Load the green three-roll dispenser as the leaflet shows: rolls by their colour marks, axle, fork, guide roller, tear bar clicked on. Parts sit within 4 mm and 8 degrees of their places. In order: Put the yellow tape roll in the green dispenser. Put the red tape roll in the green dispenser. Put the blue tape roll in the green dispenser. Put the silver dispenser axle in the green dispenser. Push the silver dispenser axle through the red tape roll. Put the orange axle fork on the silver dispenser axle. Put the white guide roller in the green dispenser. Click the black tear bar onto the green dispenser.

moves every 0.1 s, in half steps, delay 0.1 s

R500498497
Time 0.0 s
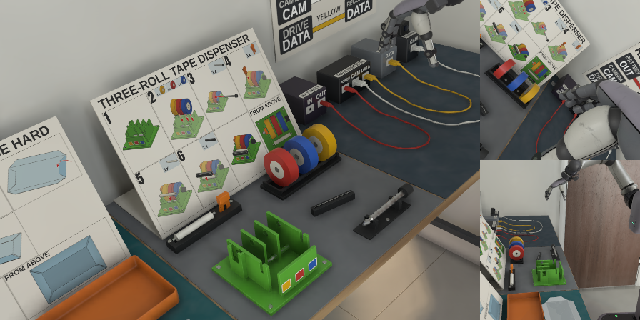C535 R561599459500600500439500579081t513490603i518589604m503590605r489590602e648548422

B502503500
B507510502
B513520503
B519530505
B524538506
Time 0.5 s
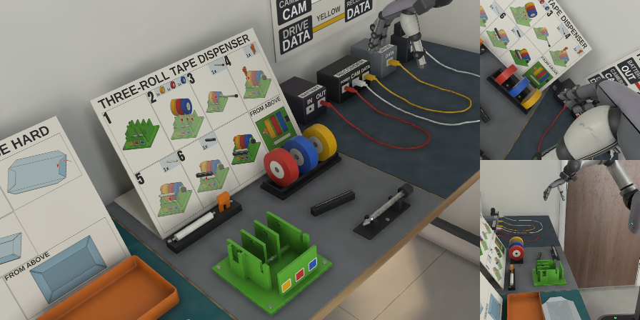C535 R554599458499600500438500579081t513490603i518589604m503590605r489590602e642548421

B528545507
B532550508
B534553509
B534554509
R498500499 B533553508
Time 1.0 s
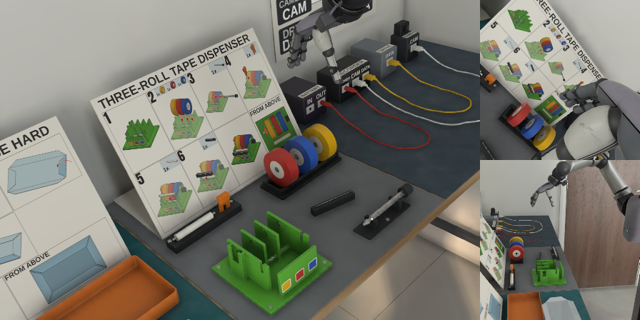C535 R518599453500600500436500577081t513490603i518589604m503590605r489590602e610548419

B532550508
B529545508
B525539506
B520531505
B514522504
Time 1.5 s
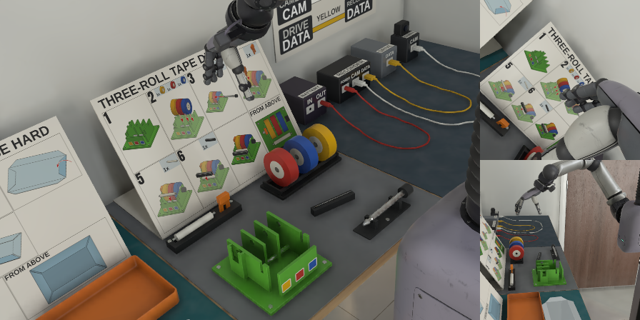C535 R487599448500600500434500575081t513490603i518589604m503590605r489590602e577548415

B508512502
hold
hold
hold
hold
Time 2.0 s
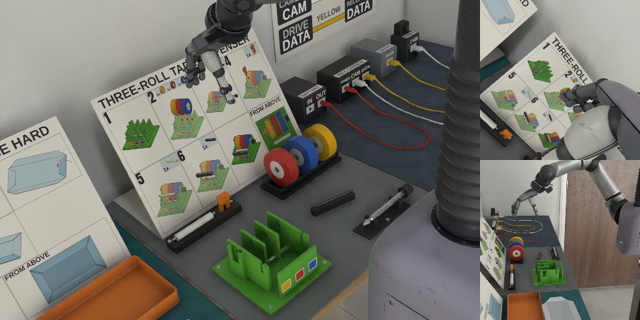C535 R480599446500600500434500575081t513490603i518589604m503590605r489590602e569548414

hold
hold
hold
hold
Rt500499500i500501500
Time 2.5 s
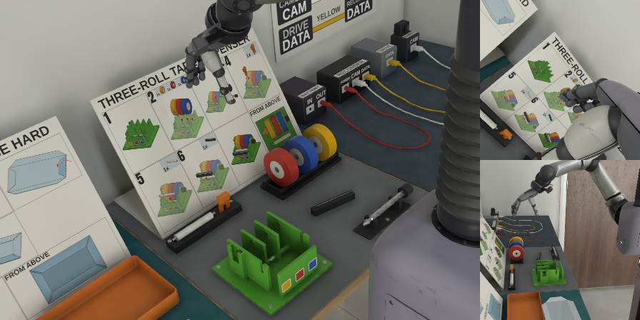C535 R479599446500600500434500575081t513490603i518589604m503590605r489590602e569548414

Rt500495498i500506497m500503498r500501499
Rt500488493i500514492m500510494r500507496
Rt499483489i500518488m500516490r500511494
Rt499484488i500518487m500515490r500517489
Rt500490492i500510491m500513491
Ri500505494m500507494
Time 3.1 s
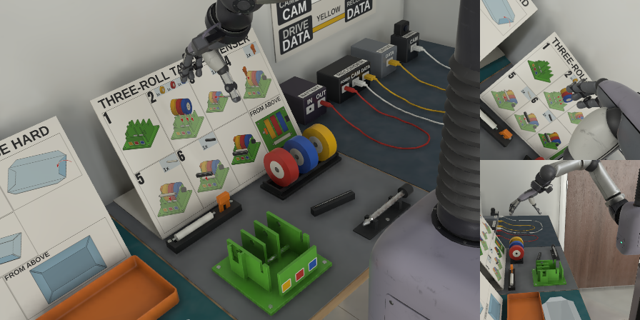C535 R479599446500600500434500575081t512476596i518602597m503601598r489598598e569548414

Rt501498498i500502498r500505495
hold
R506500505t500505505i500492507m500491507r500491507
R519504521t500511508i500488509m500488509r500489509
R536516544t500511508i500487509m500488509r500488509
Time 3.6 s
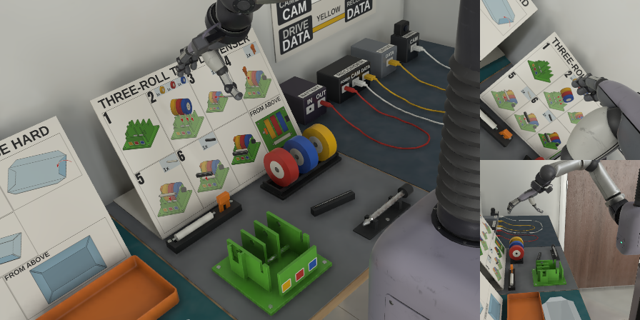C535 R480599446500600500434500575081t513470590i518609591m503609592r489609589e569548415

R552536566t500509505m500490507r500494504
R565554580t500505503i500495503m500495503r500494503
R572566588t500503502i500496503m500496503e554546539
R575570591t500504502m500498501e553552540
R575572591t500504502i500495502m500496502r500499501e550556538
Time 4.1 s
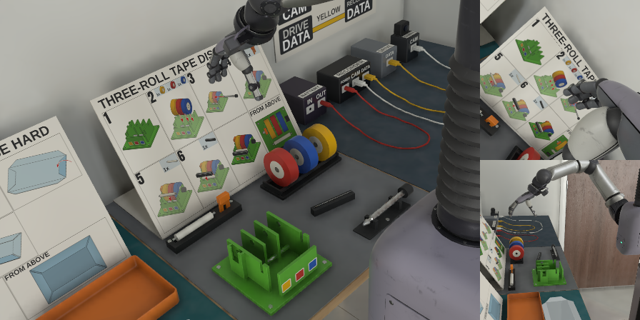C535 R490607460500600500434500575081t513482599i518595601m503595602r489595599e577553420

R576572592t500496497i500499500m500499500
R575572591t500501501
R575572591t500513503i500493502m500496500
R573572593t501531505i500482504m500490501
R575570594t500499500i500501500m500501500
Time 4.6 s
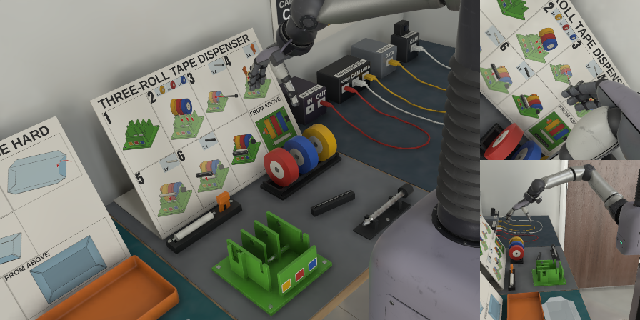C535 R506622479500600499433500575081t513486601i518592602m503592603r489594600e587565427

R576570592i500508498e522562527
R573572590t500483496m500507499e516564524
R570576584
R559580569t500498499
R539576547
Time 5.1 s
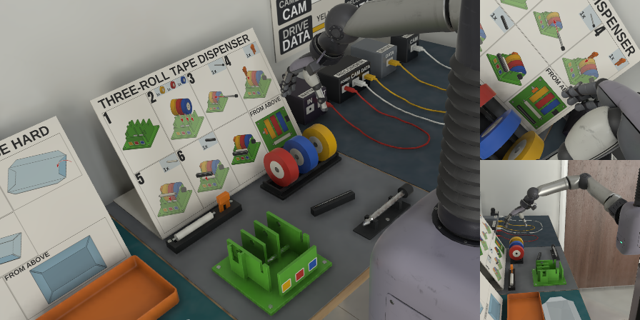C535 R521638499500600499433500575081t513486601i518593602m503593603r489594600e590577432

R522562524
R508538509
hold
hold
R500498497
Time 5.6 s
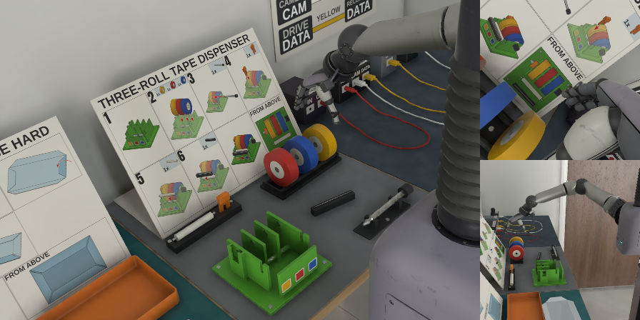C535 R527650505500600500434500575081t513485601i518593602m503594603r489594600e589584434

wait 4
R498496496
hold
R498496496
hold
hold
R501520496t500501501i500498501m500499501r500498501
R502544491
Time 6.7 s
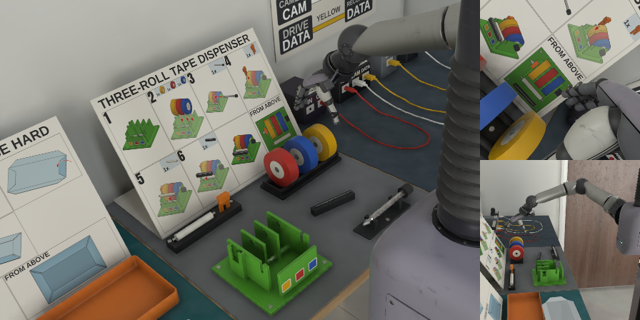C535 R527649505500600500434500575081t513485601i518593602m503594603r489594600e589583434

R502566491
R501574493m500499500
R501570496t500501500
R500560497
R500540497
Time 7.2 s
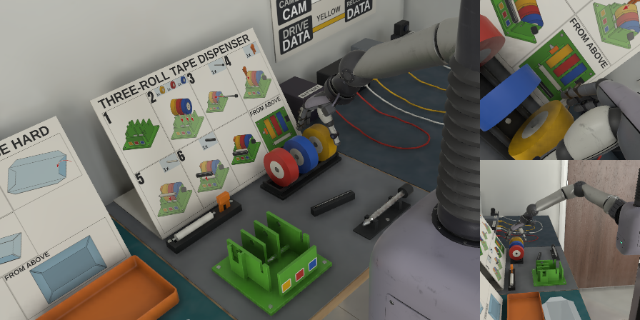C535 R527663504500600500434500575081t513487602i518591603m503592604r490592601e587587436

hold
hold
hold
hold
Rt500508502i500492502m500492501r500492501
Rt500511502i500488502m500489501r500488501
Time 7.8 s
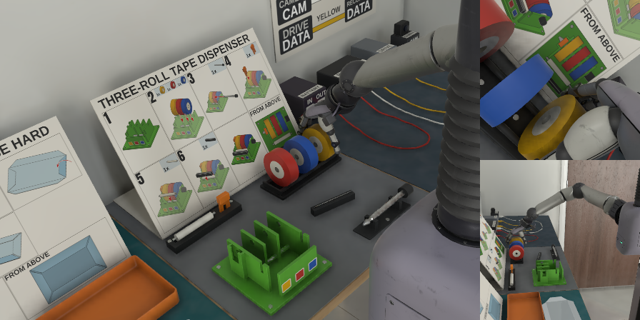C535 R527667504500600500434500575081t513487602i518591603m503592604r490592601e586589437

Rt500510502m500490501
Ri500498501m500494501
Rt500513502i500494502m500497501r500496500
Rt501531501i500483502m500492501
Rt502547495i499472501m500486500
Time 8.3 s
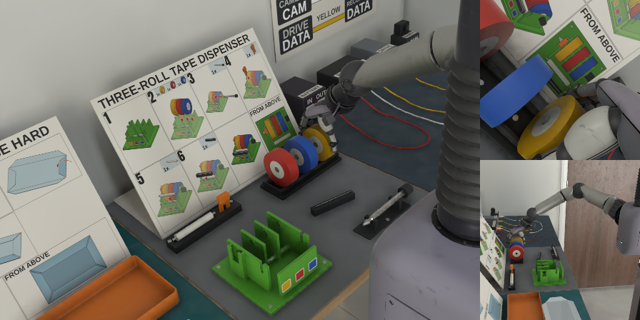C535 R527667504500600500434500575076t513495604i518584605m503584605r490579602e586589437

Rt503553490i499468499m500483499
R500484500t504552490
R500462500e515492495
R498430499i499467499
R498400496
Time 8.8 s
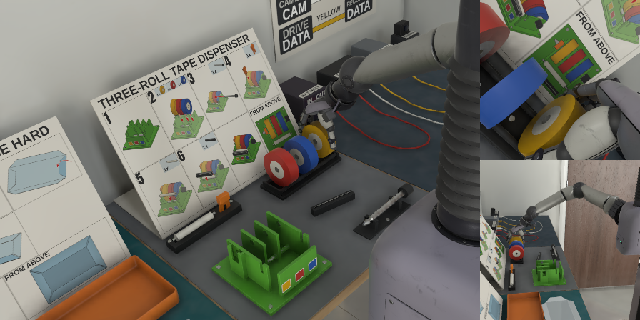C535 R527664504500600500434500575073t513498605i517584605m503584605r490578602e586588436

R490386481
R478392455
R463418426e524450476
R449452403e515452476
R442482389e504454480
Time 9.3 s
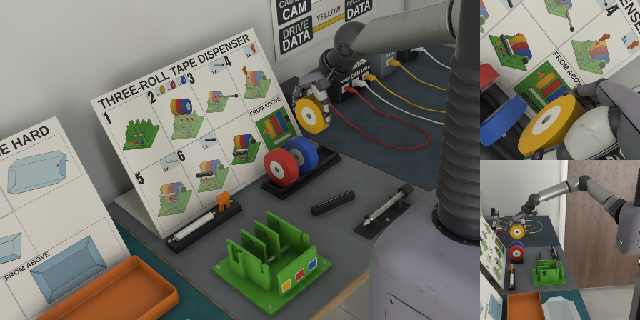C535 R523644497500600500434500575073t513498605i517584605m503584605r490578602e592579432

R439498381e489452482
R439504378e479452485
R437506377t502550490i500466499m501482499e472456486
R437506377e464462490
R437506377e458468493
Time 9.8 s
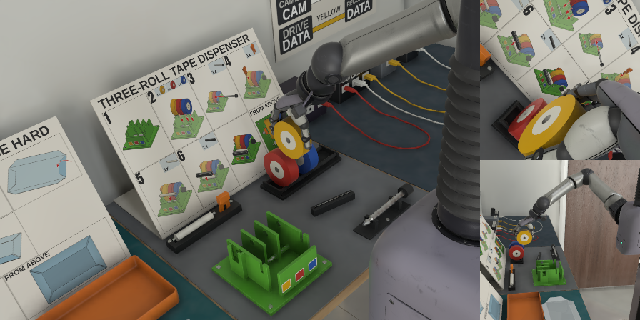C535 R512644475500600500434500575073t513498605i517584605m503584605r490578602e589569429

R437506377e451472495
R437508377e443476496
R437508377e436478495
R437506377e429480494
R437506380
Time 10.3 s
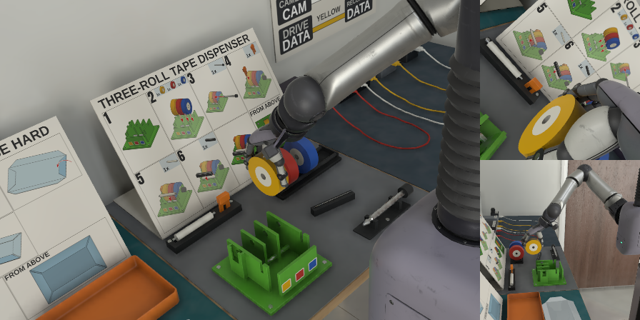C535 R497646447500600500434500575073t512498605i518584605m504584605r490578602e579563427

R439506381
R449514397
R463526426
R478528458
hold
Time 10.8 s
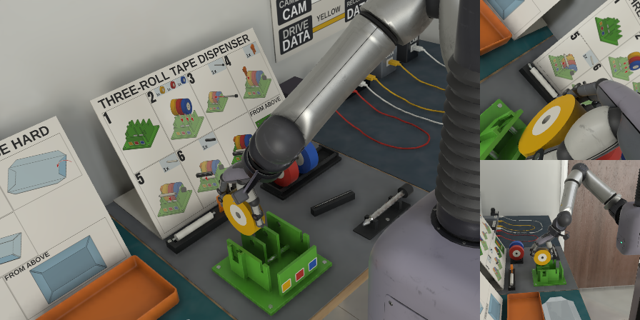C535 R486649427500600500434500575073t512498605i518584605m504584605r490578602e562560425

R497508492
hold
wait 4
R500500500t504550490
hold
hold
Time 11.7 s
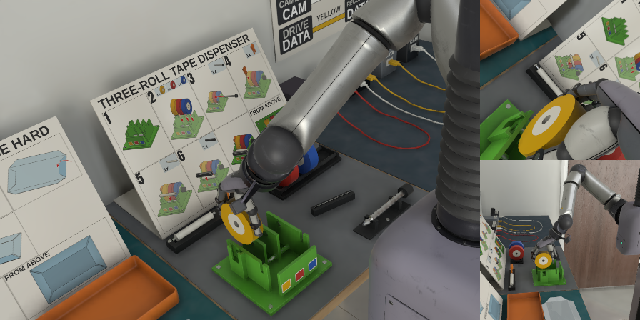C535 R486651426500600500434500575073t512498605i518584605m504584605r490578602e559561426

hold
R503506497
R504514495500502500500
R504526495
R502534494
R501550496
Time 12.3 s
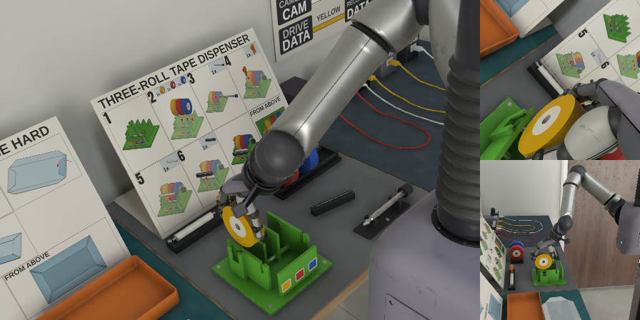C535 R486653425500600500434500575073t512498605i518584605m504584605r490578602e558563426

R504570498
R506580505t503552490i498469500m500484500
R506578511
R512560513t500545492i496470501m500487499
Rt499537496i496475502m501491500r500494500
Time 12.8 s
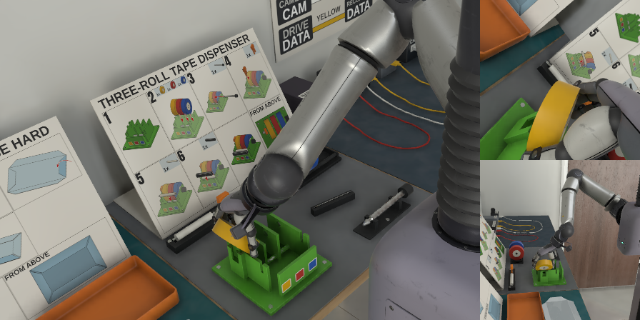C535 R484660423498600501433498574071t517500605i521585604m503581605r490578602e553567428

Rt499527499i496480503m501494500r500496500
R517550514t498517501i496485504m501497501
Rt497511501i496488503m501499500r501500500
Rt497508501i496489503m501500500r501501500
R521534513t497511502i495487504
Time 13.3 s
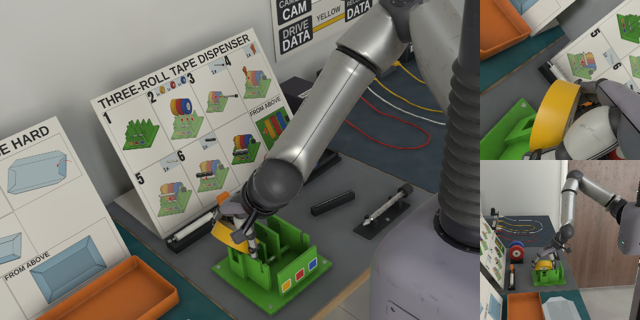C535 R484661423498600503433497574073t516499604i522589603m503580606r489576602e553568428

R522514511t498527500i495479504m500495500r500499500
R522494508t499545494i495468503m500490500r500497500
R522476508t500551490i495463502m500488499
R518472507r500501500
R510478506t499541494i496472503m501491499
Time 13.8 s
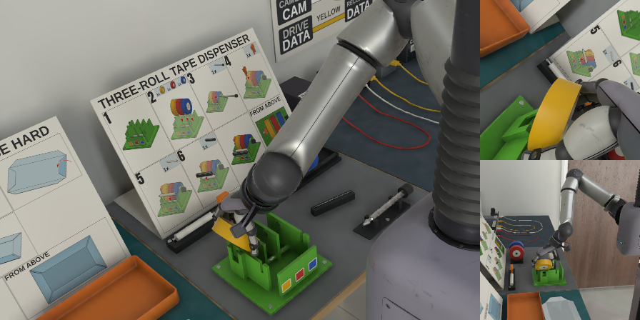C535 R485660424500600501434500575068t517501605i521586603m503578606r489576602e555566428

Rt499532497i497478503m501494499
Rt500523500i498484504m501497500r500499500
Rt500514501i498488503m501500499
Rt500509501i498491503m501501499
Rt500507502i498491503m501502500r500501500
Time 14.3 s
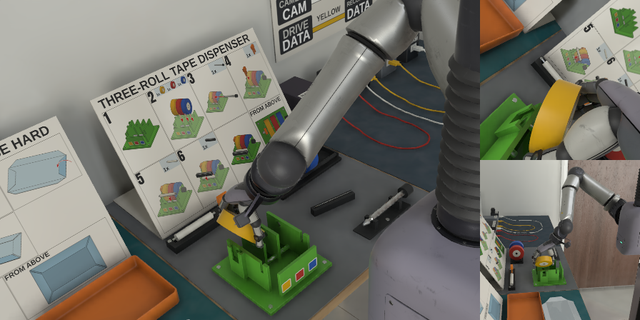C535 R486657425500600500434500575070t515500604i520587603m502579606r489577602e557565427

Rt500506501i499493502
R503490500499500502500t500505501i499495502m500501500
R506474505496500505500t500513501i499492502m500499500r500499500
R523468520491500511500t502524501i499487503m500496500r500498500
R544476538484500518500t502534499i499481503m500493500r501497500
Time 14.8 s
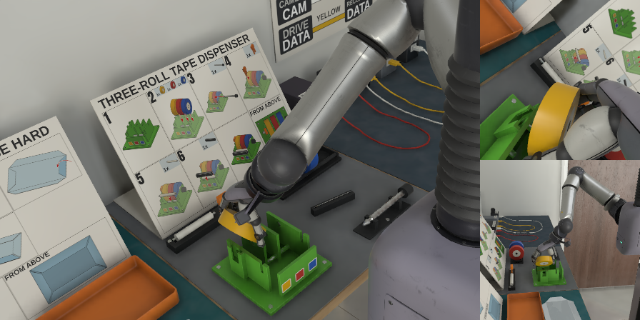C535 R487656426499600499434500575074t514497604i519586604m503581605r489577602e559564427

R562488554478500526500t502530499i500482503r500499500
R571498561474502530500t502527500i500484503m500494500
R574500564470502532500t502524500i500485503m500495500
R575502563470500532500t502521501i499487503m500496500
R571508561471500533500t501520501
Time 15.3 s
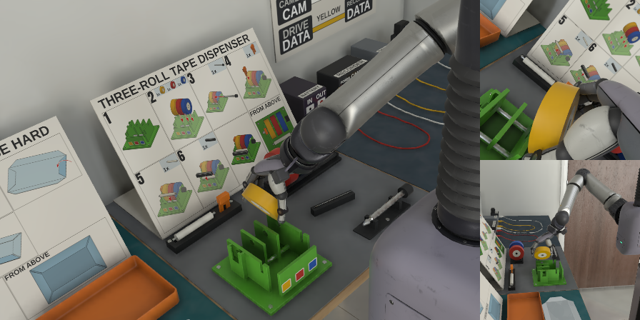C535 R498653436482597483435501576072t515499604i520586604m503581606r489577602e585570430

R564520555471500533500i499487503m500497500
R552538547473502532500t501522501i499486503m500496500
R537558534475502529500t501525500i499484503
R523574522478502526500t502527500i499483503m501495500
R512584510480502523500
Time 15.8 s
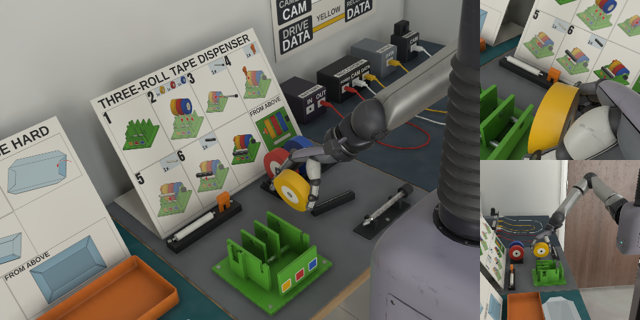C535 R510658446461585464434501575073t515499604i520587604m502581606r489577602e600576428

R505576504486502517500t502525500i500485503
R503560500491500511500t502523501i500486503m500496500
R501538498t502521501i500487503
R500520497t502520501
Rt502522501r499499500
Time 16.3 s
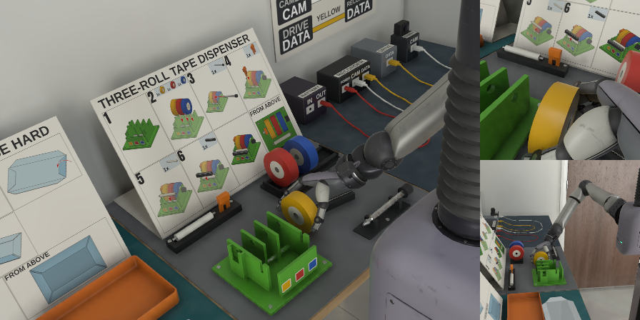C535 R511672448451575456434502575073t515499604i521587604m503581606r489577602e597587432

Rt502523501i499486503
hold
hold
R497504497496498505500t500511501i499493502m500498500r501500500
R497504497492496509500t499500500i500501500m500501500r501500500
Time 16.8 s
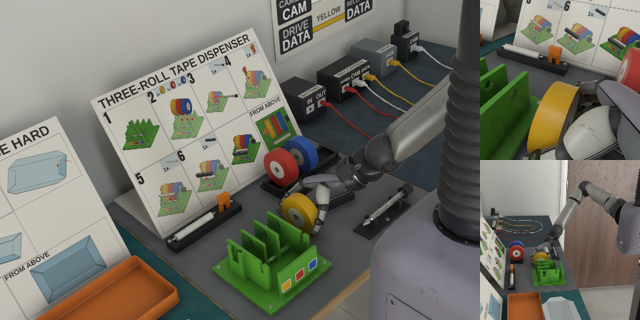C535 R511673448451575456434501576073t517499604i521587604m503581606r488577602e597588433

Rt500499500i500502500m500502500r500502500
Rt500498500i500502500m500503500r500503500
Rt500497500i500502500m500504500r499505500
R503500497t499493499i499503499m500508499r500512500
R507492504t497488496i497506496m501511497r500516497
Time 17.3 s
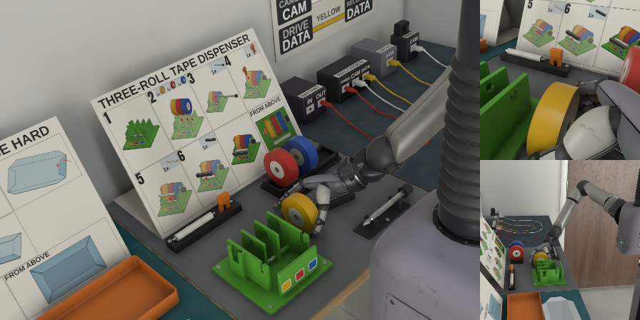C535 R511673448448572453433501574081t517493604i522594602m502584606r488581602e594586434

R513482509500500497500t496489495i496504497r501513497
R513472509508500491500t496493496i496502497
R509468505514500483500t498499499i498501498r501502499
R502468501522500477500t500503501i500497500
R497470497526500473500
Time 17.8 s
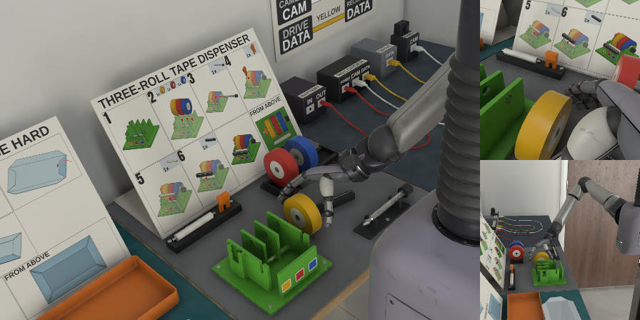C535 R513669450453577456433501574081t512481599i517597600m503594603r489595599e594581432

R492470493529500470500t501502501i500498502e548516484
R492472491529500467500i500499501e546524487
R491472492532500467500e524518494
R491472492532500467500e504500498
R491472492532500467500e485482503
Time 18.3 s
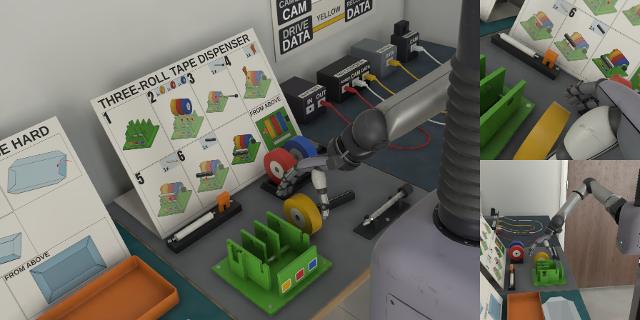C535 R513664449472592474433501575081t513484600i518594601m503594603r489595599e602583429

R491472492530500468500
R491474492529500470500
R491478492528500471500
R492482493522500477500
R494488495517500483500
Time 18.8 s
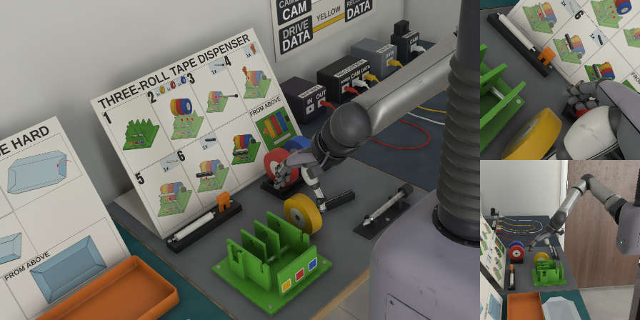C535 R512659448493600494433500575081t513484601i518594601m503594603r489595599e596578430

R497492497509500489500
hold
hold
hold
R501504496501508498500t500503501i500497501m500498501r500497502
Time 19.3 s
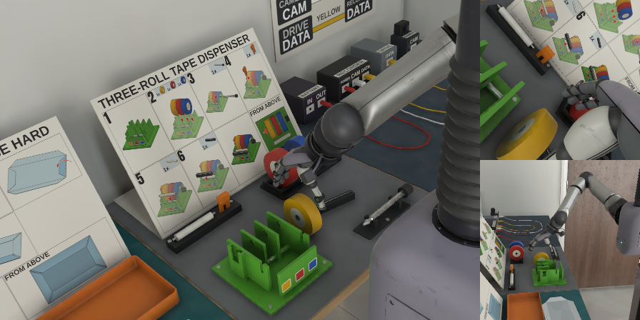C535 R512658448500600500434500575081t513484601i518594601m503594603r489595599e592574430

R502512494501514498500t500511503i500495502m500497501
R502534494500514500500t500503501i500498501m500498501
R501552496t500513503i500495502m500496501
R501560498500504500500t500528502i500486503m500491501
R500556500t500496499i500501500m500501500
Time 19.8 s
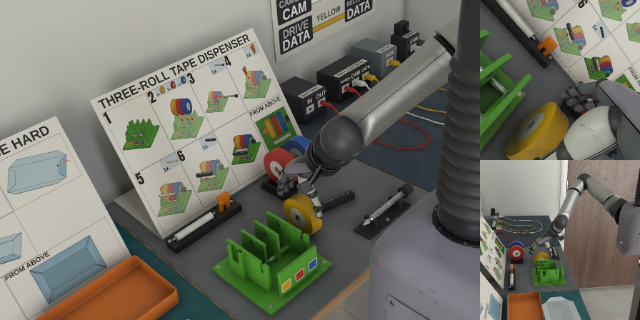C535 R512664448500600500439500579081t513494603i518589603m503591604r490592601e590576432

R498538499t500502501i500497501m500496501r500496501
Rt500484497i500506499m500505500r500501500
Rt500490498r500501500
Rt500490497m500504499
Rt500497498
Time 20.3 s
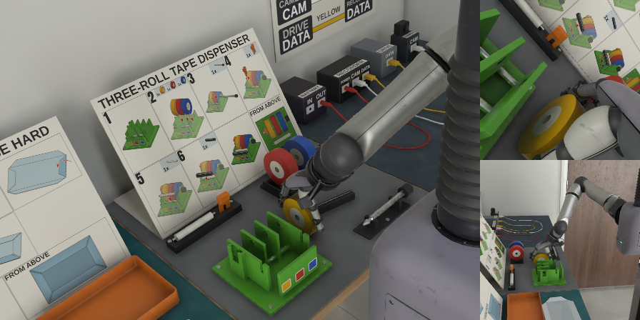C535 R512670448500600500439500579081t513488603i518592603m503591605r489592601e587581434

Rt500501500
hold
Rt500506502i500494502m500497501r500495501
Rt500506502i500487502m500489501r500487501
Rt500505502i500488502m500489501
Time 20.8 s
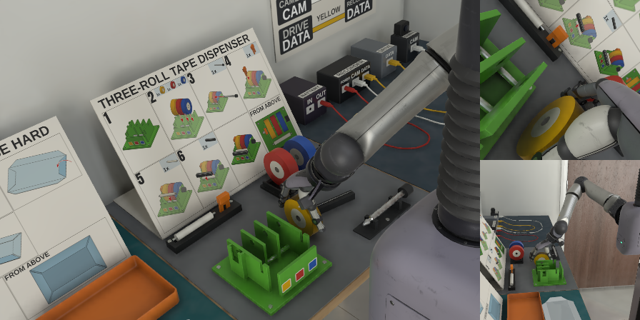C535 R512670448500600500439500579081t513487602i518589604m503591604r490590602e587581434

Rm500494501r500495500
Rt500508503m500498501r500495500
Rt500527504i499486501m500494500
Rt501545500i499475500m500488499
Rt502553496i499469499m500485499r500499500
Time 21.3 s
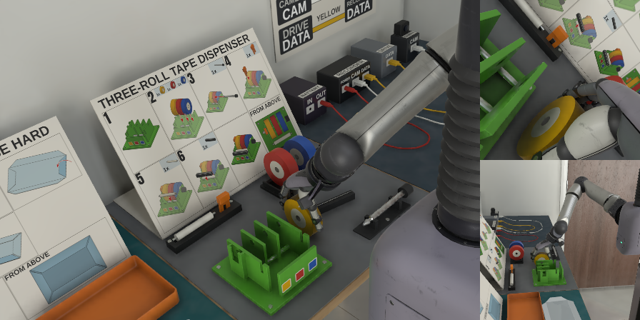C535 R512670448500600500439500579076t512494604i518581605m503582605r490578602e587580434

R500498500t503551495i499467498m500482499r500499500
R500480500i500466498m500481499r500498500
R498456499t503549495
R491424492
R482402481500498500500
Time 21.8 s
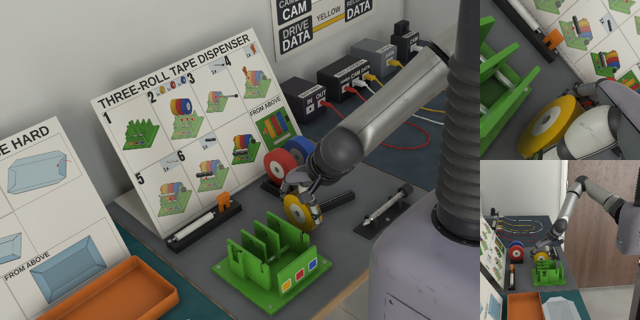C535 R512668448500600500439500579073t512497605i518582605m503582605r490576602e588579433

R462402464500496500500
R442416447500494500500
R421442432500494500500
R411466423500492500500
R406482419500492500500
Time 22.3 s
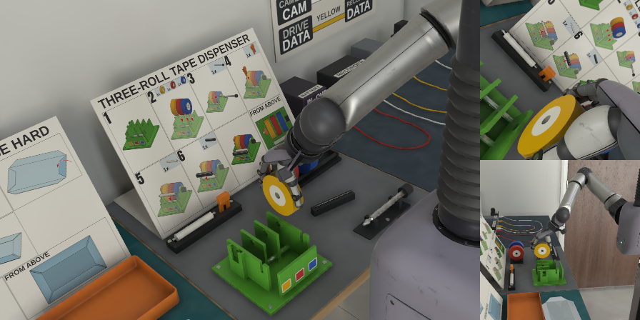C535 R502649439500600500437500577073t513497605i518582605m503582605r490575602e584568429

R409492419500492500500t503548495i499465497
R429508436
R453522454500496500500
R476522476
R489514488
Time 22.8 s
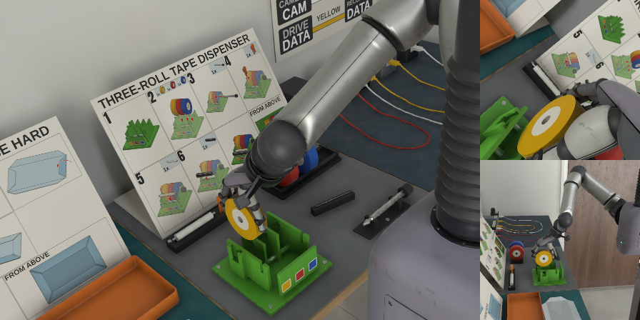C535 R487650426501600500434500575073t513497605i518582605m503582605r490575602e563563428

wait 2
R500498497
Rt503547495
R500500497
R498504499
R498506499
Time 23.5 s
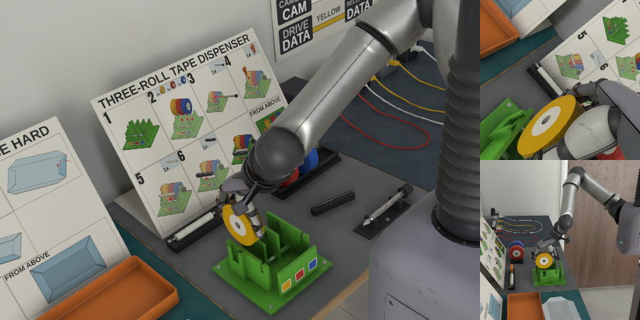C535 R486652425500600500433500574073t513497605i518582605m503582605r490575602e561564428

hold
R500502497
hold
hold
hold
R498500499t502546496i498465497
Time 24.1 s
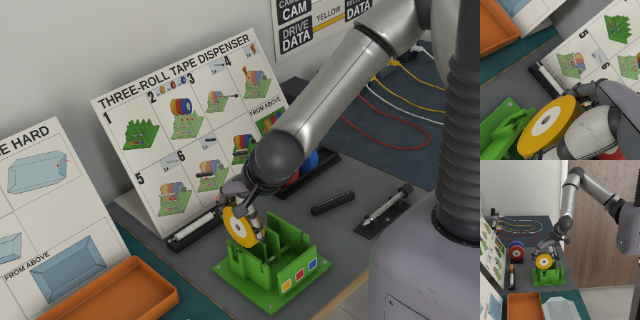C535 R486653425500600500433500575073t513497605i518581605m503582605r490575602e560565428

R498504499501502498500
R498506499
R500508497
R501506498500500500500
hold
hold
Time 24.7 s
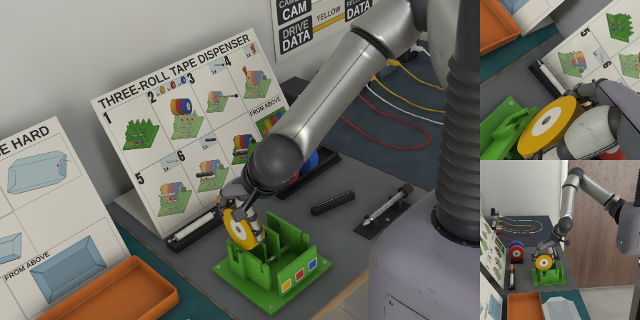C535 R486654425501600500434500575073t513496605i516582605m503582605r490575602e559565428

hold
R498516499
R498532499
R498546499t501545496i500464497m501481499
R498552499
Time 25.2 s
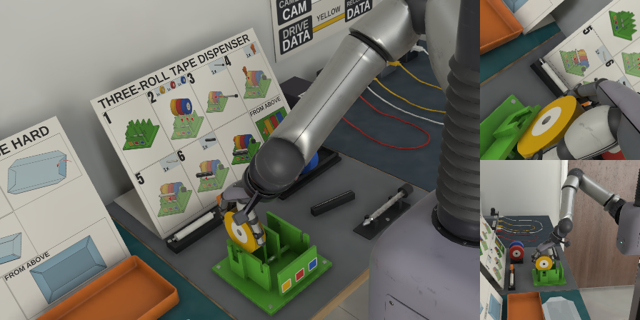C535 R486657425501600500434500575073t513496605i516582605m503582605r490575602e558567429

R500550497
R500544497
R500528497
hold
hold
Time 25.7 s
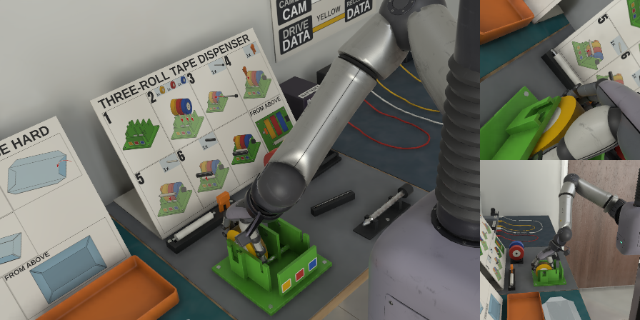C535 R486666426501600500434500575073t512496605i517581605m503581606r490575602e554573431

hold
Rt500535500i500473499m501486499
Rt500512502i500491501m500495500
Rt500499500i500501500m500501500r500501500
Rt500498500i499502500m500502500r500503500
Rt500498499i499503500m500503500r500504500
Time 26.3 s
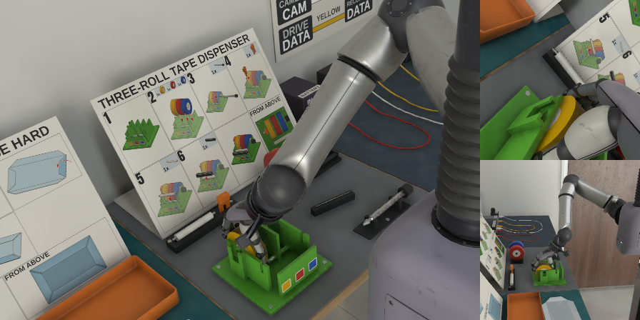C535 R486667426501600500434500575076t512494604i517582605m503582606r490575602e553573431

Rt500498499i500503500m500504500r500505500
Rt501492496i500510497m500510498r500514498
Ri501509497r500513498
Rt500495498i501506498m500506498r500512498
hold
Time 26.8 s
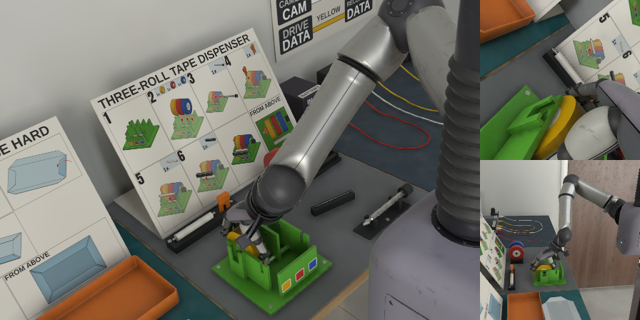C535 R486667426501600500434500575081t513485601i517593602m503593604r489590601e554573431

hold
hold
R500494497
R500472497
R502446504
R509436532
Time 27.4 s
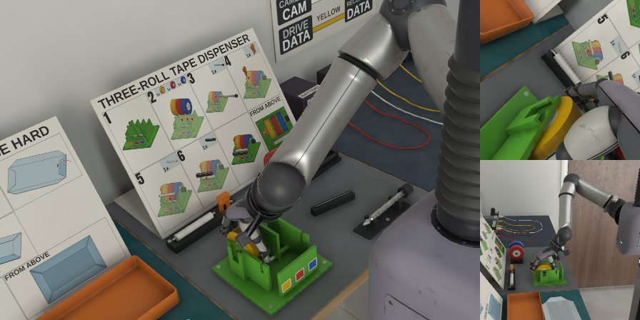C535 R486665426501600500434500575081t512485601i518594602m503594603r489594600e554573431

R522442566
R533458597e580490506
R537472616
R540480625
R540484628
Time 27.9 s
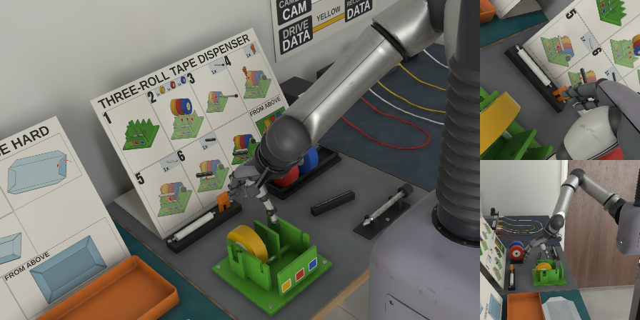C535 R491655442501600500434500575081t512485601i518594602m503594603r489594600e567568431

R542484629
R542484629
R542484629502502501500
R540484628e522520508
R535486612e518526510
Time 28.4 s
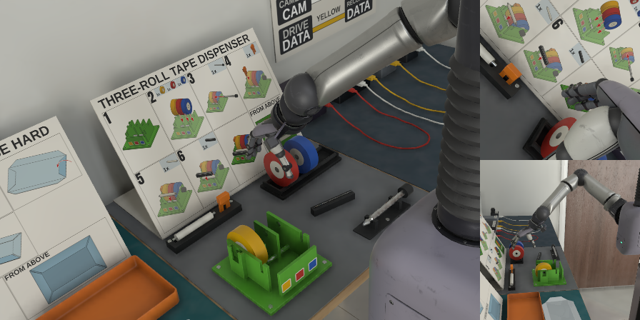C535 R500652469500600500434500575081t512485601i518594602m503594603r489594600e576569431

R529488591
R518492555
R509494526
R503496508500500500500
hold
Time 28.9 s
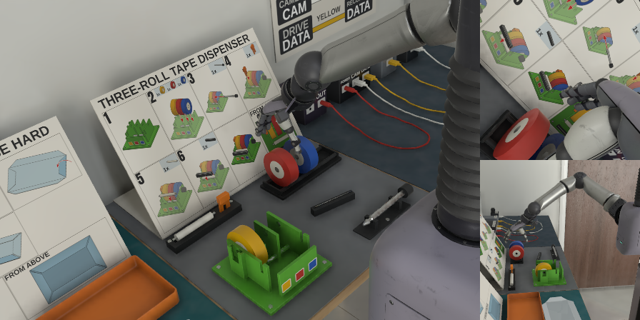C535 R505651484500600500434500575081t512485601i518594602m503594603r489594600e579573433

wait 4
R498498496
hold
R498498496
hold
hold
hold
R498520496t500502501i500498501m500499501r500498501
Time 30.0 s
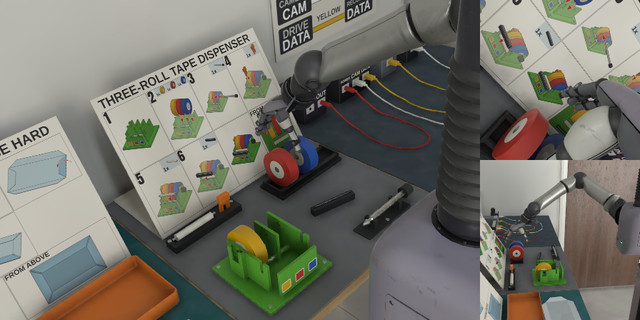C535 R505651484500600500434500575081t512485601i518594602m503594603r489594600e579574433

R498542496500498500500
R498562496
R498570499i500499500m500499500
R498566499
R498556499
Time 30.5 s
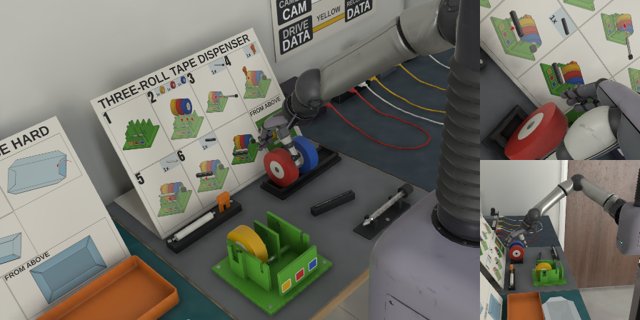C535 R505659484500600500434500575081t512487602i518591603m503593604r490592601e575576434

R500536497
R500518497
hold
hold
hold
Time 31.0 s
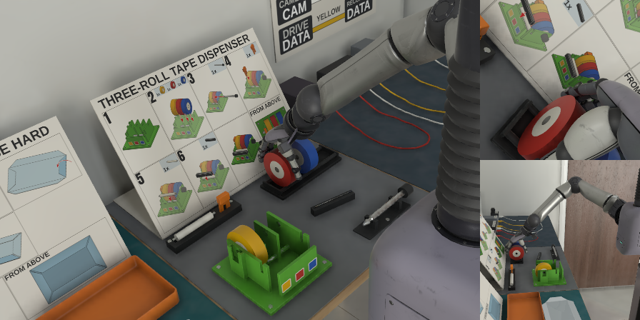C535 R504667484500600500434500575081t512487602i518591603m503592604r490592601e572579436

Rt500504502i500496502m500496501r500495501
Rt500511502i500489502m500488501r500487501
Rt500511502i500489502m500488501
Rt500505501i500497501m500499500r500497500
Rt501522503i500489503m500495501r500497500
Rt502541499i499478502m500489500
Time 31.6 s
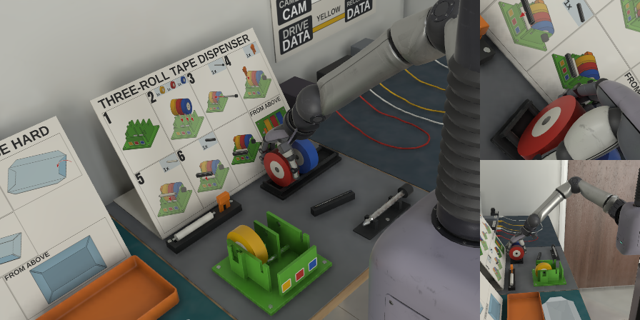C535 R504667484500600500434500575077t513494604i518584605m503583605r490581602e572579436

R500494497t503553494i499469501m500484500
R500476497i499469500e514496499
R498452493t503551492i499469500m500484499
R493436465
R485434432i499468500m501483499
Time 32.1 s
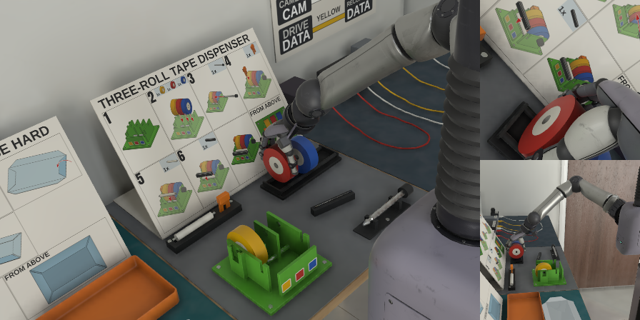C535 R504663484500600500434500575074t513498605i518584605m503584605r490579602e574578435

R477446401
R473460384
R471470374e506468484
R471474372e499474486
R471474369e492476488
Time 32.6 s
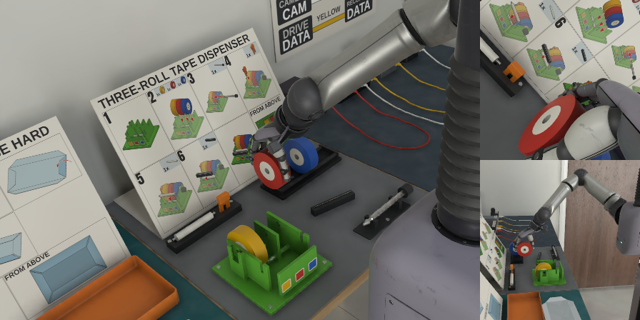C535 R499653463500600500434500575074t513498605i518585605m504584605r490579602e577569431

R471474369
R471476372500498500500
R473480379
R479496405
R485514434
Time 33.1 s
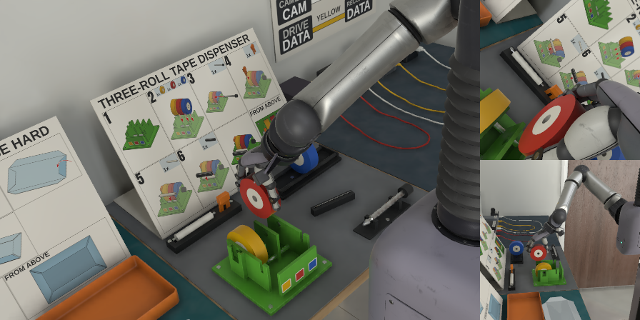C535 R493649437500600500433500574074t513498605i518585605m504584605r490579602e573564428

R492518464
hold
hold
hold
hold
hold
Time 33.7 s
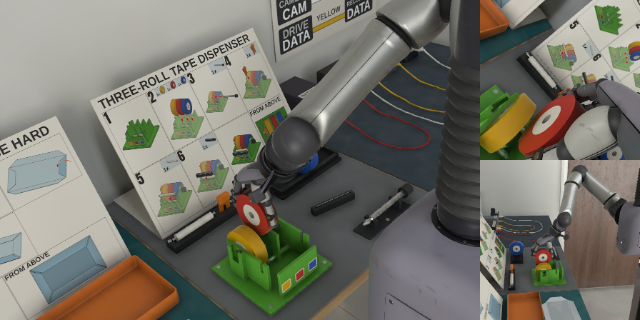C535 R492651431500600500433500574074t513498605i518585605m504584605r490579602e568563428

Rt503548492i499467500m500482499
hold
R500500500
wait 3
R500502497
R498506496
R498506496499500502500
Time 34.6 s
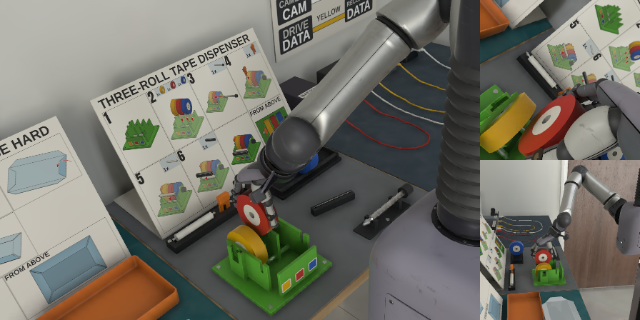C535 R492652431500600500433500574074t513498605i518584605m503584605r490579602e568564428

hold
hold
hold
R500500497
R500504497
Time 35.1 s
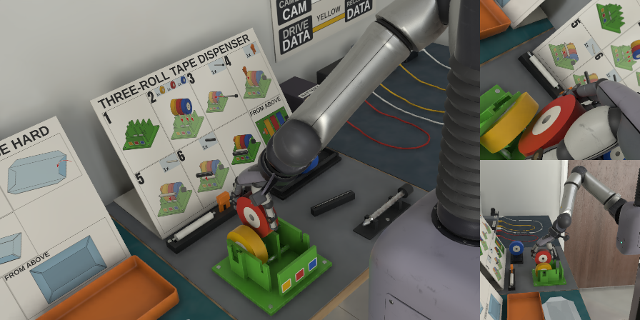C535 R492653431499600499433500574074t513498605i518584605m503584605r490579602e568564429

R500506497
R500508497
R500506497
hold
hold
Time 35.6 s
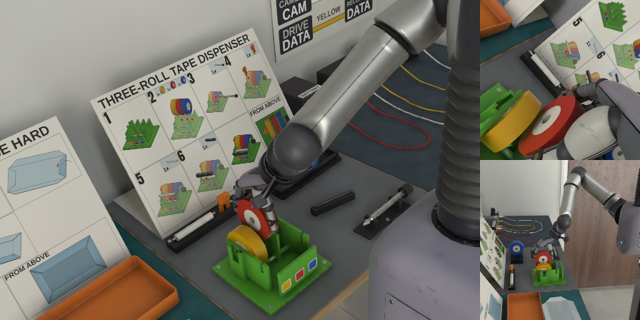C535 R492654431499600499433500574074t513498605i518584605m503584605r490579602e567565429

hold
hold
R498514499
R498532499
R498548499
R500552497
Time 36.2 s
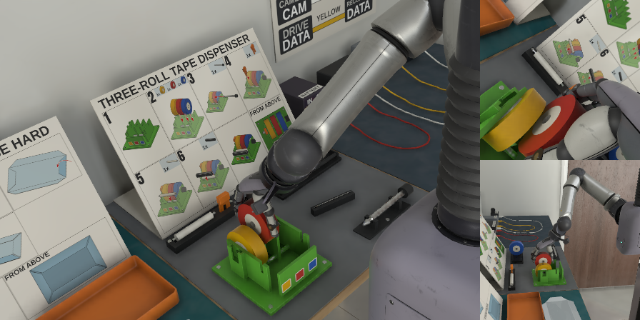C535 R492658431499600499433500574074t513498605i518584605m503584605r490579602e566567430

R500550497
R500542497
R498528499
hold
hold
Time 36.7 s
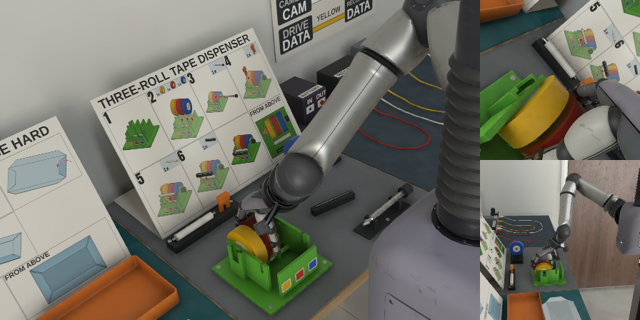C535 R492666431499600499433500574074t513498605i518584605m503584605r490579602e562573433

hold
Rt501537497i499475501m500487500
Rt500513501i500492501m500495500
Rt500499500i500501500m500501500r500501500
Rt500498500i500502500m500502500r500503500
Rt500498500i500503500m500503500r500504500
Rt500498499i500503499m500504500r500505500
Rt500492497i500507497m500508498r500512498
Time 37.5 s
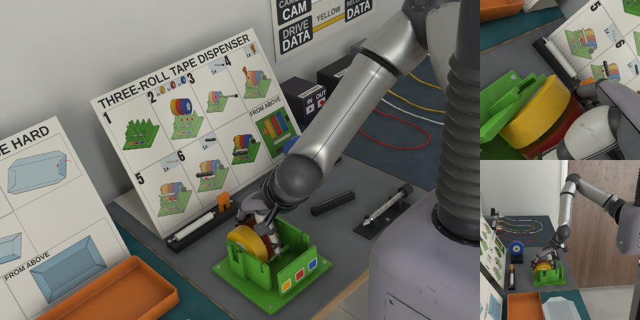C535 R492667431499600499433500574080t512494604i518587605m503586605r490581602e562573433

Rt501490496i500506496r500511498
Rt500493497i500507495
Rt500497499i500507495
Ri500501498
Ri500499501
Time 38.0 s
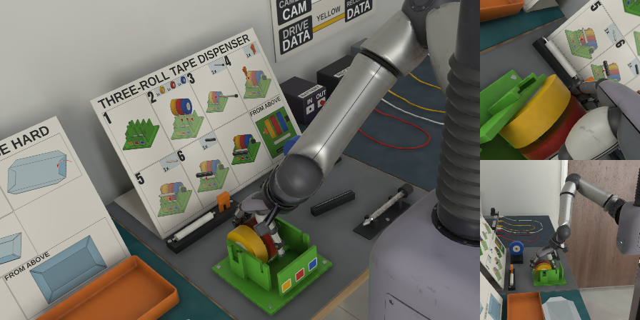C535 R492667431499600499433500574081t513485601i518596600m503594603r490593600e562574433

R500494497i500497502
R500472497
R500450503
R509440526
R521442555501502498500
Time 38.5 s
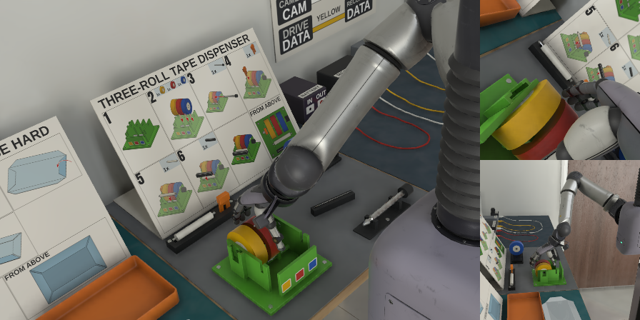C535 R492662431499600499433500574081t513485601i518593602m503594603r490593600e563571432

R532458586
R539472605
R542482616
R544484617
R545486619
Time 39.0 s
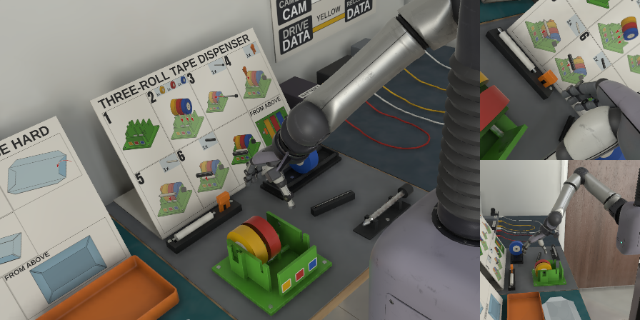C535 R498655448500600499434500575081t513485601i518593602m503594603r490593600e575567430

R545486619
R544486620e516506500
R544486620e515514505
R544484620e518530513
R542486616e520542517
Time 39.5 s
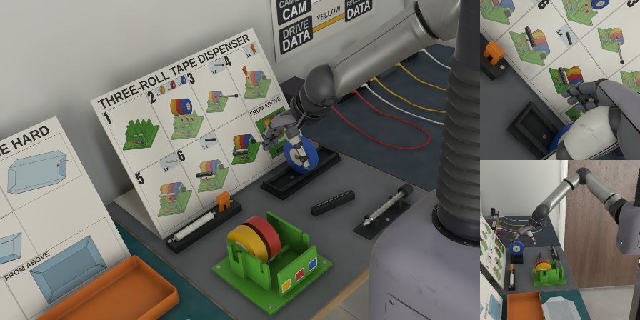C535 R509653476500600499434500575081t513485601i518593602m503594603r490593600e581568430

R539488602e517548520
R532490583501500498500e513542516
R519492551e506528511
Re503514505
R502496507503500500500
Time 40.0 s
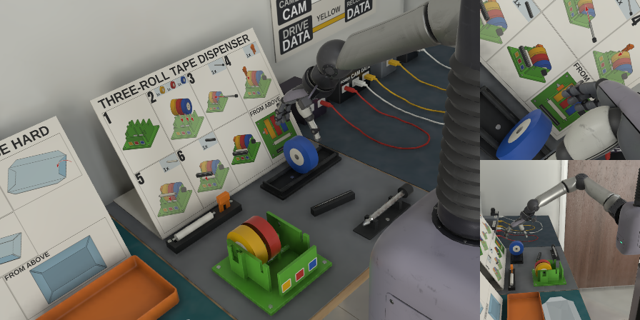C535 R516651494500600499434501575081t513485601i518593602m503594603r490593600e584576433

hold
hold
R500498497
R500510497t500504501m500499500r500499500
R500530497t500513504i500496502m500496501
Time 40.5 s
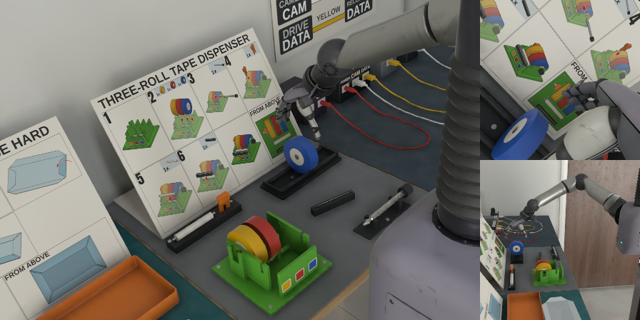C535 R516651494500600500434500575081t513485601i518593602m503594603r490593600e584576433

R500552497t500504501i500499500m500498500
R500566500500498500500t500513503i500494502m500496501
R498568499t500494498i500502500m500501500
R500562497t500504501i500497502m500498501
R500546497t500513501i500492502m500495501
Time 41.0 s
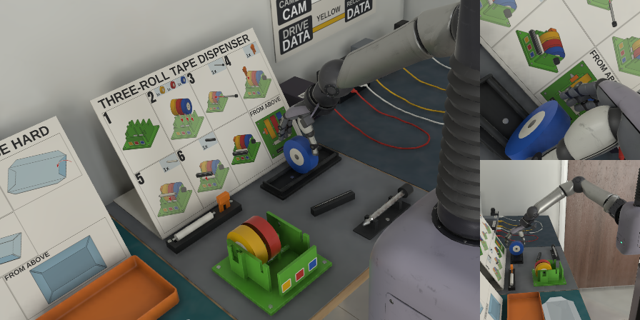C535 R516662495500600500433500575081t513494604i518591603m503591604r490592600e581580435

R500528497t500494498i500500499m500501500
Ri500504498
Rt500489497i500507498
Rt500494499
Rt500499500i500501500
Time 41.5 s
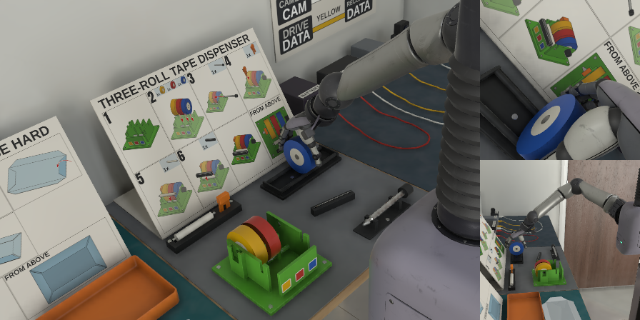C535 R516667495500600500433500575081t513488602i518591603m503591604r490592600e578582436

hold
hold
R500496497
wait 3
Rt500504502i500496502m500496501r500497502
Rt500512502i500488502m500488501r500490502
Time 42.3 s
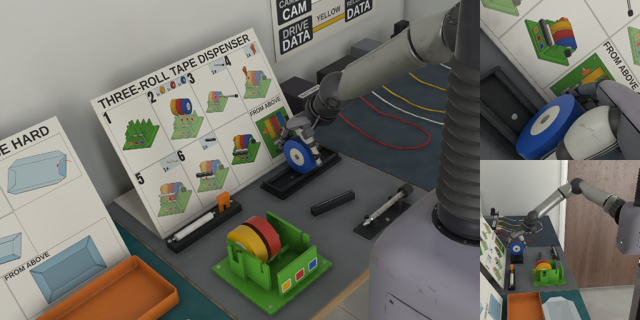C535 R516667494500600500433500575081t513487602i518592603m503592604r490592600e578582436

Rt500512502i500488502r500489501
Rt500504501i500497501m500499501r500494500
Rt500511503i500497502m500498501r500498500
Rt501531503i499486504m500492501
Rt502550496i499473502m500485499
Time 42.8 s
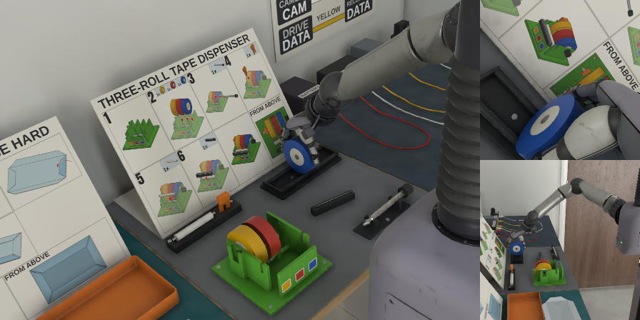C535 R516667494500600500433500575078t513494604i518585605m503585606r490583602e578582436

Ri499471502
R498496499t503550495i499469502m500484499r500497500
R500476494i499469502e515492495
R496454483t503551495i499470502e519478490
R484446449e509450481
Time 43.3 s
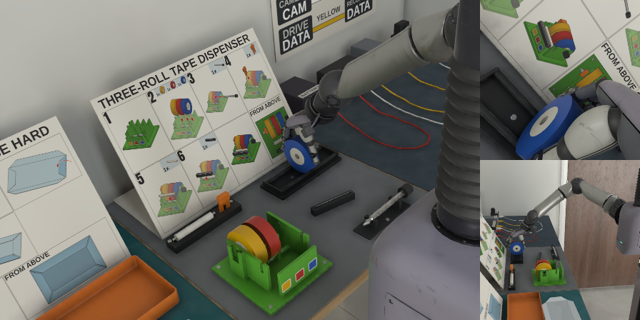C535 R516665494500600500433500575075t512495605i518585606m503582606r490580602e579581436

R472450413e492428472
R465460385e488420465
R462466372e496436468
R463468368e507456474
R462468367
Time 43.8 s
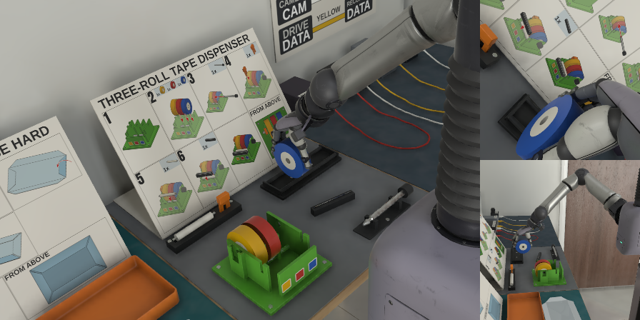C535 R510656475500600500433500574075t512495605i518585606m503582606r490580602e579568431

R460468365
R460470365
R461470368
R463474375
R470490400
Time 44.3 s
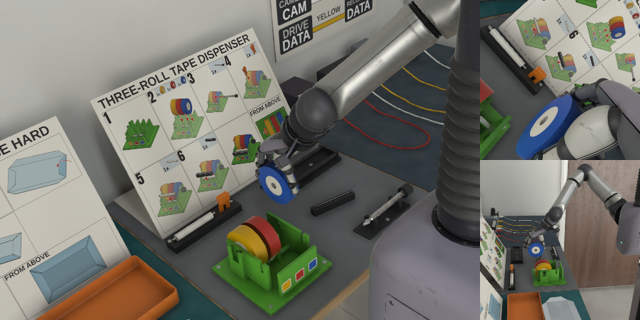C535 R502651450500600500433500575075t512495605i518585606m503582606r490580602e579562427

R481510430
R489516461
hold
hold
hold
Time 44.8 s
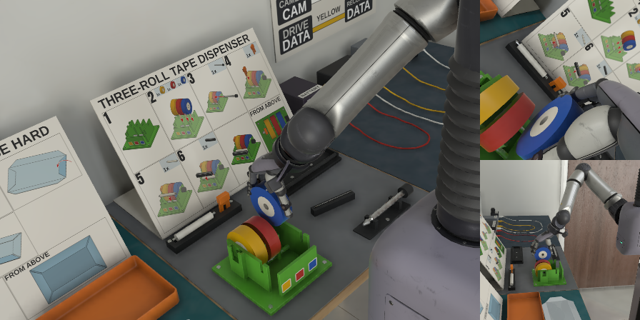C535 R498651436500600500433500575075t512495605i518585606m503582606r490580602e573561426

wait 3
R500500500
hold
hold
Rt505551495i499471502m501486499
hold
hold
R498500499497500503500
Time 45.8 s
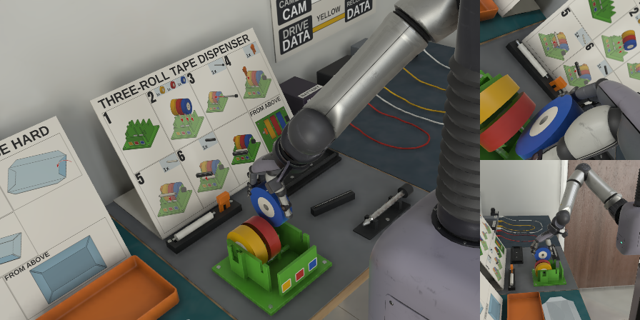C535 R498652437500600500433500575075t513495605i518585606m503581606r490580602e573561427

R497502500495502506500
R497504500495502506500
hold
hold
hold
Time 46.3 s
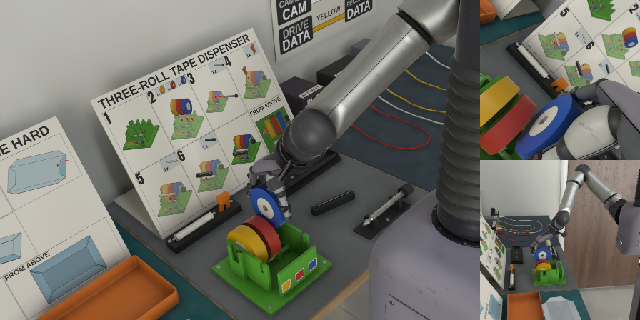C535 R498652437497600497434500575075t513495605i518585606m503581606r490580602e575563427

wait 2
R500500497
R500502497501498498500
R500506497
R498508499
R498506499
hold
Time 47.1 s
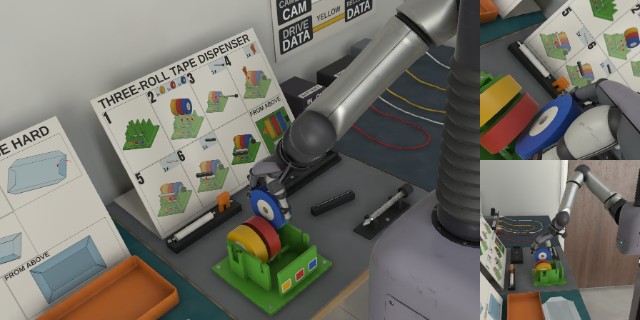C535 R498653437498600498433500575075t513495605i518585606m503581606r490580602e574563428

hold
Rt503551495i498471502
hold
hold
R500516497
R500532497
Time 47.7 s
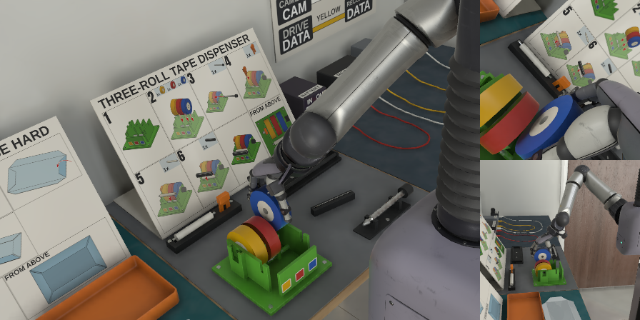C535 R498654437498600498433500575075t513495605i517585606m503581606r490580602e574564428

R500548497
R498552499
R498550499
R500542497
R500528497
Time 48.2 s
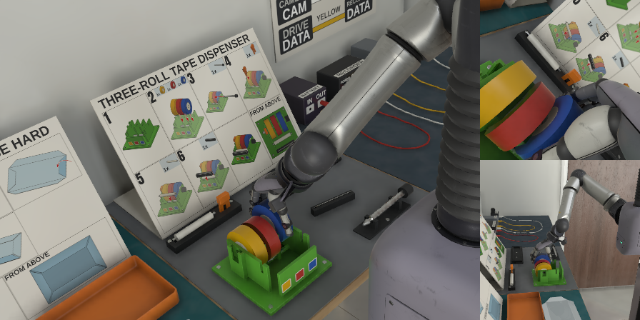C535 R498663437498600498433500575075t513495605i517585606m503581606r490580602e571570432

Rt502551495i500471502
hold
hold
hold
hold
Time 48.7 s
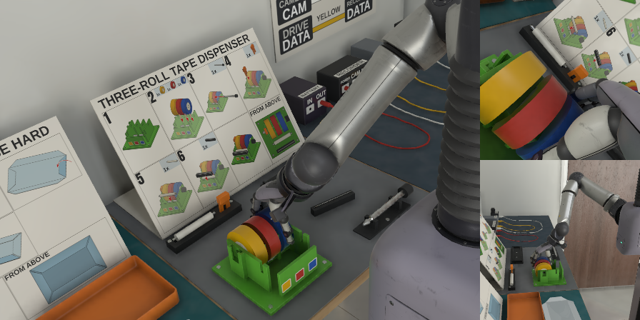C535 R498667437498600498433500575075t512495605i518585606m503581606r490580602e570573433

Re516520509
Re532542517
Re543560521
Re544570519
Rt502541499i499477503m501489500e542568515
Rt501515502i499492502m500496500
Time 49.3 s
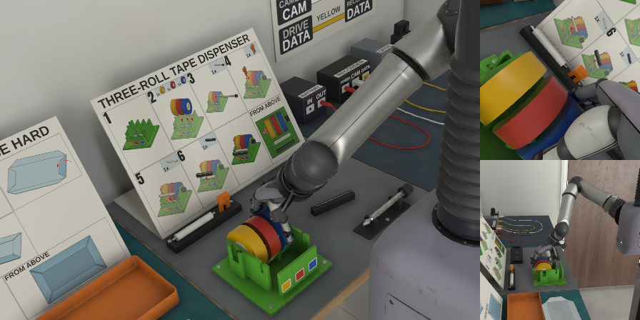C535 R498667437498600498433500574075t512495605i518585606m503581606r490580602e576581436

Rt500499500i500501500m500501500r500501500
Rt500498500i500503499m500502500r500502500
R498498499t500498500i500504499m500503500r500504500
Rt500498499i500504498m500504500r500505500
Rt500494497i500509496m500509498r500512498
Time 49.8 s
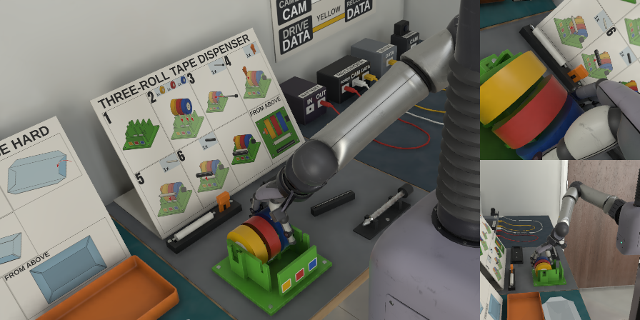C535 R498667437498600498433500575081t512491604i518587605m503584606r490581602e579586437

Rt500493497i500507497r500511498
Rt501494497i500503499m500506498
Rt501497498i500499500
Rt501500500
hold
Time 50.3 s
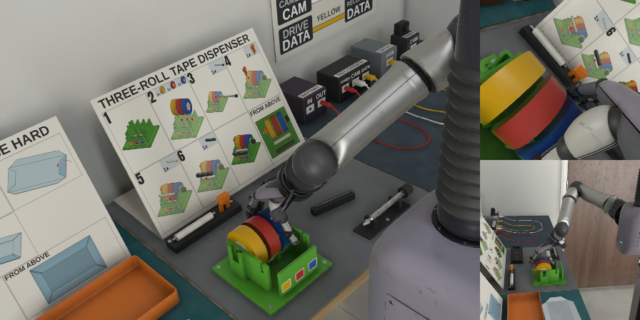C535 R498667437498600498433500575081t513483600i518594602m503593604r490594600e579586437

Rt500501501
Rt500501500
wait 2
R500496497
R500474497e513494498
R503448500e525484493
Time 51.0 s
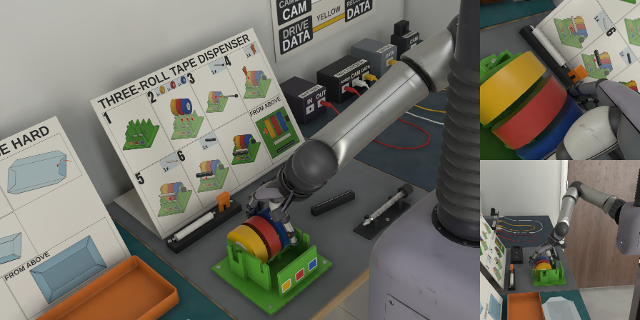C535 R498667437498600498433500575081t513486601i518593602m503593604r490594600e579586437

R532440509
R568450522501500498500
R602472532
R620488538501500498500
R628500539
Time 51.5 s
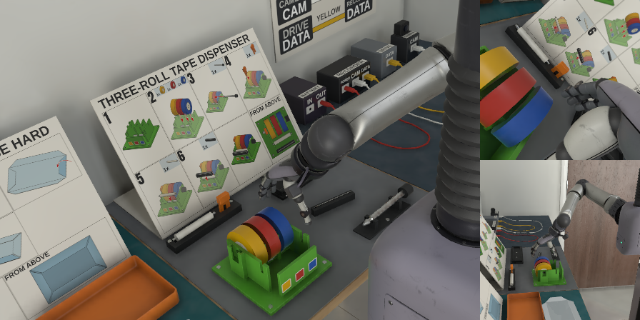C535 R507657440498600498433500575081t513486601i518593602m503593604r490594600e594586433

R628504539501500498500
R628506539
R628506539501500496500e599648377
R630508539e573622373
R629508540
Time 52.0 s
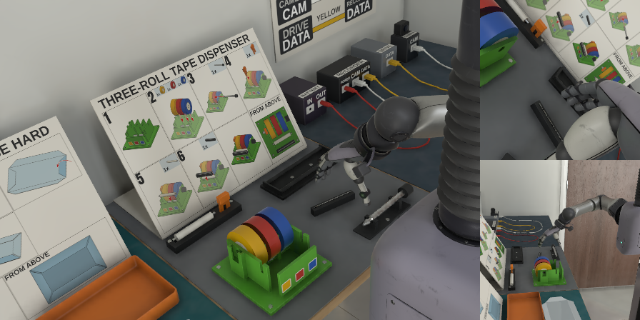C535 R534657449498600499433499575081t513486601i518593602m503593604r490594600e624612414

R607518532
R577530524
R542528513
hold
R506506502501500498500
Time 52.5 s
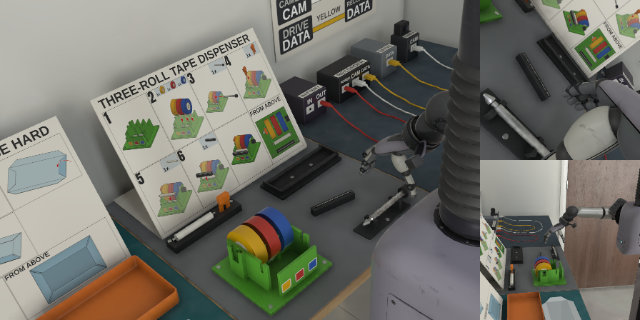C535 R554662455499600499433500575081t513486601i518593602m503593604r490594600e631625396

hold
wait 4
R496498499
hold
hold
R497498500
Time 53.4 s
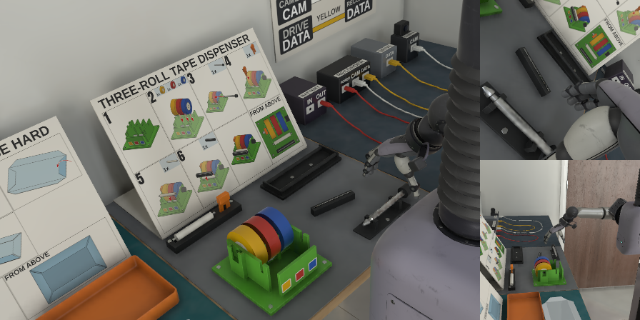C535 R555662456500600500434500575081t513486601i518593602m503593604r490594600e631625395

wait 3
Ri500499501r500495501
Rt500502501i501498501m501499500r500472500
Rt500503502i502497502m502497501r501445481
Rt500504502m502497502r502447460
Ri501498501r502468459
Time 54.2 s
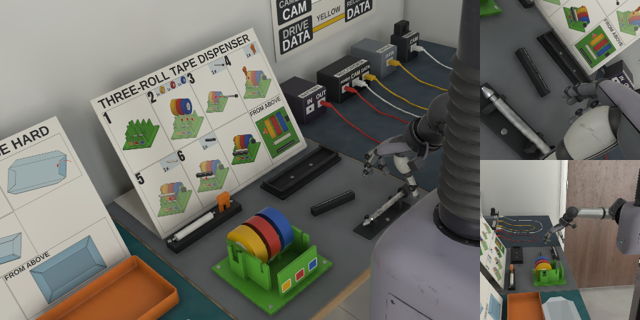C535 R555662456500600500433500575081t513487602i519591603m504592604r490565600e631625395

hold
Rm500499500
Rr500500495
R498502499t499507501i500490501m500492500
R497508500t499511501i500485501m500488500
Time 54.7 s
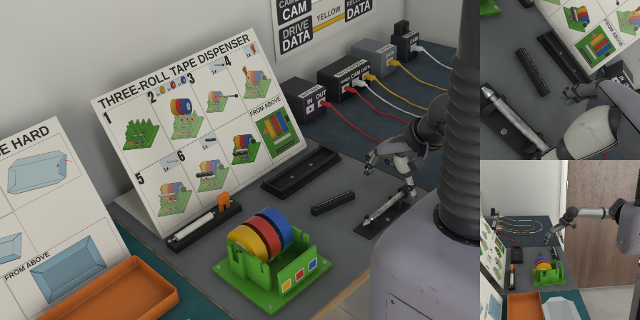C535 R555662456500600500433500575081t513490603i520589604m505590605r492533557e631625395

R497514500t500512501i500486501m500488500
R497518500t500512500i500489500m500488500
R498518499t500511500i500488500m500488500
R498518499t500512500i500489500m500488500
R498518499t500513500i500490500m500488500
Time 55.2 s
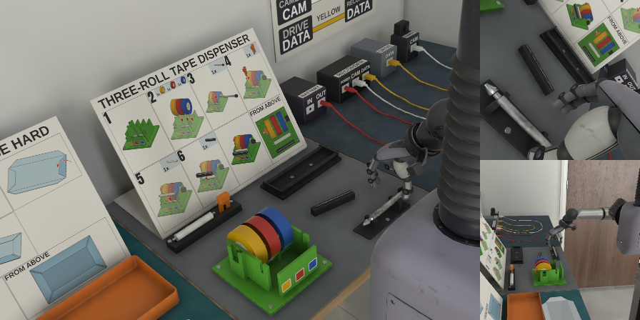C535 R555665456500600500433500575053t513506605i520570606m505573605r492533556e631625395

R498518499m500495500
R497518497t500503500m500495500
R497518497m500499500
R497518500t501508498i500495499m500494499r500500499
R498520499t500502500i500500499m500498500
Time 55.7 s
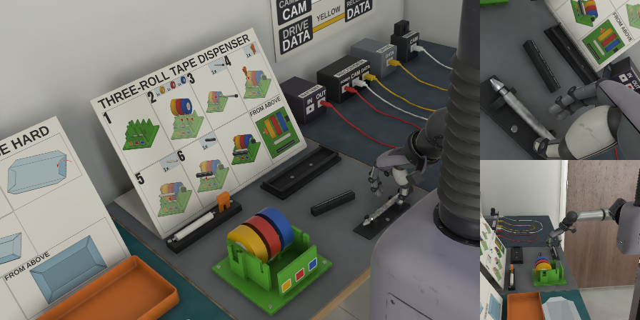C535 R555669456500600500433500575032t513517605i520560606m505561605r492533556e631625395

R498518499t501509498i500496499m500495499
R498518499t500498500i500502500m500501500
R498516499t500498500
Rt499496501i500503501
hold
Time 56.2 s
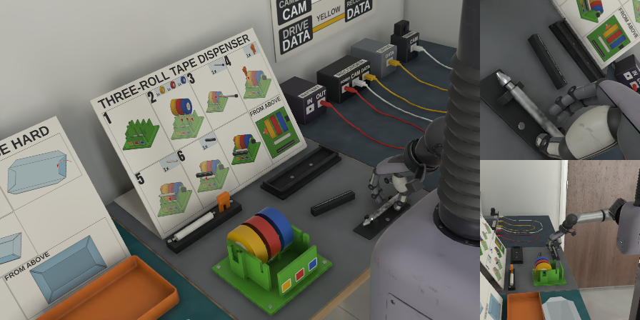C535 R555673456500600500434500575025t513521604i520558605m505559605r492533555e631625395

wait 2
Rt500504500i500496500m500497500
Rt500506500i500494500m500496500
Ri500494500m500496500
R499500502t500505500i500494500m500496500
Rt500504500i500494500m500496500
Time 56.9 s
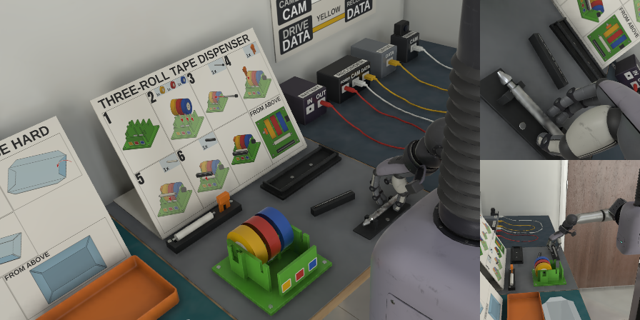C535 R555674456500600500433500575021t513523604i520556606m505557605r492533555e631625395

Rt500504500i500494500m500496500
R498498499t500504500i500494500m500496500
Rt500504500i500494499m500496500
Rt500499500i500498499m500496500
Rm500496500
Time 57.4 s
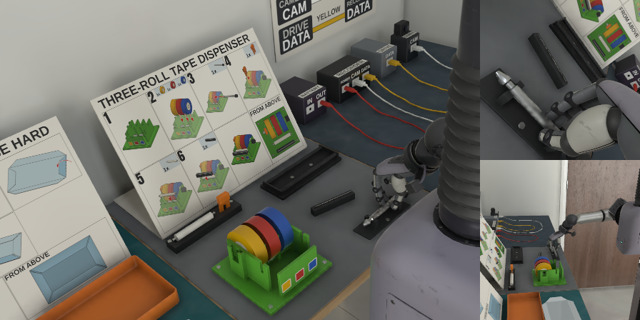C535 R555674456500600500433500575010t513528605i520548606m505551605r492533555e631625395

Rm500495500
Rm500495500
Rt500507498i499497499m500498499
Rt501514496i499494498m500496497r500500498
Rt502519494i498492497m500494496
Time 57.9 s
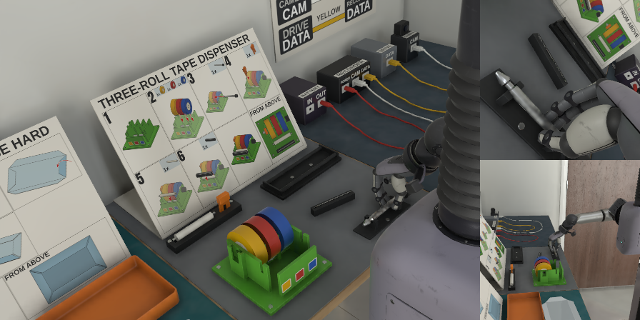C535 R555674456500600500433500575009t513526605i520548605m505547606r492533555e631625395

Rt502517494m499493496r500500497
Ri498491497
Rr500500498
Rr500500498
hold
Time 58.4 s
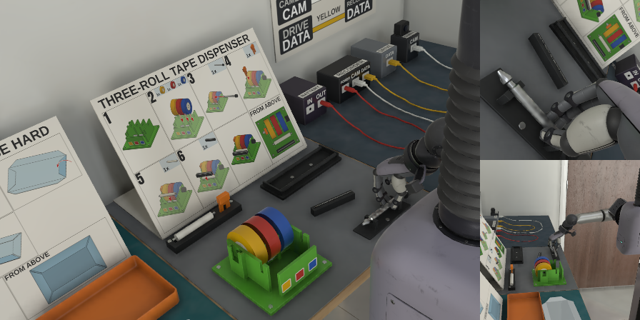C535 R555674456500600500433500575006t513529604i520547605m504547605r492534552e631625395

Rr500500498
hold
R498496499r500501498
R494480500
R486462498501500498500e496500510
R454460498
R420468497503500497500t501515494r500501499
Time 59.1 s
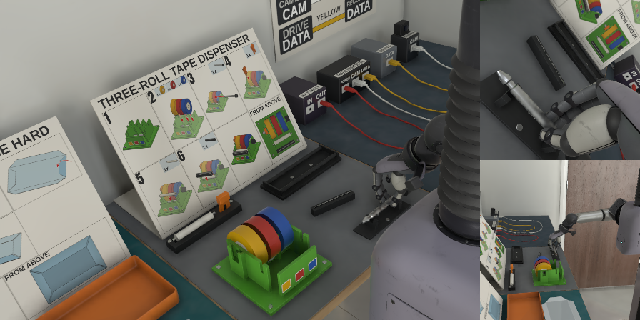C535 R555672456500600500434500575006t513529604i520547605m504547605r492534548e631625396

R393480498504500495500
R384486497504500495500
R386490497504500495500
R391490498504500495500e375330620
R402492497
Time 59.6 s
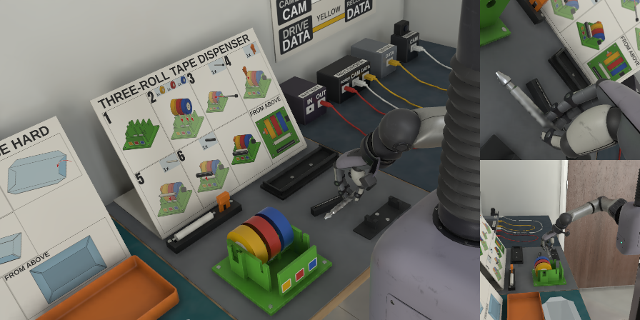C535 R534667455503600502433500575006t512529604i520547605m504547605r492535547e620608418

R412494495504500498500
R437496493
R466496494
hold
hold
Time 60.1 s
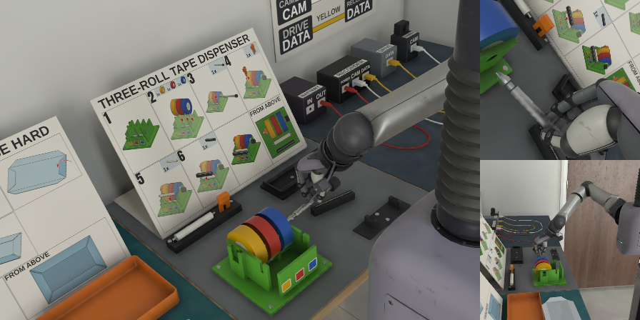C535 R519666455505600504434500575006t512529604i520547605m504547605r492535547e600588431

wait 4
R500498497
hold
hold
R498498496497502503500
R497496495495504506500
R497496495495504506500
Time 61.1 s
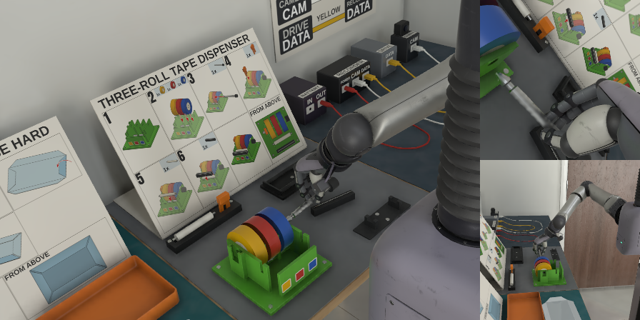C535 R518666455504600504434500575006t512529604i520547605m504547605r492535547e600588431

R495496493496504505500
R495498493
R494498492
R489498491
R488498490t502515495i498490496r500501499
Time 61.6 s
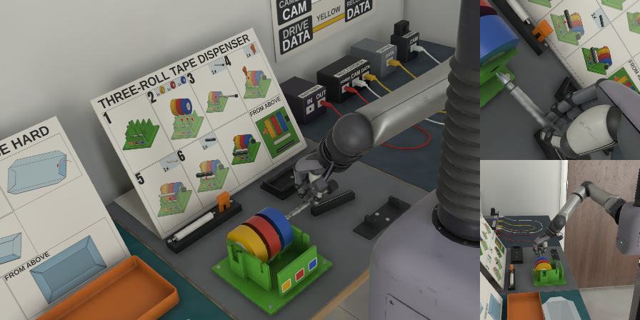C535 R518666454501600501436500577006t512529604i520547605m504547605r492535547e600588431

R489498491
hold
hold
hold
R494500492
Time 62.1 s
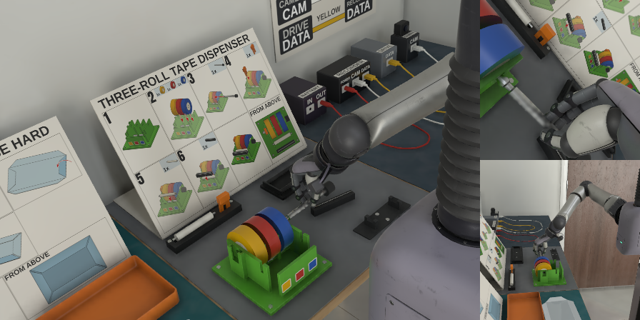C535 R516665453501600501436500577006t512528604i520546605m504547605r492536547e598587432

R486500485
R476498476
R467498471
R462498464m501494497
R460500463
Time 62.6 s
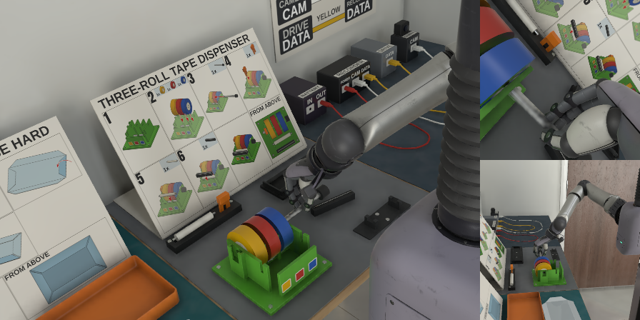C535 R512666449501600501436500577006t512528604i520546605m504547605r492536547e594586433

R460500463
R465500467
R476498476
hold
R494498492
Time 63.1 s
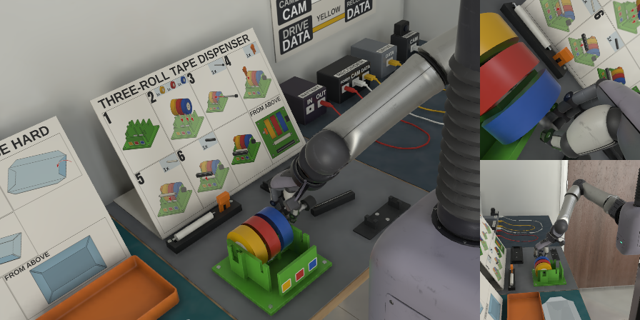C535 R505666443501600501436500577006t512528604i520546605m506547605r492536547e585584436

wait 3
R500498497t501509498i499495498m499497499
Rt500501500i500499500m500499500
Rt500499500i500501500m500501500
Rt500497500i500503500m500503500
Rt500496499i500504499m500504499
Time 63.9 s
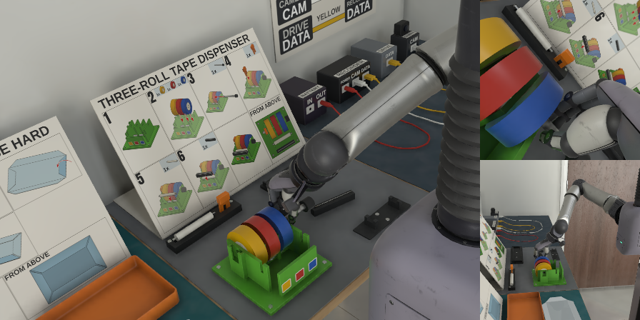C535 R505666443501600501436500577009t511527605i520548606m506548605r492536547e584584436

Rt501493500i500509500m500508500r500499502
Rt501490500i500514500m500513500r500498505
Rt501492500r500498506
Ri500507500r500498505
Ri500502500r500499504
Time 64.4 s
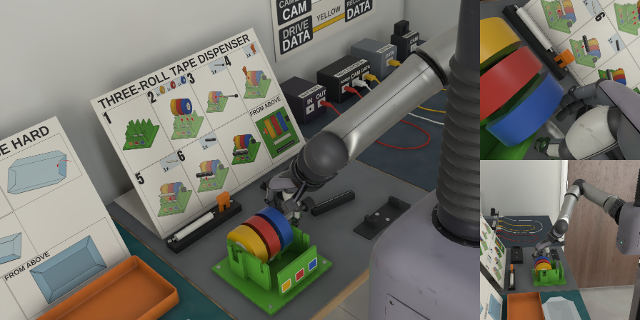C535 R505666443501600501436500576030t512518604i520561605m506560605r492534551e584584436

Rr500500503
hold
R503498503
R511494509
R524492521
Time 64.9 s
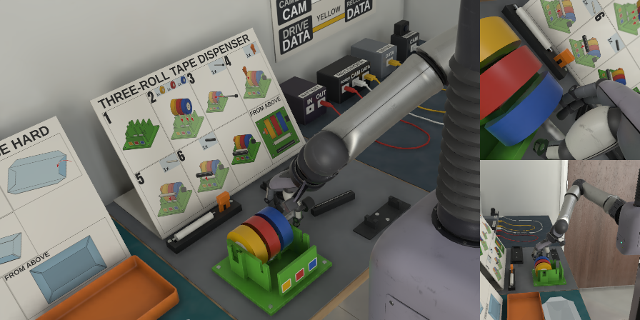C535 R505666443501600501436500576035t512516604i520563605m506563605r492534555e585584436

R539490534500498500500
R556492546
R568494556499496502500
R560500559499496502500
R534506559499496502500
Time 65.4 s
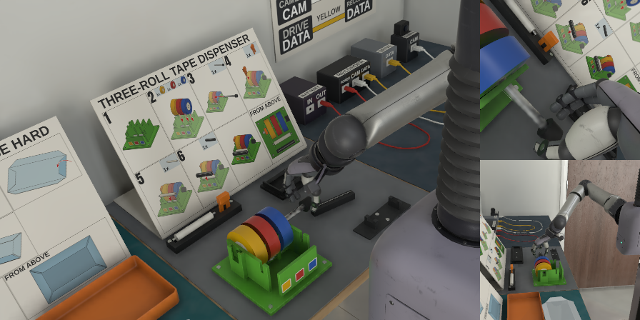C535 R515664452501600501435500576035t512516604i520563605m506563605r492534555e596586433

R499508544
R472508518
R454504489
R449502467
R447500457
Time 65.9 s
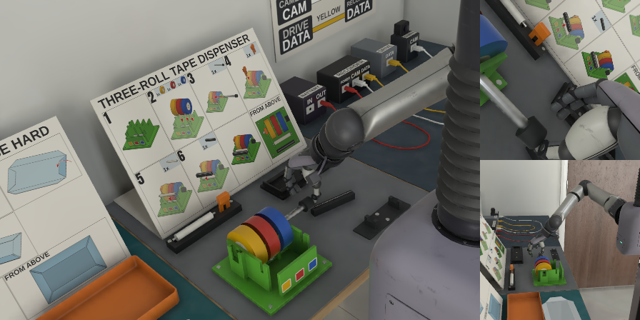C535 R514666457500600500433500575035t512516604i520563605m506563605r492534555e596586433

R448500453
R451500455t502501501
R457498461t503501501
R470498471
R482498481t504501500
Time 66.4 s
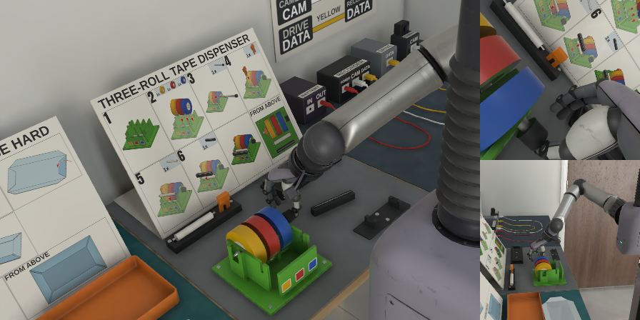C535 R505666450500600500433500575035t511515605i520563605m506563605r492534555e585584435

hold
Rt504501500
hold
Rt505502500
R497498497
R500496500
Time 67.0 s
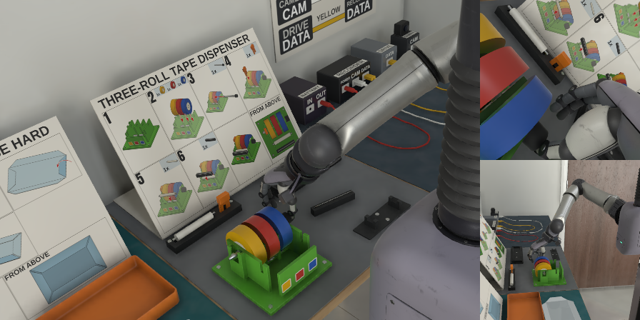C535 R503666448500600500433500574035t511515605i520563605m506563605r492534555e583583436

R503490503t506502500
R502470504500504500500
R498452506500510500500
R488452508500522500500
R477466512500534500500
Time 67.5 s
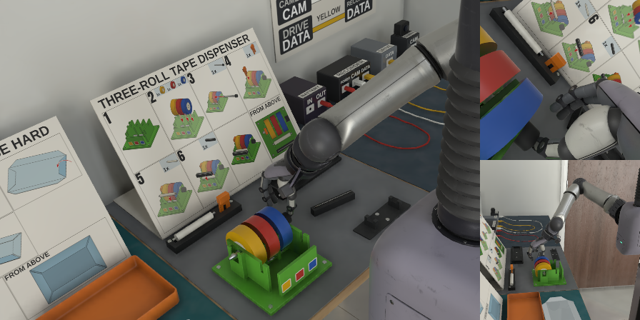C535 R503664449500600500434500575034t514517605i520563605m506563605r492534555e584582435

R471484515500544500500t498499500
R467492517500548500500t497499500
R467496517500550500500t496499500
R467494517500550500500
R468496515500550500500e433502501
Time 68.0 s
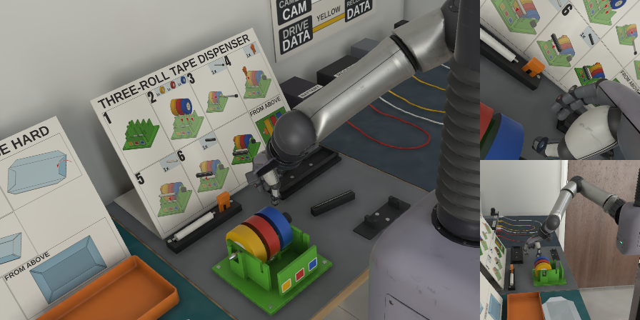C535 R498658452500600500456500590033t514517605i520563605m506563605r492534555e574578435

R468494515500548500500
R468496515500548500500
R468496515500548500500
R466496515501550498500
R467496514501550498500
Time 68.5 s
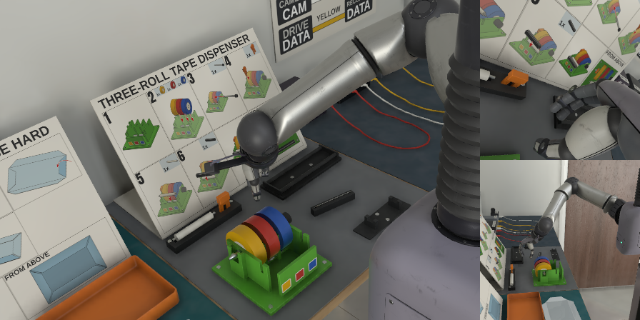C535 R491658456500600499494501600034t513517605i520563605m506563605r492534555e560579435

R466494515500550500500
R468494515500550500500e440520487
R468494515502548501500e441524486
R468496515502548501500e438526483
R468496515500548500500e438528480
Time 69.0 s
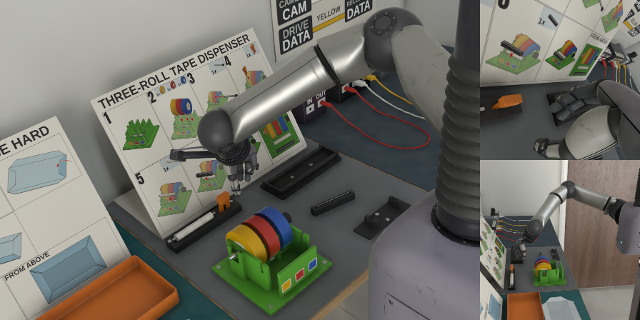C535 R485657459500600499527501596034t513517605i520563605m506563605r492534555e547582432

R468494515500550500500e437532478
R468496515501550498500
R468496515501548498500
R470496514501544498500
R475496510502538501500
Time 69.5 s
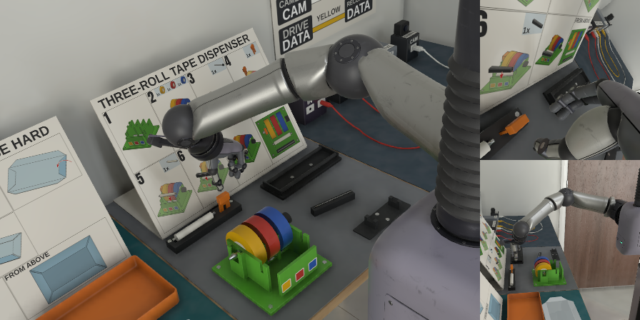C535 R478656464500600499562500579034t513517605i520563605m506563605r492534555e533588427

R485496505502526501500
hold
hold
hold
hold
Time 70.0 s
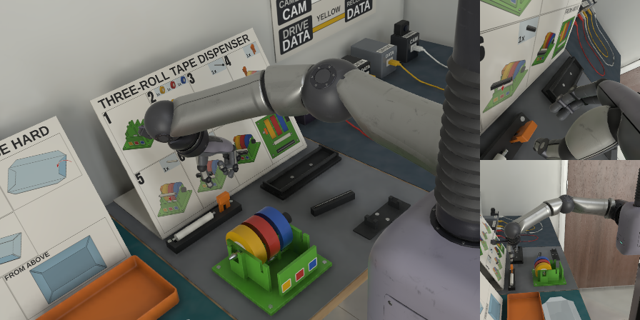C535 R474656465500600499575500567034t513517605i520563605m506563605r492534555e526593423

hold
Rt500497501i499503501m499497499
Rt500490501i498512501m498486491
Rt500481500i496520500m499475474
Rt500477498i495522498m500478465
Rt500482497i494516497m501488468
Rt500489498m501498482
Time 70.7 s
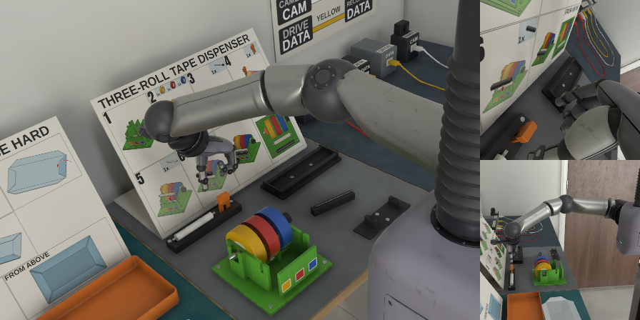C535 R474656465500600500575500566048t512500605i516582606m504539582r492534555e525593423

Ri498502499m500499492
Rm500500497
Rt500507501i500497501
R500506500t500512501i500489501
R500514500t500514501i500484501
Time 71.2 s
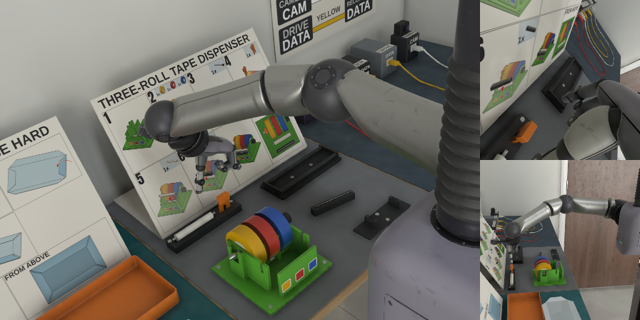C535 R474656465500600500575500566060t512490603i513588604m505537563r492534555e526593423

R500520500t500513500i500486500
R498522499t500512500i500489500
R500522497t501513500i501489500m500500499
R500522497t500503500i500497500m500499500
R501522498t501512499i501488499m500500499
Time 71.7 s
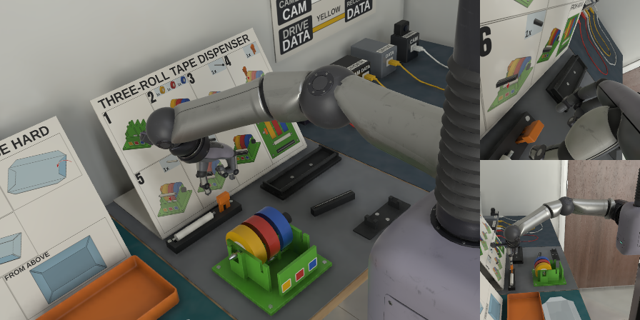C535 R474660466500600500575500566029t513510604i513568605m505537562r492534555e525596422

R501522498t500499500i500501500m500500501
R501524498t500498500
R500524497
R500522497
R500522497
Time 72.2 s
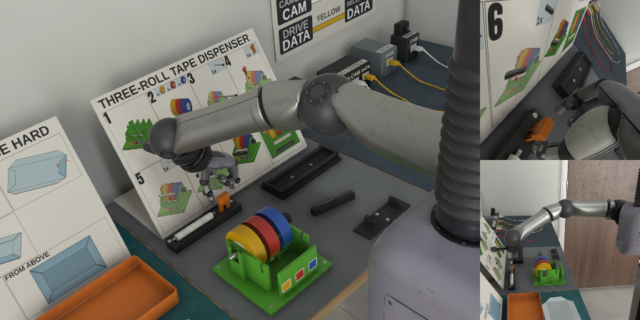C535 R474665466500600500575500566025t513513604i513565605m505537563r492534555e524599422

R501516498
hold
hold
R500498497
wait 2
Rt500505500i500495500
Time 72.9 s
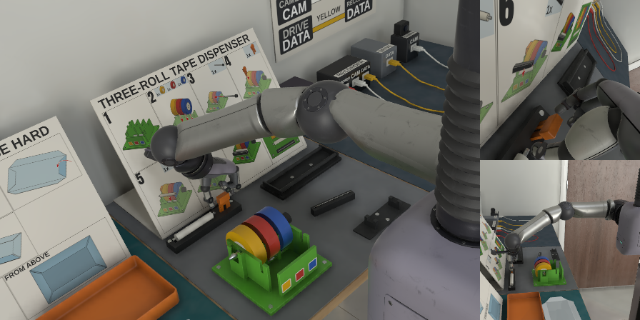C535 R474669466500600500575500566027t513512604i513566605m505537563r492534555e523601421

hold
Rt500505500
Rt500504500i500496500
Rt500504500i500496500
Rt500504500i500496500
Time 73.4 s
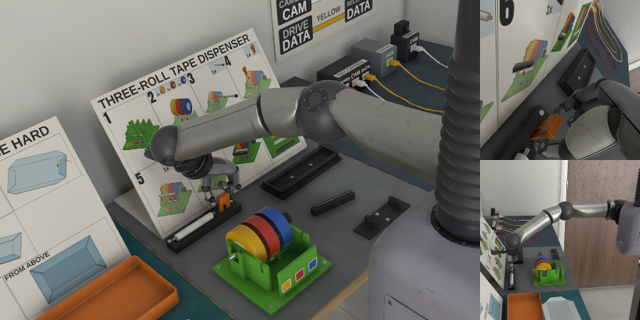C535 R474669466500600500575500566020t513517604i513562605m505537563r492534555e523601421

Rt500504500i500496500
Rt500504500i500496500
Rt500504500i500496500
Rt500501500i500499500
Rt500505499i500495499m500500498r500500499
Rt501510497i501491497m500500497r500500497
Rt501511497i501489497
Rt500512497i501488497m500500497
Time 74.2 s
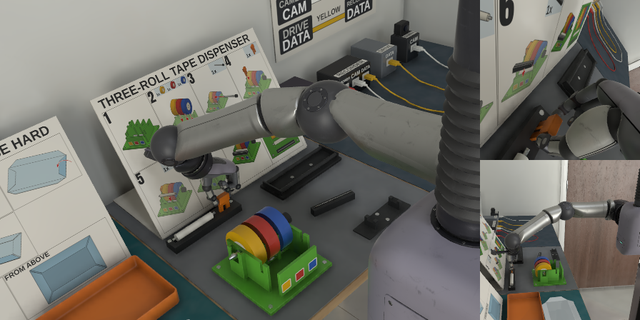C535 R474669466500600500575500566012t513522604i513556605m505537561r492534554e523601421

Rm500500497r500500498
Rr500500498
R501486498t501511497m500500497r500500498
R500464497
R502438491500494500500m500500497r500500498e518460516
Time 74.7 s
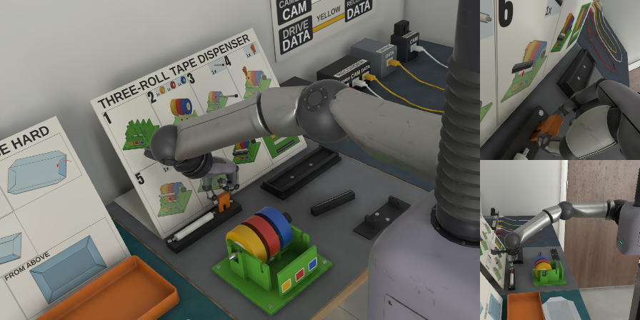C535 R474668466500600500575500566012t512522604i512556605m505537557r492534550e523601421

R504422480500482500500
R506422468500468500500
R508438460500460500500m500501498r500501498
R509458453500454500500
R511472451500452500500
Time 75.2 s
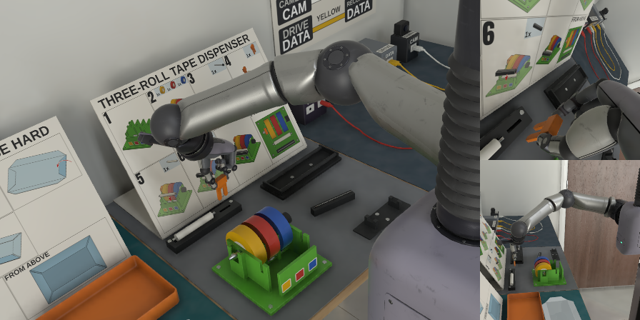C535 R475655462500600500564500577012t512522604i512556605m505537554r492534548e530588425

R509480450500452500500e547462516
R509484450500452500500r500501499
R509486450498452499500
R509486450500452500500
R509488450500452500500
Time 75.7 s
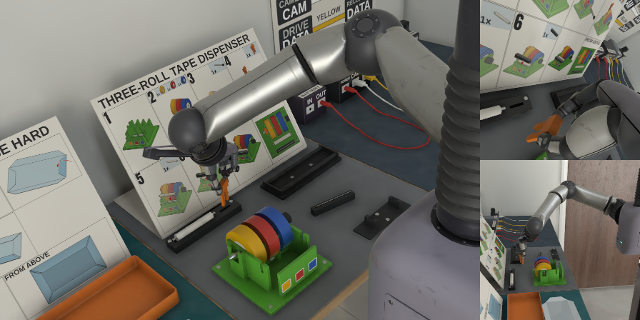C535 R477651452500600500534500594012t512522604i512556605m505538553r492536547e540579428

R508488451500452500500
R508488451498450499500e540482508
R508488451498450499500e540486508
R511488451500452500500
R511486451500452500500
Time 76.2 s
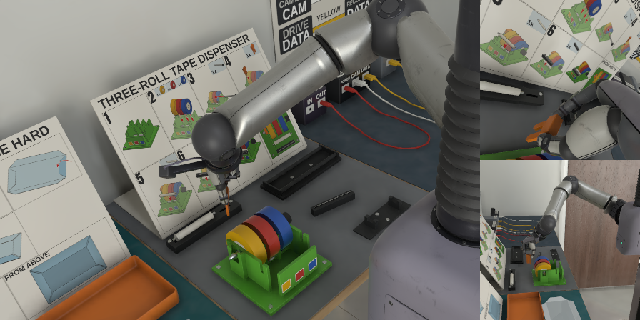C535 R479648441500600500495500600012t512522604i512556605m505538553r492536546e548574430

R509486450500452500500
R508488451500452500500
R508488451500452500500
R508488451500452500500e537496509
R508492451500452500500
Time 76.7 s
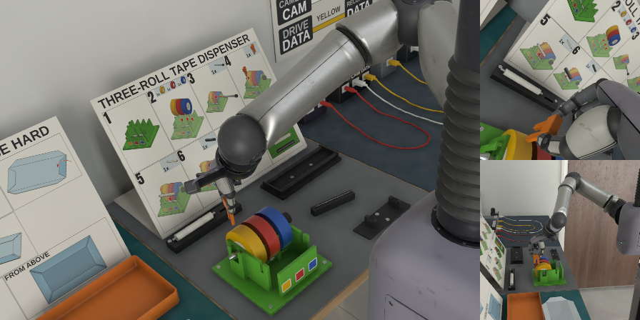C535 R481646432500600500464500593012t512522604i512556605m505538553r492536546e555571431

R508500451500452500500
R507514456498456499500
R505532467498468499500
R503538479499480502500
R502528489499490502500
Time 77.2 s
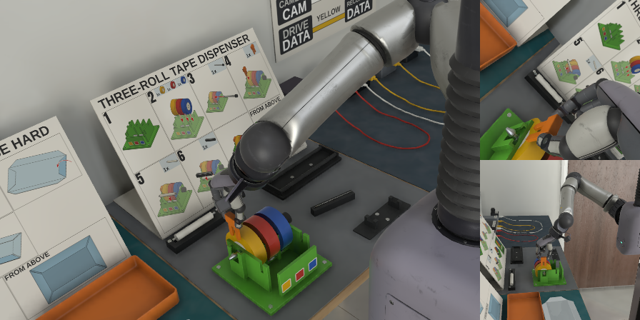C535 R482647423501600500437500577012t512522604i512556605m505538553r492536546e560572432

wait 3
R498500499
hold
R497502497
R497504497
R497508497
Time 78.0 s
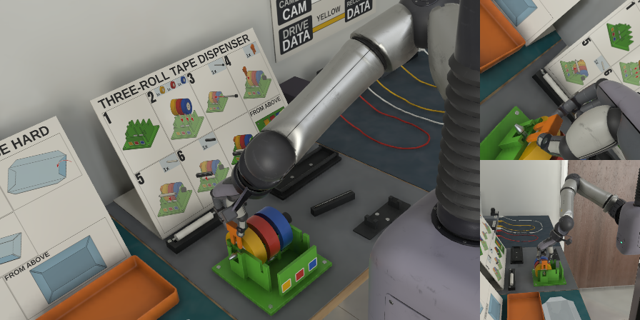C535 R482651422500600499433500575012t512522604i512556605m505538553r492536546e560574433

R497508497
R500510497
R500510497
hold
hold
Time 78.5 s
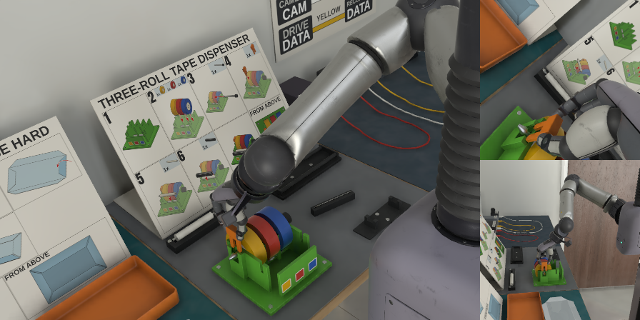C535 R482653422500600499433500575012t512522604i512556605m505538553r492536546e559574433

Rt500510498
hold
hold
R501496498
R498488499
R500486497
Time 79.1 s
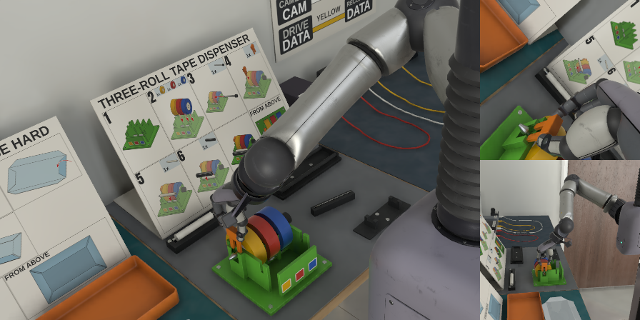C535 R482654422500600499433500575012t512522604i512556605m505538553r492536546e559575433

hold
hold
hold
R498502499
R497504500
R498508499
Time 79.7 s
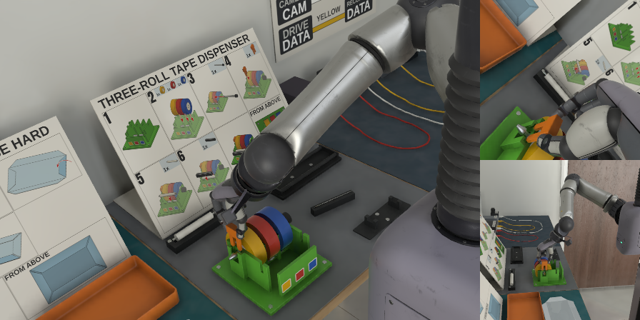C535 R482652422500600499433500575012t512522604i512556605m505538553r492536546e559574433

R500508500
hold
hold
R498500499
hold
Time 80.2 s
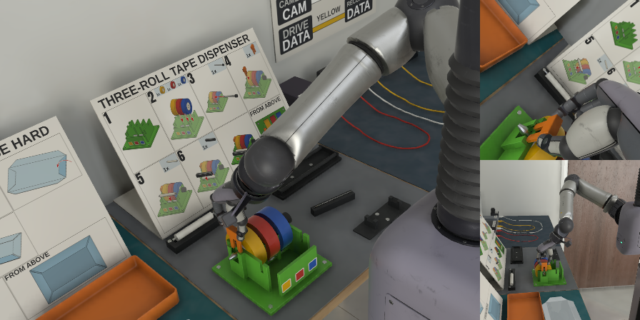C535 R482654422500600499433500575012t512522604i512556605m505538553r492536546e559574433

hold
R500508497
R500514497
R501520498
R501520498
R501522498
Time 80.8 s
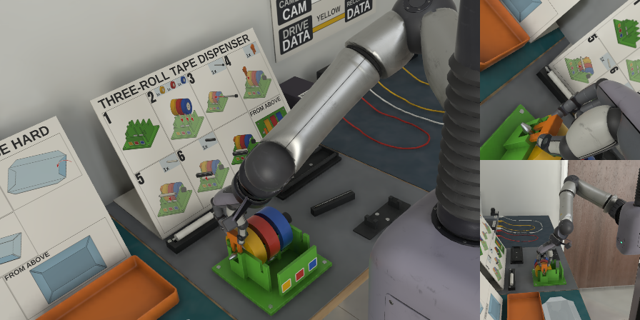C535 R482656422500600500433500575012t512522604i512556605m505538553r492536546e558575433

R498520499
R498514499
hold
R500502497
hold
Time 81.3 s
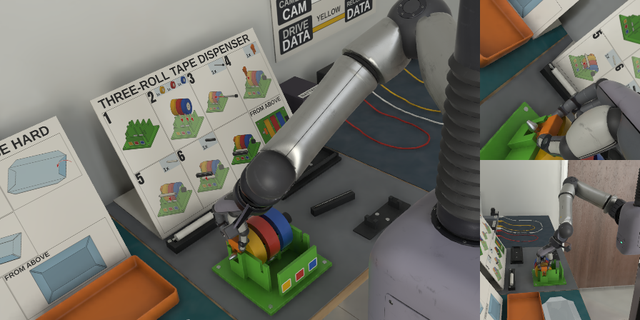C535 R482659422500600499433500575012t512522604i512556605m505538553r492536546e557577434

hold
Rt500506499i501494499
Rt501500500i500499500
Rt500498500i500501500
Rt500497500i500503500
Rt500496500i500504500
Rt500493500i500508500m500499502r500499502
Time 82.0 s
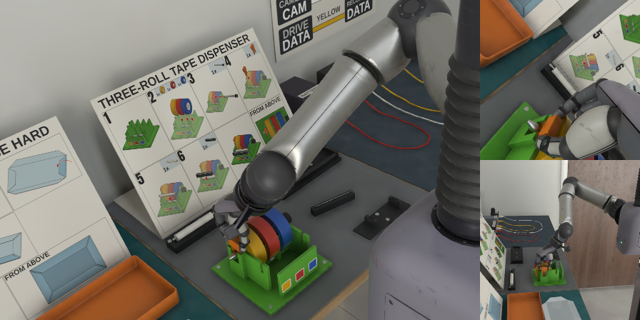C535 R482659422500600499433500575015t512520605i512557606m505538553r492536546e557577434

Rt500495500m500499506r500498505
Rm500498506r500497506
Rm500499506r500498505
Rt501499500m500500504r500500504
R497484500m500501503r500501503
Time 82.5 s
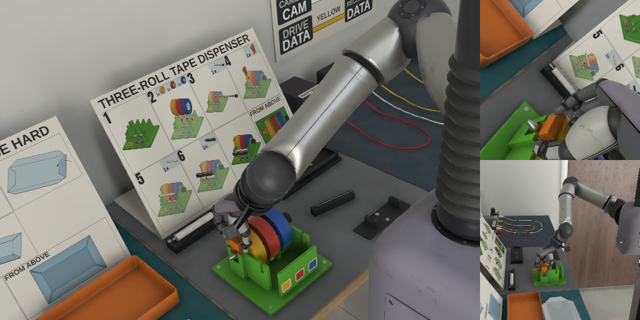C535 R482659422500600499433500575024t512514605i512565606m505536558r492533551e557577434

R496458502e514484496
R479448521e511482494
R451462553e491494495
R427484582501500498500e469508497
R411498597e450520497
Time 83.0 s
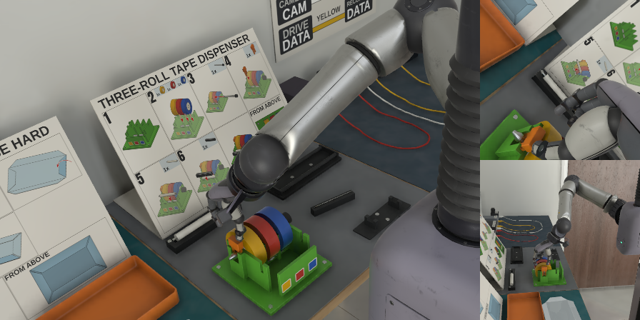C535 R480654424500600500434500575025t513513605i512565606m505537562r492534555e558575433

R407506602e441530494
R408514600e437540493
R422528584
R447544558
R471546530
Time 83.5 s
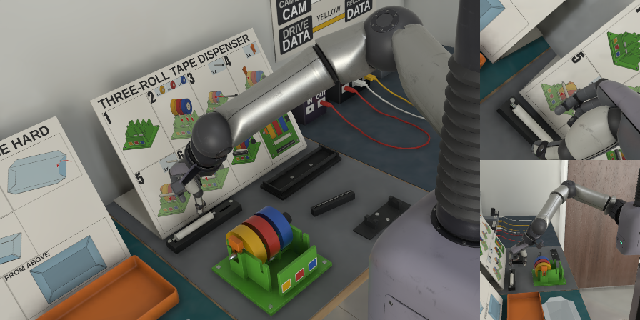C535 R461655446501600499433501575025t513513605i512565606m505537562r492534555e546581432

R487532512
hold
R498504499
hold
hold
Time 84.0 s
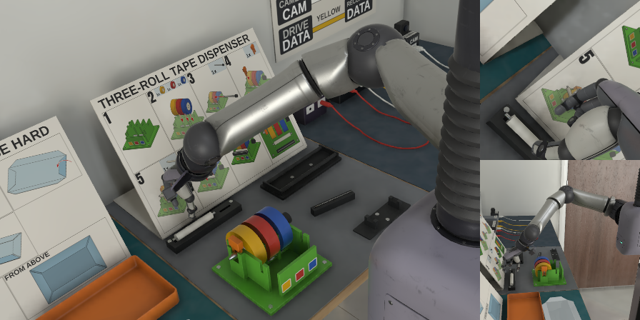C535 R457661450501600500433501575025t513513605i512565606m505537562r492534555e542586431

hold
Rt500498500i501503500m500500504
Rt500490501i503511501m499503519
Rt500482500i504517500m499522537
R501498498t500479498i505517499m500544538
Ri505513498m501548525
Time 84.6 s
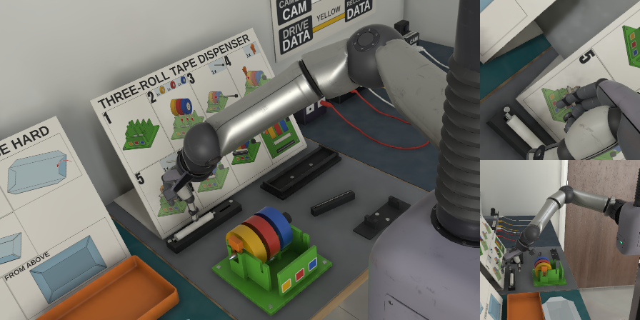C535 R457661450500600500433500575048t513501605i515579606m504545590r492534555e542586431

Ri504508498m501533507
Rt500496499i502504499m501517500
hold
Rt500501501i500499501m500499500
R500502497t500515502i500487501m500489500
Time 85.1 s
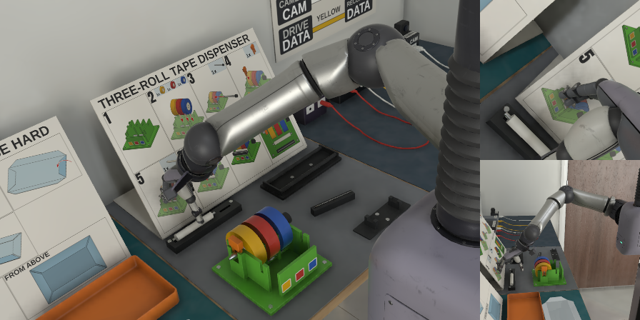C535 R457661450500600500433500575081t512489603i520589604m505589605r492534555e542586432

R500510497t500517501i500485501m500488500
R500518497m500488500
R500522497t500509500i500490500m500488500
R500524497t500513500i500488500m500488500
R500524497t500509500i500488500m500488500
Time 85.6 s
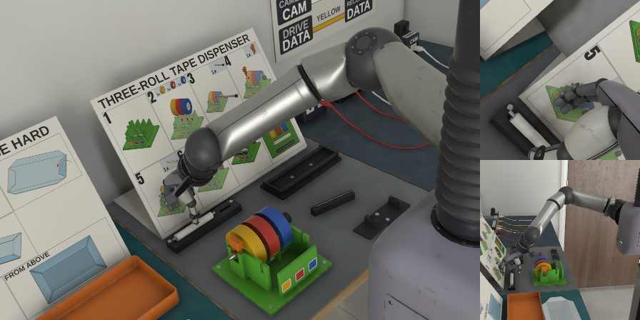C535 R457664450500600500434500575052t512507605i520571606m505572605r492534555e541587431

R500524500i500496500m500495500
R500524500t500503500i500496500m500495500
R501524498t500505499i500496499m500497499
R500522497t502520495i499488497m500490497r500500498
R500522497t501506499i500496499m500496499r500499500
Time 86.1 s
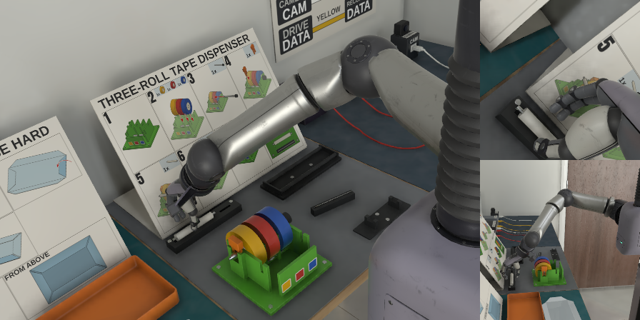C535 R457669450501600500434500575033t512517604i520562605m505562605r492534555e540590431

R500522497t500497501i500503501m500501501r500500501
R500518497
hold
hold
R501500498
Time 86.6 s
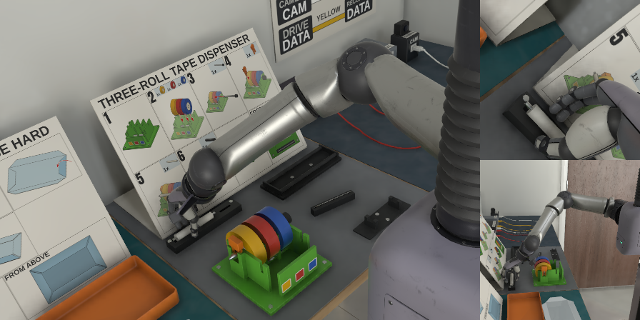C535 R457674450500600500433500575030t513519604i520561605m505561605r492534556e539592431

Rt500499500
hold
Rt500505500i500494500m500495500
hold
Ri500494500m500495500
Rt500504500i500494500m500495500
Rt500504500i500494500m500499500
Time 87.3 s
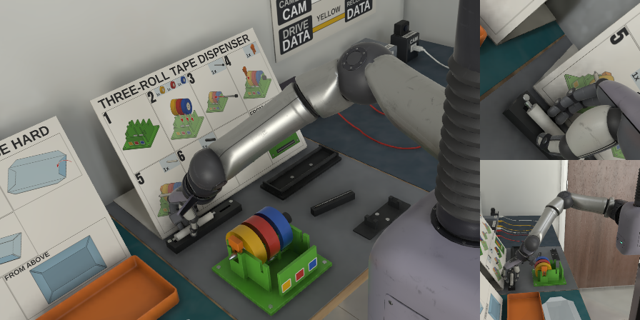C535 R457674450500600500433500575021t513522604i520556606m505557605r492534556e539592431

Rt500504500i500494500
Rt500505500i500499499
Rt500506500
Rt500506500
Rt500507500
Rt500504499m500498500
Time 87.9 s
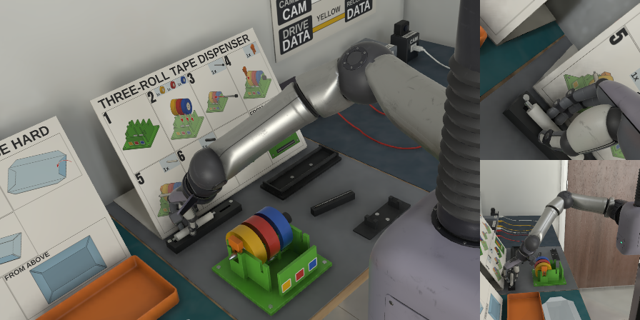C535 R457674450500600500433500575015t512527605i520553605m505556606r492534556e539592431

Rt501508497i500498500m500496499r500500499
Rt501509496i500497499r500500497
hold
Rt501508498i499494499m500497499
Rm500496499r500500498
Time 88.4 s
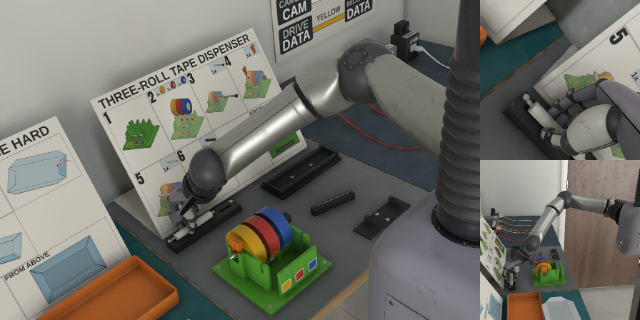C535 R457674450500600500433500575010t513530604i520553605m505553605r492534553e539592431

R498494499r500500498
R500474497t501509498r500500498e510492504
R504450495502500501500
R522424484506500505500t501509497r500500498
R542412470511500509500
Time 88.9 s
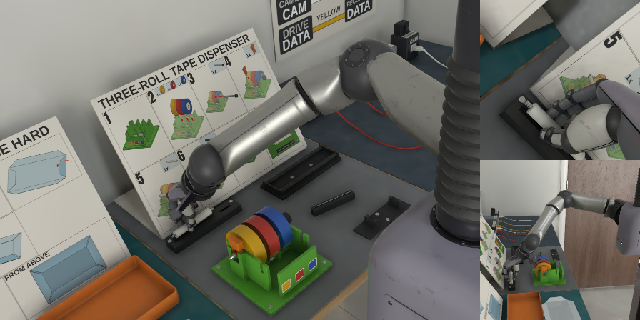C535 R457670450500600500434500575010t512530605i520552606m506553605r492534551e540591432

R566418454516500512500
R585432441521500513500i499495498r500501498e586450514
R594446434524500515500
R600452430525500517500
R600456430527500518500
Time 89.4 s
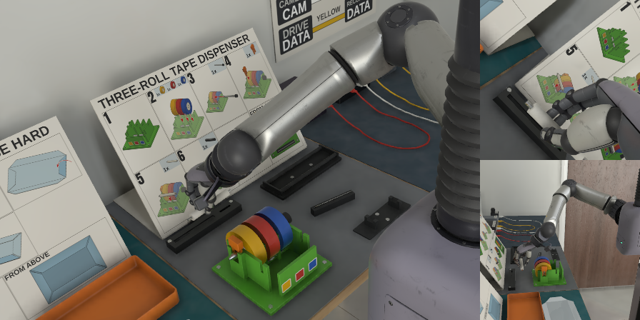C535 R468656443493599510434488574010t512530605i520552606m506553605r492535549e555579434

R593462435524502518500r500501499
R574484448519502514500
R551504462513500509500
R527512478
hold
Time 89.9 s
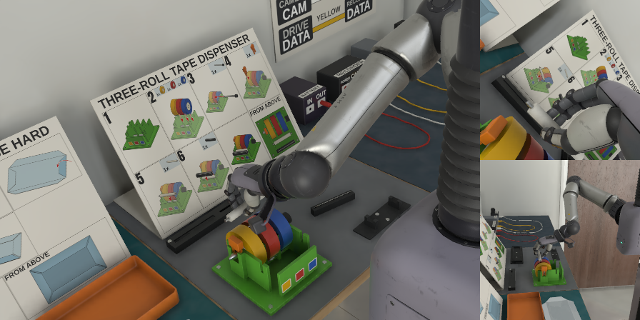C535 R487649431482595527437468571010t512530605i520552605m506553605r492536547e567578435

hold
hold
hold
B494500500
B482500500
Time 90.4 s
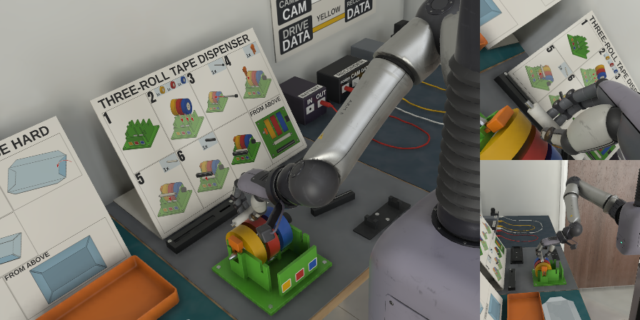C535 R489651430481594529437466570010t512530605i520552605m506553605r492536547e567578435

B468500500
B463499500
B468499500
B483500500
hold
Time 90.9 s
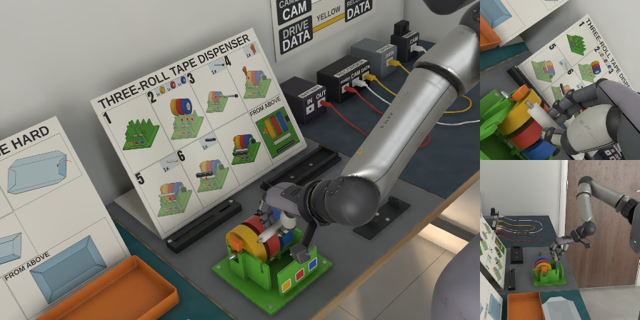C535 R501650417480594529437465570010t512530605i520552605m506553605r492536547e578578424

hold
hold
hold
Rt501508498m499496498
hold
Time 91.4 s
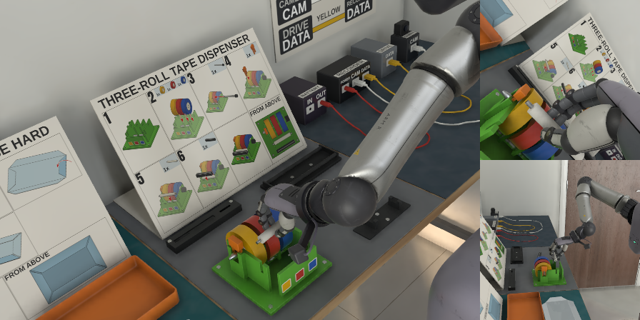C535 R500651418481594528437466570010t512530605i520552605m506553605r492536547e578578424

hold
hold
hold
R501518496497500503500
R501538496495500506500
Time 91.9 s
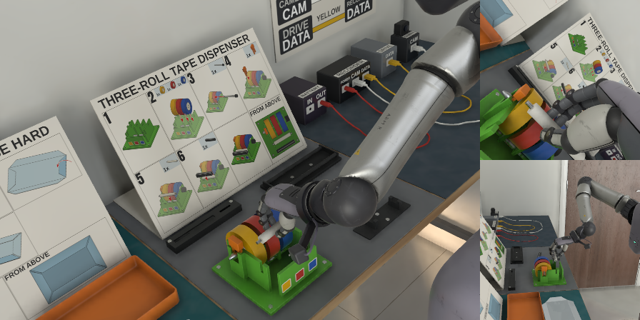C535 R500651418481594529437466570010t512529605i519552605m505552605r492536547e578578424

R503552497493500508500
R501550498495500506500
R501536498496500505500
hold
hold
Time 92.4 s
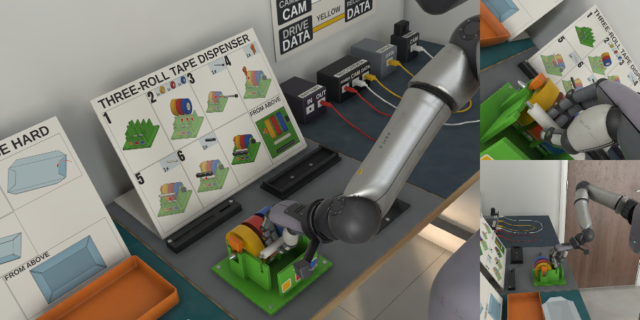C535 R500660418477594525439466571010t512529605i519552605m505552605r492536547e577584425

R500500497
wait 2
R500504497
R500510497500498500500
R498514499e490502499
R497516497m500498499e476490495
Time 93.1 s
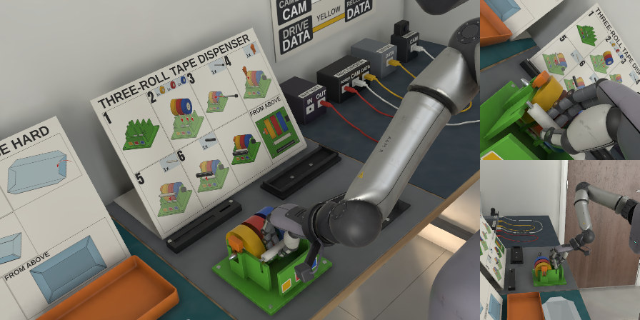C535 R500661417476594524438466571010t512529605i519552605m505552605r492536547e577585426

R497520495e452462485
R498520496e430442471
R500514500e441448473
Re466466481
hold
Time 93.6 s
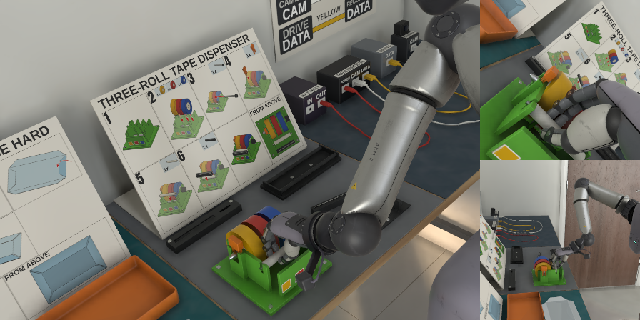C535 R500665417476594524438466571010t512530605i519552605m505552605r492536547e567579422

hold
hold
hold
hold
hold
hold
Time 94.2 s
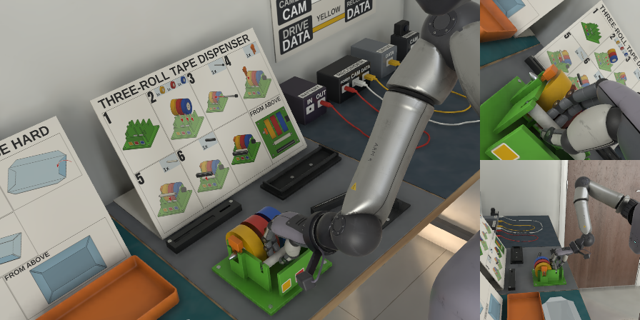C535 R500665417476594525438466571010t512529605i519551605m505552605r492536547e566577421

hold
Rt500506499i500496499m500499500
Rt500502500i500499500
Rt500499500i500501500m500501500
Rt500498500i500503500m500503500
Rt500497499i500504500m500505500
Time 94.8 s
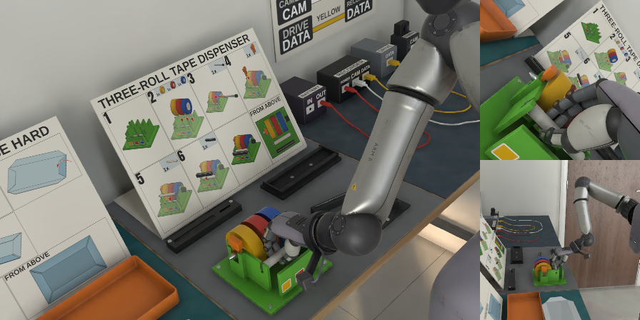C535 R500665417476594525438466571011t512528606i520552605m505552605r492536547e566577421

Ri500504500
R498500499i500501500m500505501
Rt500498500m500505501
Rm500506501
Rm500506501
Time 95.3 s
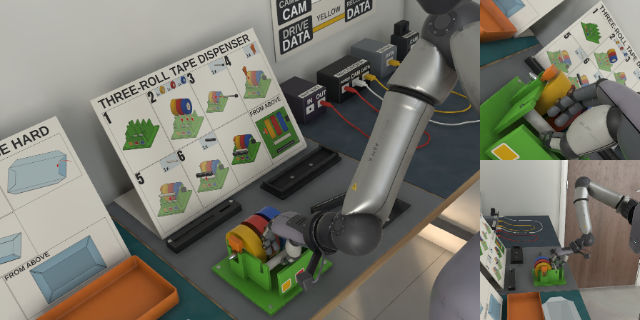C535 R500665417476594525438466571016t512526604i520555605m505554604r492536547e566577421

R500498497t500497501
R501492496m500506502
R503486497
R504474495t501497500m500504501
R505462497t501499500m500501500
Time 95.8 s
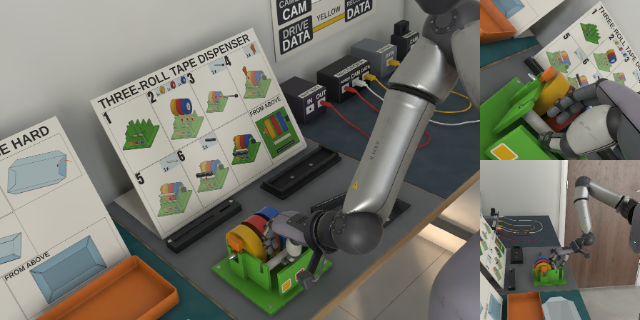C535 R500664417476594525438466571020t512524605i520555605m505559605r492536547e567576421

R509448505498502499500t500499500m500496500r500499504
R516446522495504496500m500494500r500498505
R531462553491508492500t500500499r500498506
R545484579485512490500r500499505
R555500598484516488500m501500500e577484493
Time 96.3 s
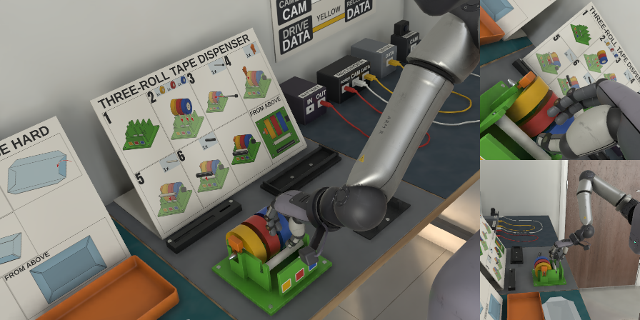C535 R503655420478595523439469573020t512523605i520555605m505555605r492534552e575569419

R560508608482518487500r500500502e566486491
R560510610483518486500e550486488
R560512610483518486500e535486488
R560512610482516487500
R562514609481516486500
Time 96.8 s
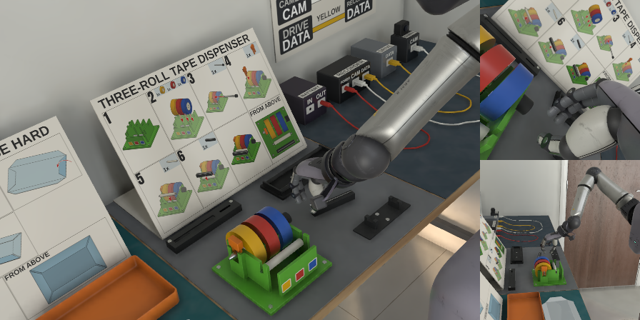C535 R515656440489598513445482582019t512523604i520555605m506555605r492534555e589566417

R559520604482516487500
R551528594486514488500
R536542565491510492500
R521546540494506495500
R510536516
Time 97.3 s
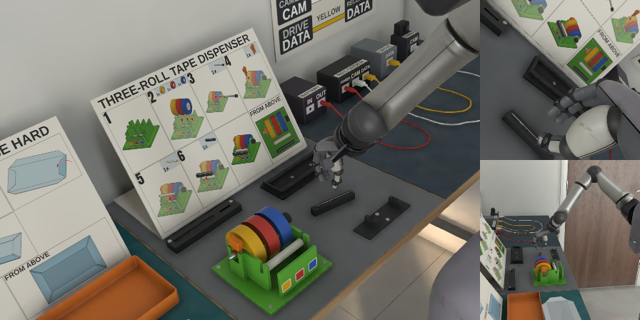C535 R527661461498600501454498589019t512523604i520555605m506555605r492534555e586565417

R505518504
hold
hold
hold
R498500499t500499500i500502500m500501500
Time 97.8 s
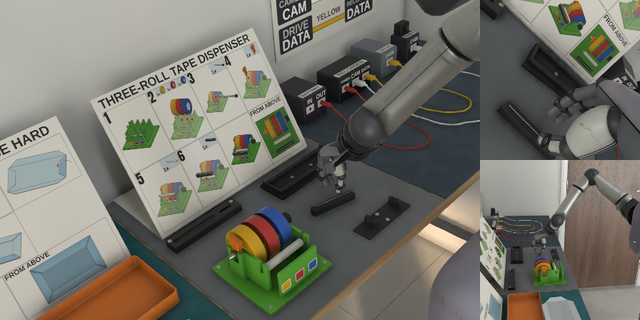C535 R529667465500600499455501589019t512523604i520555605m506555605r492534555e585568419

R497512497t500495500i500506500m500505500
R497524497
R497534497503498500500
R498538499
R501538498
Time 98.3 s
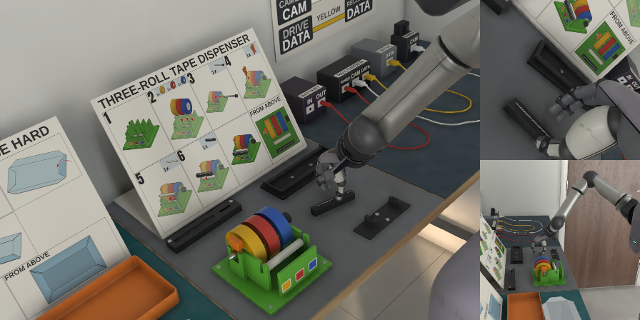C535 R529671464500600500455500589029t512519604i520561605m506560605r492534555e585571420

R501534498500500500500e497528513
R500524497e493518508
hold
hold
hold
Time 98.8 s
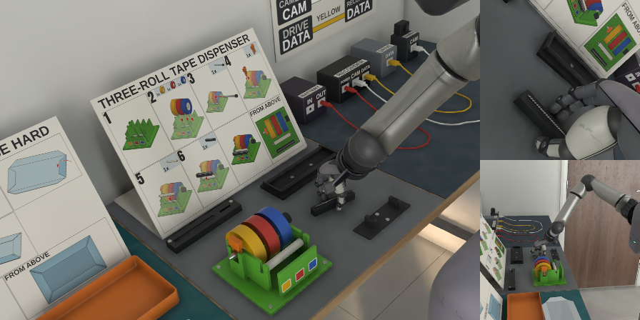C535 R529677464500600500455500589030t512518604i520561605m506560605r492534555e585576423

hold
Rt500504500i500495500m500494500
hold
R500498500t500504500i500495500
Rt500503501i500495500m500494500
Rt500503500i500495500m500494500
Rt500504500i500495500m500494500
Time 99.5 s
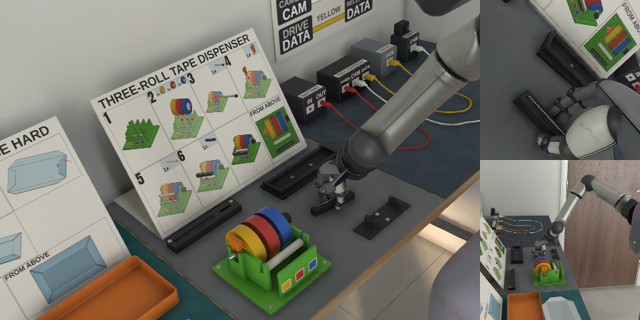C535 R529677465500600500455500589020t513522604i520555605m506554606r492534555e585577423

R500498497t500505500i500495500m500494500
Ri500495500m500494500
Rt500499500i500495500m499499499
Rt500503499i500499499m499497498
Rt501508498i500498499m499495498
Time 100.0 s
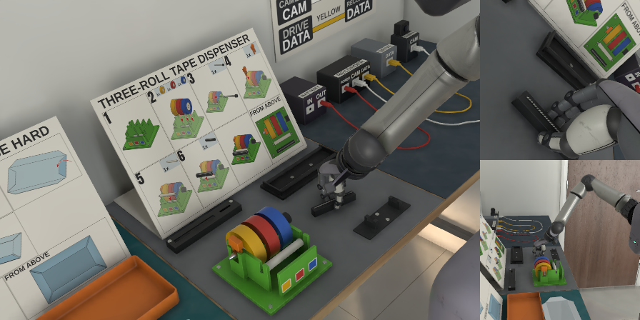C535 R529677465500600500455500589011t512524605i520549606m506548607r492534555e585576423

Rt501512497i499498499m500495498r500500497
Rt501510497
Ri499497499m500495498
Rt500509498r500500498
Rr500500498
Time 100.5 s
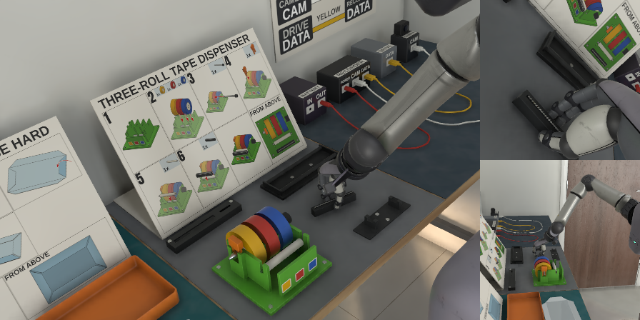C535 R529677464500600500455500589010t513526604i520549606m506548606r492534552e585577423

R500482497
R498454496r500500498
R493422483500498500500
R485400463500496500500
R473400437500490500500r500501499e495412448
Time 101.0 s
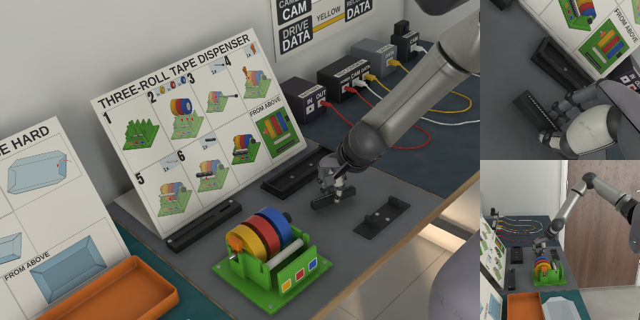C535 R529671464500600500454500589010t513526605i520549605m506548606r492534550e585572421

R461420408500486500500e494426452
R453446386500484500500
R448466373500482500500
R447478369501480498500
R445484368500480500500
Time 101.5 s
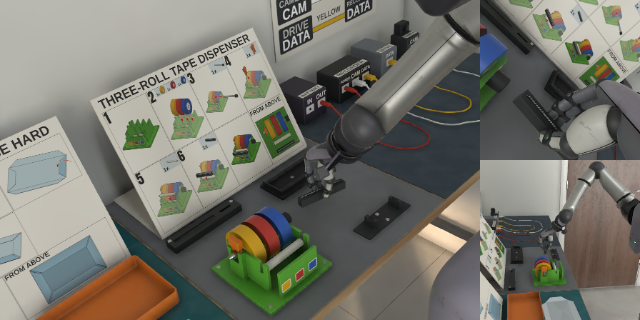C535 R522656448500600500448500585010t513526605i520549605m506548606r492535549e584558412

R444490369498480499500
R445496371498480499500e445486487
R454512391500484500500e440500496
R469534426500488500500
R484542460
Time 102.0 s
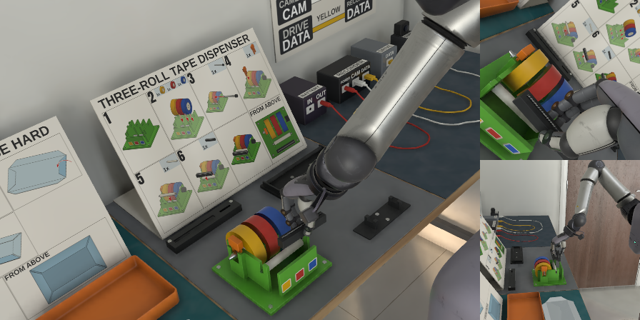C535 R511654422500600500436500577010t513526605i520549605m506548606r492535549e575555410

R493530483
R498514493
hold
hold
hold
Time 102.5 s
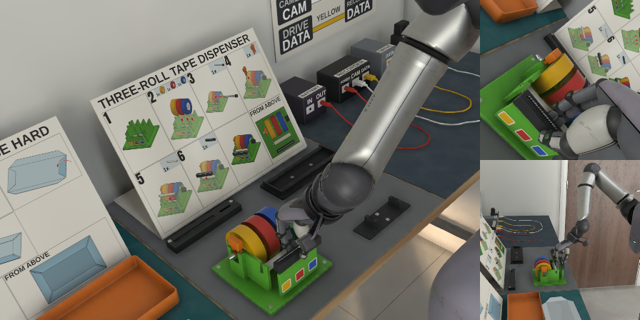C535 R508660415500600500433500574010t513526605i520549605m506548606r492535549e571559412

R497502497504496498500
R493504496507494495500
R493506496508494494500
R494506498507496495500
R498508499
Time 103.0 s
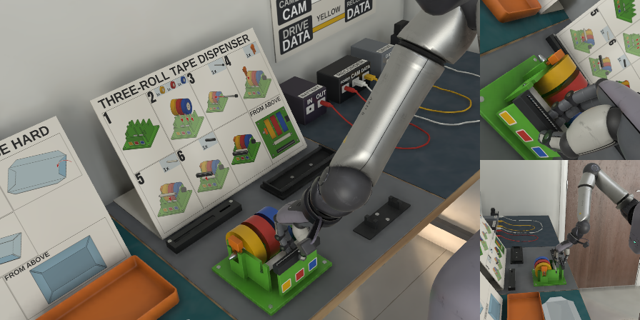C535 R507661414502600502432499573010t513526605i520549605m506548606r492535549e568559412

R500506500
R500506500
R502504501
R502504501496500505500
R503506500495500506500
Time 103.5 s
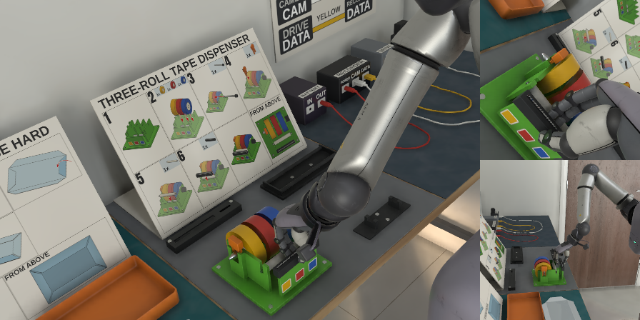C535 R507662415503600505431499572010t513526605i520549605m506548606r492535549e567560412

R501506498495500506500
hold
hold
R498498499
hold
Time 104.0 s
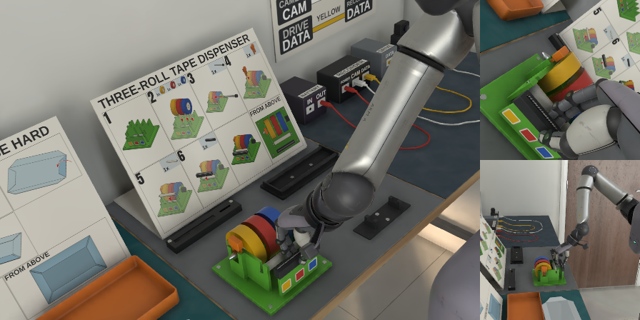C535 R507663415500600502431498572010t513526605i520549605m506548606r492535549e569562414

hold
R498500499t500518494i499492497m499490495
R498504499t502530486i497485494m498484491
R500508497t505539477i496480490m498479487r500501500
R500510497r500501499
R498510499m497479487
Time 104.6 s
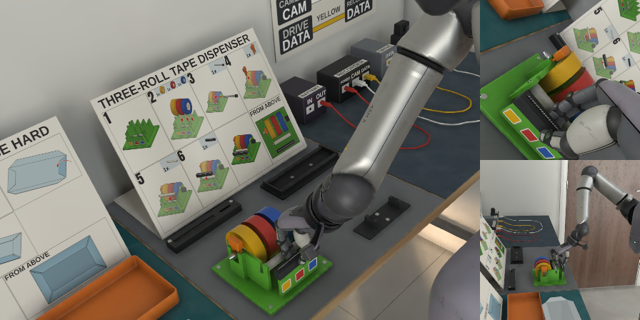C535 R507664415500600502431498572008t512527604i519548605m507548606r492535549e569563415

R498512499r500501499
R498518499
R498522499
R500526500
R501530498
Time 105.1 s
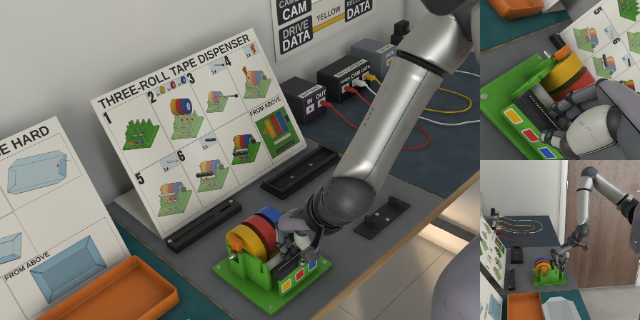C535 R507665415499600503431497572007t512527604i520547605m505547605r492536548e569564415

hold
R501528498
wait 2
R501518498
R501508498
R501498498
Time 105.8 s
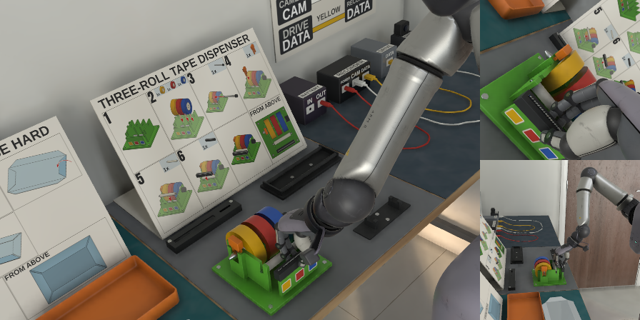C535 R507665415499600503431497572007t512527604i520547605m505547605r492536548e568565416

R501490498
R501490498
hold
hold
hold
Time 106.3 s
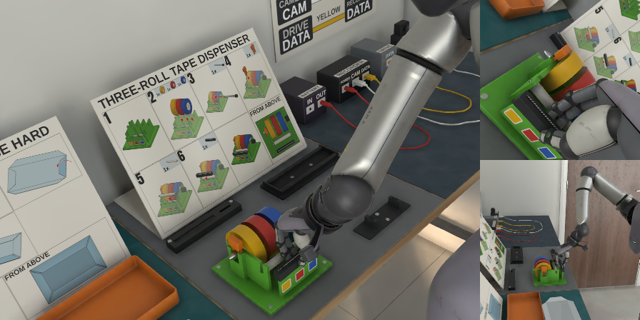C535 R507665415500600502431499572008t512527604i521547605m505547605r492536548e569564415

R500494497t504531486i496486494m499484491
R500492497t501511497i499495499m500494498
R501472498t500499500i501501500m500501500e506474484
R501446498t500498500i502502500m500502500
R504414501t500497499i501503499m500503499
R510400506t500495500i500506500m500508500r500499501
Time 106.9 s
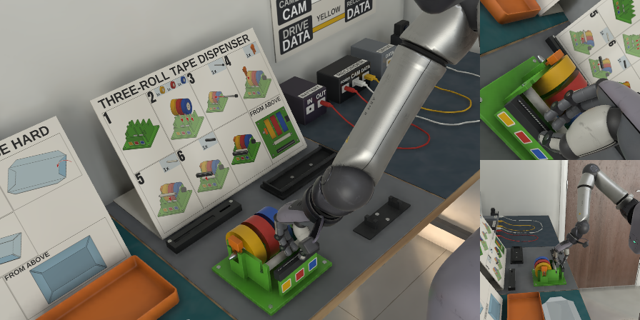C535 R507659415500600502431498572011t512525604i521549605m505548606r492536548e570560413

R532410530498502499500t500491500i500512500m500513499r500499504
R552428556m500511500r500498505
R569448573497504500500t500496500r500498506e583466458
R572462578497504500500i499503500r500499504e571476461
R563472568497504500500
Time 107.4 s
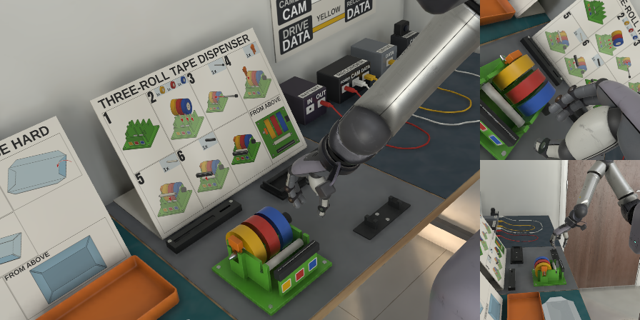C535 R516643424500600501432499573032t512517604i521561605m505561605r492534553e585548403

R548480552r500500501
R528488532r500500501
hold
hold
R500498500
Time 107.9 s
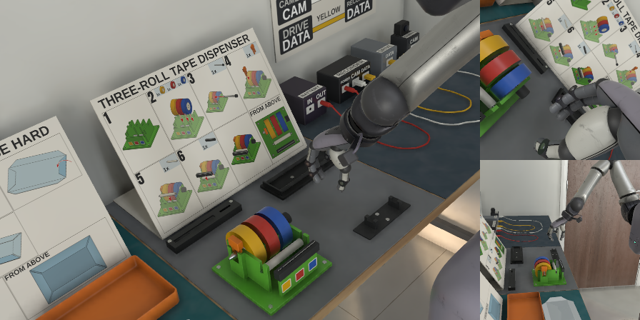C535 R524640433499600500433500574032t512517604i520561605m505562606r492534555e592546398

hold
hold
hold
hold
hold
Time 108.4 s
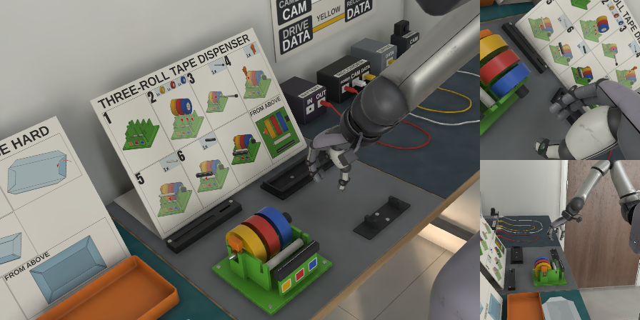C535 R524640433500600500433500574032t512517604i520561605m505562606r492534555e592545398

hold
hold
hold
hold
hold
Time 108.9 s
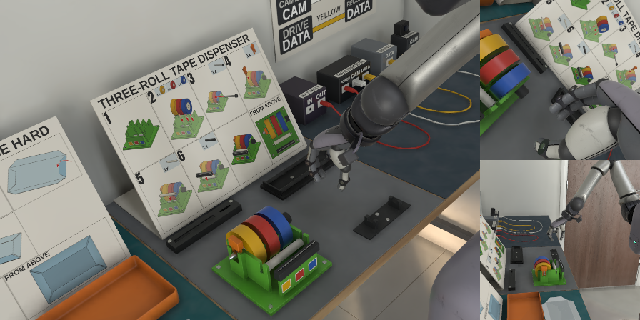C535 R524640433500600500433500574032t512517604i520561605m505562606r492534555e592545398

done
